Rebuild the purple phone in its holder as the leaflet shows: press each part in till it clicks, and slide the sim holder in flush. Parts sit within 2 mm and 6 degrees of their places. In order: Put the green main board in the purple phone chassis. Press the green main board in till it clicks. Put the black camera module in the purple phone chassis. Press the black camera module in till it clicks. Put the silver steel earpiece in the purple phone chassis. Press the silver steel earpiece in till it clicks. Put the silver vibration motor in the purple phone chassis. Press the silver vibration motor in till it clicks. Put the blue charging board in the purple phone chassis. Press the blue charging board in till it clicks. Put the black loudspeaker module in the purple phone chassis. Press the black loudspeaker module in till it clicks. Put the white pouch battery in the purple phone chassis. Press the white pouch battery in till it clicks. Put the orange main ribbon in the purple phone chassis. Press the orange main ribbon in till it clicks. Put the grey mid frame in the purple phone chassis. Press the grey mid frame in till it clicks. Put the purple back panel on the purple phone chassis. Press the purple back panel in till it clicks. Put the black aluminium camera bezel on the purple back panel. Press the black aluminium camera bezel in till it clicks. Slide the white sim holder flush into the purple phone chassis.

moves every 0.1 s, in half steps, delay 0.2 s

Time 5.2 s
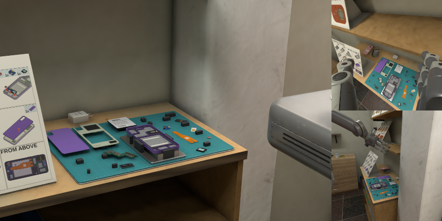C520 R504527579423554533551522583152t500408676i530590678m500590678r470590678e601452476

hold
Ri500503499r500503499
Ri500513494r500513494
Ri500520490r500520490
Ri500528483r500528483
Ri500522485r500522485
Ri500512491r500512491
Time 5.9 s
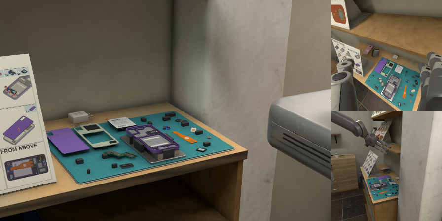C520 R504527579423554533551522583152t500408676i530605671m500590678r470605671e601452476

Ri500506494r500506494
hold
Ri500503497r500503497
R500502500i500503497r500503497
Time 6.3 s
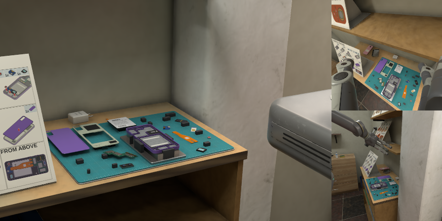C520 R504527579423554533551522583152t500407676i530622660m500590678r470622660e601452476

R500510500i500503497r500503497e500510500
R500520500i500503497r500503497e500520500
R500528500i500503497r500503497e500530500
R500534500i500503497r500503497e500536500
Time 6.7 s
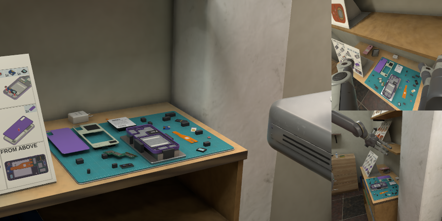C520 R504530579423554533551522583152t500407676i530619662m500590678r470619662e601454476

R500544500i500503497r500503497e499540502
R500552500i500503497r500503497e498540503
R500548500i500504497r500504497e498540503
R500542500e500540500
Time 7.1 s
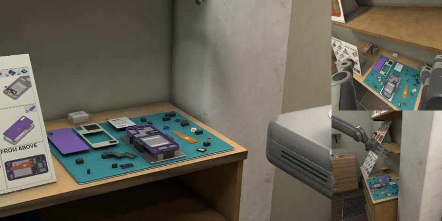C520 R504538579423554533551522583152t500407676i530617664m500590678r470617664e601460476

R500538500e500540500
R500536500i500505496r500505496e501540498
R500538500i500505496r500505496e501540498
R500542500i500504496r500504496e500540500
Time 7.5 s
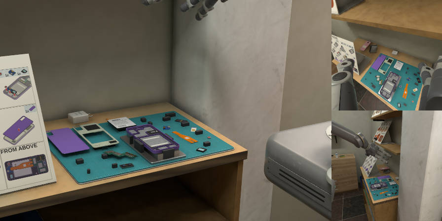C520 R504547579423554533551522583152t500407676i530620661m500590678r470620661e601469477

R500540500e500540500
R500540500i500503497r500503497e500540500
R500538500i500503497r500503497e500540500
R502538501e501540498
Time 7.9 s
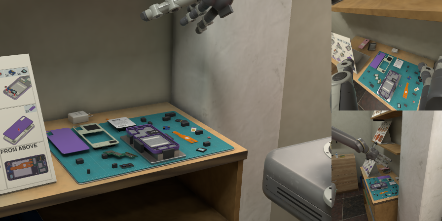C520 R504557579423554533551522583152t500407676i530621660m500590678r470621660e601480477

R500540500e500540500
R500538500e501540498
R500538500i500503497r500503497e501540498
R500540500e500540500
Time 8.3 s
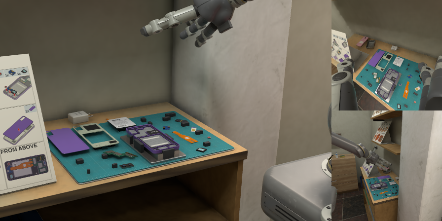C520 R504566579423554533551522583152t500407676i530621661m500590678r470621661e601489477

R500540500e500540500
R500542500i500503497r500503497e500540500
R500542500e500540500
R500540500i500503497r500503497e500540500
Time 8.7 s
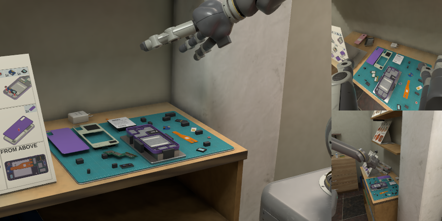C520 R504575579423554533551522583152t500407676i530619662m500590678r470619662e601498477

R500538500i500503497r500503497e501540498
R500538500i500503497r500503497e501540498
R500536500i500503497r500503497e501540498
R500530500e502540497
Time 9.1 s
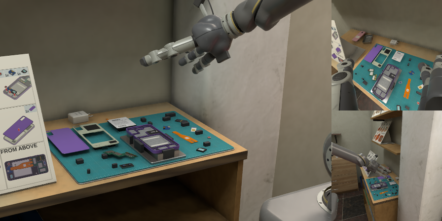C520 R504583579423554533551522583152t500407676i530617663m500590678r470617663e601505477

R502520501i500505496r500505496e502532494
R502510501i500506495r500506495e500516496
hold
Ri500505496r500505496
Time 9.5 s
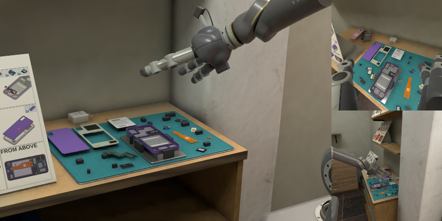C520 R504588580423554533551522583152t500407676i530617664m500590678r470617664e601513476

Ri500505496r500505496
Ri500505496r500505496
Ri500503497r500503497
R495502497498498499500t500508500m500492500
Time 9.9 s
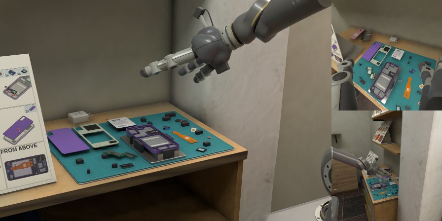C520 R504589579423554533551522583152t500407676i530622659m500590678r470622659e601514476

R487502494495496497500t500512500m500488500
R475506494491494492500t500511500m500489500
R465510492485492486500t500509499m500490499
R459516490482490479500t500507499m500489499
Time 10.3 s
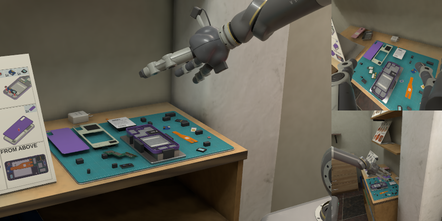C520 R502589578424558529550523584138t500418677i530624657m500579679r470624657e599513478

R459522493482492472500t500507500m500489500
R464524501484498469500t500507500m500488500
R470522510488504466500t500507500m500488500
R476518520493510467500t500508500m500490500
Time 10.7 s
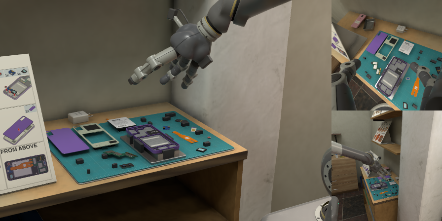C520 R493594577436575517550525583117t500426676i530624657m500566678r470624657e593513489

R478514531500514467500t500508499m500495500
R479508537505516470500t500508499m500497500
R482502540510520473500t500509500
R485498535511518479500t500500501m500494500
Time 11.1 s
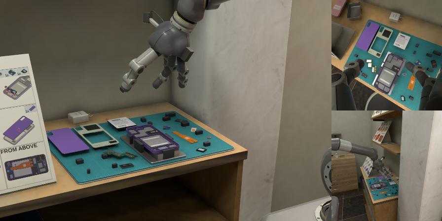C520 R489597582455587519561515578100t500434676i530624657m500557678r470624657e587514497

R488496526509514486500t500511501i500495504m500477498r500495504
R495496516507508493500t500503500i500501500m500501500r500501500
Rt500504499i500501499m500506500r500501499
R501498503
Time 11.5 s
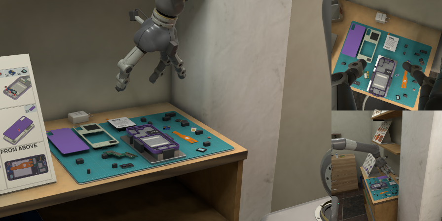C520 R486597589470591530571500570078t500442677i530622659m500543677r470622659e580516504

hold
R500500500
R498504496501492498500t500507500m500491498
R498508492504480493500t500512495m500488494
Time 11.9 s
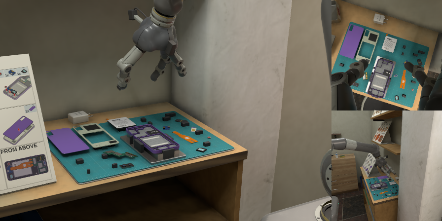C520 R486597590471591530572500570089t500442676i530624657m500555678r470624657e580516504

R496512488507464485500t500512494m500487492
R494516484510448480500t500512490m500486485
R493520481511440479500t500513486m500488487
R494522480509438478500t500512488m500489492
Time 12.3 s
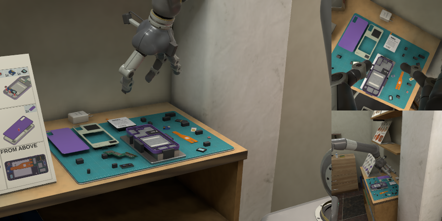C520 R485599588472592528555492583064t500454671i530624657m500541671r470624657e579517505

R492520479509438478500m500491497
R491520480510438480500t500504496m500489499
R491520480509438482500t500503499m500495500
R493520481507436481500t500503501m500495500
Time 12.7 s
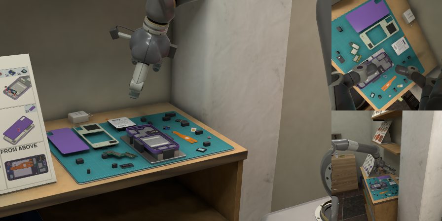C520 R484604582475594522502477597035t500468657i530624657m500526660r470624657e577518508

R493520481506436483500t500505502
R491520480507436485500t500506501
R491522480507436485500t500505500
R493522481507436485500t500505500m500499500
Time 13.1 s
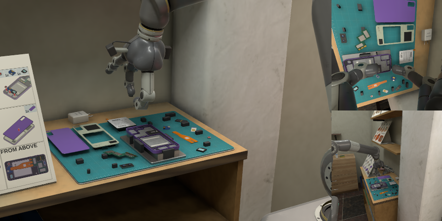C520 R482608579478596517458475587027t500471658i530624657m500521660r470624657e576519510

R491520480507436485500t500499500
R492520479506434487500t500500499i500497503m500497499r500497503
R492520479503434488500t500502500i500501500m500499500r500501500
R493520481503436488500t500502499i500499501m500498499r500499501
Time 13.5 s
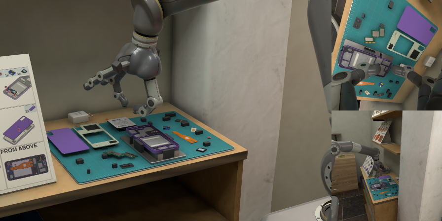C520 R480613573482598512415478548022t500474658i530624657m500520660r470624657e574520515

R493520481504436490500t500503500i500501499m500501500r500501499
R491520480503434492500i500501499r500501499
R493520481503434492500
R493522481502434494500
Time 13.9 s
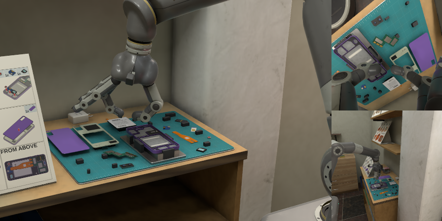C520 R479617569485599506401484506019t500477658i530622660m500519660r470622660e572522518

R492522479502434494500
R491520480502434494500
R491520480500434496500e494516532
R493520481499434497500
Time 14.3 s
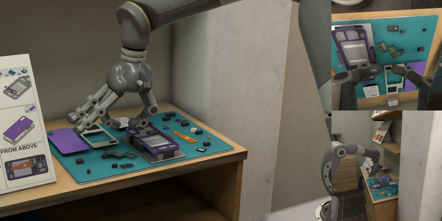C520 R477623564489599500414490450019t500477658i530623658m500520660r470623658e570525524

R495520482498436499500
R493520481498440499500
R494516484498450499500
R495510490498466499500
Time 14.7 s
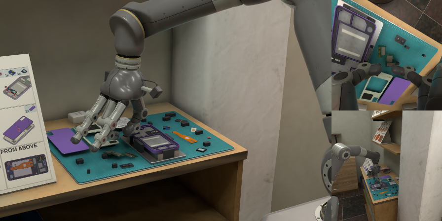C520 R475627560491599495443491418019t500477658i530623658m500520660r470623658e569527529

R499506494500480500500
R499502497
hold
hold
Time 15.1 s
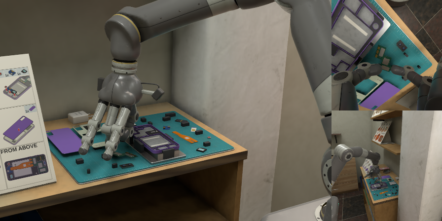C520 R475629558493599493464491407019t500477658i530623658m500520660r470623658e568530532

R496502500497510501500
R492504497496520502500t500501500i500499500m500498500r500499500
R489512498496530502500t500502500i500501499m500499500r500501498
R489516495495536504500t500501500i500501499m500499500r500501499
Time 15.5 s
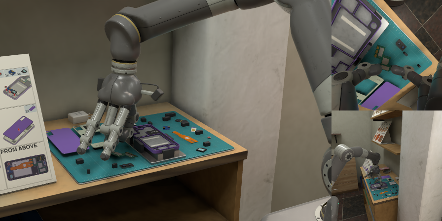C520 R474629558492599492459489409019t500477658i530623658m500520660r470623658e568530532

R490516496495528504500i500504496r500505496
R494510498498516503500i500505496r500503497
R497506498499508502500t500501500r500504496
hold
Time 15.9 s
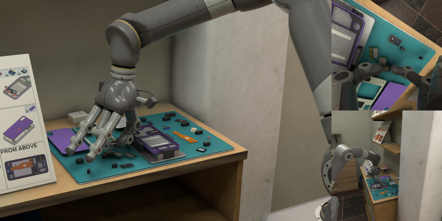C520 R472632557488599491441486421017t500479658i530621661m500519660r470622660e567530532

Ri500501499
hold
R499502502
R501510503
R500518504500498500500
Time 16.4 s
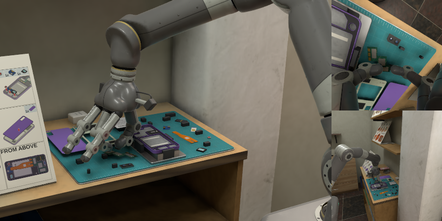C520 R471633557487599491439485422016t500479658i530625657m500519660r470624657e567530532

R500518504
R501516503
R502512501
R501510498t500498502m500500501
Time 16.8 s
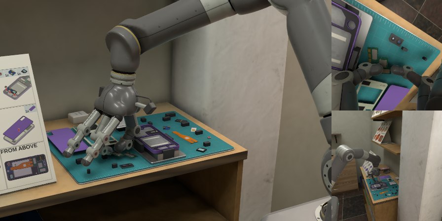C520 R471636558487599491440485422016t500480657i530625657m500519660r470624657e566531534

hold
hold
R500510500t500503502m500496501
hold
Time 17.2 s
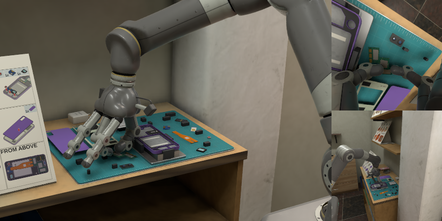C520 R471636558488599491440485422014t500481656i530625657m500518659r470624657e566531534

Rm500496501
Rt500502502m500496501
Rt500502502m500496501
Rt500502501m500496501
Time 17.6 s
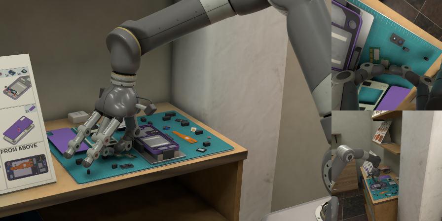C520 R471636558487599491440485422008t500484656i530624657m500515659r470624657e566531534

Rt500502501m500496501
Rt500502502m500501501
Rt500503501
hold
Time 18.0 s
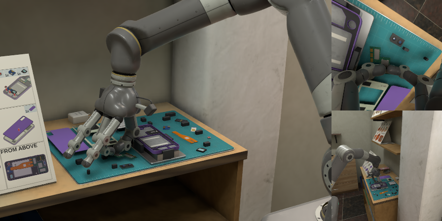C520 R471636558487599491440485422001t500486656i530624657m500510660r470625657e566531534

Rt500502502
Rt500498502m500500501
Rt500498501i500497503m500499500r500497503
Ri500495504r500495505
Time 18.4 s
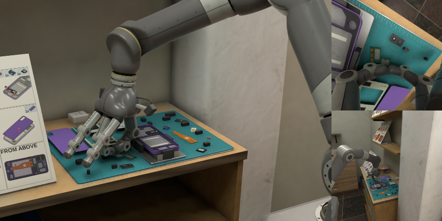C520 R471636558487599491439485422000t500490656i530624657m500512659r470625657e566531534

Rr500494505
Rm500499501
R500508500i500496503r500498501
R500506500r500497502
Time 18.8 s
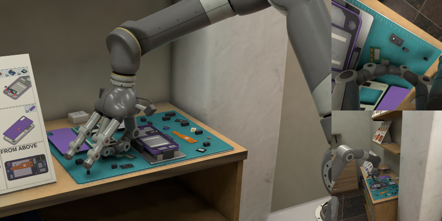C520 R471637558487599491439485422000t500489655i530619661m500511658r470619662e566531534

R500502500
R500498500
R500492500i500499501
R500484500
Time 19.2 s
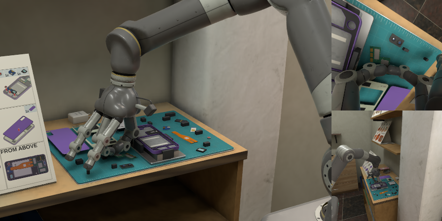C520 R471636558487599491440485422000t500488656i530616664m500511659r470616664e566531533

R500478500
R500478500m500499500
R500486500
R500494500
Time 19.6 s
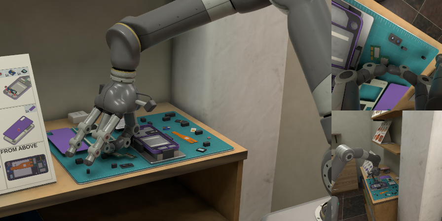C520 R471633558487599491439485422000t500488657i530616664m500511659r470616664e567530533

hold
hold
R499502497500504500500
R499504494500508500500t500498501i500502498m500502500r500502499
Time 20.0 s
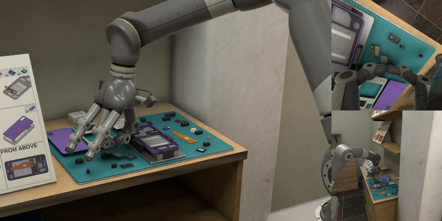C520 R471631558487599491439485422000t500488657i530616664m500510659r470616664e567530532

R499504494498508499500t500494501i500506495m500506501r500506495
R499506497498506499500t500492501i500509493m500508501r500508493
R500514500
R501522498t500495500m500504500
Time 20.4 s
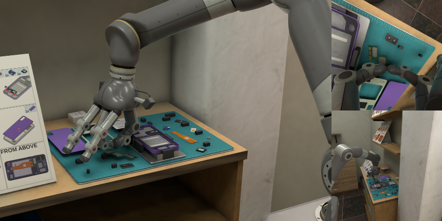C520 R471632557487599491436485425005t500485658i530619662m500513660r470619662e567530532

R500524500
R500518500t500499500
R500512500
R501512498
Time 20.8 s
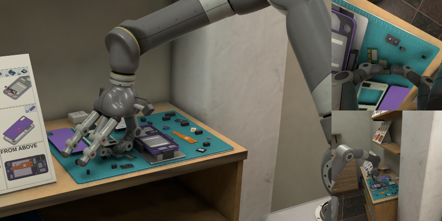C520 R471636557487599491435485425015t500480656i530625657m500518660r470624657e566531533

Rt500498502
Rt500502502m500497501
R500510500t500503502m500496501
hold
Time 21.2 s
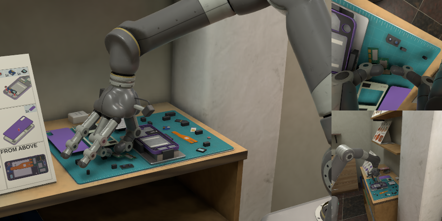C520 R471636557488599492435486425013t500481656i530625657m500517659r470624657e566531533

Rt500502502m500496501
Rt500502502m500496501
hold
Rt500502502m500496501
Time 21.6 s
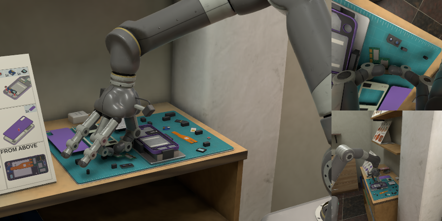C520 R471636557487599491435485425005t500485656i530625657m500513659r470624657e566531533

Rt500502502m500496501
Rt500502502m500501501
Rt500502502
Rt500502502
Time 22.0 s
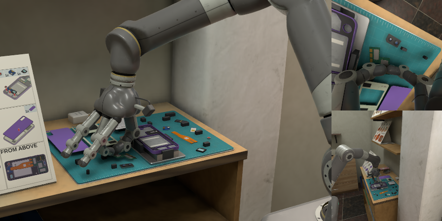C520 R471636557487599491435485425000t500488656i530625657m500510659r470624657e566531533

Rt500498501m500499500r500500501
Ri500498502m500498500r500498502
Ri500496503r500495504
Rr500493506
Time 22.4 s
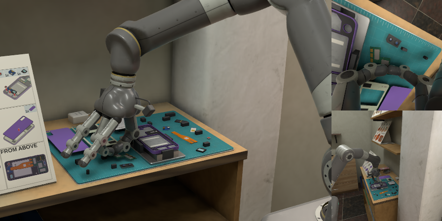C520 R471636557487599491435485425000t500490655i530625657m500511659r470625657e566531533

R500508500i500497503r500494505
R500506500i500495504
R500502500
R500496500
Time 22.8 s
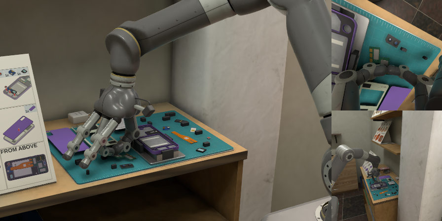C520 R471636557487599491435485425000t500489655i530621660m500510659r470618663e566531533

R498488499r500499501
R498480499m500499500
R500478500
R502482501
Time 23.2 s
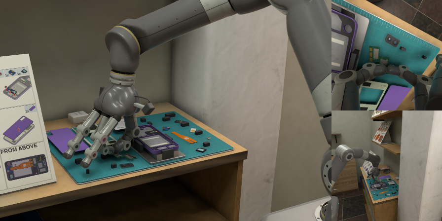C520 R471634557487599491435485425000t500487657i530616664m500510659r470616664e566530532

R500490500
hold
hold
hold
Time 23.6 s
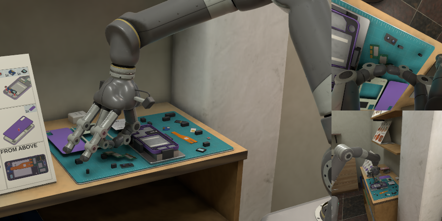C520 R471631557487599491435485425000t500487657i530616664m500510659r470616664e567530531

R501502498500504500500
R501504498500508500500t500498501i500502499m500502500r500502498
R501504498498508499500t500495501i500506495m500506501r500506495
R501506498t500492501i500508493m500509501r500508493
R500512500500502500500r500507494
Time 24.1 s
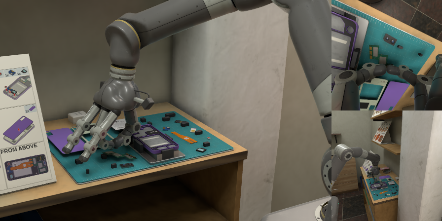C520 R471632557487599491432485428000t500487657i530618663m500510659r470616664e567530531

R498518499i500503497
R498520499i500503497
R500518500
R502512501i500503497
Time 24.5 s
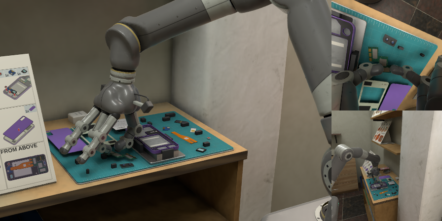C520 R471634557487599491431485429015t500480658i530620661m500518660r470624658e566530531

R500510500i500506494
hold
Rt500498502
Rt500502502m500497501
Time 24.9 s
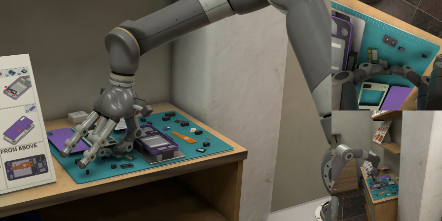C520 R471636556488599492431485429014t500480656i530618663m500518659r470624657e565530532

Rt500503502m500496501
Rt500504501m500496500
Rm500496500
Rt500503501m500496500
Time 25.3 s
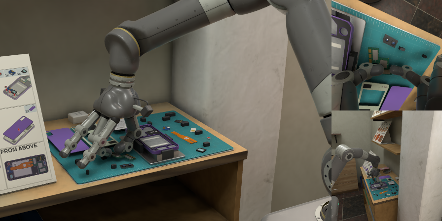C520 R471636557487599492431485429010t500483657i530619662m500516660r470624657e566530532

Rm500496501
Rt500502502
Rt500502501m500496501
Rt500502502m500501501
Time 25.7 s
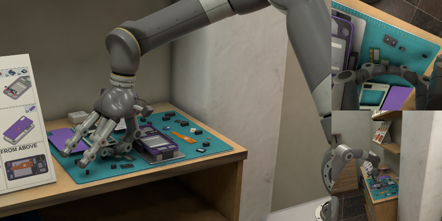C520 R471636557487599491431485429001t500486656i530619662m500511659r470624657e566531532

Rt500503502
R500510500
Rt500498501i500505495m500498500r500500501
Rt500497501i500503497r500496503
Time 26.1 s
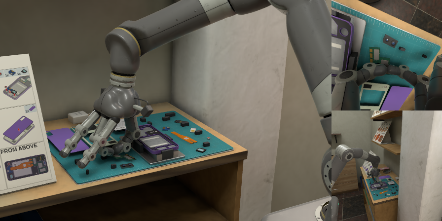C520 R471636557487599491431485429000t500489656i530619662m500511659r470624657e566531532

Ri500502498r500494505
Ri500502498r500496503
R500506500i500503498m500498500r500501499
R500504500
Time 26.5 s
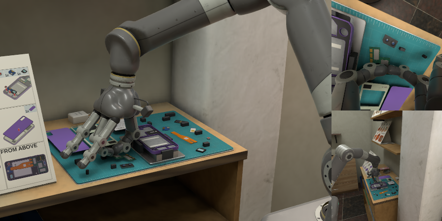C520 R471636557487599491431485429000t500489656i530617663m500510659r470619662e566531532

R500500500i500503497
R500496500
R500488500i500499500
R500480500i500497502
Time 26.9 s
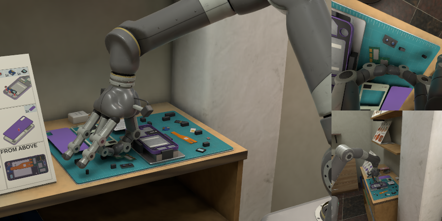C520 R471636556487599491431485429000t500488656i530619662m500509659r470616665e566530532

R500478500
R500482500
R500488500t500501500
Ri500499501
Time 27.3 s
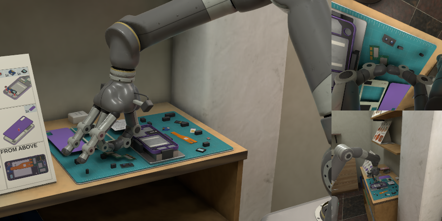C520 R471632557487599491431485429000t500487657i530616663m500509660r470616665e567529531

hold
hold
R503500499503502495500t500499500i500501500
R506498499505502492500t500496501i500504497m500504500
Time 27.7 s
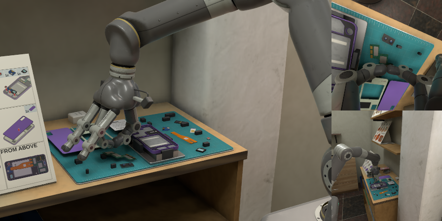C520 R471631557487599491431485429000t500488657i530615664m500509660r470616665e567529530

R505500496507502488500t500492501i500507494m500508500r500508493
R508502498511504486500t500492501i500506495m500509501
R505504496510504488500i500505496m500506500
R504502498506502490500t500497500i500505496m500503500r500506495
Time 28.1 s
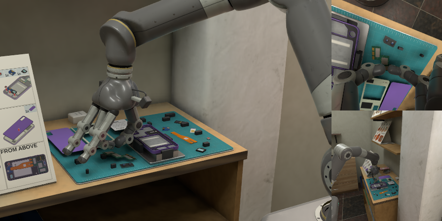C520 R472631556494600496429493430007t500483658i530618663m500514660r470618663e565529529

Ri500504496r500503497
Rr500505496
Ri500503497
Ri500505496
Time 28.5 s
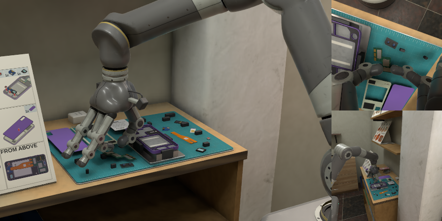C520 R473632556500600500428500431015t500480658i530622659m500518660r470621660e562530527

R500502500i500503497
R501510498i500503497
R501518498500502500500i500501499
R500520500
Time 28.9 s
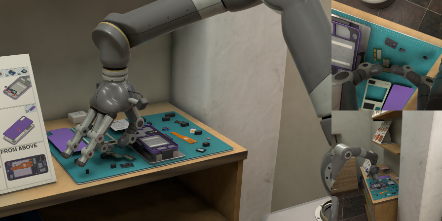C520 R473632556500600500428500431016t500479658i530624657m500518660r470623659e561530527

R500518500
R500512500
R500506500
hold
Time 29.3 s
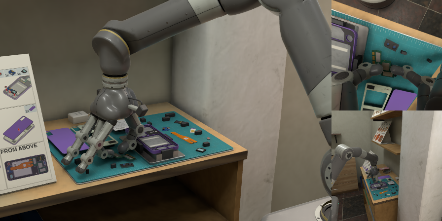C520 R473636556500600500427500431016t500479658i530625657m500518660r470623659e561530528

hold
Rt500504500m500496500
Rt500505500m500495500
Rt500505500
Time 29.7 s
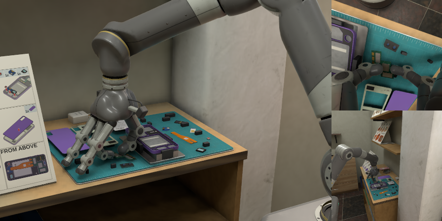C520 R473637556500600500427500431016t500479658i530625657m500518660r470623659e560531528

Rt500500499m500499500
R500502500i500496503m500498499r500499500
Ri500494505r500498501
R500500500t500502499i500493505m500498499r500498501
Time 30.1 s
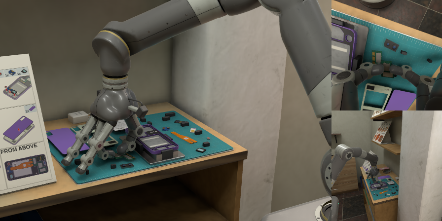C520 R473636556500600500427500431012t500481658i530624657m500516660r470622659e561531528

Ri500495504r500501499
R500498500
R500494500t500502499i500498502r500504497
R500488500
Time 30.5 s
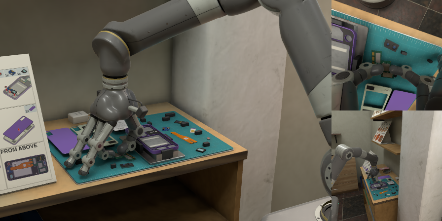C520 R473636556500600500427500431011t500481658i530617663m500516660r470616665e561531528

R500482500
R500478500
R500480500
R500482500
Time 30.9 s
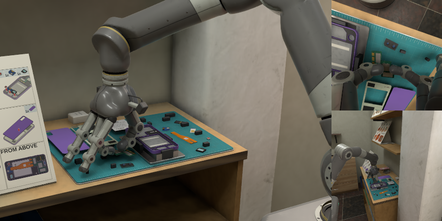C520 R473633556500600500427500431011t500481658i530616664m500516660r470619662e561530528

hold
R502496501
hold
hold
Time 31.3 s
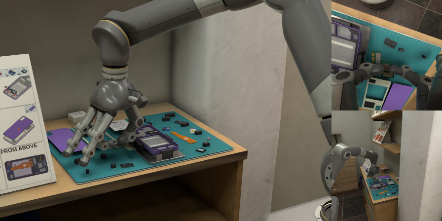C520 R473630556500600500427500431011t500481658i530616664m500516660r470620662e562529527

R503498507500512500500
R508494514500526500500
R513490525500542500500
R516488531500554500500
R517490537500560500500
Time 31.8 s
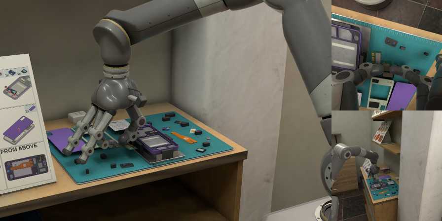C520 R474629558500600500418500442011t500481658i530616664m500516660r470620662e562529526

R518490535500560500500
R518492535500560500500
R518492535500562500500
R518496535500562500500
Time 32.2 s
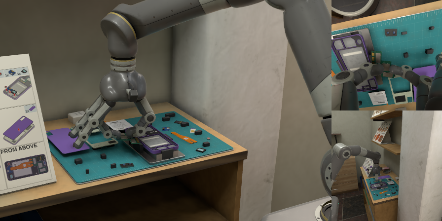C520 R477627565500600500402500479011t500481658i530616664m500516660r470620662e563528526

R518498535501560498500
R517500537500560500500
R517502537500560500500
R520502536500560500500
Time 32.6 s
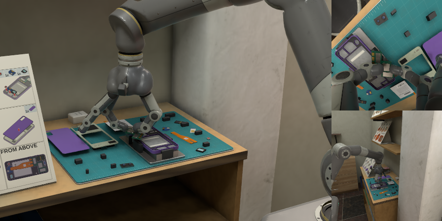C520 R481626573500600500404500526011t500481658i530616664m500516660r470620662e563528525

R518504535500560500500
R516506534500558500500
R514506530502550501500
R510504521502536501500
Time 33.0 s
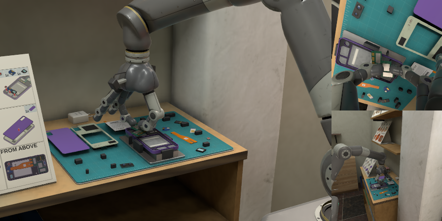C520 R486627582500600500430500571011t500481658i530616664m500516660r470620662e562529527

R509504513500522500500
R503504507500510500500
hold
hold
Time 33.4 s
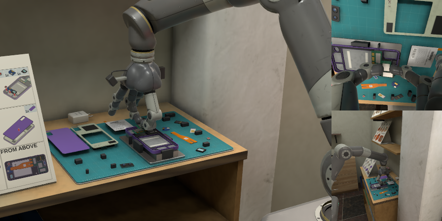C520 R488628586500600500450500587011t500481658i530616664m500516660r470620662e562530527

R501504498501502498500
R503510499
R501510498
R500506500
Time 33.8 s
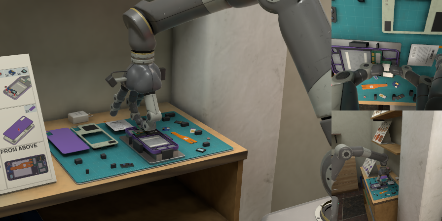C520 R488629586500600500451500587011t500481658i530616664m500516660r470620662e561530527

R500504500
hold
Rt500501500m500499500
Rt500499500m500501500
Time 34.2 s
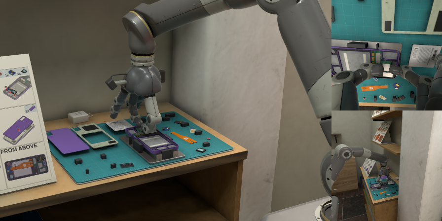C520 R488631586501600500451500587011t500481658i530616664m500516660r470620662e561530528

R500500500t500497500m500502500
Rt500496500m500503500
Rt500497500m500503500
Rt500499500i500501500
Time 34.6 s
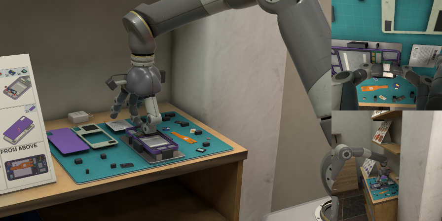C520 R488631586500600500451500587015t500479658i530616664m500517660r470620662e561530528

Ri500503498r500502498
Ri500503498
Ri500504496m500501500r500503497
Ri500504497
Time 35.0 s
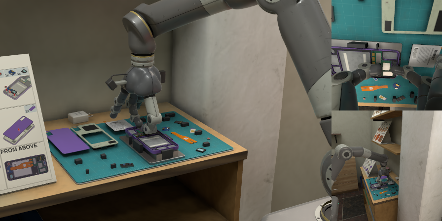C520 R488631586500600500451500587018t500478658i530618663m500519660r470619662e561530528

Ri500504496r500505496
Ri500503497
Ri500505496
Ri500503497r500504496
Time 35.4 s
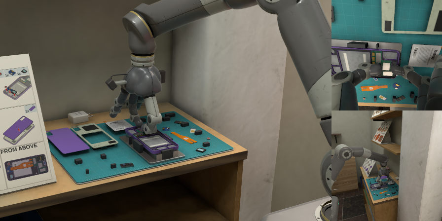C520 R488631586500600500451500587018t500478658i530619662m500519660r470620662e561530528

Ri500503497
Ri500505496r500503497
Ri500505496r500505496
hold
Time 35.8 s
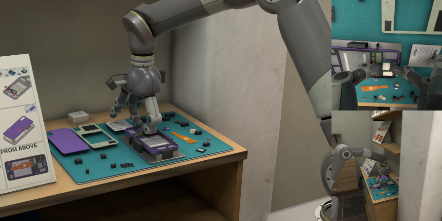C520 R488631586500600500451500587018t500478658i530618663m500520660r470621660e561530528

Ri500504496r500503497
hold
R500498500
R500492500
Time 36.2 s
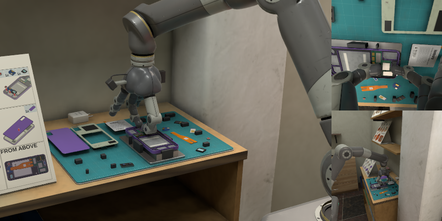C520 R488631586500600500451500587018t500478658i530623658m500520660r470625657e561530528

R500486500500506500500t500501500m500499500
R501486498500518500500i500498502m500498499r500497502
R502490494500534500500t500504500i500501500m500496500r500501500
R501490491500556500500t500501499i500498502m500498499r500499501e503496492
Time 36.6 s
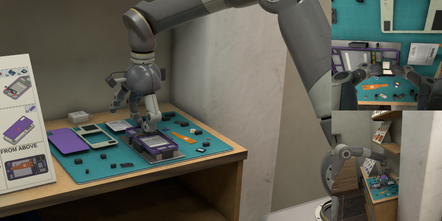C520 R488628586500600500457500590017t500479658i530624657m500519660r470624658e561529527

R499490490499570502500t500501500i500501499m500500501r500502499
R501496491499572502500i500499500m500499500r500500501
R499500490500564500500i500503497m500500501r500501499
R500502493500546500500i500503497m500498500r500499500
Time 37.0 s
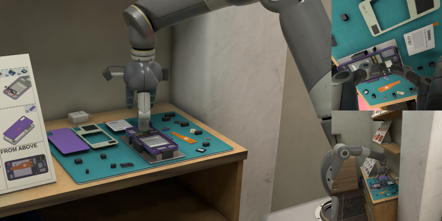C520 R488627584500600500504500600014t500480658i530621660m500517660r470625657e561528524

R500502496500526500500t500501500m500499500r500501499
R503502499500512500500m500498499r500502498
Rm500499500
Rt500501499m500498499
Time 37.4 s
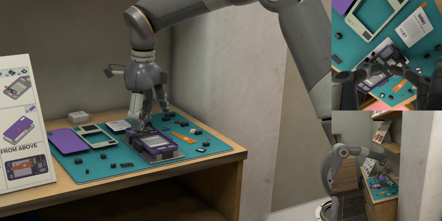C520 R488627583500600500528500596012t500481658i530620661m500516660r470621660e561528523

Rt500501500i500505496m500500501r500505496
R500502500
R500510500500498500500r500503497
R500516500t500501500
R500516500
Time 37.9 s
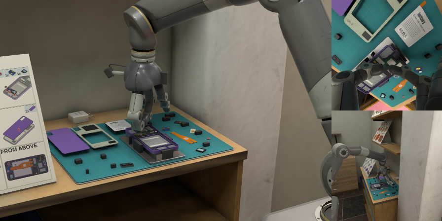C520 R488628583500600500528500596010t500481658i530624658m500515660r470625657e561528523

R501514498
R501518498
R500520500
R500522500
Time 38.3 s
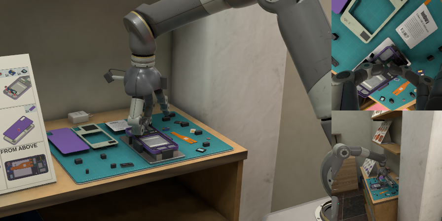C520 R488631583500600500528500596010t500482658i530625657m500515660r470624657e560528523

R500524500m500501501
Rt500499502
R500516500t500500501i500498502m500500501r500498502
R500502500i500496503r500495504
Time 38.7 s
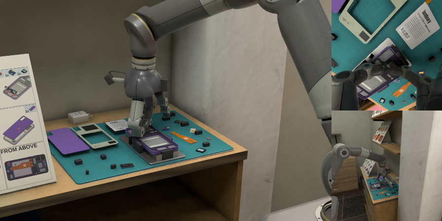C520 R488632583499600500528500596009t500482656i530625657m500515658r470624657e560529524

R500486500i500496504r500494505
R500474500i500496503r500494505
R500472500t500500501i500503497m500501501r500504496
R500486500
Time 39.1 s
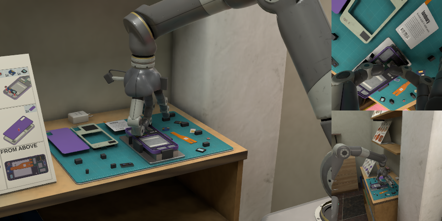C520 R488629583500600500527500596010t500482657i530621660m500515659r470619662e560528523

Rr500506495
hold
hold
hold
R497498486500494500500t500497500m500503500
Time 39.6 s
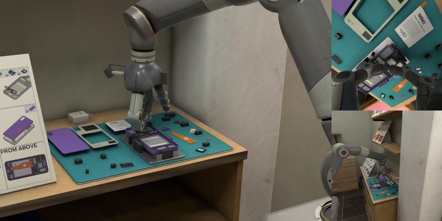C520 R488627583500600500528500596010t500482658i530624657m500516660r470625656e561528523

R493498467502486501500
R487496446504474500500t500497500
R482496432504466500500
R482502424504464500500
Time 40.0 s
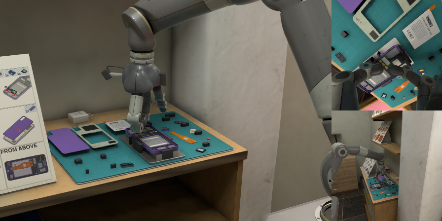C520 R486627576499600501517499599015t500480658i530624657m500518660r470625657e562526519

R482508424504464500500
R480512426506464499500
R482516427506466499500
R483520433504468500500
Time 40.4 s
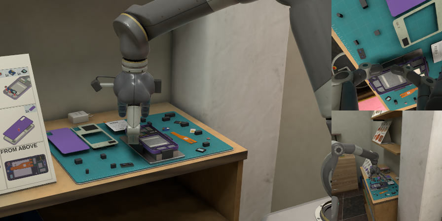C520 R482628560498600505488495599016t500479658i530624657m500519660r470625657e564523512

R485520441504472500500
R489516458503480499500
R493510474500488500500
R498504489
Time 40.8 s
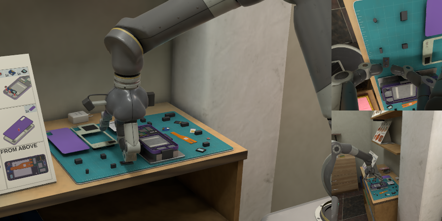C520 R479632547497600508468491594016t500479658i530624657m500519660r470625657e564522508

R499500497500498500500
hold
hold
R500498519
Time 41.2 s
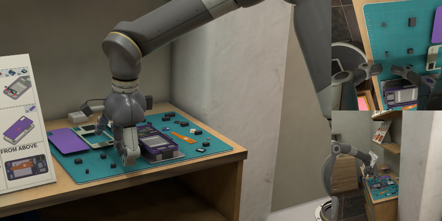C520 R478633545497600508465491593016t500479658i530624657m500519660r470625657e564521508

R497496538
R496498562502502501500
R496500573503500502500
R498502563503500502500
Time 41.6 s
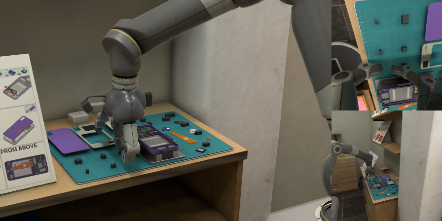C520 R478632551497600508465491593016t500479658i530624657m500519660r470625657e563522510

R499504539
R498502518
hold
hold
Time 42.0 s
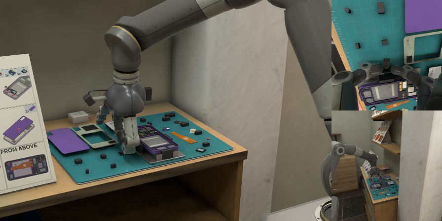C520 R477633563496599510466489593016t500479658i530624657m500519660r470625657e561525515

hold
R503510499
R503518499
R502520501
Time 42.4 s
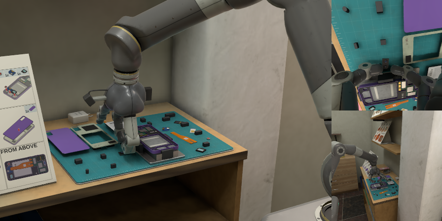C520 R477633563496599510466489593016t500479658i530624657m500519660r470625657e561525515

R500516500
R500512500
R500506500
hold
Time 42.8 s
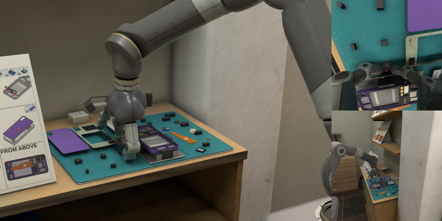C520 R478637563496599510466489593016t500479658i530624657m500519660r470625657e560525516

hold
Rt500505500m500496500
Rt500506500m500495500
hold
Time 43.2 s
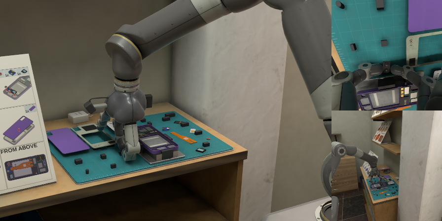C520 R478638563496599510466489593016t500479657i530624657m500519660r470625657e560526516

Rt500504500m500495500
Rt500498500m500495500
Rt500499499i500499502m500498499r500498502
Rt500500499i500496504r500495504
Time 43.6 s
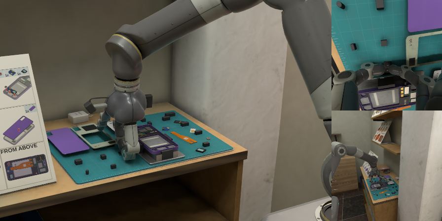C520 R478637563496599510466489593007t500484658i530624657m500514660r470625657e560525516

Rt500503499i500495505m500499499r500495505
Ri500494505r500496504
Ri500497503r500495504
R500498500t500502499i500499501r500498501
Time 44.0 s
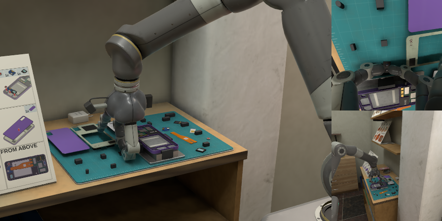C520 R478638563496599510466489593007t500483658i530621660m500513660r470621660e560525516

R500494500i500499501r500500499
R501488498i500499500
R501482498500500500500i500500499
R500478500
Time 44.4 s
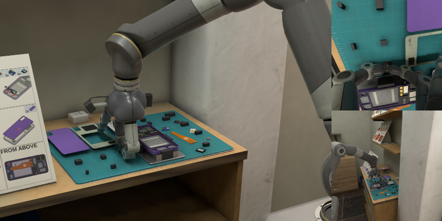C520 R478636563496599511466489593007t500483658i530618663m500514660r470615665e560525515

R499480502i500498501
R499484502
R502490501
hold
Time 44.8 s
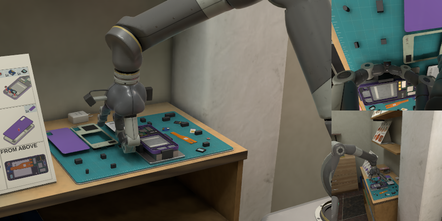C520 R478632563496599511466489593007t500483658i530617663m500514660r470614666e561524514

R500500500
hold
R500498500500502500500
R501494506500512500500
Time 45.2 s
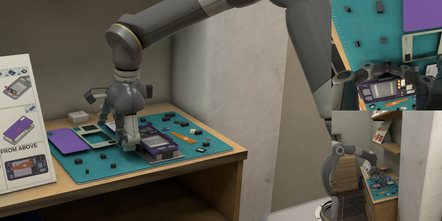C520 R478632563496599511466489593007t500483658i530616664m500514660r470614666e561524514

R503492514497526501500
R504488524495542504500
R504484531492556505500
R506484532493562503500
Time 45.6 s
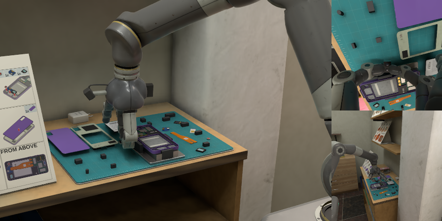C520 R478630565497599510480490597007t500483658i530615664m500514660r470614666e561524514

R505488534493564503500
R505490534493564503500
R506494535494566501500
R506500535494566501500
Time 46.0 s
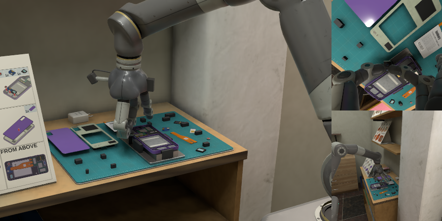C520 R479627572498600506528495596007t500483658i530615664m500514660r470614666e559526516

R505502534494564501500
R506504532496560500500
R505506529496554500500
R503504521497540501500
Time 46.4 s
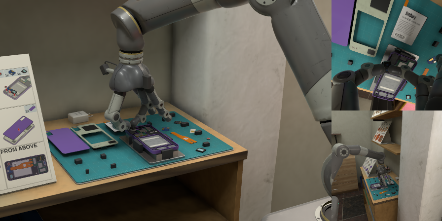C520 R481627581499600501575499567007t500483658i530615664m500514660r470614666e555530520

R502502515500524500500
R501502506500512500500
hold
hold
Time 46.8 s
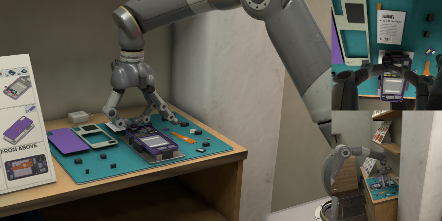C520 R481628584500600500587500549007t500483658i530615664m500514660r470614666e553531521

hold
R500504500501504498500
R500508500501510498500
R500510500500508500500
R500508500
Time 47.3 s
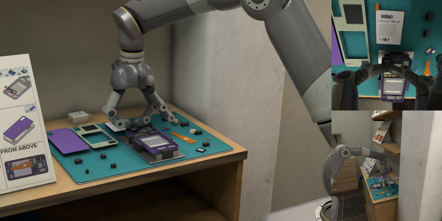C520 R481629584500600500589500546007t500483658i530615664m500514660r470614666e552531521

R500504500
R500502500t500501499r500505496
Rt500501500m500499500r500502499
Rt500499500m500501500r500501500
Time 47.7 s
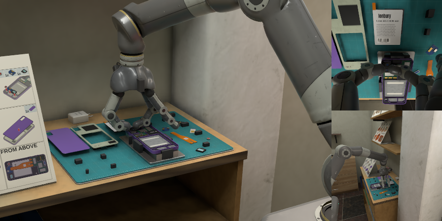C520 R481630584500600500590500544007t500483658i530615664m500514660r470614666e552532522

Rt500498500m500502500
Rt500496500m500504500r500499501
Ri500504497m500504500r500504497
Ri500506495r500507494
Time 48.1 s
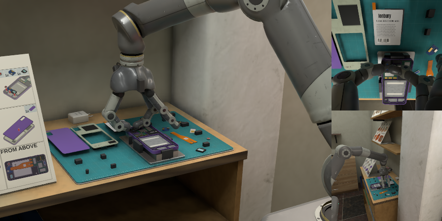C520 R481630584500600500590500544009t500482658i530615664m500515660r470614666e552532522

Ri500507495r500507494
Ri500505496r500505495
R500494500i500504497r500505496
R498488499t500501500r500507494
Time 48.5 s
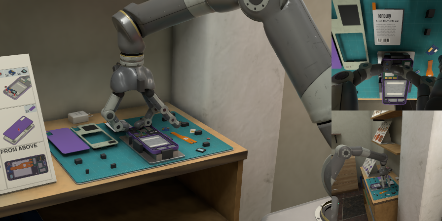C520 R481630584500600500590500544015t500480658i530621660m500518660r470618663e552532522

R495484497498498503500t500502499i500499501m500498499r500505495
R492486495497494505500t500503500i500501500m500498500r500504496
R492490495497494505500t500501499i500498502m500498499r500501499
R492494495497496505500i500496504r500497502
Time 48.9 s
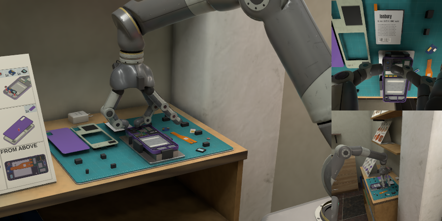C520 R481628584499600500589501545014t500480658i530624657m500518660r470622659e553531521

R495496497i500499500m500499500r500501499
R498498499499498502500i500500499m500499500r500498502
Ri500499500r500497502
Rt500501501i500496504r500495505
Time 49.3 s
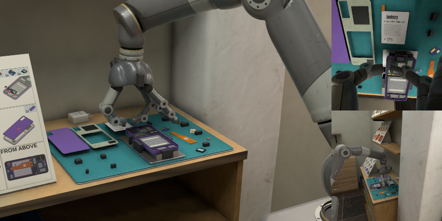C520 R479626583496600498588505548011t500481657i530621660m500516659r470621660e553531522

R500502500t500500501i500502499m500499500r500502498
R500508500i500500501r500501499
R501516498t500501501i500504496m500500501r500505496
R501516498t500501500i500503497
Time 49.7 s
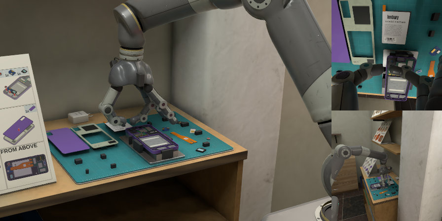C520 R479626583496600497587505548010t500482657i530621660m500515659r470620661e554531522

R500516500
R500520500
R500524500e501502510
R500524500e501504510
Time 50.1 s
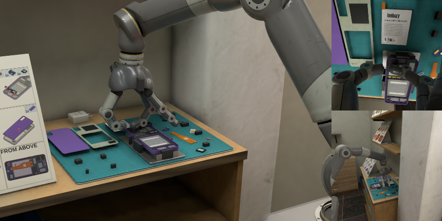C520 R479630582496600497588505548010t500482658i530624657m500515660r470624657e553532522

R498526499m500502503
R497524498m500502503
R495518497
R495500497m500504506
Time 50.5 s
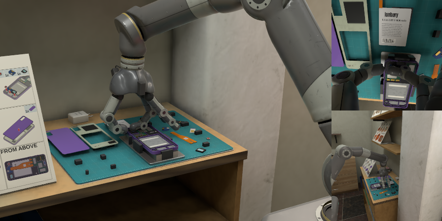C520 R479632583496600498588505548006t500482658i530625657m500512654r470624658e553532523

R497480498m500504507
R498470499m500504506
R500470500m500503504
R500482500m500500501
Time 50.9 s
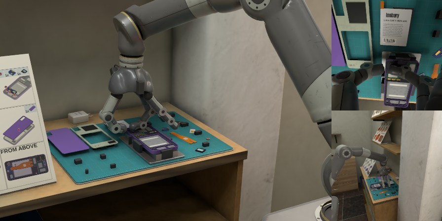C520 R479631582496600498587505548009t500482658i530625657m500515659r470624658e553532523

Rm500499499
hold
hold
R509498501500512500500t500499500m500501499
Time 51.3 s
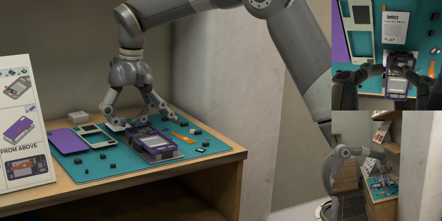C520 R479626582496600497587505548010t500483658i530625657m500516661r470624658e554531522

R519498503498526499500
R532498506499540497500m500501500
R542500508499552497500t500499500
R547500508499558497500
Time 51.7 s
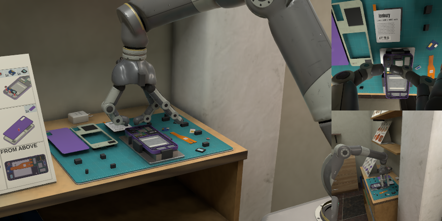C520 R483626583496600498595504531011t500482658i530625657m500517660r470624658e555529521

R547502508499560497500
R545506507500560496500
R547508508500558496500
R545508507499558497500
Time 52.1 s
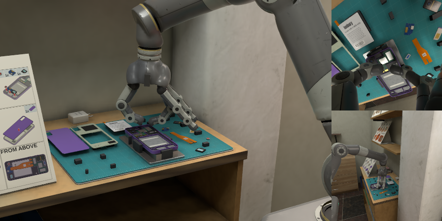C520 R492627585497600499600503491012t500481658i530625657m500517660r470624658e558527518

R545510507499556497500
R541514507500550496500
R532520506500542496500
R521522504501528498500
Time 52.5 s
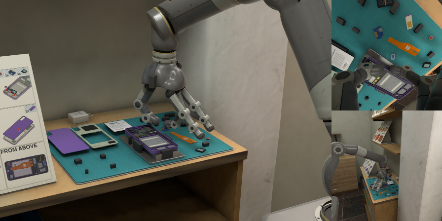C520 R502629586499600499586501450012t500481658i530625657m500517660r470624658e561525515

R513518501500516500500
R506508502500508500500
R502504501
hold
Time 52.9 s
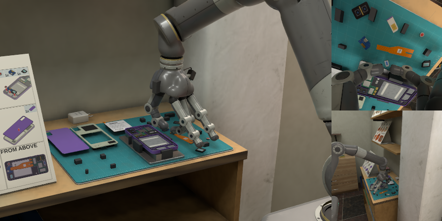C520 R506633587499600500574500433012t500481658i530625657m500517660r470624658e561525515

hold
R501510498501498498500
R501518498
R500520500
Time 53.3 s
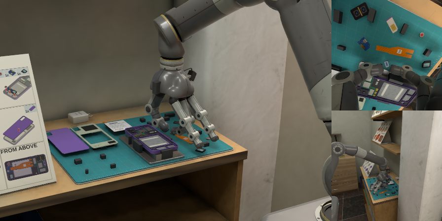C520 R506633587500600500575500433012t500481658i530625657m500517660r470624658e561525515

R500516500
R500512500
R500506500
hold
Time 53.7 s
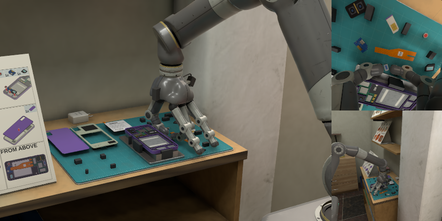C520 R506638587500600500575500434012t500481658i530625657m500517660r470624658e559526516

hold
Rt500504500m500496500
Rt500505500m500495500
Rm500495500
Rt500504500m500495500
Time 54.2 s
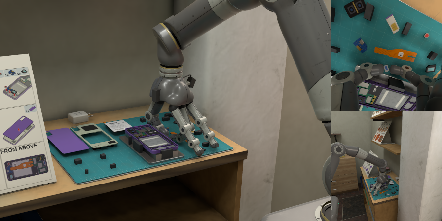C520 R506638587500600500575500434007t500484658i530625657m500514660r470624658e559526516

Rt500504500m500495500
Rt500499500m500499500
Rt500500499i500497502m500498498r500499501
R500496500i500495505r500497502
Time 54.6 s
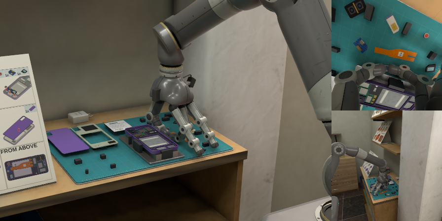C520 R506638587500600500575500434002t500486658i530625657m500511661r470624658e559526516

R500488500t500502499i500494505m500497498r500497503
R500480500i500495505m500497499r500497502
R500478500i500496503r500495504
R500478500i500497502r500496503
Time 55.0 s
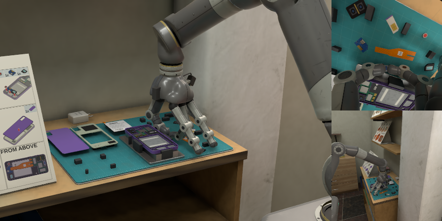C520 R506635587500600500575500434002t500485658i530619662m500511660r470621660e560525515

R502482501i500499500r500496503
R502490501i500499501
R500498500
hold
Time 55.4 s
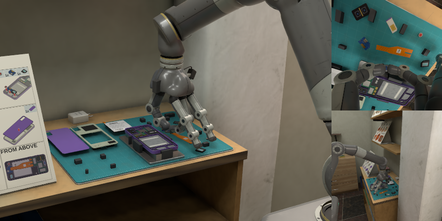C520 R506632587500600500575500434002t500485658i530616663m500511660r470616664e561524514

hold
R497496501500486500500
R492492502500470500500
R487490501502452501500
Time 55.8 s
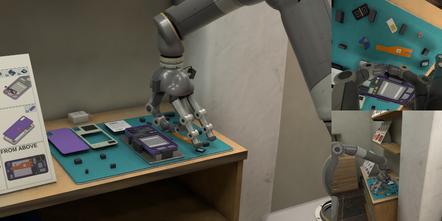C520 R506631587500600500578500437002t500485658i530616665m500511660r470616664e561524514

R483488501502440501500
R481488500502436501500
R480490502502434501500
R480492502502432501500
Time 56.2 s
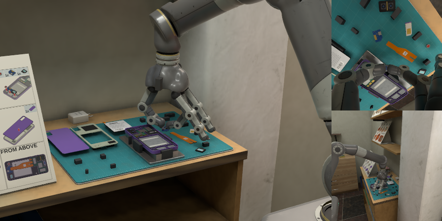C520 R503629588500600502597501475002t500485658i530616665m500511660r470616664e562524515

R483494501503432499500
R483496501503434499500
R480494502503434499500
R482496503503434499500
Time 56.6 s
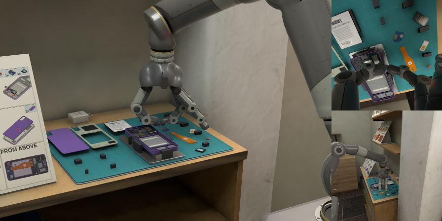C520 R498628588499600503596501527002t500485658i530616665m500511660r470616664e562525517

R480496502503432499500
R480496502503432499500
R482498503503432499500
R483500501503434499500
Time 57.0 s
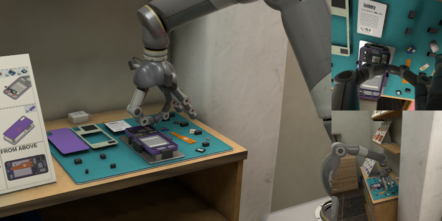C520 R494627588498600504570499572002t500485658i530616665m500511660r470616664e562526519

R483500501504434498500e503506518
R480500502504432498500
R480502502504432498500
R481504500504434498500
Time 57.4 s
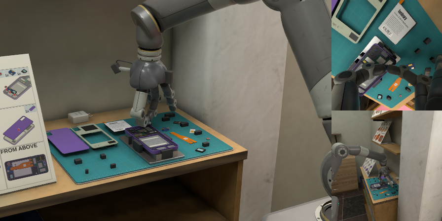C520 R490627589497600505524496597002t500485658i530616665m500511660r470616664e562527523

R481504500504434498500
R483504504502438497500
R485502502502444497500
R488502500503458499500
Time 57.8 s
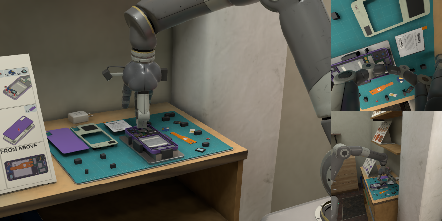C520 R486627589497600506479493598002t500485658i530616665m500511660r470616664e562528525

R493502500503472499500
hold
R499500502500496500500
hold
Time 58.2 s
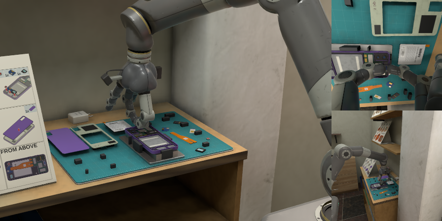C520 R484628589496600507452492588002t500485658i530616665m500511660r470616664e561530527

hold
R501506498
R501510498500498500500
R500510500
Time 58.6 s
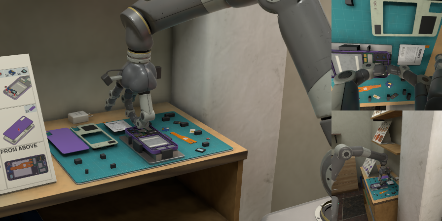C520 R484628589496600507452492587002t500485658i530616665m500511660r470616664e561530527

R500508500
hold
R500502500t500501499i500500499m500498499
Rt500501500i500500499m500499500
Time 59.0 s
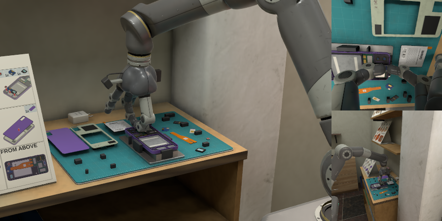C520 R484630589496600507451492587002t500485658i530616665m500511660r470616664e561530527

Rt500499500i500501500m500501500
Rt500497500i500501500m500502500
Rt500496500m500504500
Rt500497500i500503498m500504500r500504497
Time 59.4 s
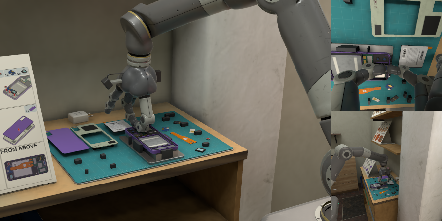C520 R484630589496600507451492587004t500485658i530617664m500512660r470616664e561530527

Ri500505496r500506495
Ri500506495r500506495
Ri500505496r500505496
R503494499r500504497
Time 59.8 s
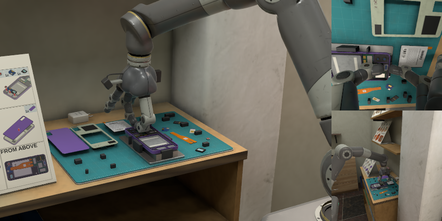C520 R484630589496600507451492587010t500482658i530620661m500515660r470620661e561530527

R502488501i500502498
R500486504497500498500i500503497r500501499
R497490508493500496500
R494494513490502494500
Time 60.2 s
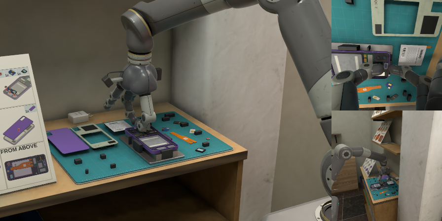C520 R484629589496600506451492587010t500482658i530622660m500515660r470625657e561530527

R495496516486502491500i500504496r500503497
R496498514488500493500
R499500509492500495500
R501498503
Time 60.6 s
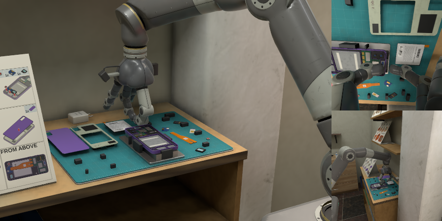C520 R483627592502600497451503587010t500482658i530622659m500515660r470622659e556536533

R499500502
hold
hold
R500508500
R500516500
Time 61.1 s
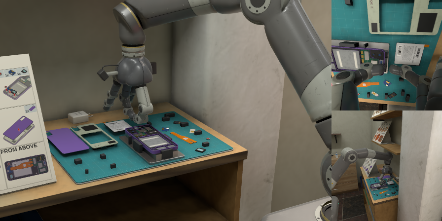C520 R483627593503600496451505587010t500482658i530622659m500515660r470622659e555537534

R500518500
R502514501
R502516501499500502500
R500522500
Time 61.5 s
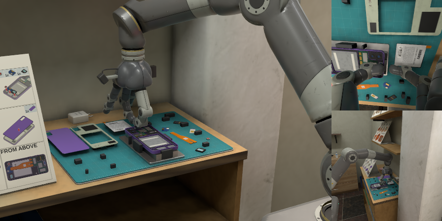C520 R483630593503600496452505587010t500482658i530622659m500515660r470622659e555538535

R500524500t500500501
R499526502
R499524502t500499504
R498520503
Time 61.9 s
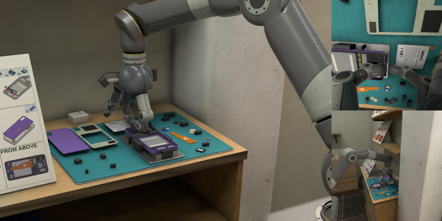C520 R483632592502600495452505587009t500483655i530622659m500515660r470622659e555538536

R498504503t500498506
R498486503
R499476502t500498506
R500472500t500499503
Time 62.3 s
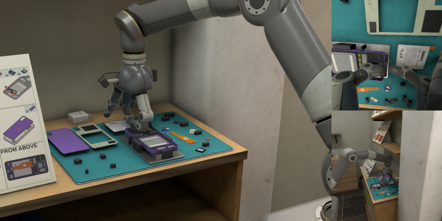C520 R483632593502600495452506587009t500483657i530622659m500515660r470623659e555538535

R501480498t500500499
Rt500501497
hold
hold
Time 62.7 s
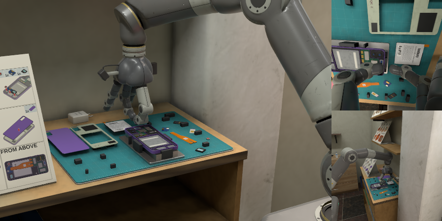C520 R483627593502600495452505587011t500481661i530622659m500515660r470623659e556537534

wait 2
R514500500500494500500t500499500m500501500
R534498498502484501500
R557496496502474504500
R575494493502466504500
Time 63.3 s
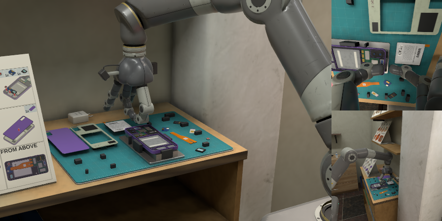C520 R484627592503600495450506586010t500482658i530622659m500516661r470623659e556536534

R583498493502464504500
R583502493502464504500
R581506495501464503500
R580508494502464501500
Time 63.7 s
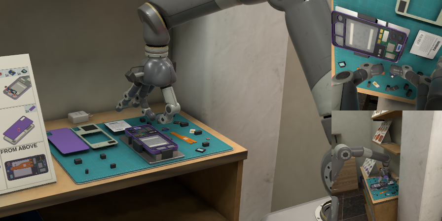C520 R499627591500600498431502572012t500481658i530622659m500516661r470623659e568528529

R581508495503464502500
R580508494503464502500
R573512494502468501500
R560518495502472501500
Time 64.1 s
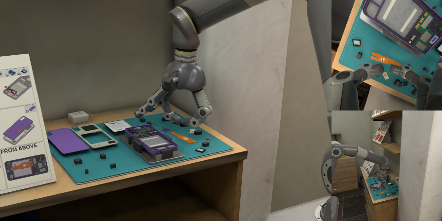C520 R517628590498600500413498549012t500481658i530622659m500516661r470623659e579522521

R542518498502480501500
R527516498501490498500
R513510499499496497500
hold
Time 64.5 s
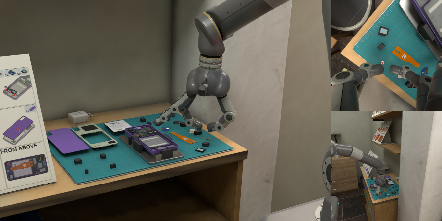C520 R531632589496600501404496529012t500481658i530622659m500516661r470623659e585519516

R500500500500500500500
hold
R500500500
R499508502
R499518502
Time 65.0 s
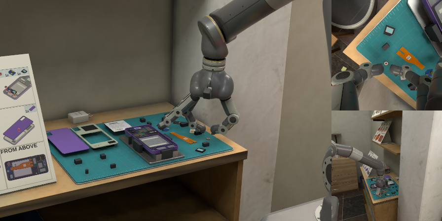C520 R532633589497600501404497528012t500481658i530622659m500516661r470623659e585519516

R500520500
R500518500
R500512500
R500508500
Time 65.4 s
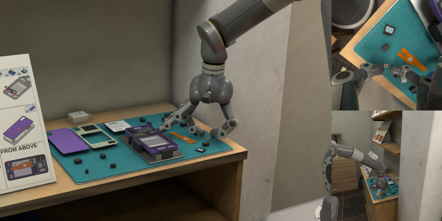C520 R532636589497600501404497528012t500481658i530622659m500516661r470623659e584519518

hold
hold
R500500500t500504500i500503497m500495499r500502498
Rt500505500
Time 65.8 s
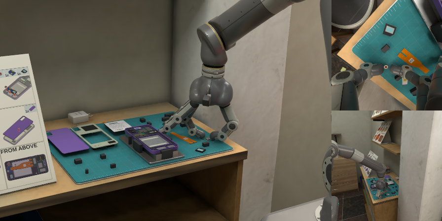C520 R532638589497600501404497528012t500482658i530622659m500516661r470623659e584520519

Rm500495500
Rt500504500i500503497m500495500
Rt500504500m500495500
Rt500500499i500503497m500498498r500502498
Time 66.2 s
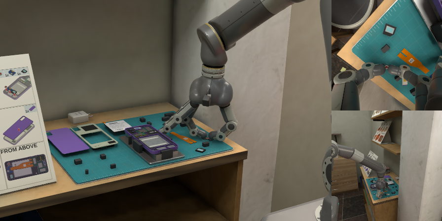C520 R532638589497600501404497528003t500486658i530621660m500512660r470622660e584520519

Ri500501499m500498498r500500499
Ri500500499r500499500
Ri500500499
R500498500
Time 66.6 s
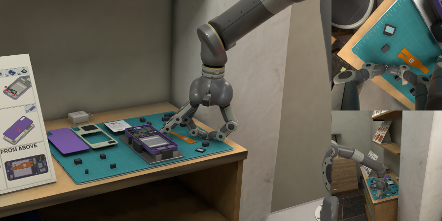C520 R532638589497600501404497528003t500485658i530619662m500511660r470618662e584520519

Ri500503498r500502498
R500494500
R500488500
R500482500
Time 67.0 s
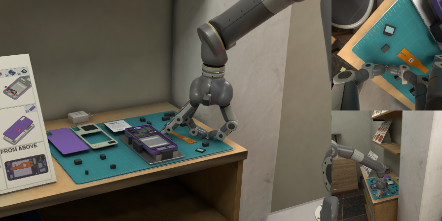C520 R532637589497600501404496528003t500485658i530616665m500511660r470616665e584520518

R501480498
R500480500
R500482500
hold
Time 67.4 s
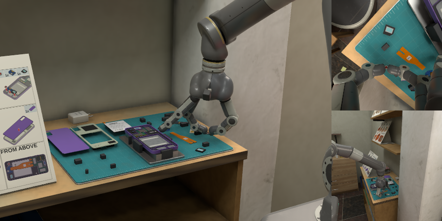C520 R532633589497600501404497528003t500485658i530618663m500511660r470615665e585519516

R500496500
hold
hold
R491492492500506500500
R478482482500514500500
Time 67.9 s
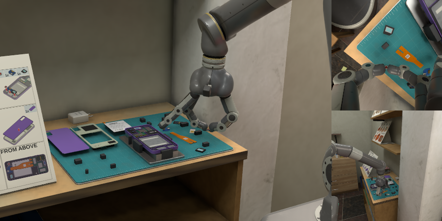C520 R532632589497600501404497528003t500485658i530618663m500511660r470615665e585519516

R464478468500522500500
R452482456500530500500
R443490448498534499500
R441496444498536499500
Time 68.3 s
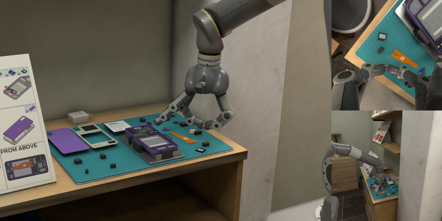C520 R527628585497600501407497537003t500485658i530618663m500511660r470615665e584518513

R440498445500536500500
R440496445500536500500
R440498445499536502500
R440502445499536502500
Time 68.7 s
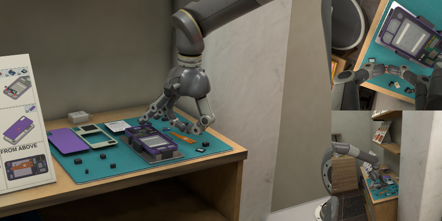C520 R514627573498600502421497561003t500485658i530618663m500511660r470615665e581517510

R443504448500534500500
R451506455500532500500
R464506468499524502500
R478502479499514502500
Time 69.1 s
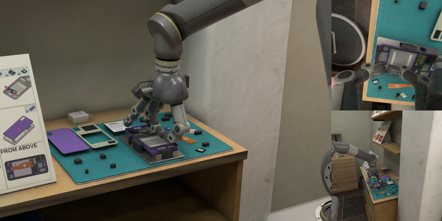C520 R501627561499600502441497580003t500485658i530618663m500511660r470615665e577518509

R490500489
R497500498
hold
hold
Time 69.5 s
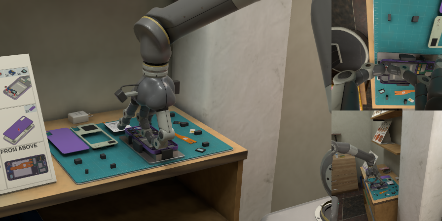C520 R496628556499600502451498587003t500485658i530618663m500511660r470615665e574518509

R500506500
R502510501
R502510501500502500500
R500508500
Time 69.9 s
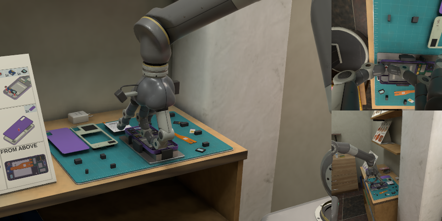C520 R496628556499600502451498587003t500485658i530618663m500511660r470615665e574519509

hold
R500502500i500501499r500504497
Rm500499500r500501499
Rt500499500i500501500m500501500r500501500
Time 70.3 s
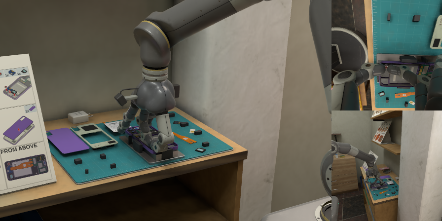C520 R495630556499600502452498588003t500485658i530618663m500511660r470615665e574519509

Rt500497500i500501499m500502500
Rm500503500r500501499
Rt500498500i500503498m500504500r500504497
Ri500504497r500505496
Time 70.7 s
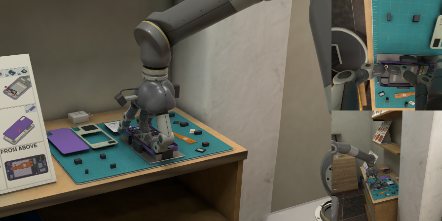C520 R496630556499600502452498588004t500484657i530617664m500512660r470614666e574519509

Ri500504497r500505496
Ri500503497r500505496
R500494500i500502498r500505496
R501486498t500496500i500503497m500504500
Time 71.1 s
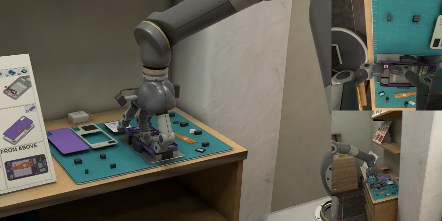C520 R496630556499600502452498588009t500483657i530621660m500515660r470619662e574519509

R505486492506500502500t500495500m500505500r500502498
R510490485511500505500
R511494479510500506500i500505496
R511496483508500505500r500503497
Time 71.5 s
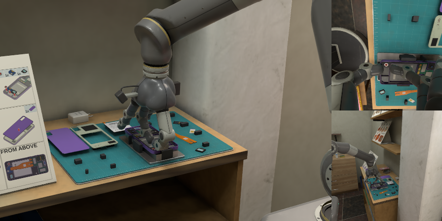C520 R496628555498600505452494588016t500479657i530620661m500519660r470623659e577517505

R505500492505498503500
Rt500499501
R500500500500500500500r500504496
hold
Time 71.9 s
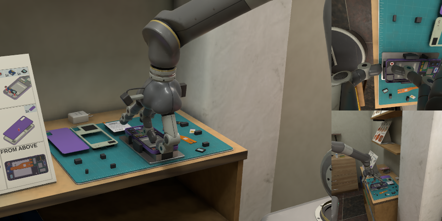C520 R498627552494599510452488587019t500478657i530625657m500520660r470622660e579516501

hold
R502508501r500504496
R502516501
R500518500
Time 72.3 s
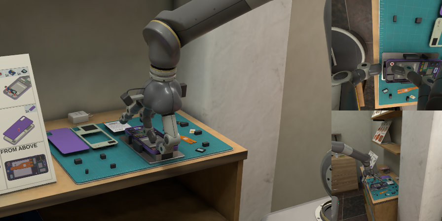C520 R498627552494599510452488587020t500477658i530625657m500520660r470622659e580516501

R500516500
R500516500
R500520500
R502520501
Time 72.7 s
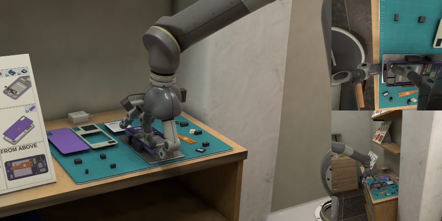C520 R498631552494599510452488587020t500477658i530625657m500520660r470622659e578516503

R503520499
R504518498m500503505
R504514498
R504498498m500504507
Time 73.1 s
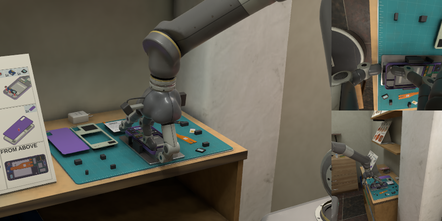C520 R498633552493599511452487587018t500477658i530625657m500519656r470622659e578516503

R502482497m500504508
R501474498m500504507
R500472500m500501502
R500482500m500498498
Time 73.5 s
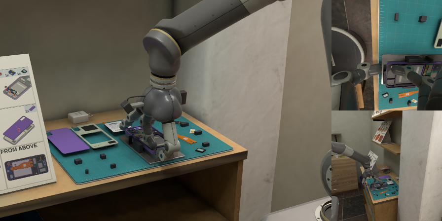C520 R498631552494599511452488587021t500477658i530625657m500521661r470622659e578516502

R500494500m500498497
Rm500498497
hold
Rm500500499
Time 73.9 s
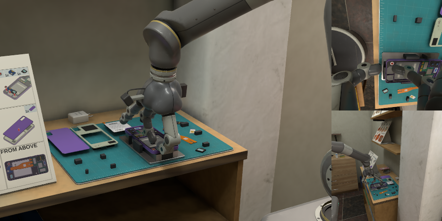C520 R498627552494599510452488587020t500477658i530625657m500520661r470622659e580516501

R501500510500504500500t500496500m500504500
R502498527498510499500
R505498548496518500500m500504500
R507498571494528501500
R509500584494532501500
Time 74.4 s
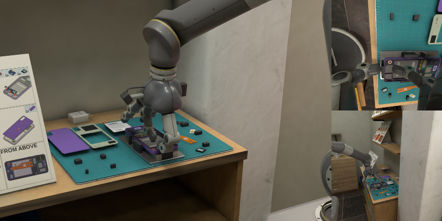C520 R498627555495599510455488589025t500475658i530625657m500523660r470622659e579516502

R510502589493534500500
R508504588494534498500e481522559
R508506588496534500500
R508510588496534500500
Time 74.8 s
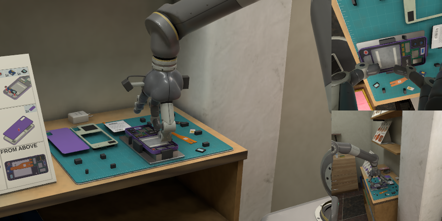C520 R500627574497600506480494598028t500473658i530625657m500525660r470622659e573521516

R508514585496532500500
R508518581497530498500
R508520574497528498500
R506518558498524499500
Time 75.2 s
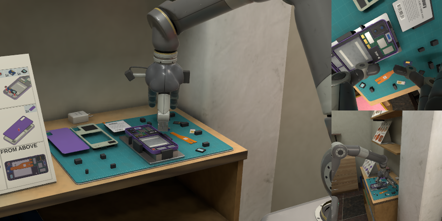C520 R502630593499600502506498600028t500473658i530625657m500525660r470622659e568528528

R505514541500516500500
R503506521500508500500
R500502507
hold
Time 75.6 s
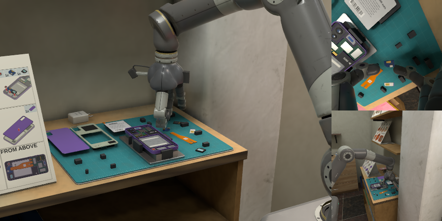C520 R503633604500600500521500598029t500473658i530625657m500525660r470622659e565532535

hold
R500500500
R502506501500498500500
R504514500500494500500
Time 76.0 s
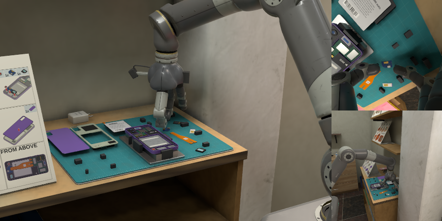C520 R503633605500600500522500598029t500473658i530625657m500525660r470622659e565533535

R504520500500492500500
R503518499
R500514500
R500508500
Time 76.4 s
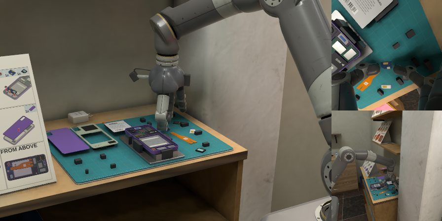C520 R504636605500600500518500598029t500473658i530625657m500525660r470622659e565533536

R500504500
hold
Rt500507500m500495500r500503497
hold
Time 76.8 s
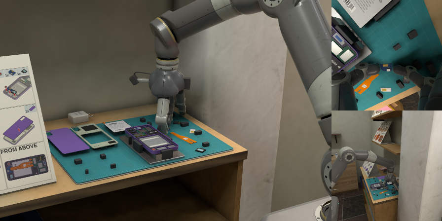C520 R504638605500600500518500598028t500473658i530625657m500525660r470622659e565534536

hold
Rm500495500
R500502500t500498499i500499501m500499499r500503497
Rt500499499i500497503m500498499r500501499
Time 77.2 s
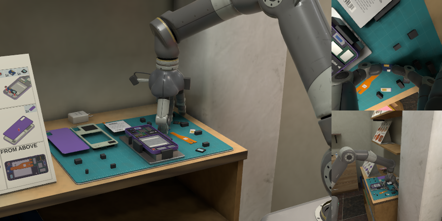C520 R504638605500600500518500598019t500478658i530625657m500521660r470621660e565534536

Ri500496504r500500499
Rt500501500m500498500r500499500
R500500500i500497502
hold
R499496497i500498502r500501499
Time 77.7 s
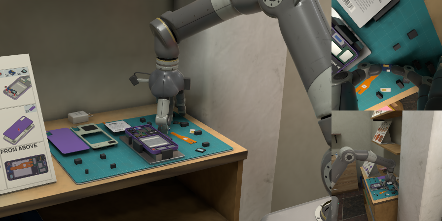C520 R504638606500600500518500598020t500477658i530621660m500520660r470619662e565534536

R499492497i500496503m500498499
R500486500
R502482501i500498501
R500480500i500499501
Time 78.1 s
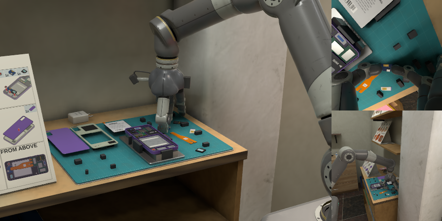C520 R504636605500600500518500598019t500477658i530616664m500520660r470616664e565533536

R499480502
R500484500
hold
R500498500
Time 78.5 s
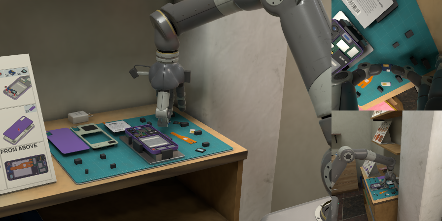C520 R504632605500600500518500598019t500477658i530616664m500520660r470615665e566532535

hold
hold
R500496486500508500500
R499492468500518500500
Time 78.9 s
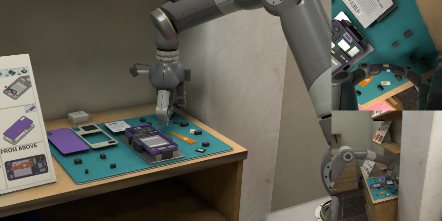C520 R504632605500600500518500598019t500477658i530616665m500520660r470615665e566532535

R497486448502526501500
R497484437500534500500
R497482427500540500500
R495486426500540500500
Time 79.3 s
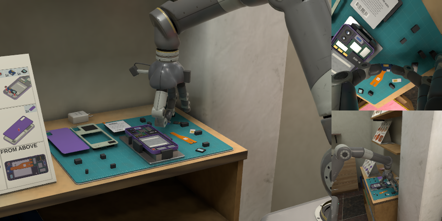C520 R503630597500600500533500594019t500477658i530616665m500520660r470615665e567529530

R494490423498540499500
R496494424498542499500
R496498424498542499500
R494500423498540499500
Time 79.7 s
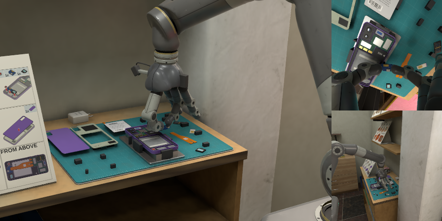C520 R502627578500600500564500577019t500477658i530616665m500520660r470615665e570522516

R496504429500538500500
R497504437500534500500
R498504454498524499500
R497504472498514499500
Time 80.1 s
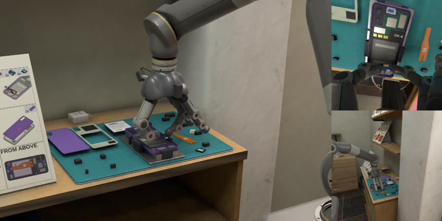C520 R501628564500600501582500557019t500477658i530616665m500520660r470615665e572519509

R499502487499508502500
R500500496499502502500
hold
hold
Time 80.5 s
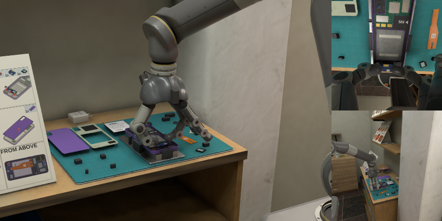C520 R501628558499600500588500548019t500477658i530616665m500520660r470615665e574518505

R500504500
R500510500501498498500
R500512500
R500508500500498500500
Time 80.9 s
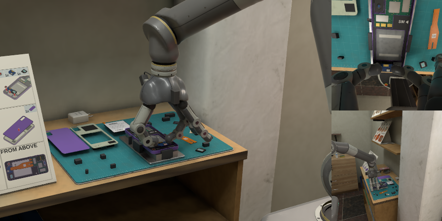C520 R501629559500600500587500549019t500477658i530616665m500520660r470615665e573518506

R500504500
Rr500503497
Rt500501500m500499500r500501499
Rt500499500m500501500r500501500
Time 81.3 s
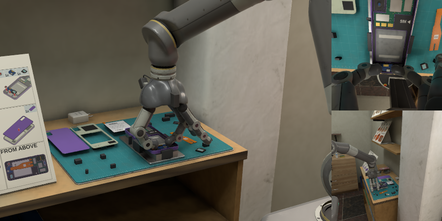C520 R501631559500600500587500550019t500477658i530616665m500520660r470615665e573518506

Rt500497500m500502500
Rm500503500
Ri500504497m500503500r500506496
Ri500506495r500507494
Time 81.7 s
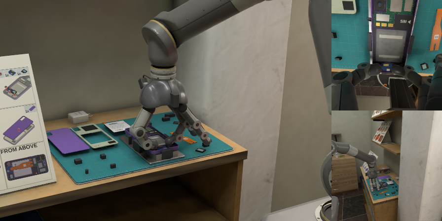C520 R501631558500600500587500550022t500476658i530616665m500521660r470614665e573518506

Ri500507494r500507494
hold
R500494500i500504497
R500488500500502500500t500501500m500499500r500505495
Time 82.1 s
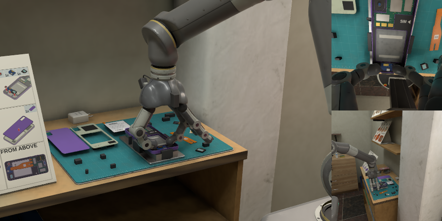C520 R501631558500600500587500550026t500475658i530622659m500523660r470619662e573518506

R497486498499508502500t500502499i500499501m500498499r500503497
R490488496498516503500t500503500i500500499m500497500r500505496
R483490494498526503500t500501500i500500499m500498499r500504497
R478492491498532506500i500499500r500502498
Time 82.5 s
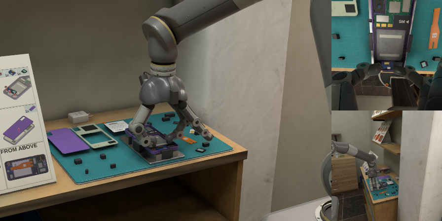C520 R500628558499600500589501546024t500475658i530623659m500522660r470619662e573518506

R482496491498528506500i500504497m500499500r500503497
R490498494498518503500i500504497m500499500r500500499
R492500497499508502500i500507494m500501501r500503497
Rt500501500m500500501
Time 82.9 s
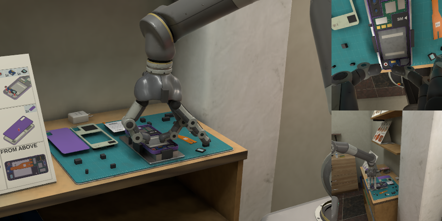C520 R496627556496600499596505526021t500476658i530619662m500521660r470622659e573518505

hold
hold
R502508501
R503516499
R501516498
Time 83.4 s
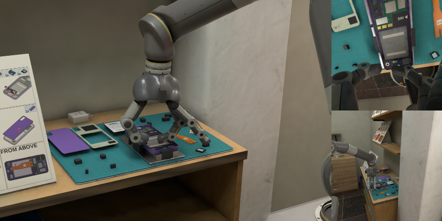C520 R496627556495600499597505524021t500477658i530625657m500521660r470624657e573518505

R500514500
R500518500
R502522501
R501524498m500501501
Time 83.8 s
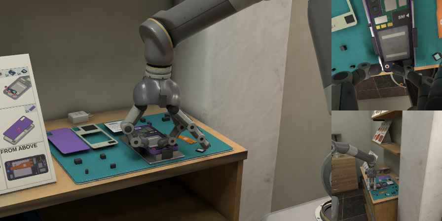C520 R496631556495600499597505524020t500477658i530625657m500520660r470624657e572518506

R500524500
R500520500
R500516500m500504506
R501500498499500502500
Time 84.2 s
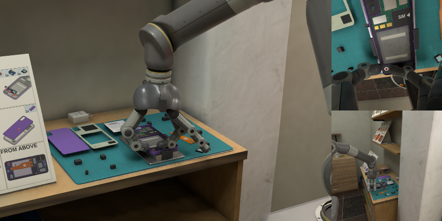C520 R496632556495600499597505524018t500476658i530625657m500518656r470624657e571519506

R501482498t500502500m500505507
R500474500
R500472500t500501500
R500482500m500499499
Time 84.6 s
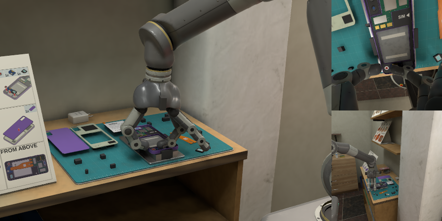C520 R496630556495600499597505524021t500477658i530625657m500521662r470624657e572518505

Rt500499500m500498498
hold
hold
hold
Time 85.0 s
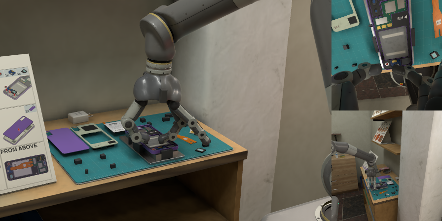C520 R496627556495600499597506524020t500478658i530625657m500521661r470624657e573518505

R507498504500486500500t500498500m500502499
R516498508503470499500
R526498512503452499500m500502500
R532498513503438499500
R537498516504432500500
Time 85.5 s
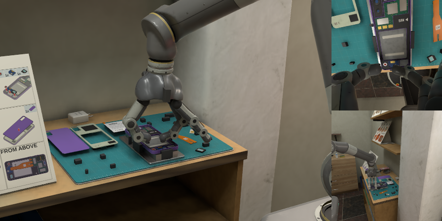C520 R498627557495600499592505540023t500476658i530625657m500522660r470624657e575517504

R537498516506430499500
R537500516504430498500
R536504518504432498500
R536506518504432498500
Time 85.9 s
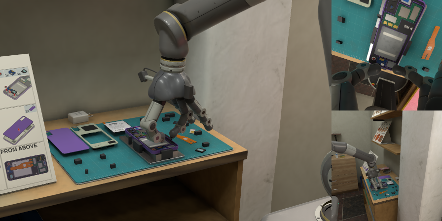C520 R506626561496600500559502581024t500475658i530625657m500523660r470624657e579516503

R537508516504430498500
R537510516504430498500
R537510516504432498500
R535514515504434498500
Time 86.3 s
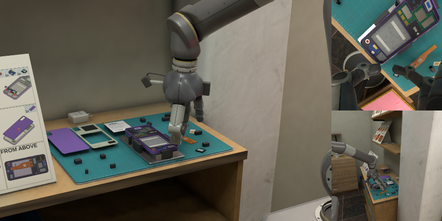C520 R514628565497600501509499600024t500475658i530625657m500523660r470624657e581516503

R534514517504434498500
R533514516502438497500
R529514514502444497500
R522512509501458498500
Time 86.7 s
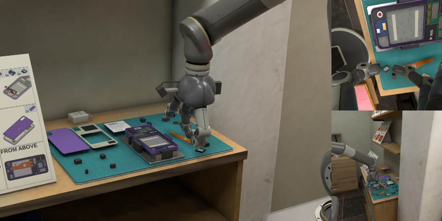C520 R521630568497600502464497593024t500475658i530625657m500523660r470624657e583515503

R514506504501474498500
R506502502501488498500
R502500501
hold
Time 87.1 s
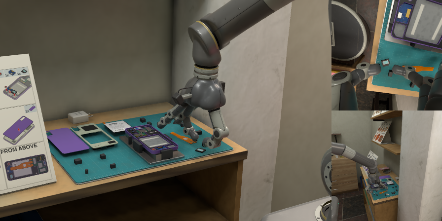C520 R526633570498600502436497577024t500475658i530625657m500523660r470624657e584515503

hold
R500510500
R499518502502500501500
R499520502
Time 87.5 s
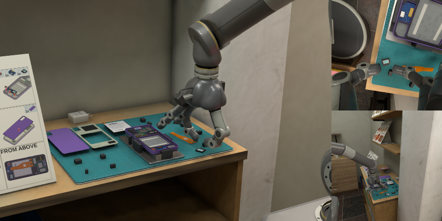C520 R526634570498600502435497576024t500475658i530625657m500523660r470624657e584516504

R500518500
R500512500
R501506498
R501502498
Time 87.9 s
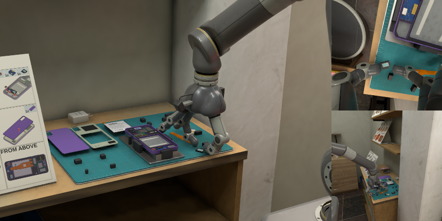C520 R526637571498600503435496576024t500475658i530625657m500523660r470624657e583516505

hold
hold
Rt500506500m500495500
hold
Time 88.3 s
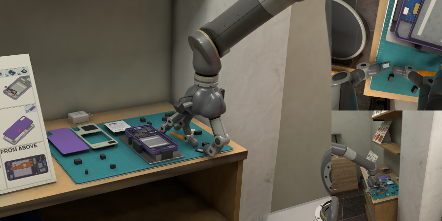C520 R526638570498600503435496576024t500475658i530625657m500523660r470624657e583516505

Rm500495500
Rt500504500m500495500
Rm500495500
Rt500499499m500498499
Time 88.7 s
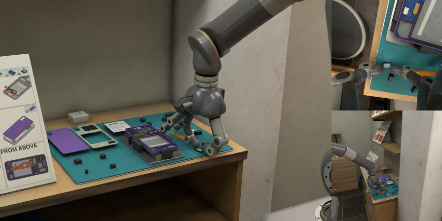C520 R526638570498600503435496576014t500481658i530625657m500518660r470624657e583516505

Ri500498502m500498498r500497503
Ri500497503r500496504
Rt500502499i500496503m500497499r500495505
Ri500497503r500494505
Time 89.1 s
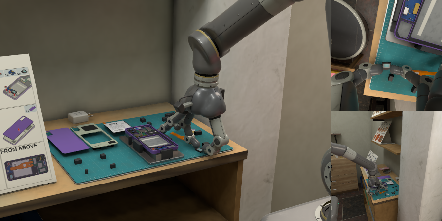C520 R526638570498600503435496576014t500480658i530624658m500516660r470623658e583516505

Ri500498502r500497502
R500498500i500496503m500498499r500499500
R500494500i500498502r500498501
R500490500
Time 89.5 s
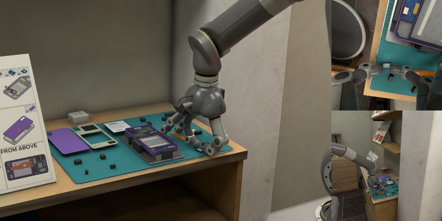C520 R526638570498600503435496576013t500480658i530620661m500517661r470618663e583516505

R500486500
R500482500
R500480500
R500480500
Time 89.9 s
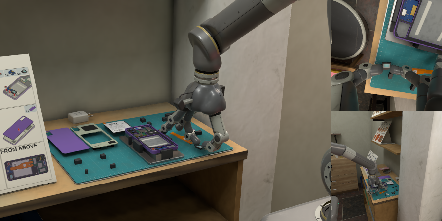C520 R526635570498600503435496576013t500480658i530618663m500517661r470616664e584516504

R500486500
R500494500
hold
hold
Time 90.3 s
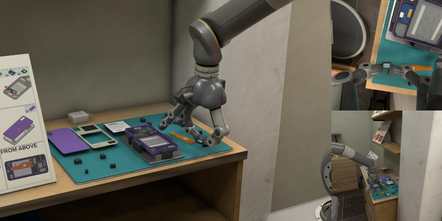C520 R526632570498600503435496576013t500480658i530618663m500517661r470616664e584515502

R495496497498514499500
R489492495497532501500
R482488491499548502500
R479486489499562502500
R475486487497568501500
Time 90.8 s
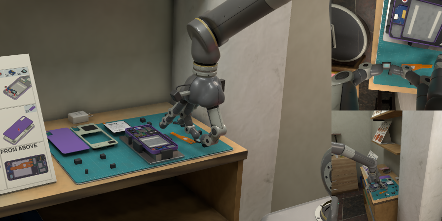C520 R524631570498600502448497586013t500480658i530618663m500517661r470616664e584515502

R475488487497570501500
R475490487497570501500
R475490487497570501500
R473494487497570501500
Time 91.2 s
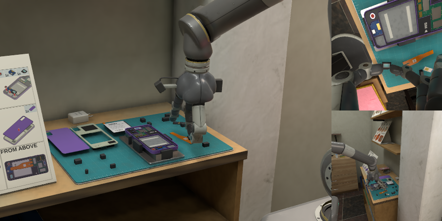C520 R519628567499600502499498600013t500480658i530618663m500517661r470616664e582515502

R474498486497572501500
R474500486498572499500
R474502488498570499500
R477506488500566500500
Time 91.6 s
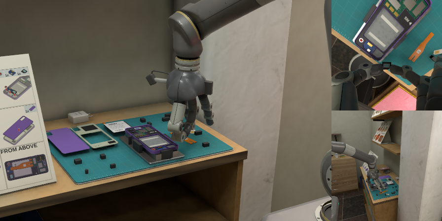C520 R513626564499600500551500586013t500480658i530618663m500517661r470616664e580516503

R479506489500560500500
R484504492500544500500
R490502496500526500500
R497500498499512502500
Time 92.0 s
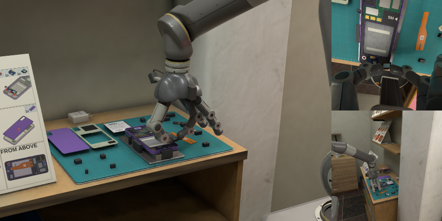C520 R508627561500600500585500552013t500480658i530618663m500517661r470616664e577517504

hold
R500500500500500500500
hold
R500502500
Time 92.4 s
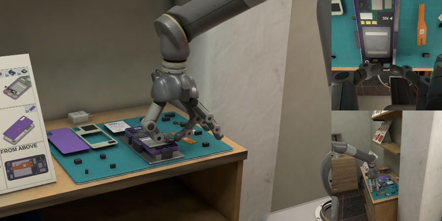C520 R507628561500600500590501544013t500480658i530618663m500517661r470616664e577517504

R501506498
R501510498500502500500
R500510500
R500508500
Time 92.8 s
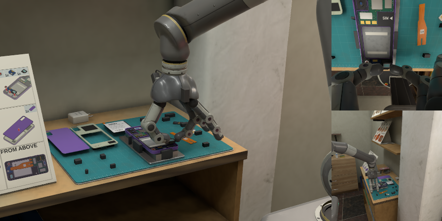C520 R508629560500600500590500544013t500480658i530618663m500517661r470616664e576517504

R500504500
R500502500t500501500
Rm500499500
Rt500499500i500501500m500501500
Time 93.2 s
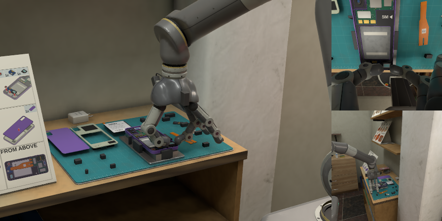C520 R507630561500600500590500544013t500480658i530618663m500517661r470616664e576517504

Rt500498500i500501500m500503500
Rt500496500m500504500
Rt500498500i500503498r500504497
Ri500503497r500505496
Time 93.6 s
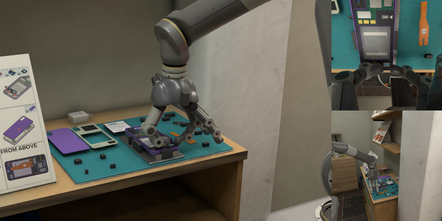C520 R507630561500600500590500544015t500479658i530618663m500517660r470616664e576517504

Ri500504497m500501500r500505496
R500498500r500504497
R500492500i500503498r500503497
R502488501i500502498r500503498
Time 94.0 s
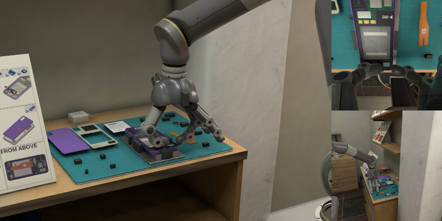C520 R507630561500600500590500544020t500477658i530621660m500520660r470620660e576517504

R508486505500496500500r500502498
R514488511500494500500i500502498
R518492513500494500500i500505496
R516496512500494500500r500505496
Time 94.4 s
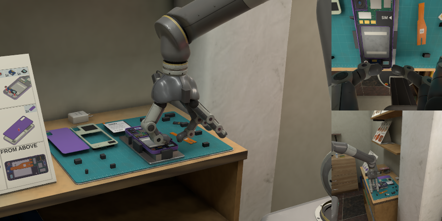C520 R509628561500600500589500546020t500477658i530621661m500521660r470624658e577517504

R509498508i500503497r500505496
hold
R500500500
hold
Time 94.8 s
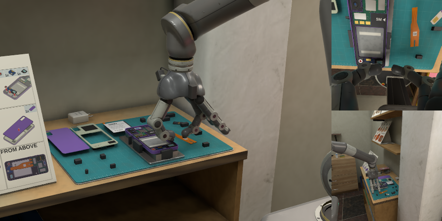C520 R511627563500600500587500548020t500477658i530625657m500521660r470623659e578516503

hold
R500508500
R502516501
R502518501
R500516500
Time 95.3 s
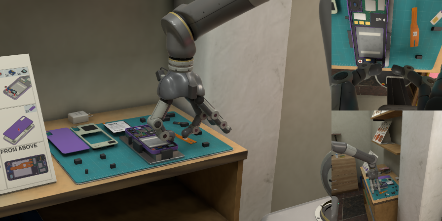C520 R511627563500600500588500548020t500477658i530625657m500521660r470625657e578516504

R501518498
R501522498
R503524499
R503526502
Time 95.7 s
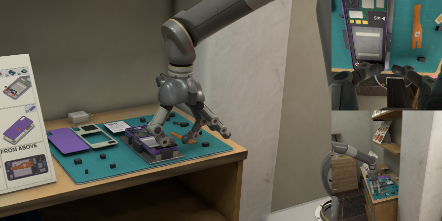C520 R511631563499600500588501548019t500478657i530625657m500521660r470625657e577517505

R503522502t500498504
R505516503t500497505
R506500502t500496506
R505482503t500496507
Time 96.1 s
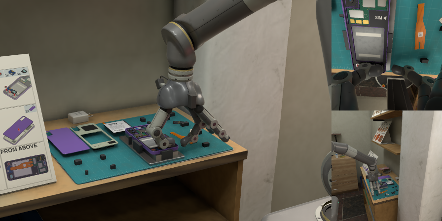C520 R511633563498600500587502549018t500480654i530625657m500521660r470625657e577517505

R502472501t500496506
R500472500t500499502
R500484500t500501499
R500494500t500502497
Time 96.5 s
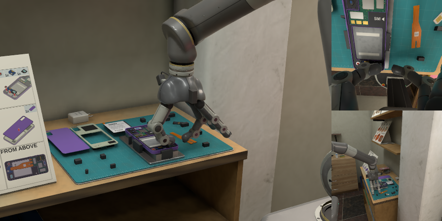C520 R511628564499600500588501548022t500475661i530625657m500521660r470625657e578516504

hold
hold
R487498513t500496500m500504500
R471496527t500488500m500513500
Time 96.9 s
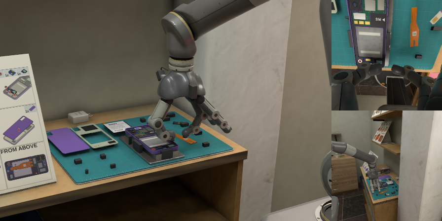C520 R511627563500600500588500548020t500477658i530625657m500521660r470625657e578516503

R456494543t500483505m500517505
R443490556e459524554
R437494562t500492504
R436498564m500503502
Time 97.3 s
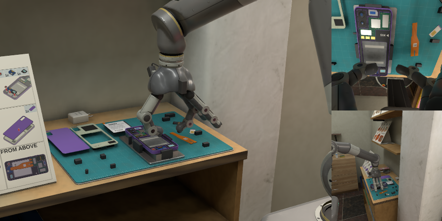C520 R504625571500600500588500548045t500466660i530625657m500534663r470625657e574518508

R435500561
R437504562
R437510562
R438514560t500499500
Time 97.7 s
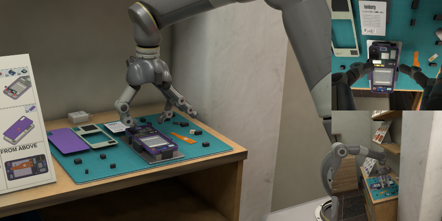C520 R488625586500600499588500548055t500460664i530625657m500539666r470625657e559529524

R441512555
R447510550
R462508538
R477506526
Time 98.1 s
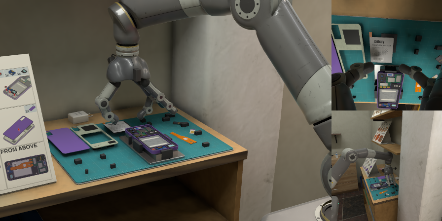C520 R476627597500600499588500548056t500459664i530625657m500539666r470625657e550538532

hold
R496500502
hold
hold
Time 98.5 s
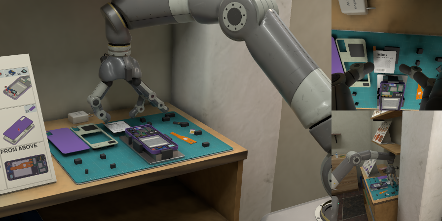C520 R472628602500600500588500548056t500459664i530625657m500539666r470625657e545545537

R499502497
R499504494
R497510493
R499514494
R499516497
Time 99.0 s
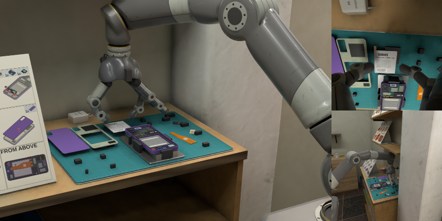C520 R472629601500600500588500548056t500459664i530625657m500539666r470625657e545545537

R500516500
R500512500
R500508500t500501500m500499500
R500504500t500501499m500499499
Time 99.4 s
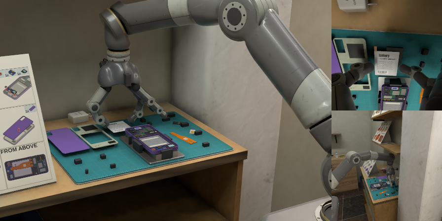C520 R471632601500600500588500548056t500459664i530625657m500539666r470625657e545546537

R500506500t500503496m500497495
Rt500502499i500498502m500497499r500499500
R500504500t500502500i500493506m500497500r500497503
Rt500503496i500500501m500497497r500501499
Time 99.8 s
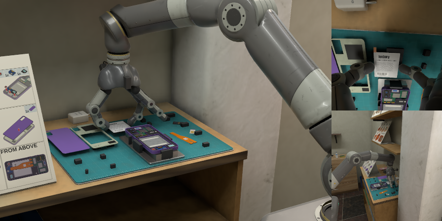C520 R471634601500600500588500548052t500461662i530625657m500536663r470625657e544546537

Rt500500501i500499501m500497498r500499501
Ri500497502r500497503
Rt500500502i500493506m500498499r500496503
R500498500t500501500i500493506m500498499r500497502
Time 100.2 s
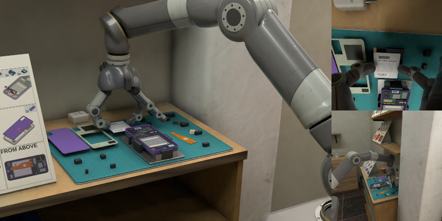C520 R471634601500600500588500548048t500462661i530623659m500534662r470622660e544546537

R500490500t500501499i500493505m500498498r500497502
R500480500t500502498i500497502r500494504
R500474500r500494505
R500478500i500498501r500494504
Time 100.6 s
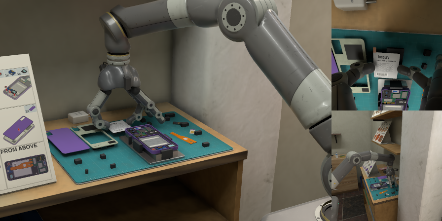C520 R471633601500600500588500548049t500462662i530614666m500534661r470617663e545545536

R502484501
R502488501r500499500
R500492500i500499501r500499500
hold
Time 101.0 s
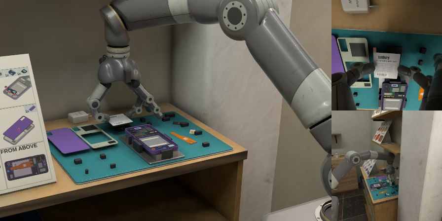C520 R471629601500600500588500548049t500462661i530611667m500534661r470610668e545545536

hold
hold
R514498485
R528494468
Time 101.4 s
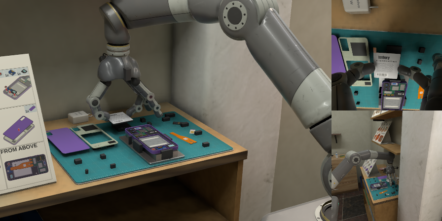C520 R471628601500600500588500548049t500462661i530611668m500534661r470609668e545545536

R543488447
R556488431
R564488422497500501500e564438448
R563492419e564444448
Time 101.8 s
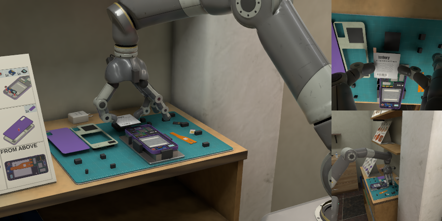C520 R478627592499600500588500548049t500462661i530611668m500534661r470609668e550537531

R559500426
R553506432
R540508452497500501500
R524504470
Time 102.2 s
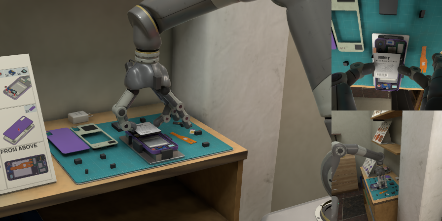C520 R493626573498600500587501548049t500462661i530611668m500534661r470609668e566523516

R510502488
hold
R500500500
hold
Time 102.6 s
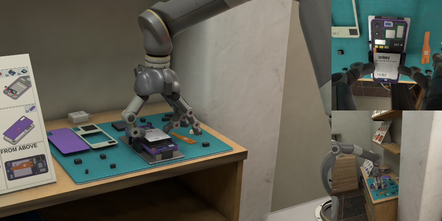C520 R496627569498600499588502548049t500462661i530611668m500534661r470609668e569521513

R500500500
R500506500
R500510500
R500510500
R502506501501502498500
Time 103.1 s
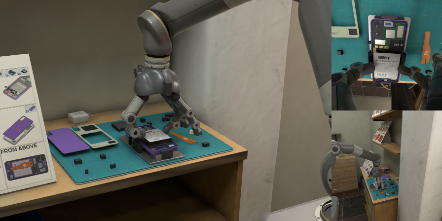C520 R496628569498600498588502548049t500462661i530611668m500534661r470609668e569521513

R502504501
R500502500500500500500t500501500r500501500
Rm500499500r500501500
Rt500499501m500501501r500499500
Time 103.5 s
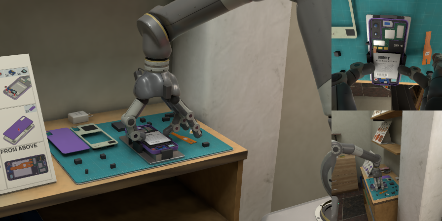C520 R496629569499600499588502548049t500462661i530611668m500534661r470610668e568521514

Rt500498503m500503504r500499500
Ri500501499r500500499
Ri500507495m500502503r500508495
hold
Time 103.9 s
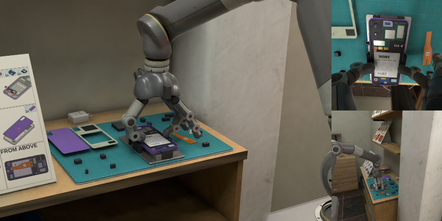C520 R496629569499600499588502548052t500461662i530611668m500536663r470609668e568521514

R500500500
Rt500499499
Rt500499499m500501501
R500500500
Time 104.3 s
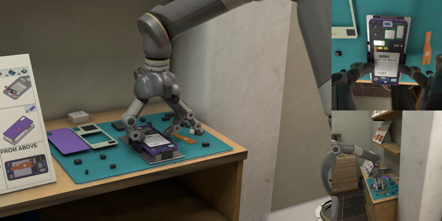C520 R496629569499600499588502548053t500461664i530617663m500537665r470617663e568521513

R500494500m500502501
R500488500t500503497i500508494m500497496r500508494
R500488500500502500500t500512495m500489495
R499494502500506500500m500489496
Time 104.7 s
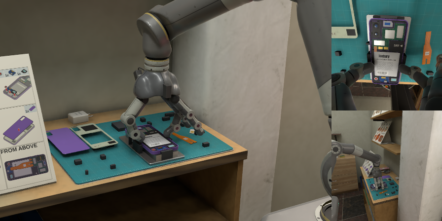C520 R496628569499600499588502548055t500460663i530617663m500538665r470617663e569521513

R499498502500510500500t500509497m500490498
R499496502500512500500m500494499
R499496502501514498500t500502500
R499498502501516498500t500504500m500499499
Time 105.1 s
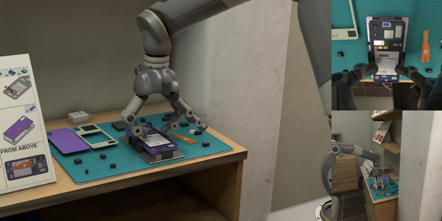C520 R496627569499600499590502544033t500470658i530624657m500527661r470624658e569521513

R499500502500514500500t500505500i500496503m500498499r500499501
R501498503500514500500t500502500i500501500m500499500r500501499
R499500502501514498500t500499500i500500501m500498500r500501499
R500502500501512498500t500499500i500496503m500497500r500498502
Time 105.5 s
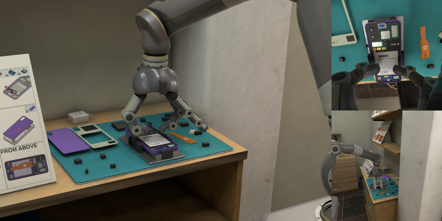C520 R496627570499600499594501534026t500474658i530624658m500523660r470623658e568521513

R500502500500508500500i500500499m500501500r500502498
R501500503500506500500t500501500i500502498
Ri500505496
R500500500i500505496
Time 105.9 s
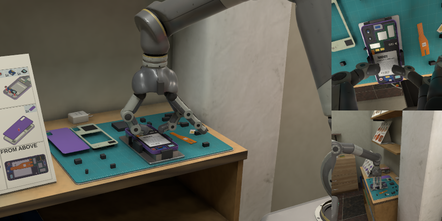C520 R496627570500600500597500525024t500474658i530619662m500521659r470622660e568521513

Ri500504496
Ri500502498
Ri500502498
R500508500i500504497
R500516500
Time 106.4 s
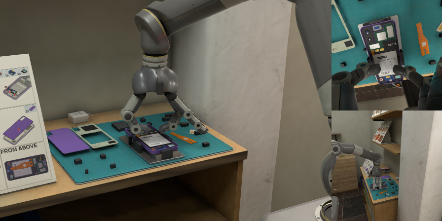C520 R496627570500600500597500524025t500475658i530622659m500523660r470622659e567521513

R500518500i500502498
R501514498
R500518500
R500522500
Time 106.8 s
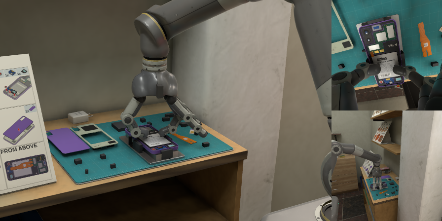C520 R496629570500600500597500524025t500475658i530625657m500523660r470622659e567522513

R500522500
R502524501i500498501m500499501r500502498
R502524501t500501501i500494505m500498501r500499501
R502520501i500493506r500497502
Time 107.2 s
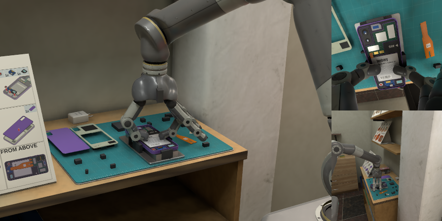C520 R496631570499600500597501524025t500475656i530625657m500524658r470622659e566522514

R503504499i500494505r500497503
R503486499i500493505r500497502
R501474498i500493505r500495504
R500470500t500499501i500508493m500501501r500506495
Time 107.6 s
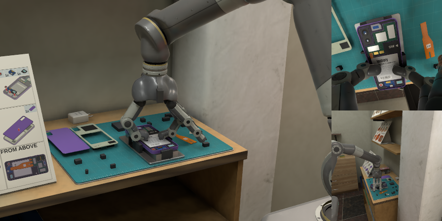C520 R496631570499600500597501524023t500476656i530618662m500522658r470619662e566522514

R499482502i500510492m500501501
hold
R500500500i500504497r500503497
hold
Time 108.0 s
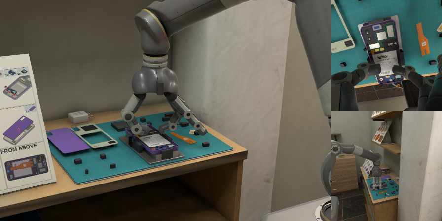C520 R496627570500600500597500524024t500476657i530622659m500523660r470623659e567521513

R502500501
R513500506500494500500t500501500m500499500r500503497
R529500514500486500500
R550502522500476500500
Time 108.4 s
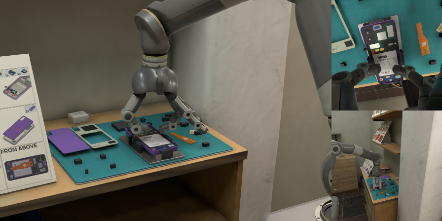C520 R496627570500600500597500524024t500475658i530625657m500523660r470622660e567521513

R563504528500470500500
R568510531500468500500
R565516532500468500500
R560522529500472500500
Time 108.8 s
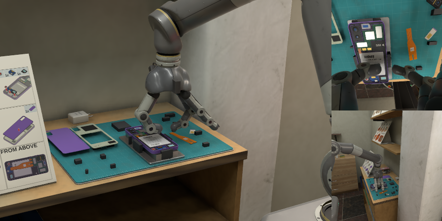C520 R506627575500600500592500540022t500476658i530625657m500522660r470622659e572520512

R553524524500476500500
R537518516500482500500
R522512509501490498500
R511506505501496498500
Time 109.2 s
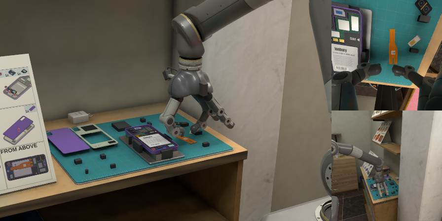C520 R519632581499600500581501559022t500476658i530625657m500522660r470622659e576519513

hold
hold
hold
R498508499
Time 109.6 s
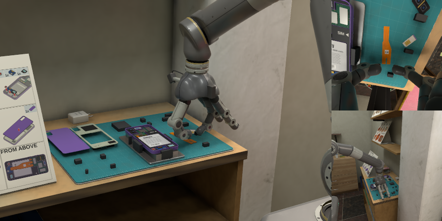C520 R522633582500600500578500563022t500476658i530625657m500522660r470622659e577519513

R500518500
R500520500
R500518500
R500512500
R500506500
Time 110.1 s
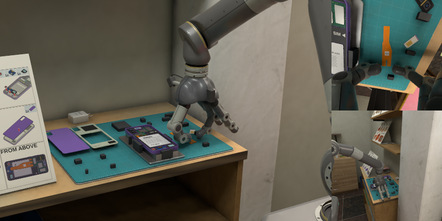C520 R522637582500600500578500563022t500476658i530625657m500522660r470622659e576520515

hold
R500500500500498500500
Rt500504500m500496500r500503497
hold
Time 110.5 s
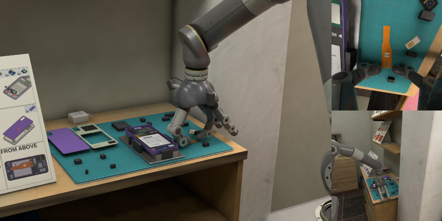C520 R522638582500600500578500563022t500476658i530625657m500522660r470622659e575520515

Rt500504500m500495500
Rt500503500m500496500r500503497
Rt500503500m500496500
Rt500499499i500498502m500499499r500502498
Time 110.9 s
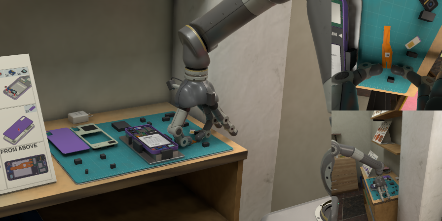C520 R522638582500600500577500564015t500480658i530625657m500518660r470622660e575520515

Rt500499499i500495504r500501499
Rm500499499r500500499
R500498500t500501500i500496503m500498500r500500499
Ri500496503r500501499
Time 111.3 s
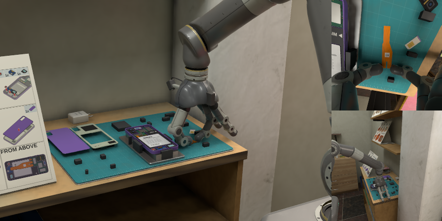C520 R522638582500600500577500564015t500479657i530621660m500517659r470620661e575520515

R500496500
R500490500m500498499
R500484500i500498502
R500480500r500503497
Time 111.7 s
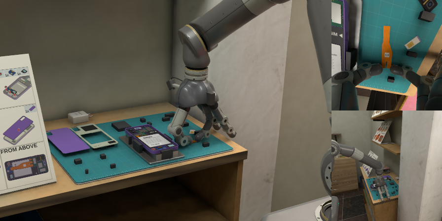C520 R522637582500600500577500564015t500479658i530617663m500517660r470616664e576520515

R500480500
R500482500
R500486500
hold
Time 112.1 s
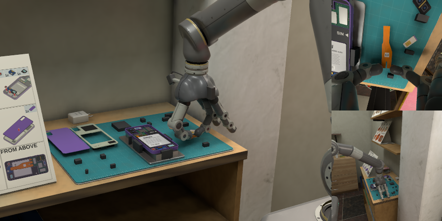C520 R522634582500600500577500564015t500479658i530616664m500517660r470615665e577519514

hold
hold
R496496500500486500500
R489490498500472500500
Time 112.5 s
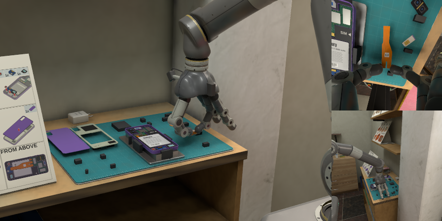C520 R522632582500600500577500564015t500479658i530616665m500517660r470614666e577519513

R482486498500456500500
R478484498500444500500
R476488497499438502500
R474492496499436502500
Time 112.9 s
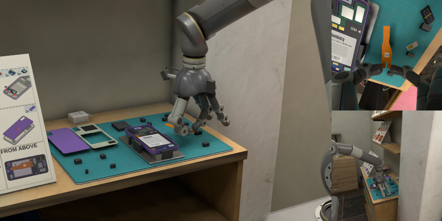C520 R519629582500600500558500581015t500479658i530616665m500517660r470614666e577519513

R474496496500436500500
R474498496500436500500
R474496496499434502500
R476496497499434502500
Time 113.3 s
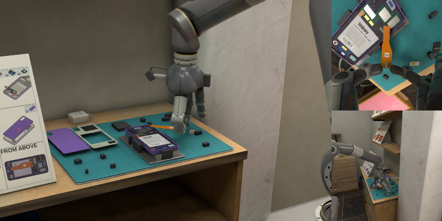C520 R513628581500600500512500599015t500479658i530616665m500517660r470614666e576520515

R476498497502436501500
R474498496502436501500
R474498496500436500500
R474498496499436502500e500508519
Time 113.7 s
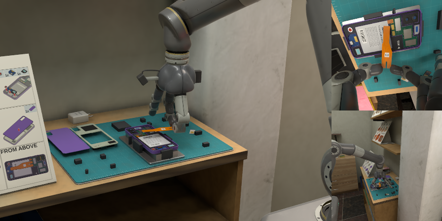C520 R508627580499600500462500593015t500479658i530616665m500517660r470614666e575521518

R474498496501434503500
R476500497502434501500
R474500496502436501500
R474502496500436500500
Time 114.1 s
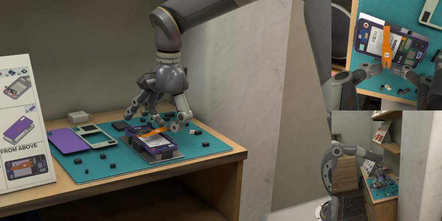C520 R502627579498600499422499562015t500479658i530616665m500517660r470614666e574523521

R476502497500434500500
R473502497502434501500
R474502496501436503500
R476502497501436503500
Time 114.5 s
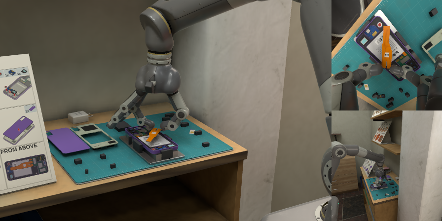C520 R496627578499600499401499516015t500479658i530616665m500517660r470614666e572525525

R476502497502440501500
R477504495502446501500
R483504497502460501500
R491502499502474501500
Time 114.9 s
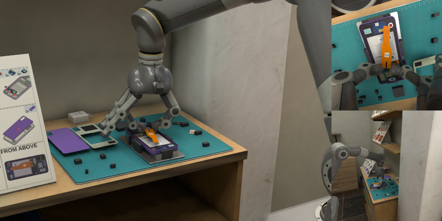C520 R492628578498600499404498474015t500479658i530616665m500517660r470614666e571526528

R496502500500488500500
R498500499500496500500
R500500500
hold
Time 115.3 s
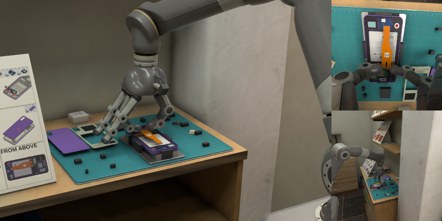C520 R489628577498600499412498453015t500479658i530616665m500517660r470614666e571527530

hold
R500504500499500497500
R500510500500500496500
R500510500
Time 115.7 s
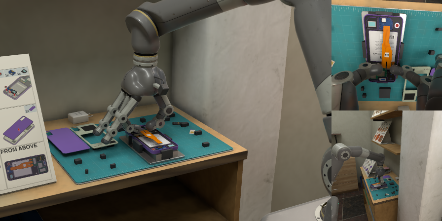C520 R489628577498600499412498452015t500479658i530616665m500517660r470614666e570528530

R501508498
hold
Ri500500499r500505496
Ri500500499m500499500r500502499
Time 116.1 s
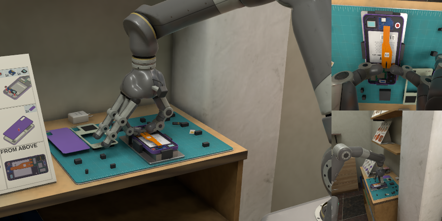C520 R489630577500600500412500452015t500479658i530616665m500517660r470614666e569528530

Rt500499500i500501500m500501500r500501500
Rt500497500i500501500m500502500
Rt500496500m500504500r500499501
Rt500496500i500503498m500505500r500504497
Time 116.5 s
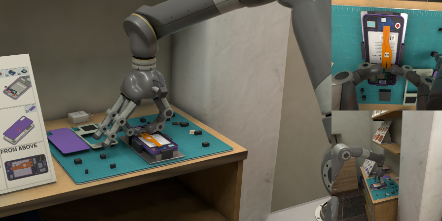C520 R489631577500600500412500452015t500479658i530616664m500517660r470615665e569528530

Ri500506495r500507494
Ri500506494m500503500r500507494
Ri500505495r500505495
Rr500505496
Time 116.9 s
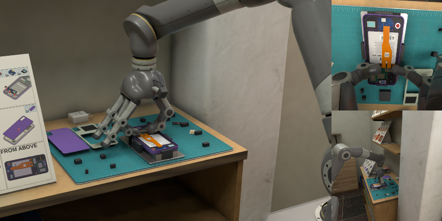C520 R489631577500600500412500452024t500475658i530620661m500522660r470618663e569528530

Ri500503498
R500494500
R501488498r500505496
R500486488
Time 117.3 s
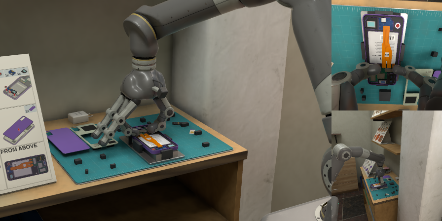C520 R489630577500600500412500452025t500475658i530625657m500523660r470621661e569528530

R501488477499500502500
R501488461498500503500
R502488452497500505500
R502492459498498506500
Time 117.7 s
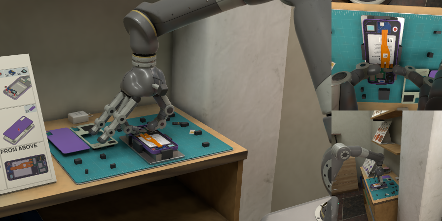C520 R489628574499600499412499452025t500474658i530625657m500523660r470624658e570527528

R501498472
hold
R499500497
hold
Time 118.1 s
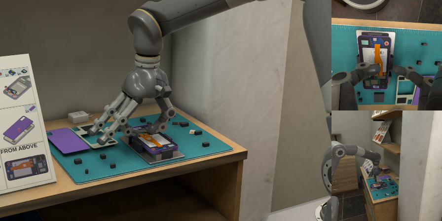C520 R489626566496600498413495452025t500474658i530625657m500523660r470624657e574523523

hold
R500506500497500501500
R500514500
R500516500
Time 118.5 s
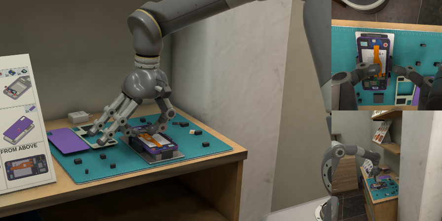C520 R489627565496600498413495452025t500474658i530625657m500523660r470624657e574523522

R500516500
R500520500
R500524500
R501524498
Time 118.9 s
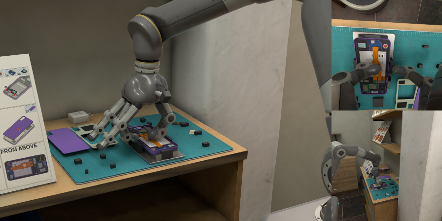C520 R489630566495600497413495452025t500474658i530625657m500523660r470624657e573524524

R499526497
R498524499t500498504
R498520499
R498504499t500498505
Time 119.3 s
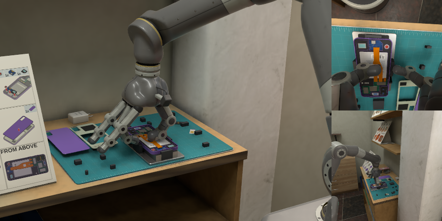C520 R489632566496600498412495452024t500476655i530625657m500524659r470624657e573524525

R499484497t500497506
R499474497499500502500m500500501
R500472500
R500482500t500501499
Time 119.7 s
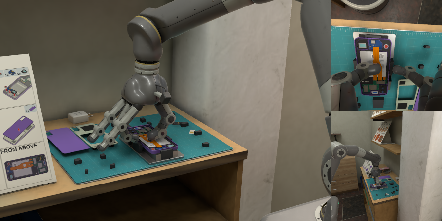C520 R489628565496600498413495452027t500474660i530625657m500523660r470624657e573524523

Rt500501498
hold
hold
R490498508500512500500t500496499m500504500
R479496518499524497500t500488501m500512502
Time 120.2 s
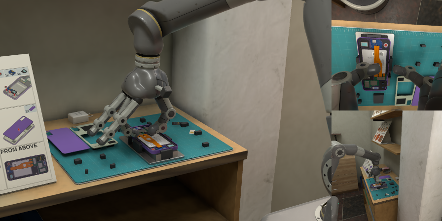C520 R489626565495600497413495452026t500474659i530625657m500523660r470624657e574523522

R467496526499534497500t500486505m500515506
R457496534499546497500
R453494537499550497500
R452496538498552499500
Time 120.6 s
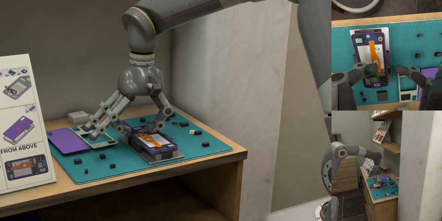C520 R485626569496600498406496467044t500466660i530625657m500533663r470624657e570526525

R455500538500552500500
R455504538501550498500
R453508537501550498500
R454512535501550498500
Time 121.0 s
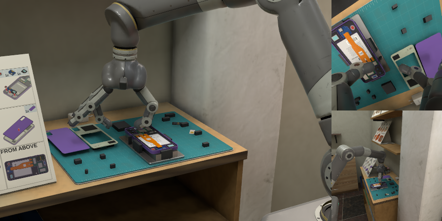C520 R474625578498600498401498512055t500460664i530625657m500539666r470624657e557535532

R456510536501548498500
R453506537501550498500
R453504537503550499500
R455504538502550501500
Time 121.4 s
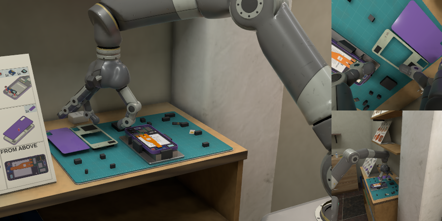C520 R465627585499600499410500544055t500460663i530625657m500539666r470624657e548542535

R456506536502548501500
R461510532501542498500
R472508522501530498500
R483504515502518501500
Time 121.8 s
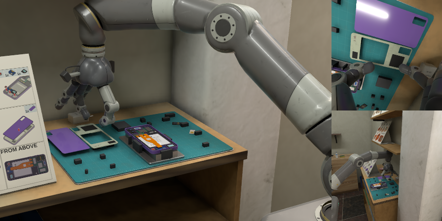C520 R454628594500600499434500575055t500460663i530625657m500539666r470624657e536555539

R493500507502508501500
hold
hold
hold
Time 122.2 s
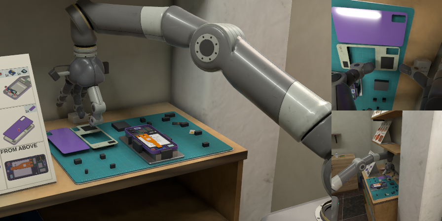C520 R450629597500600500448500585055t500460663i530625657m500539666r470624657e530564540

hold
hold
R499510502
R499518502
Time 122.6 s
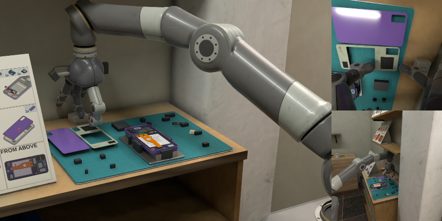C520 R450629597500600500447500585055t500460663i530625657m500539666r470624657e530564540

R499522502
R500516500
R500512500
R500506500m500499499
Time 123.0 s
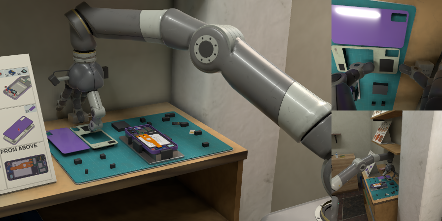C520 R450633597501600500447500585055t500460663i530625657m500539666r470624657e530565541

R501504498
R501504498t500502497m500497496
R502504501t500503498i500499500m500498500r500499501
R501504503t500503498i500496503m500498500r500496504
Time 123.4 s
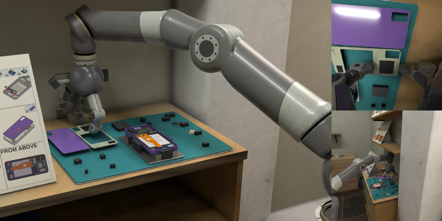C520 R450634597500600500447500585054t500460664i530625657m500538665r470624657e530564541

R500502500i500495504r500494505
Ri500493506r500494505
Ri500493505m500499500r500495504
Rt500501500i500492506r500496503
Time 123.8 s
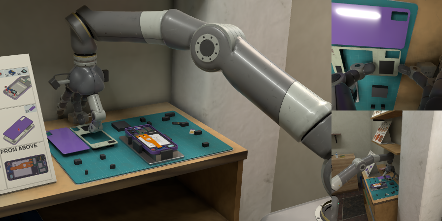C520 R450634598500600501447499585049t500463661i530619661m500535665r470621660e531564541

Ri500494504
Rt500501499
Rm500498499
R502506497496500500500r500499501
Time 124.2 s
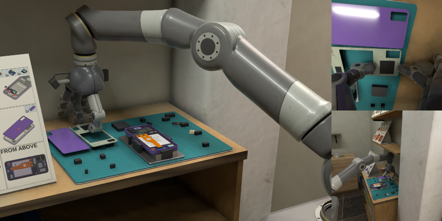C520 R450634598500600502447498585050t500463661i530612667m500536665r470618663e531563540

hold
hold
R501496498
R501484498
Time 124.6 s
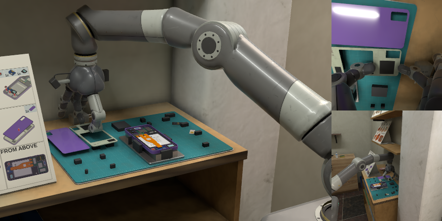C520 R450634598499600502447498585050t500462661i530611667m500536665r470619662e531563540

R501480498r500498501
R501478498
R500484500
R500488500
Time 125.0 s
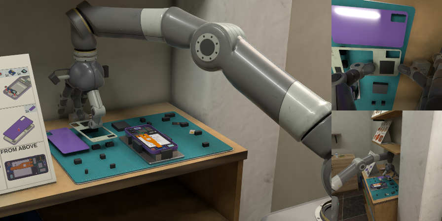C520 R450631597500600500447500585050t500462660i530611667m500536665r470615665e531564540

hold
R502496501
hold
hold
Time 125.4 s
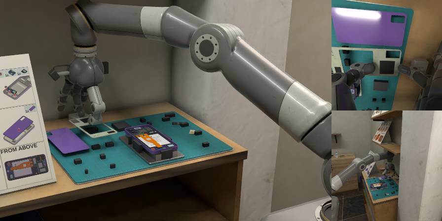C520 R450628597500600500447500585050t500462660i530611667m500536665r470611668e530564540

R518496495500502500500
R535494489e545442496
R556490483502502501500
R567494476502502501500
R578494471500504500500
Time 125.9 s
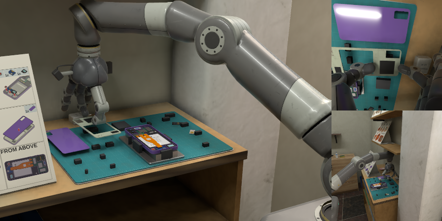C520 R454628596500600500448500586050t500462660i530611667m500536665r470611668e535558540

R588492470500504500500
R589494471500504500500
R584496472500504500500
R568500479500504500500
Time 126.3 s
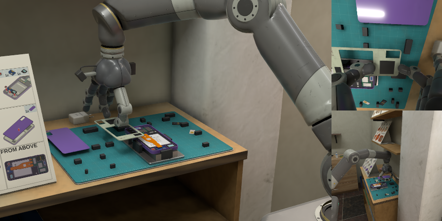C520 R473627590499600502450498587050t500462660i530611667m500536665r470611668e555535532

R545500486
R524500492
R509502496
hold
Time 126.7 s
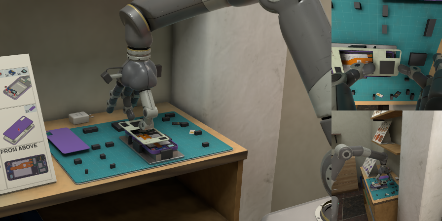C520 R486626586498600502452497588050t500462660i530611667m500536665r470611668e563529527

hold
hold
R508502498
R517504496502500501500
R515504495
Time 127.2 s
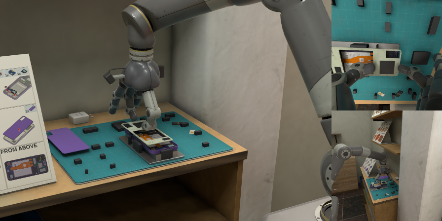C520 R487627585499600502452498588050t500462660i530611667m500536665r470611668e563529527

R508504495
R503508499
R502508501
hold
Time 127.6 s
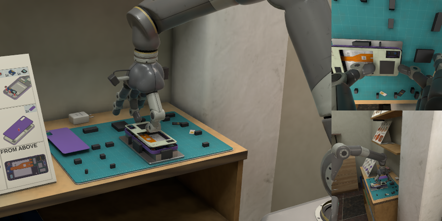C520 R489628585498600503452497588050t500462660i530611667m500536665r470611668e565527525

R500502500r500505496
Rt500500501i500503498m500499500r500509493
Ri500509494m500501501r500507495
R500498500t500498502i500512491m500502501r500514488
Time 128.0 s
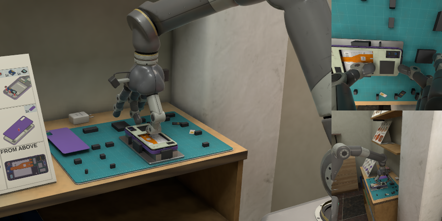C520 R489629585498600503452497588050t500462660i530611667m500536665r470611668e564528526

Ri500510492m500503501r500511491
R500498500
R500498500m500501500
R500492500
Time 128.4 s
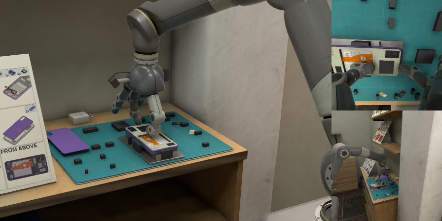C520 R489629585498600503452497588053t500461662i530622659m500537665r470620661e564528526

R500486500t500502498m500496495
R501490498502500501500t500511495m500489495
R498496499t500502498i500498501m500497500r500499500
Rt500499498i500500499m500499498r500501499
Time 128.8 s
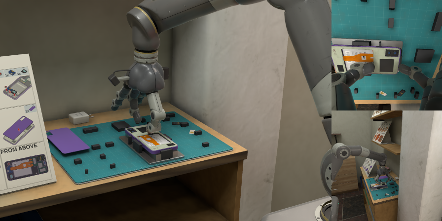C520 R489627585498600503452497588051t500462662i530624657m500535663r470624658e565527525

R497498498t500505498i500501499m500496498
Rt500498502i500500501m500493496r500503498
R497498498t500498501i500501500m500496499r500503497
R497498498502500501500t500504499m500498500
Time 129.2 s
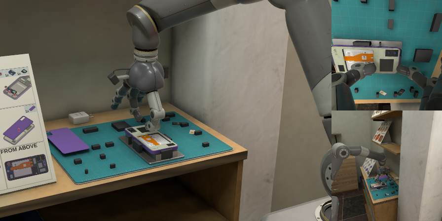C520 R489626584498600503452496588043t500465659i530624657m500531661r470621660e565527525

R497498498i500499501m500499500r500501499
Ri500496503r500495504
Rt500501499i500500499r500501499
R500500500t500501499i500499500m500497499r500498502
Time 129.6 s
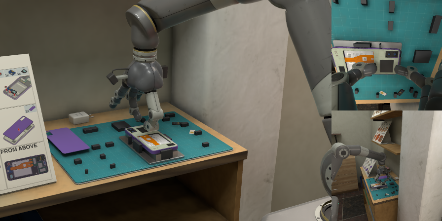C520 R488626584497600504452495588036t500468658i530624657m500527660r470624658e565527524

Rt500501500i500503497m500500501r500503497
Rt500501500i500500501m500498500r500499500
Ri500502499m500502501r500502498
Rt500501500
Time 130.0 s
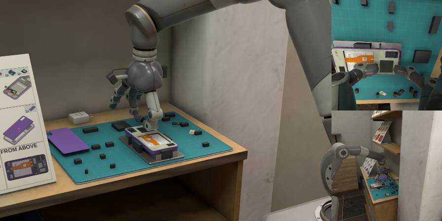C520 R488626584497600504452495588032t500470658i530623658m500525660r470623659e565527524

R500508500501498498500
R500516500
R500518500
R502516501
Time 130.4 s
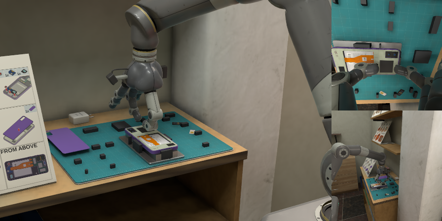C520 R488627584498600504452495587032t500471658i530624658m500526660r470625657e564527525

R501524498
R501532498
R500536500
R501540503t500499503
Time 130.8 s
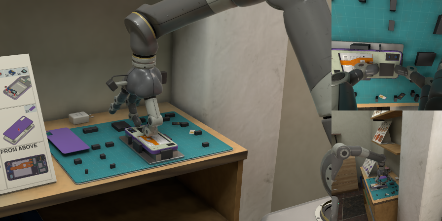C520 R488631584498600504452495587031t500472656i530624658m500527660r470625657e564528525

R501540503t500498503m500499501
R501534503t500499503i500498502m500497501r500495504
R501510503i500496504r500494505
R501486503i500495504r500493506
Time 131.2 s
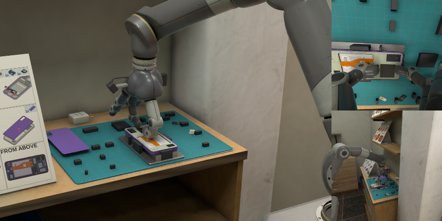C520 R488631584498600504452495587032t500472653i530624658m500527658r470624657e563528526

R500472500i500495504m500499501r500494505
R501468498t500500502i500505496m500502501r500505496
R500480500m500502501r500507494
hold
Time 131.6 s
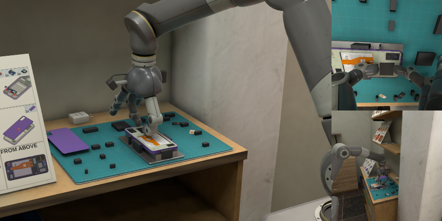C520 R488628584498600504452495587031t500471657i530618662m500525659r470617663e564527524

hold
hold
R502508501
R503516502499502502500
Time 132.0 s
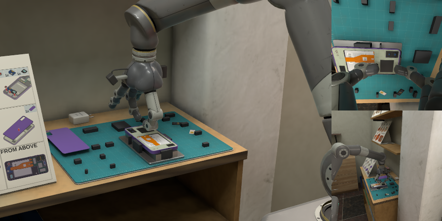C520 R488626584498600505452495587032t500471658i530624657m500526660r470624657e564527524

R503516502
R502516501
R500526500
R500536500
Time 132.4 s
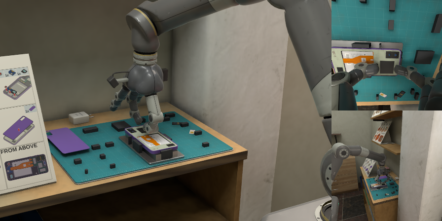C520 R488629584497600504452495588032t500471658i530624657m500526660r470624657e564527525

R499540502
R499546502
R499546502
R499540502t500501505m500499503
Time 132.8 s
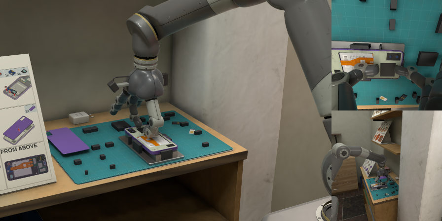C520 R488631584497600504452495588032t500472654i530625657m500527658r470624657e564528526

R499512502
R499486502t500501506m500498504
R497472501t500500506m500499504
R497468498t500499503m500500501
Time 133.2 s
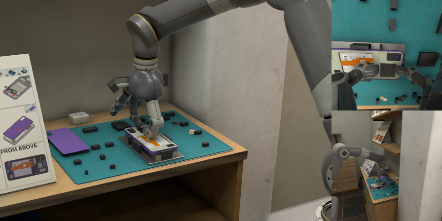C520 R488631584498600503452496588031t500472656i530625657m500527659r470624657e564528525

R498480499t500499500m500500499
Rt500500498
Rt500500498
hold
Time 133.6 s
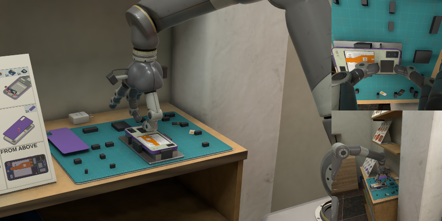C520 R488626584497600504452495588031t500472660i530625657m500526661r470624657e565527524

hold
R503508502501498498500
R505516503
R503518502
R502518501
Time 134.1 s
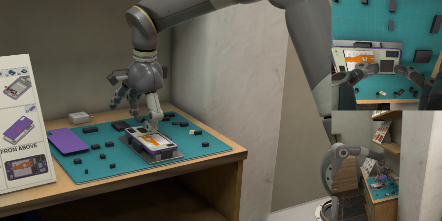C520 R488627584498600504452495587031t500472658i530625657m500526660r470624657e564527524

R500528500
R500540500
R500544500
R499552502t500499503
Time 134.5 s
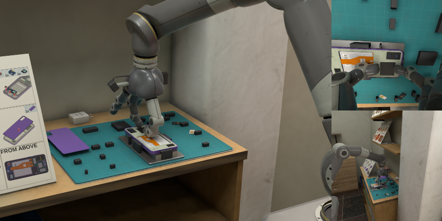C520 R489631584498600505452495587031t500472655i530625657m500526659r470624657e564528525

R499552502
R499546502t500500504
R499516502t500499506
R499486502t500499507m500498504
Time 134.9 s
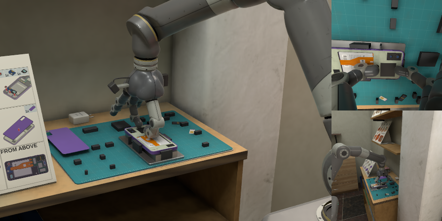C520 R489632584498600504452495587032t500472653i530625657m500527657r470624657e563528526

R497472501t500500506m500500504
R495468497t500499504
R495480497t500501500m500501500
R498492499t500500499m500500499
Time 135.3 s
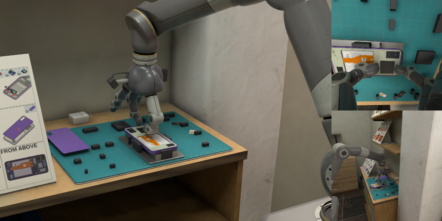C520 R488628584498600504452495587032t500471659i530625657m500526661r470624657e564527525

Rt500500498
hold
hold
R488500500499512502500t500499500m500502500
R473496497499524502500t500491501m500510502
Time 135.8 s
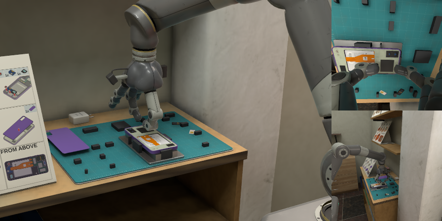C520 R488626584498600505452495587032t500471658i530625657m500526660r470624657e564527524

R458496495497536501500t500488507m500514509
R448494493497546501500t500488509
R443496492499550502500
R442498491499552502500e461526509
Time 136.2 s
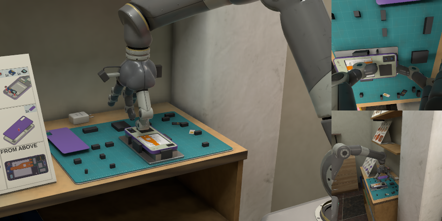C520 R481625583498600503472496596051t500463662i530625657m500537666r470624657e558530525

R442502491497552501500
R443506492497550501500
R443508492499550502500t500500499
R442510494499550502500
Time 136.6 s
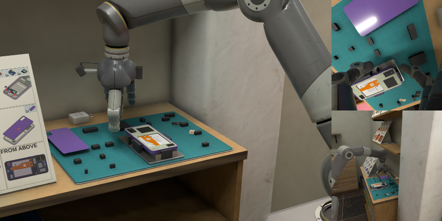C520 R468625581499600502512498599060t500457668i530625657m500541669r470624657e548536527

R442510494499550502500t500500499
R442508491499552502500
R442504491499552502500
R442502491498550499500
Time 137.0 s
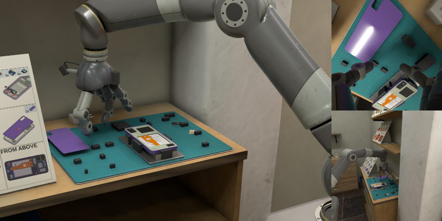C520 R455627580499600501549499587060t500457667i530625657m500541669r470624657e538545527

R446504492498546499500
R452506493499542502500
R466504497499532502500
R478502498500520500500
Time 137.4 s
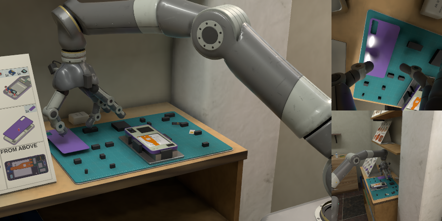C520 R443627578500600500578500562060t500457667i530625657m500541669r470624657e527557527

R488502500
hold
hold
hold
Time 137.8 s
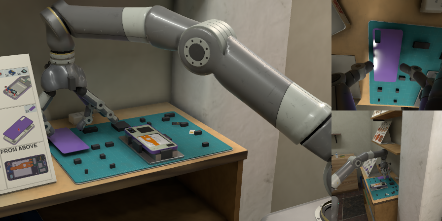C520 R439628577500600500586500551060t500457667i530625657m500541669r470624657e524561527

hold
R502510501500502500500
R503518502
R502520501
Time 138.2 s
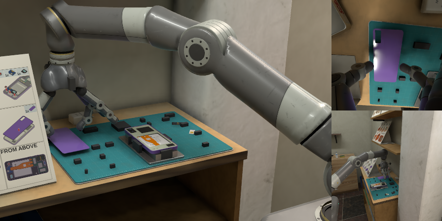C520 R439628577500600500586500552060t500457667i530625657m500541669r470624657e524561527

R500516500
R500512500
R500508500t500500499
R500504500
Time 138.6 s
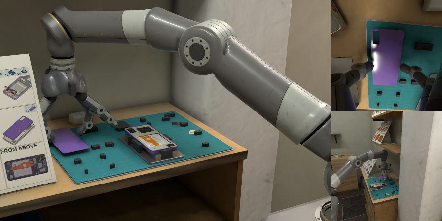C520 R439632577500600500586500551060t500457667i530625657m500541669r470624657e524561527

R500504500t500502497m500497496
R502506501t500502500i500499501m500497499r500499501
Rt500502500i500496504m500496499r500495504
Rt500502500i500494505r500494505
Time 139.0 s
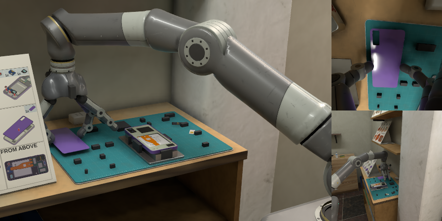C520 R439633577500600500586500551059t500458666i530625657m500540669r470624657e524561527

R500504500r500493506
Ri500497503r500494505
R500504500500500500500t500501500m500498499r500494505
Ri500501499r500494504
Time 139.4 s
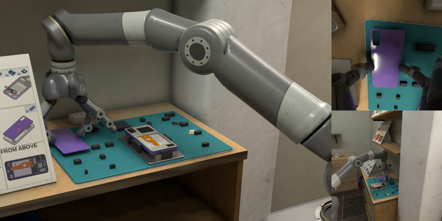C520 R439634577500600500586500551054t500460665i530617664m500537667r470619661e524561527

Rt500501499r500495503
R500496500i500499501m500498499
R500486500i500498502r500499501
R500478500
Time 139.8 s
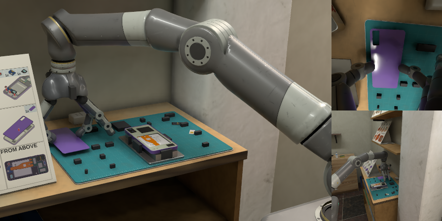C520 R439634577500600500586500551053t500461665i530616664m500537667r470612667e524561527

R500474500i500500499m500498499
R500480500i500501499
R500486500t500501499i500500499
R500490500i500496503m500498499
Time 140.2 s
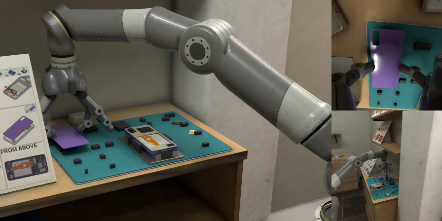C520 R439630577500600500586500551053t500460664i530615666m500537667r470611668e524560527

hold
hold
hold
hold
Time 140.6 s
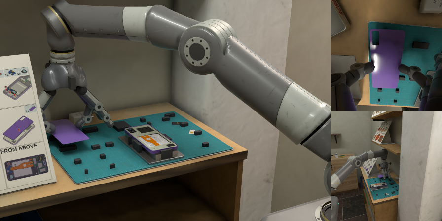C520 R439628577500600500586500551053t500460664i530613667m500537666r470611668e524561527

R520498498
R543498496
R568494493
R584494494500502500500
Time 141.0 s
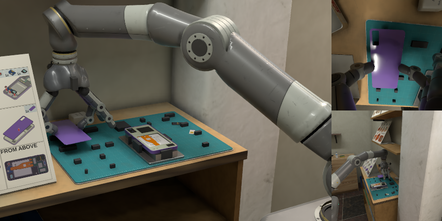C520 R443628577500600500586500551053t500460664i530611668m500537666r470611668e528554526

R597494493
R602494491500502500500e578426481
R604494493
R602494491498504499500
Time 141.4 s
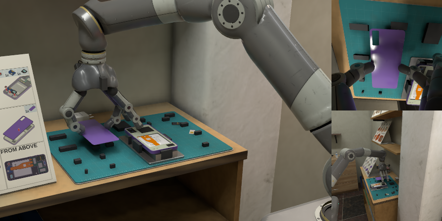C520 R461627576499600500587501550053t500460664i530611668m500536666r470611668e539541522

R598496491m500498499
R590496493
R569496496
R543498496t500502499
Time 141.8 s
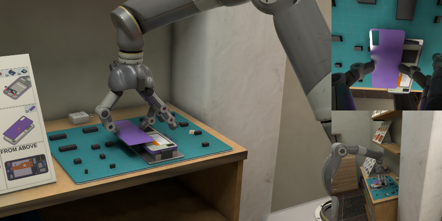C520 R485626574499600500588501548052t500460663i530611668m500536665r470611668e559525515

R520500498
R507500500
hold
Rm500498499
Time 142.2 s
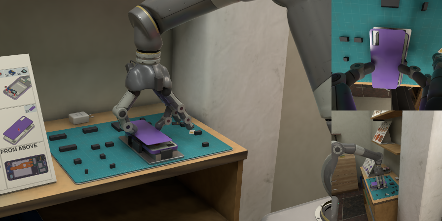C520 R491625573499600500587501548051t500461663i530611668m500536665r470611668e563523513

R500500500
R507502500501502498500
R515504498
R515506498502500501500
R510508499
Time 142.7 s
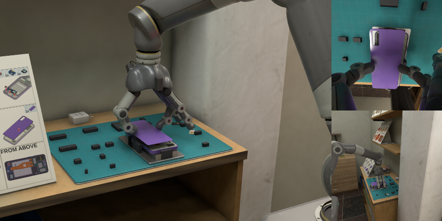C520 R492626573500600500588500548051t500461663i530611668m500536665r470611668e563523513

R504508500
R502506501
R500504500
R500502500
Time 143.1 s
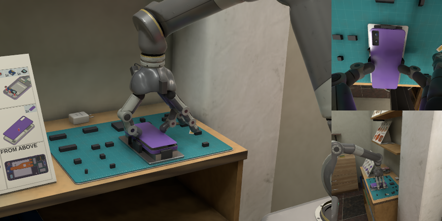C520 R494627573499600501588500548051t500461663i530611668m500536665r470611668e564523513

Rt500501500i500502498m500499500r500502498
Rt500500501i500508494m500502502r500508494
Rt500497503i500513490m500504503r500513490
Ri500512491m500504503
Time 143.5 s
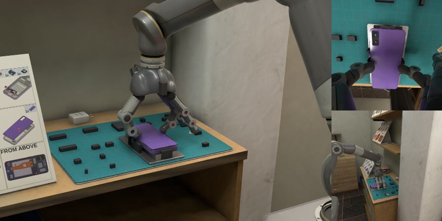C520 R494628573500600501588500548051t500461663i530611668m500536665r470611668e564523513

Rr500507494
Rm500502501
R500500500
hold
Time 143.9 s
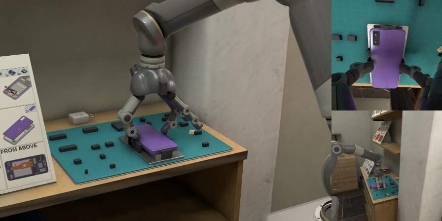C520 R494628573500600501588500548057t500458666i530624658m500539668r470623658e564523513

hold
R501500498i500502498
R501494498
R500488500
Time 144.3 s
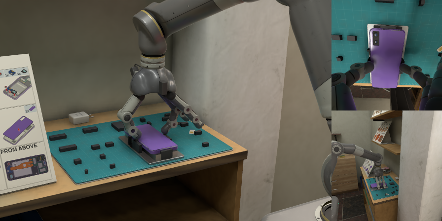C520 R494628573499600501588500548058t500459666i530623658m500540668r470624657e564523513

R499488502
hold
hold
Rt500501498i500502498m500498496
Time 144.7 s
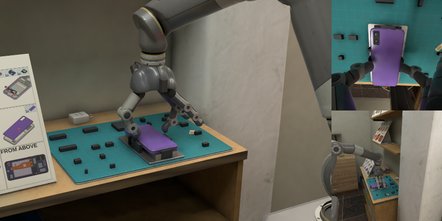C520 R494626573499600501588500548059t500458666i530623659m500540668r470624657e565522512

Rt500511492m500489492
Rt500512492m500488492
Rm500489495
Rm500493498
Rm500495500
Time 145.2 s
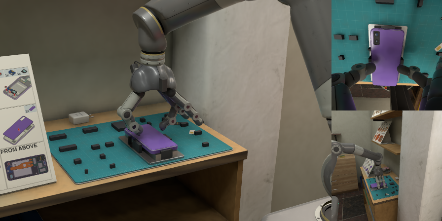C520 R494626573500600501588500548039t500467659i530622659m500530661r470624657e565522512

Rt500502501
Rt500503501
Rt500504500m500499499r500500501
Rt500504500i500499500m500498499r500496504
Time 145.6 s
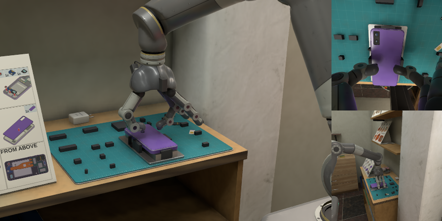C520 R494626573500600501588500548031t500470657i530622659m500524660r470624657e565522512

Rt500499500i500503497m500499500r500501500
Rt500501500i500502499m500497500r500497502
Rt500499500i500506495m500500501r500501498
R499500502t500502500r500502498
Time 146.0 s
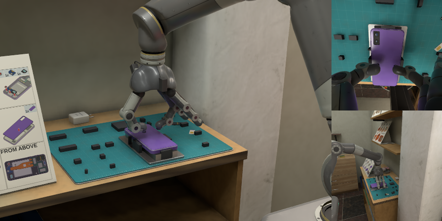C520 R494626573500600501588500548026t500473658i530619662m500523660r470624658e565522512

Rr500505496
Rm500501500
R500500500498500499500r500504496
Rr500502498
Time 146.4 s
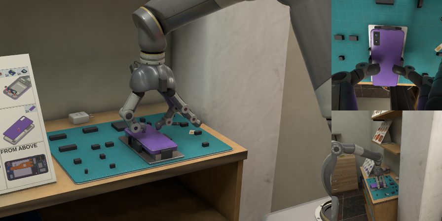C520 R494626573500600501588500548025t500474658i530625657m500522660r470622659e564522512

Rr500501499
hold
hold
hold
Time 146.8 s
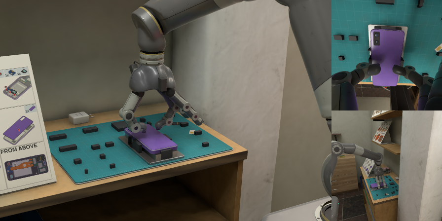C520 R494626573500600500588500548025t500475658i530625657m500523660r470625657e564523513

R501508498
R499516497
R499516497
R500512500
R502510501
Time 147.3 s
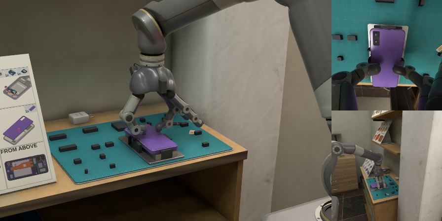C520 R494628573500600500588500548025t500475658i530625657m500523660r470625657e564523513

R502508501
R500504500
R499502502
R498502503
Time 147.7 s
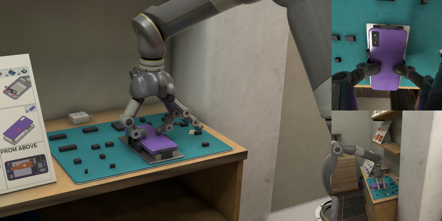C520 R494630573500600500588500548025t500475658i530625657m500523660r470625657e563523514

R498502503
hold
R499500502m500501501
R499492502
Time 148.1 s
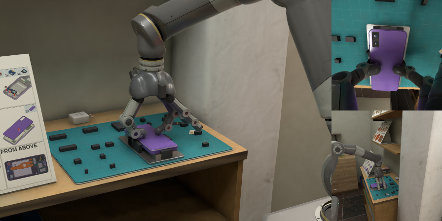C520 R494630574500600500588500548024t500475657i530625657m500523660r470625657e563524514

R500484500
R501480498
R501482498
R500488500
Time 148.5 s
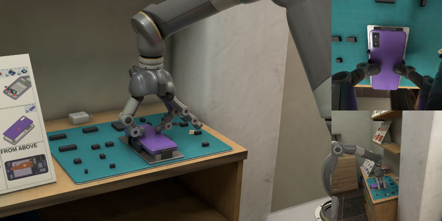C520 R494628574500600500588500548025t500475658i530625657m500523660r470625657e563523514

hold
hold
hold
R501510498
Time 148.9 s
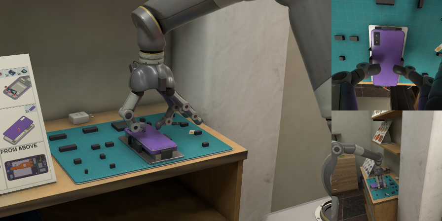C520 R494626574500600500588500548025t500475658i530625657m500523661r470625657e564523513

R501518498
R500518500
R502514501
R502520501
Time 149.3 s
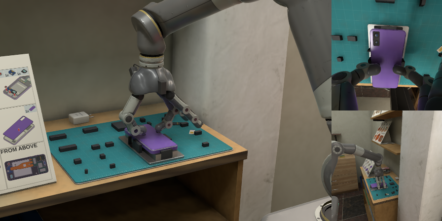C520 R494628573500600500588500548025t500475658i530625657m500523661r470625657e563523513

R500526500
R500528500500498500500m500500501
R500534500
R500532500i500499500m500499501r500498501
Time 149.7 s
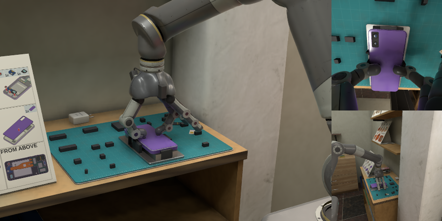C520 R494631573499600500588500548025t500475656i530625657m500524659r470625657e563523514

R500528500i500496503m500498501r500494505
R500508500i500494505r500493506
R500488500t500500502i500493505r500494505
R500474500i500493505r500493506
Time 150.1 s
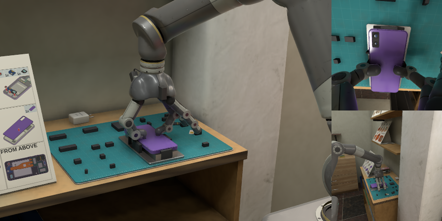C520 R494631573499600500587500549025t500475656i530621660m500523658r470620661e563523514

R500468500t500501500i500493505r500493505
R500480500t500499501i500507494m500501502r500508493
Ri500508494
Rt500499501i500508494m500501501
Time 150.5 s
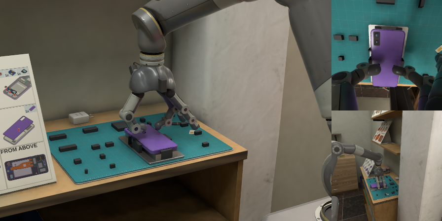C520 R494626573500600500587500549024t500475657i530615664m500522659r470615665e564523513

Ri500504497
Ri500503498
R503500507500496500500t500501500i500501499m500498500r500500501
R507500519500486500500t500502499i500497503m500498499r500496503
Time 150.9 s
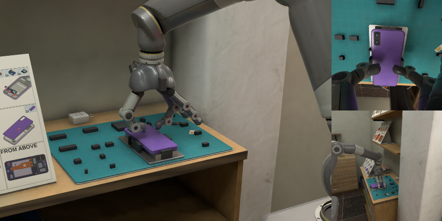C520 R494626573500600500587500549025t500475658i530624657m500523660r470624657e564523513

R512498534500472500500t500501500i500499500m500499500r500500501
R519498548500460500500t500502499i500497502m500499499r500497502
R523500557500454500500t500501500i500497503r500497503
R524504560500450500500i500496504r500495504
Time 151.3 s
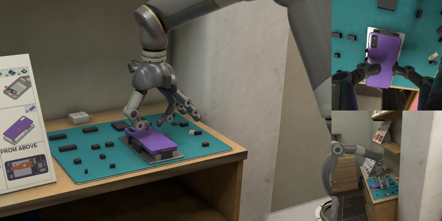C520 R496625580500600500576500565023t500476658i530622659m500522660r470623658e564524516

R524504560500450500500i500503498r500503498
R524506560500450500500i500500499m500499500r500501499
R524510560500452500500i500501499r500499501
R523514557500452500500i500498502
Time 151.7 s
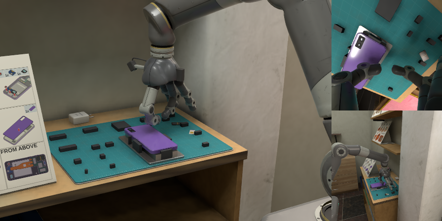C520 R502626594500600500545500589022t500476658i530622660m500521659r470622659e564527524

R523514557500452500500t500502500i500504497m500499501r500504497
R523516557502452501500t500501499i500501499m500499500r500502498
R521518556502454501500t500501500i500500499r500499501
R520518551500458500500i500502498m500500501r500502498
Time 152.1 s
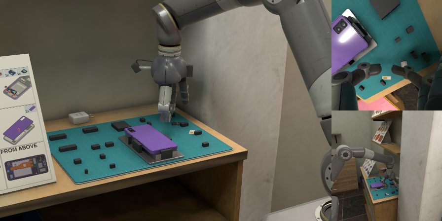C520 R506630607500600500509500600020t500477658i530623659m500520660r470622659e565531533

R515516540500466500500m500500501
R511510528502478501500
R506504516502488501500
hold
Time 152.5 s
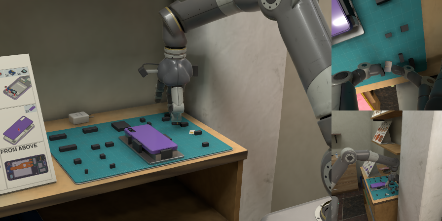C520 R510633615500600500485501599019t500477658i530625657m500520660r470623658e565535538

hold
hold
R500500500
R501506498500506500500
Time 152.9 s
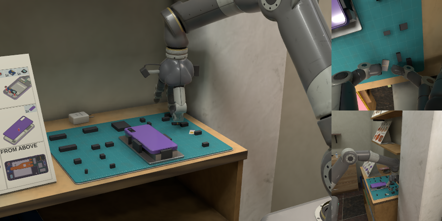C520 R510633616500600500481500598019t500477658i530625657m500520660r470624657e566536540

R500514496500516500500
R499520497500518500500
R501520498
R502516501
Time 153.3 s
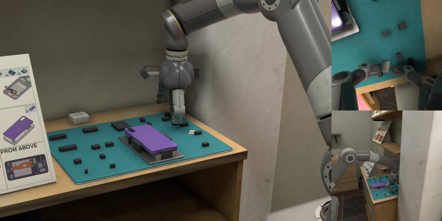C520 R510635616500600500489500599019t500477658i530625657m500520660r470624657e565536539

R500508500
R500504500
hold
Rt500504500m500496500
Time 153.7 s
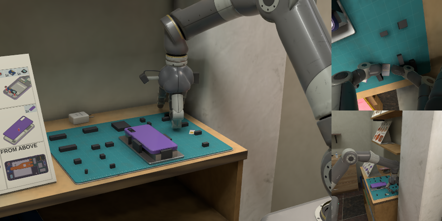C520 R510638616500600500491500600019t500477658i530625657m500520660r470624657e565536540

Rt500505500m500495500
hold
Rt500504500m500495500
Rt500503500m500495500
Rt500503500m500495500
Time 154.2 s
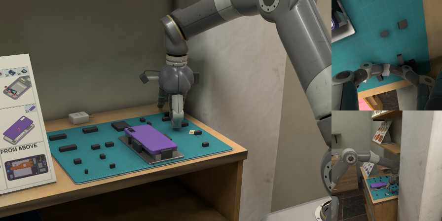C520 R510638616500600500491500600011t500481658i530625657m500516660r470624657e565536540

Rt500500499i500498502m500498499r500499501
Ri500495504r500496504
Ri500494505r500494505
Ri500495504m500499499
R500500500i500496503r500498502
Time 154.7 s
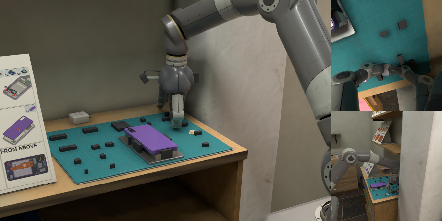C520 R510638616500600500491500600008t500482658i530623658m500514660r470624658e565536540

R500498500i500496503r500497502
hold
R500494500r500498501
R500488500r500499501
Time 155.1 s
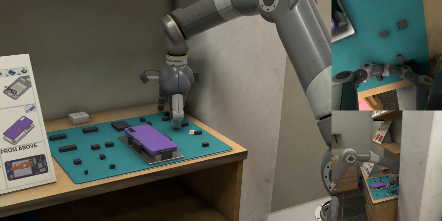C520 R510638616500600500491500600008t500482657i530616664m500514659r470616664e565536540

R500482500
R500478500
R500478500
R501482498
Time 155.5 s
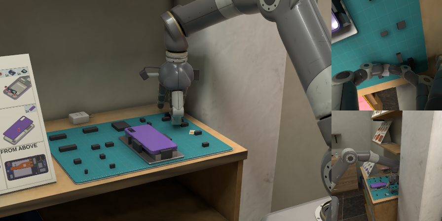C520 R510635616500600500491500600008t500482657i530616664m500514659r470616664e565536539

R500490500
hold
hold
hold
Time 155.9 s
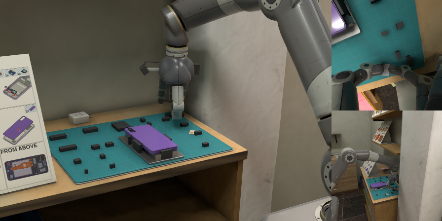C520 R510632616500600500491500600008t500482657i530616664m500514659r470616665e565535538

R492496490500510500500
R480492480500522500500
R466486467500536500500
R457484459500546500500
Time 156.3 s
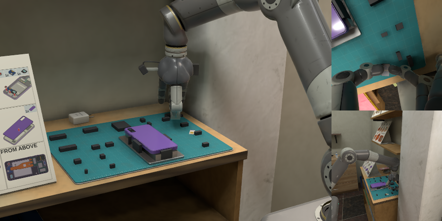C520 R508631614500600500499500600008t500482657i530616664m500514659r470615665e564534537

R453482454500550500500
R453486451500550500500
R453490451500552500500
R450494452500552500500
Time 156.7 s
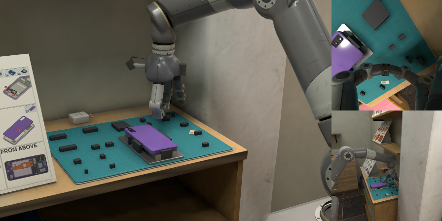C520 R498628604500600500536500593008t500482657i530616664m500514659r470615665e560532531

R450496452500552500500e481498481
R450498452500552500500
R455502455500550500500
R457504459499544502500
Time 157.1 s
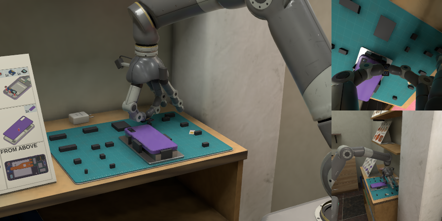C520 R489627595500600500566500575008t500482657i530616664m500514659r470615665e556532527

R472504470499532502500
R483502482500520500500
R491502492500510500500
hold
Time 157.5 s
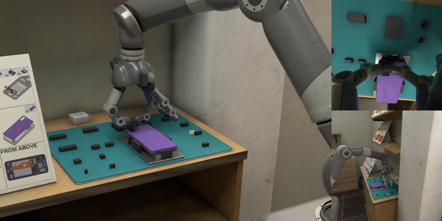C520 R481627587500600500585500552008t500482657i530616664m500514659r470615665e552532523

hold
hold
R500504500500500500500
R500510500500502500500
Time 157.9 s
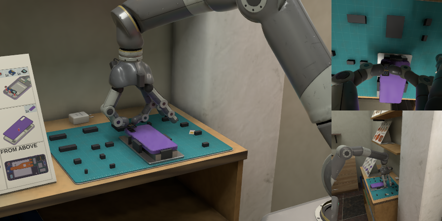C520 R480628586500600500587500550008t500482657i530616664m500514659r470615665e551532523

R500512500
R500508500500502500500
R501504498
hold
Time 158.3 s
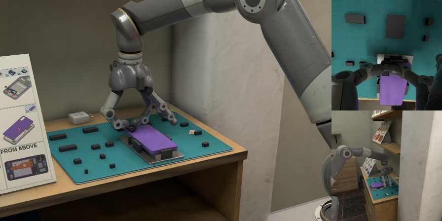C520 R480630586500600500587500549008t500482657i530616664m500514659r470615665e551533523

R500500500m500499500
Rt500499500m500501500
Rt500498500m500502500
Rt500496500m500504500
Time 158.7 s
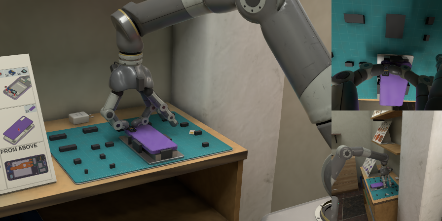C520 R480630586500600500588500548009t500482657i530616664m500514660r470615665e551533523

Rt500496500m500504500
Ri500501499m500504500r500501499
Rt500499500i500505496r500505496
Ri500507495r500507494
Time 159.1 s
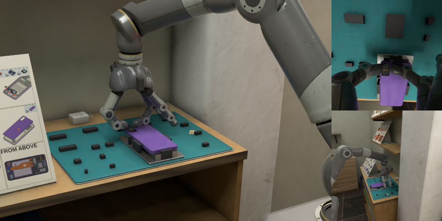C520 R480630586500600500588500548015t500479657i530616664m500517660r470615665e551533523

Rt500500501i500507495r500507494
Ri500504497r500505496
hold
Ri500501499r500501499
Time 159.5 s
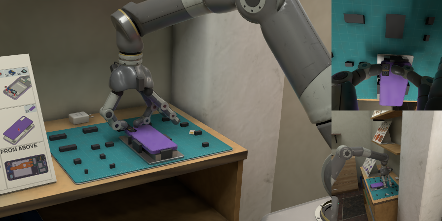C520 R480630586500600500588500548018t500478657i530624658m500519660r470622659e551533523

hold
R500494500
R498486499t500497500m500503501r500504497
R494482491i500502498
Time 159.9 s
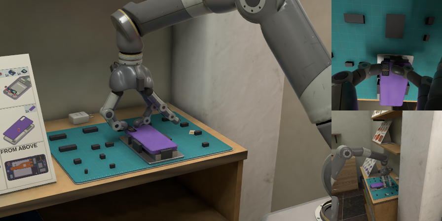C520 R480630586500600500588500548018t500478658i530623658m500519660r470621660e551533523

R487484483t500498500r500503497
R485488479
R486490481m500501500
R493494489
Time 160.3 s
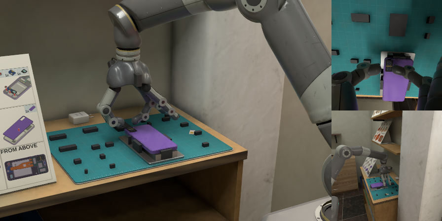C520 R478626584500600500588500548023t500476658i530623659m500522660r470625657e551532522

hold
hold
hold
R500510500
R499518502500502500500
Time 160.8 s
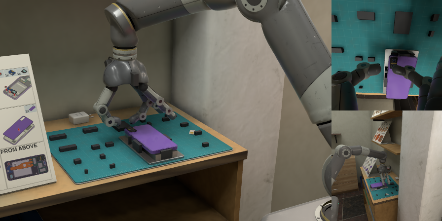C520 R477625581500600500588500548024t500475658i530623659m500522660r470625657e551532520

R499518502
R500514500
R501516498
R500522500
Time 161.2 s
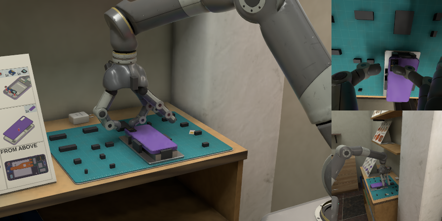C520 R477629582500600500588500547024t500475658i530623659m500522660r470625657e550533521

R500522500
R498524499
hold
R497516498m500502505
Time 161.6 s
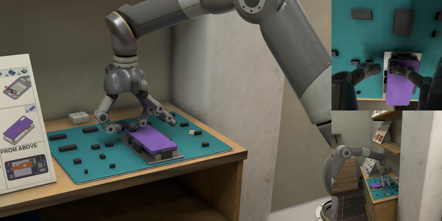C520 R477631582500600501588500547022t500475658i530623659m500521657r470625657e549533521

R497500498m500503506
R497484498m500503507
R498474499
R500472500m500501502
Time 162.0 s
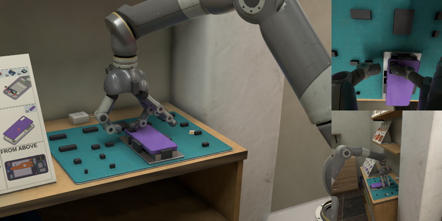C520 R477630582500600500588499547023t500475658i530623659m500522659r470625657e550533521

R500482500m500499498
hold
R500498500
hold
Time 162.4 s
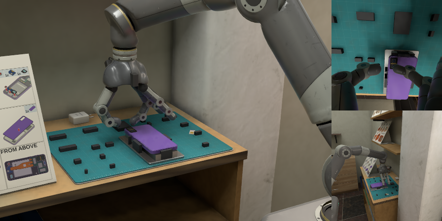C520 R477626582500600500588500548025t500475658i530623659m500523662r470625657e550532520

R500500500500498500500
R506500502500492500500i500502498m500498499
R515500507500480500500t500501500i500500499m500497499r500497503
R525498513500462500500t500503500i500502498m500496500r500500501
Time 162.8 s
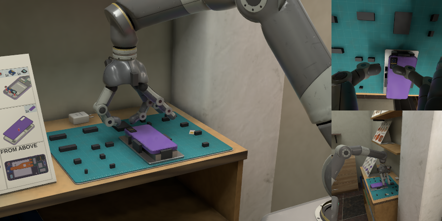C520 R477625582500600500588500548024t500475658i530623659m500523661r470625657e550532520

R536498518500446500500t500501499i500502498m500498499r500499501
R542500520500438500500t500501499i500502498m500499499r500498501
R544500521500436500500i500504496m500499500r500501499
R541500521498436499500i500503497m500498500r500501499
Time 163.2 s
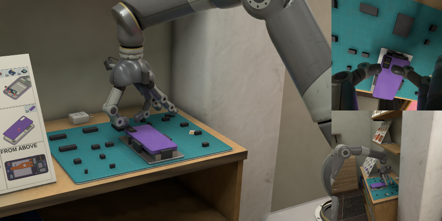C520 R483625585500600500567500575019t500477658i530620661m500519660r470623659e556530522

R541502521498436499500i500502498r500502498
R543504522500436500500t500503501i500506495m500499501r500504496
R544504521500436500500t500501500i500505496m500499500r500503497
R544504521500434500500t500502501i500506494m500500501r500506495
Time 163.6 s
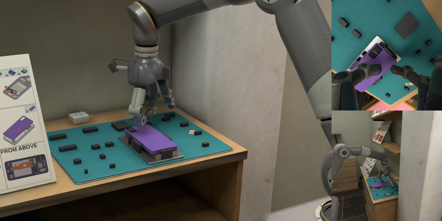C520 R492626589500600500522500597017t500477657i530618663m500518659r470619662e562528524

R542506520500434500500t500501500i500502498m500498499r500504496
R543508522500436500500i500502498m500501500r500505496
R543510522500438500500t500501500m500501500r500504496
R541510521500436500500m500501500r500503497
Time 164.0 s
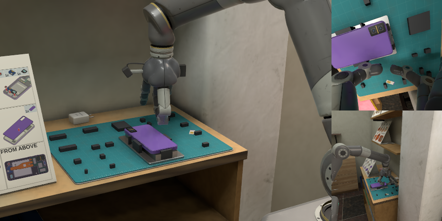C520 R501627593500600500478500598015t500479658i530623658m500517660r470621660e566527526

R542510520501436498500r500505496
R542512520501436498500
R541514521500438500500
R539514520498440499500r500503497
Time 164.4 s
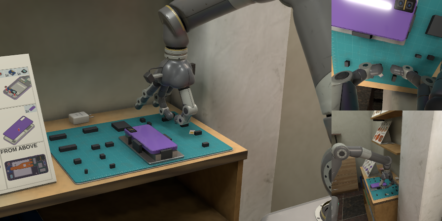C520 R511629599500600500429500571015t500480658i530624657m500518660r470621660e573526528

R539514520498442499500
R531512515500452500500
R522508509500468500500
R511504505500484500500
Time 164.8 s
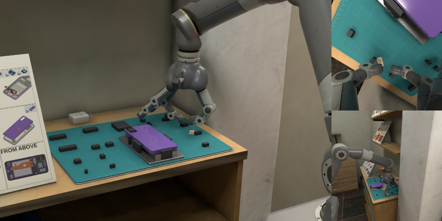C520 R519632603500600499407500537015t500480658i530624657m500518660r470623659e576527531

R503502502501494498500
R502500501
hold
hold
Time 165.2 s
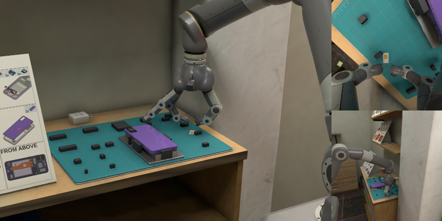C520 R522633604500600500402500521015t500480658i530624657m500518660r470622659e578527532

R501508498499500502500
R501518498
R502520501
R500518500
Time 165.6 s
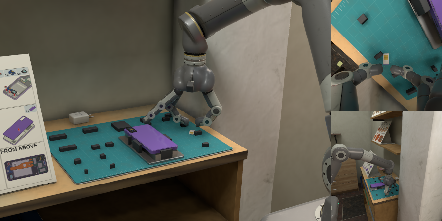C520 R522635604500600500402500521015t500480658i530624657m500518660r470622659e578527532

R500512500
R500506500
hold
hold
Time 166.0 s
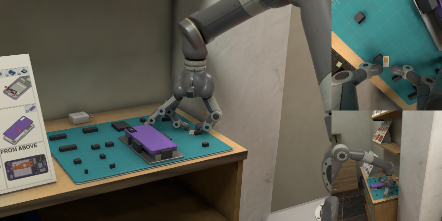C520 R522638604500600500402500521015t500480658i530624657m500518660r470622659e577528533

R500502500t500504500m500496500
Rt500505500r500503498
Rm500496500
Rt500504500m500496500
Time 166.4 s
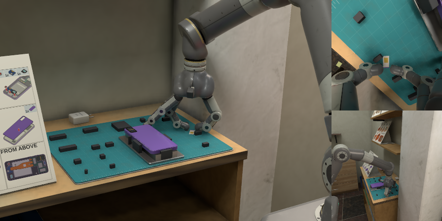C520 R522638604500600500402500521010t500482658i530624657m500515660r470623659e577528533

Rt500500501m500499500
Rt500499499i500498502r500498502
Ri500495504r500495504
Rt500501499i500494505m500497499r500494505
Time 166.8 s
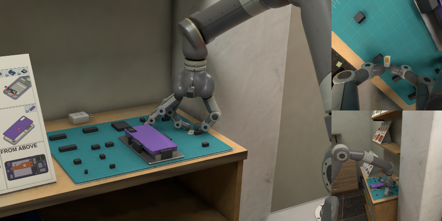C520 R522638604500600500402500521007t500484658i530624657m500514660r470624657e577528533

Rr500494505
R503500499i500496503m500498500
R503498499i500496503r500496503
R500494500r500496503
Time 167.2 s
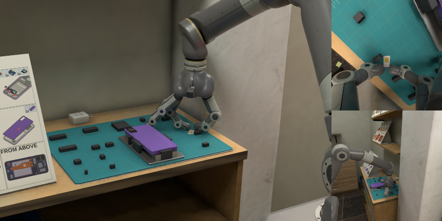C520 R522638604499600500402499521007t500483657i530619661m500514660r470620661e577527533

R500490500m500498499
R500484500
R500478500
R500478500
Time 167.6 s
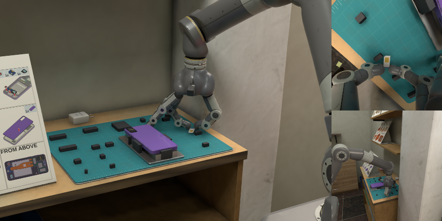C520 R522636604500600500402500521007t500483657i530616664m500514660r470616664e578527533

R500482500
R500490500
hold
hold
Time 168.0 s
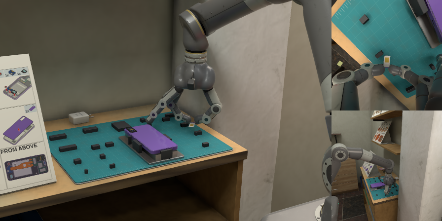C520 R522632604500600500402500521007t500483657i530616664m500514660r470616664e578526531

R493496493500510500500
R485490486500524500500
R473484476500542500500
R464484468500554500500
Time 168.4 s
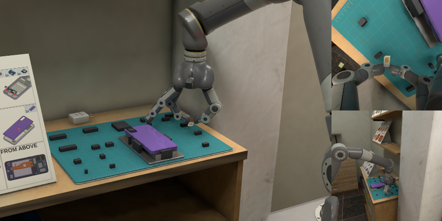C520 R521631603500600500404500527007t500483657i530616664m500514660r470616664e578526531

R461488464501560498500
R461494464500562500500
R463500465500560500500
R465506469500554500500e488500493
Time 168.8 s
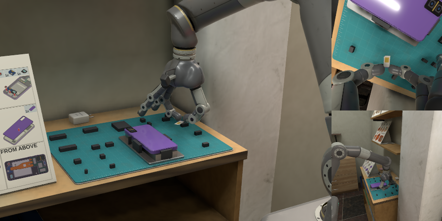C520 R513628595500600500427500568007t500483657i530616664m500514660r470616664e574524525

R474508477500538500500
R487506487500524500500
R491508492
R492512495499502502500
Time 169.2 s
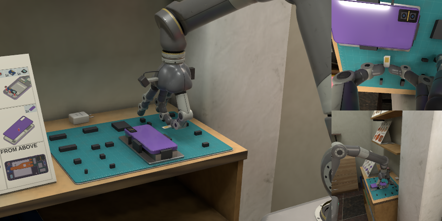C520 R507630590501600500450500587007t500483657i530616664m500514660r470616664e571524524

R494512498
R497506498
hold
R498500499
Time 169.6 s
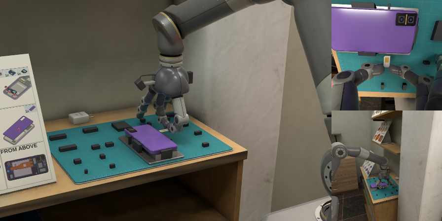C520 R506632589500600500453500588007t500483657i530616664m500514660r470616664e570525524

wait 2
R498498499
R497498498
R497498498
R497498498
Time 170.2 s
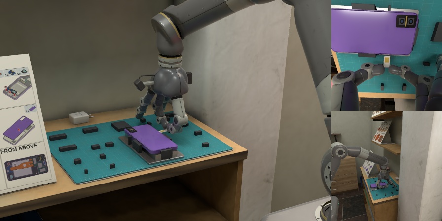C520 R505632589500600500453500588007t500483657i530616664m500514660r470616664e570525524

hold
R498502499
hold
R500504500
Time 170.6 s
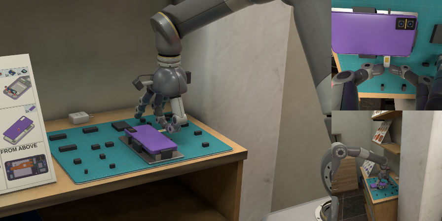C520 R504632588500600500453500588007t500483657i530616664m500514660r470616664e570525524

R500500500
hold
R500496500
R500496500
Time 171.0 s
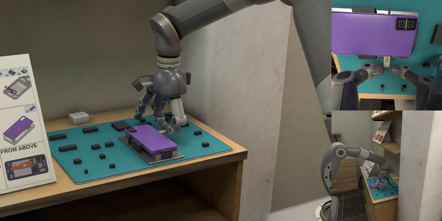C520 R504632588500600500453500588007t500483657i530616664m500514660r470616664e570525525

R498498499
R498502499
R500504500
hold
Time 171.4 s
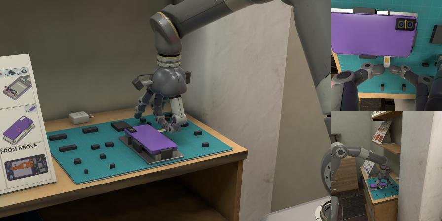C520 R504631588500600500453500588007t500483657i530616664m500514660r470616664e570525524

R500500500
R498498499
R498496499
hold
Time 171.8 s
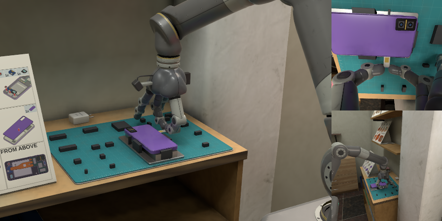C520 R504632588500600500453500588007t500483657i530616664m500514660r470616664e570525524

hold
R500502500
R500504500
hold
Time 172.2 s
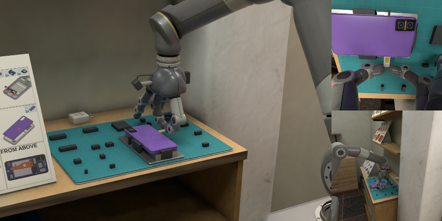C520 R504631588500600500453500588007t500483657i530616664m500514660r470616664e570525524

hold
R498498499
hold
R497500498
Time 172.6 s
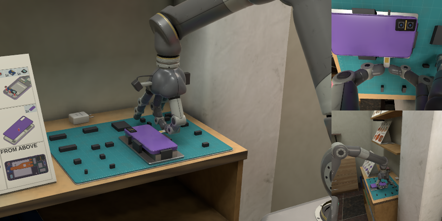C520 R504632588500600500453500588007t500483657i530616664m500514660r470616664e570525524

R497500498
R497500498
hold
hold
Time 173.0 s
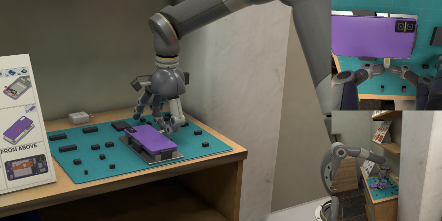C520 R503632588500600500453500588007t500483657i530616664m500514660r470616664e569525524

hold
hold
R505500503
R510500504
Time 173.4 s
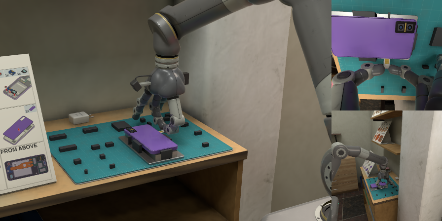C520 R503632588500600500453500588007t500483657i530616664m500514660r470616664e569525524

R513500506
R514498509
R514494509
R513490506
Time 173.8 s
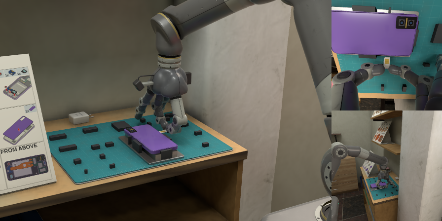C520 R505632589500600500453500588007t500483657i530616664m500514660r470616664e570525524

R508492503
hold
hold
hold
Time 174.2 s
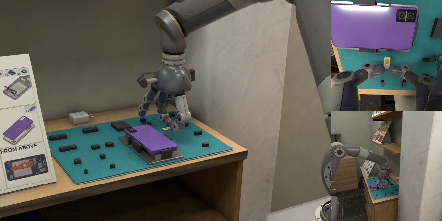C520 R507630590500600500453500588007t500483657i530616664m500514660r470616664e571525524

R497504498499500502500
R492508495496500507500
R490508494496500507500
R489506495498500506500
R489504495
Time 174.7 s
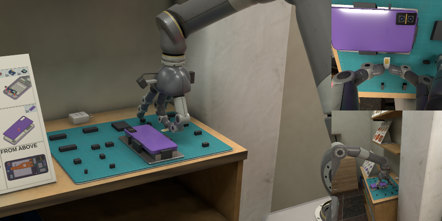C520 R506632589497600498453500588007t500483657i530616664m500514660r470616664e571525525

R493500496499500502500
hold
R498500499
R500500500
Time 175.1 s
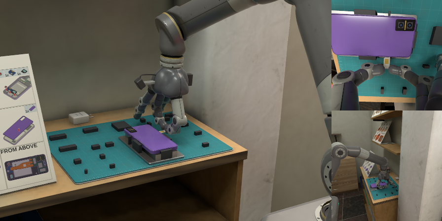C520 R504632588495600497453500588007t500483657i530616664m500514660r470616664e571525525

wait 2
R500498500
R500496500
hold
R498500499
R497500498
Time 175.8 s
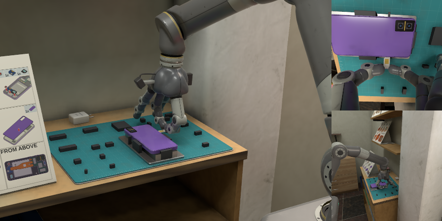C520 R504632588495600497453500588007t500483657i530616664m500514660r470616664e571525525

R497500498
hold
R498500499
hold
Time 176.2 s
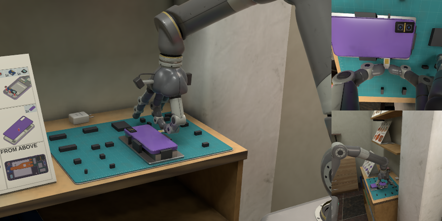C520 R503632588495600497453500588007t500483657i530616664m500514660r470616664e571525525

hold
hold
hold
hold
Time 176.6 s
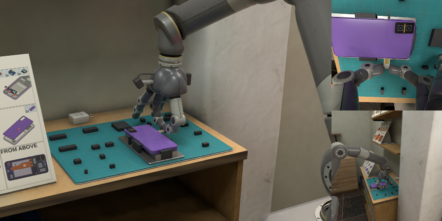C520 R503632587495600497453500588007t500483657i530616664m500514660r470616664e571525525

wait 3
R498500499
hold
R497500498
R497500498
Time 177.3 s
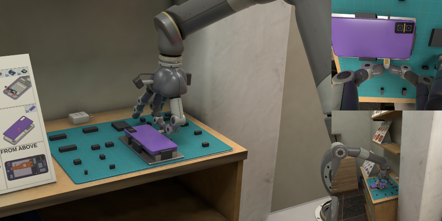C520 R503632587495600497453500588007t500483657i530616664m500514660r470616664e571525525

R497500498
hold
R498500499
hold
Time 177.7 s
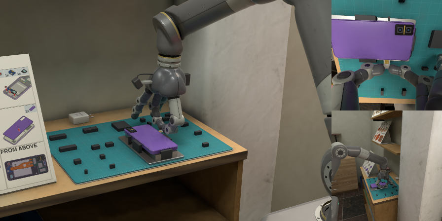C520 R502632587495600497453500588007t500483658i530616664m500514660r470616664e571525525

hold
hold
hold
hold
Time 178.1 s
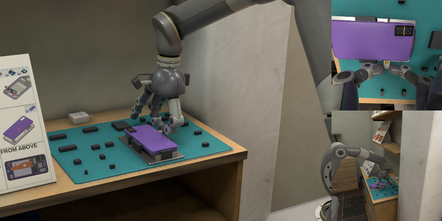C520 R502632587495600497453500588007t500483658i530616664m500514660r470616664e571525525

R498500499
R497500498
hold
R498500499t500501500
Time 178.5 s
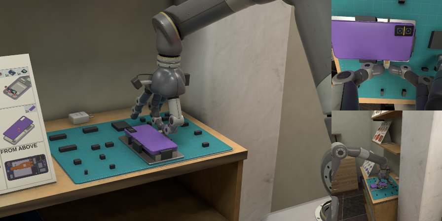C520 R502632587495600497453500588007t500483658i530616664m500514660r470616664e570525525

Rt500501500m500499500
Rt500499500m500501500
Rt500497500m500503500
Rt500496500m500504500
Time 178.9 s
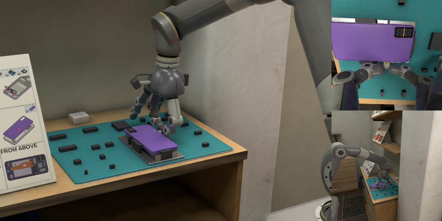C520 R501632586495600497453500588007t500483658i530616664m500514660r470616664e570525525

Ri500501500m500504500r500501500
Rt500497500
hold
Rt500496500i500501499m500503500r500500499
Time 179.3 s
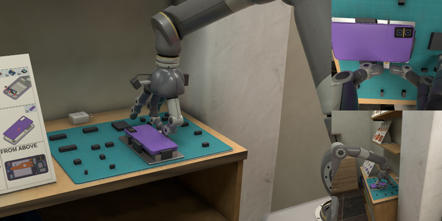C520 R501632587495600497453500588014t500481657i530617663m500518660r470617663e570525525

R505500503t500495501i500504496r500504497
R510500506t500494501i500505496m500503500r500506495
R514500509i500503497m500503500r500506495
R515500510501498503500t500498500i500503497r500503497
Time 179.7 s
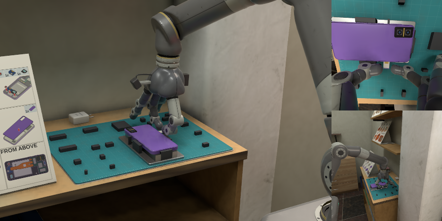C520 R502632587495600497453500588020t500477657i530617664m500520660r470619662e571525525

R506500509508484510500i500505496r500502498
R496500510516468520500i500508493r500502498
R492500509521462523500i500510491
R492498509524462522500t500501500i500505496
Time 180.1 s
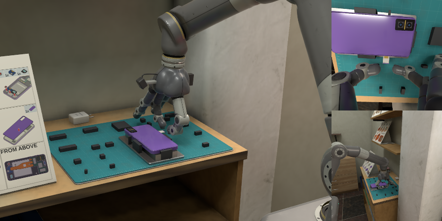C520 R504632589492600499448496585025t500474658i530616664m500523661r470623658e573524524

R491498506525462520500i500505496
R494500506526462519500
R496500507528462520500i500501499
R497500505527466517500i500501499
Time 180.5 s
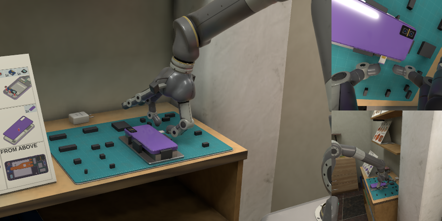C520 R501632591472595512426471561025t500475658i530624658m500523661r470624657e581520518

R498500503517480511500
hold
hold
hold
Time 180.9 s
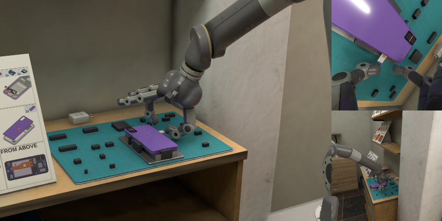C520 R500632592460589520420455539025t500475658i530623658m500523661r470624657e585519516

R495500497
R492500495502500501500
R488500493
R488498493
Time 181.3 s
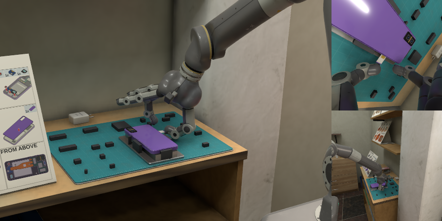C520 R499632592459589520420455539025t500475658i530623658m500523661r470624657e585519516

R485500493
R485500493
R488500493
R490498494
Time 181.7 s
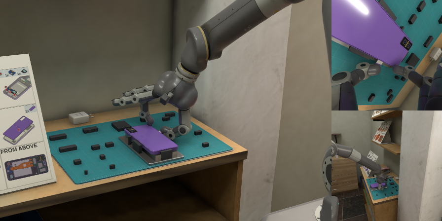C520 R496632590459589520420454539025t500475658i530623658m500523661r470624657e584519516

R490500494
R490500496
hold
hold
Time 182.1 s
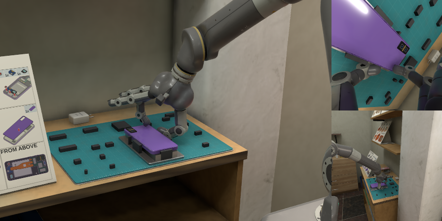C520 R494632589459589520420454539025t500475658i530623658m500523661r470624657e583519516

R508500503
R516500508
R521496511
R521492511
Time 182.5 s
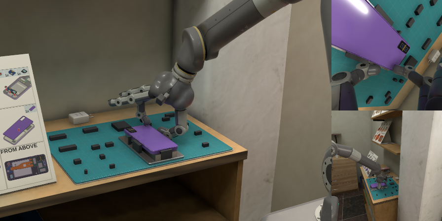C520 R496632590459589520420454539025t500475658i530623658m500523661r470624657e583519516

R514494509
R503498502498500499500
R500500500
hold
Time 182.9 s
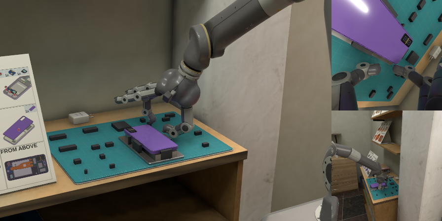C520 R499631591459589520420454539025t500475658i530623658m500523661r470624657e585518515

hold
hold
R509490496504500500500t500492500m500508499
R519478493507502500500t500490501m500510500
R532464487512504500500
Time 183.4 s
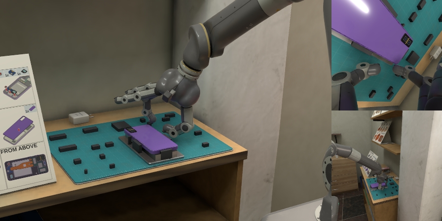C520 R499630591459589520420455539025t500475658i530623658m500523660r470624657e585518515

R541454483515504498500t500498500m500501500
R547448482517504499500t500494503m500507506
R547448482517504499500t500491511m500515518
R547450482518504497500t500479517m500518515
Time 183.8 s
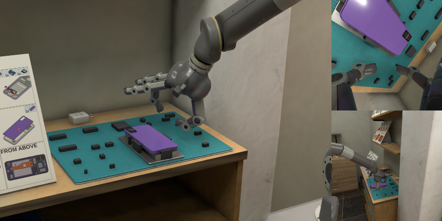C520 R508620588460586532421450536043t500466658i530623658m500532662r470624657e589514498

R545450481518504497500t500475514m500525510
R542452482515502498500t500472508m500526503
R540458485513502499500t500469502m500529501
R530470490510502499500t500470500m500528500
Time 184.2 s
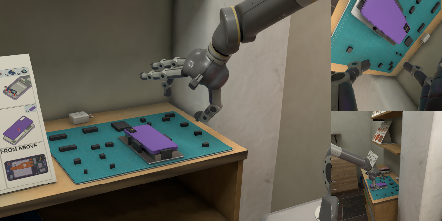C520 R517610585462582543421447531088t500444675i530623658m500556678r470624657e592513482

R518480495506502499500t500478499m500521500
R508492498t500486499
R503498499t500493499m500503500
Rt500498500
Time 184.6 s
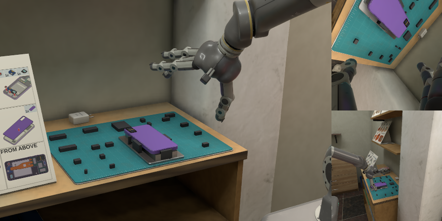C520 R522604583463579549421445529152t500410676i530623658m500591678r470624657e595514470

Rt500499500
hold
hold
hold
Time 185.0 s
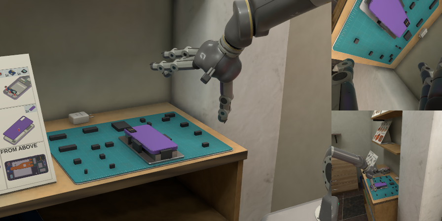C520 R522604583463579549421445529152t500407676i530623658m500590678r470624657e595514470

hold
hold
hold
hold
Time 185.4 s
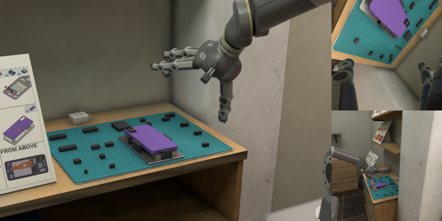C520 R522604583463579549421445529152t500407676i530623658m500590678r470624657e595514470

hold
hold
hold
hold
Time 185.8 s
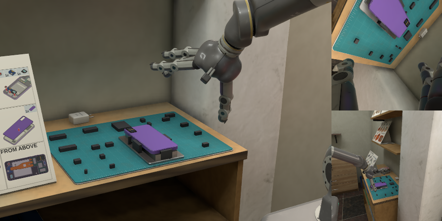C520 R522604583463579549421445529152t500407676i530623658m500590678r470624657e595514470

done
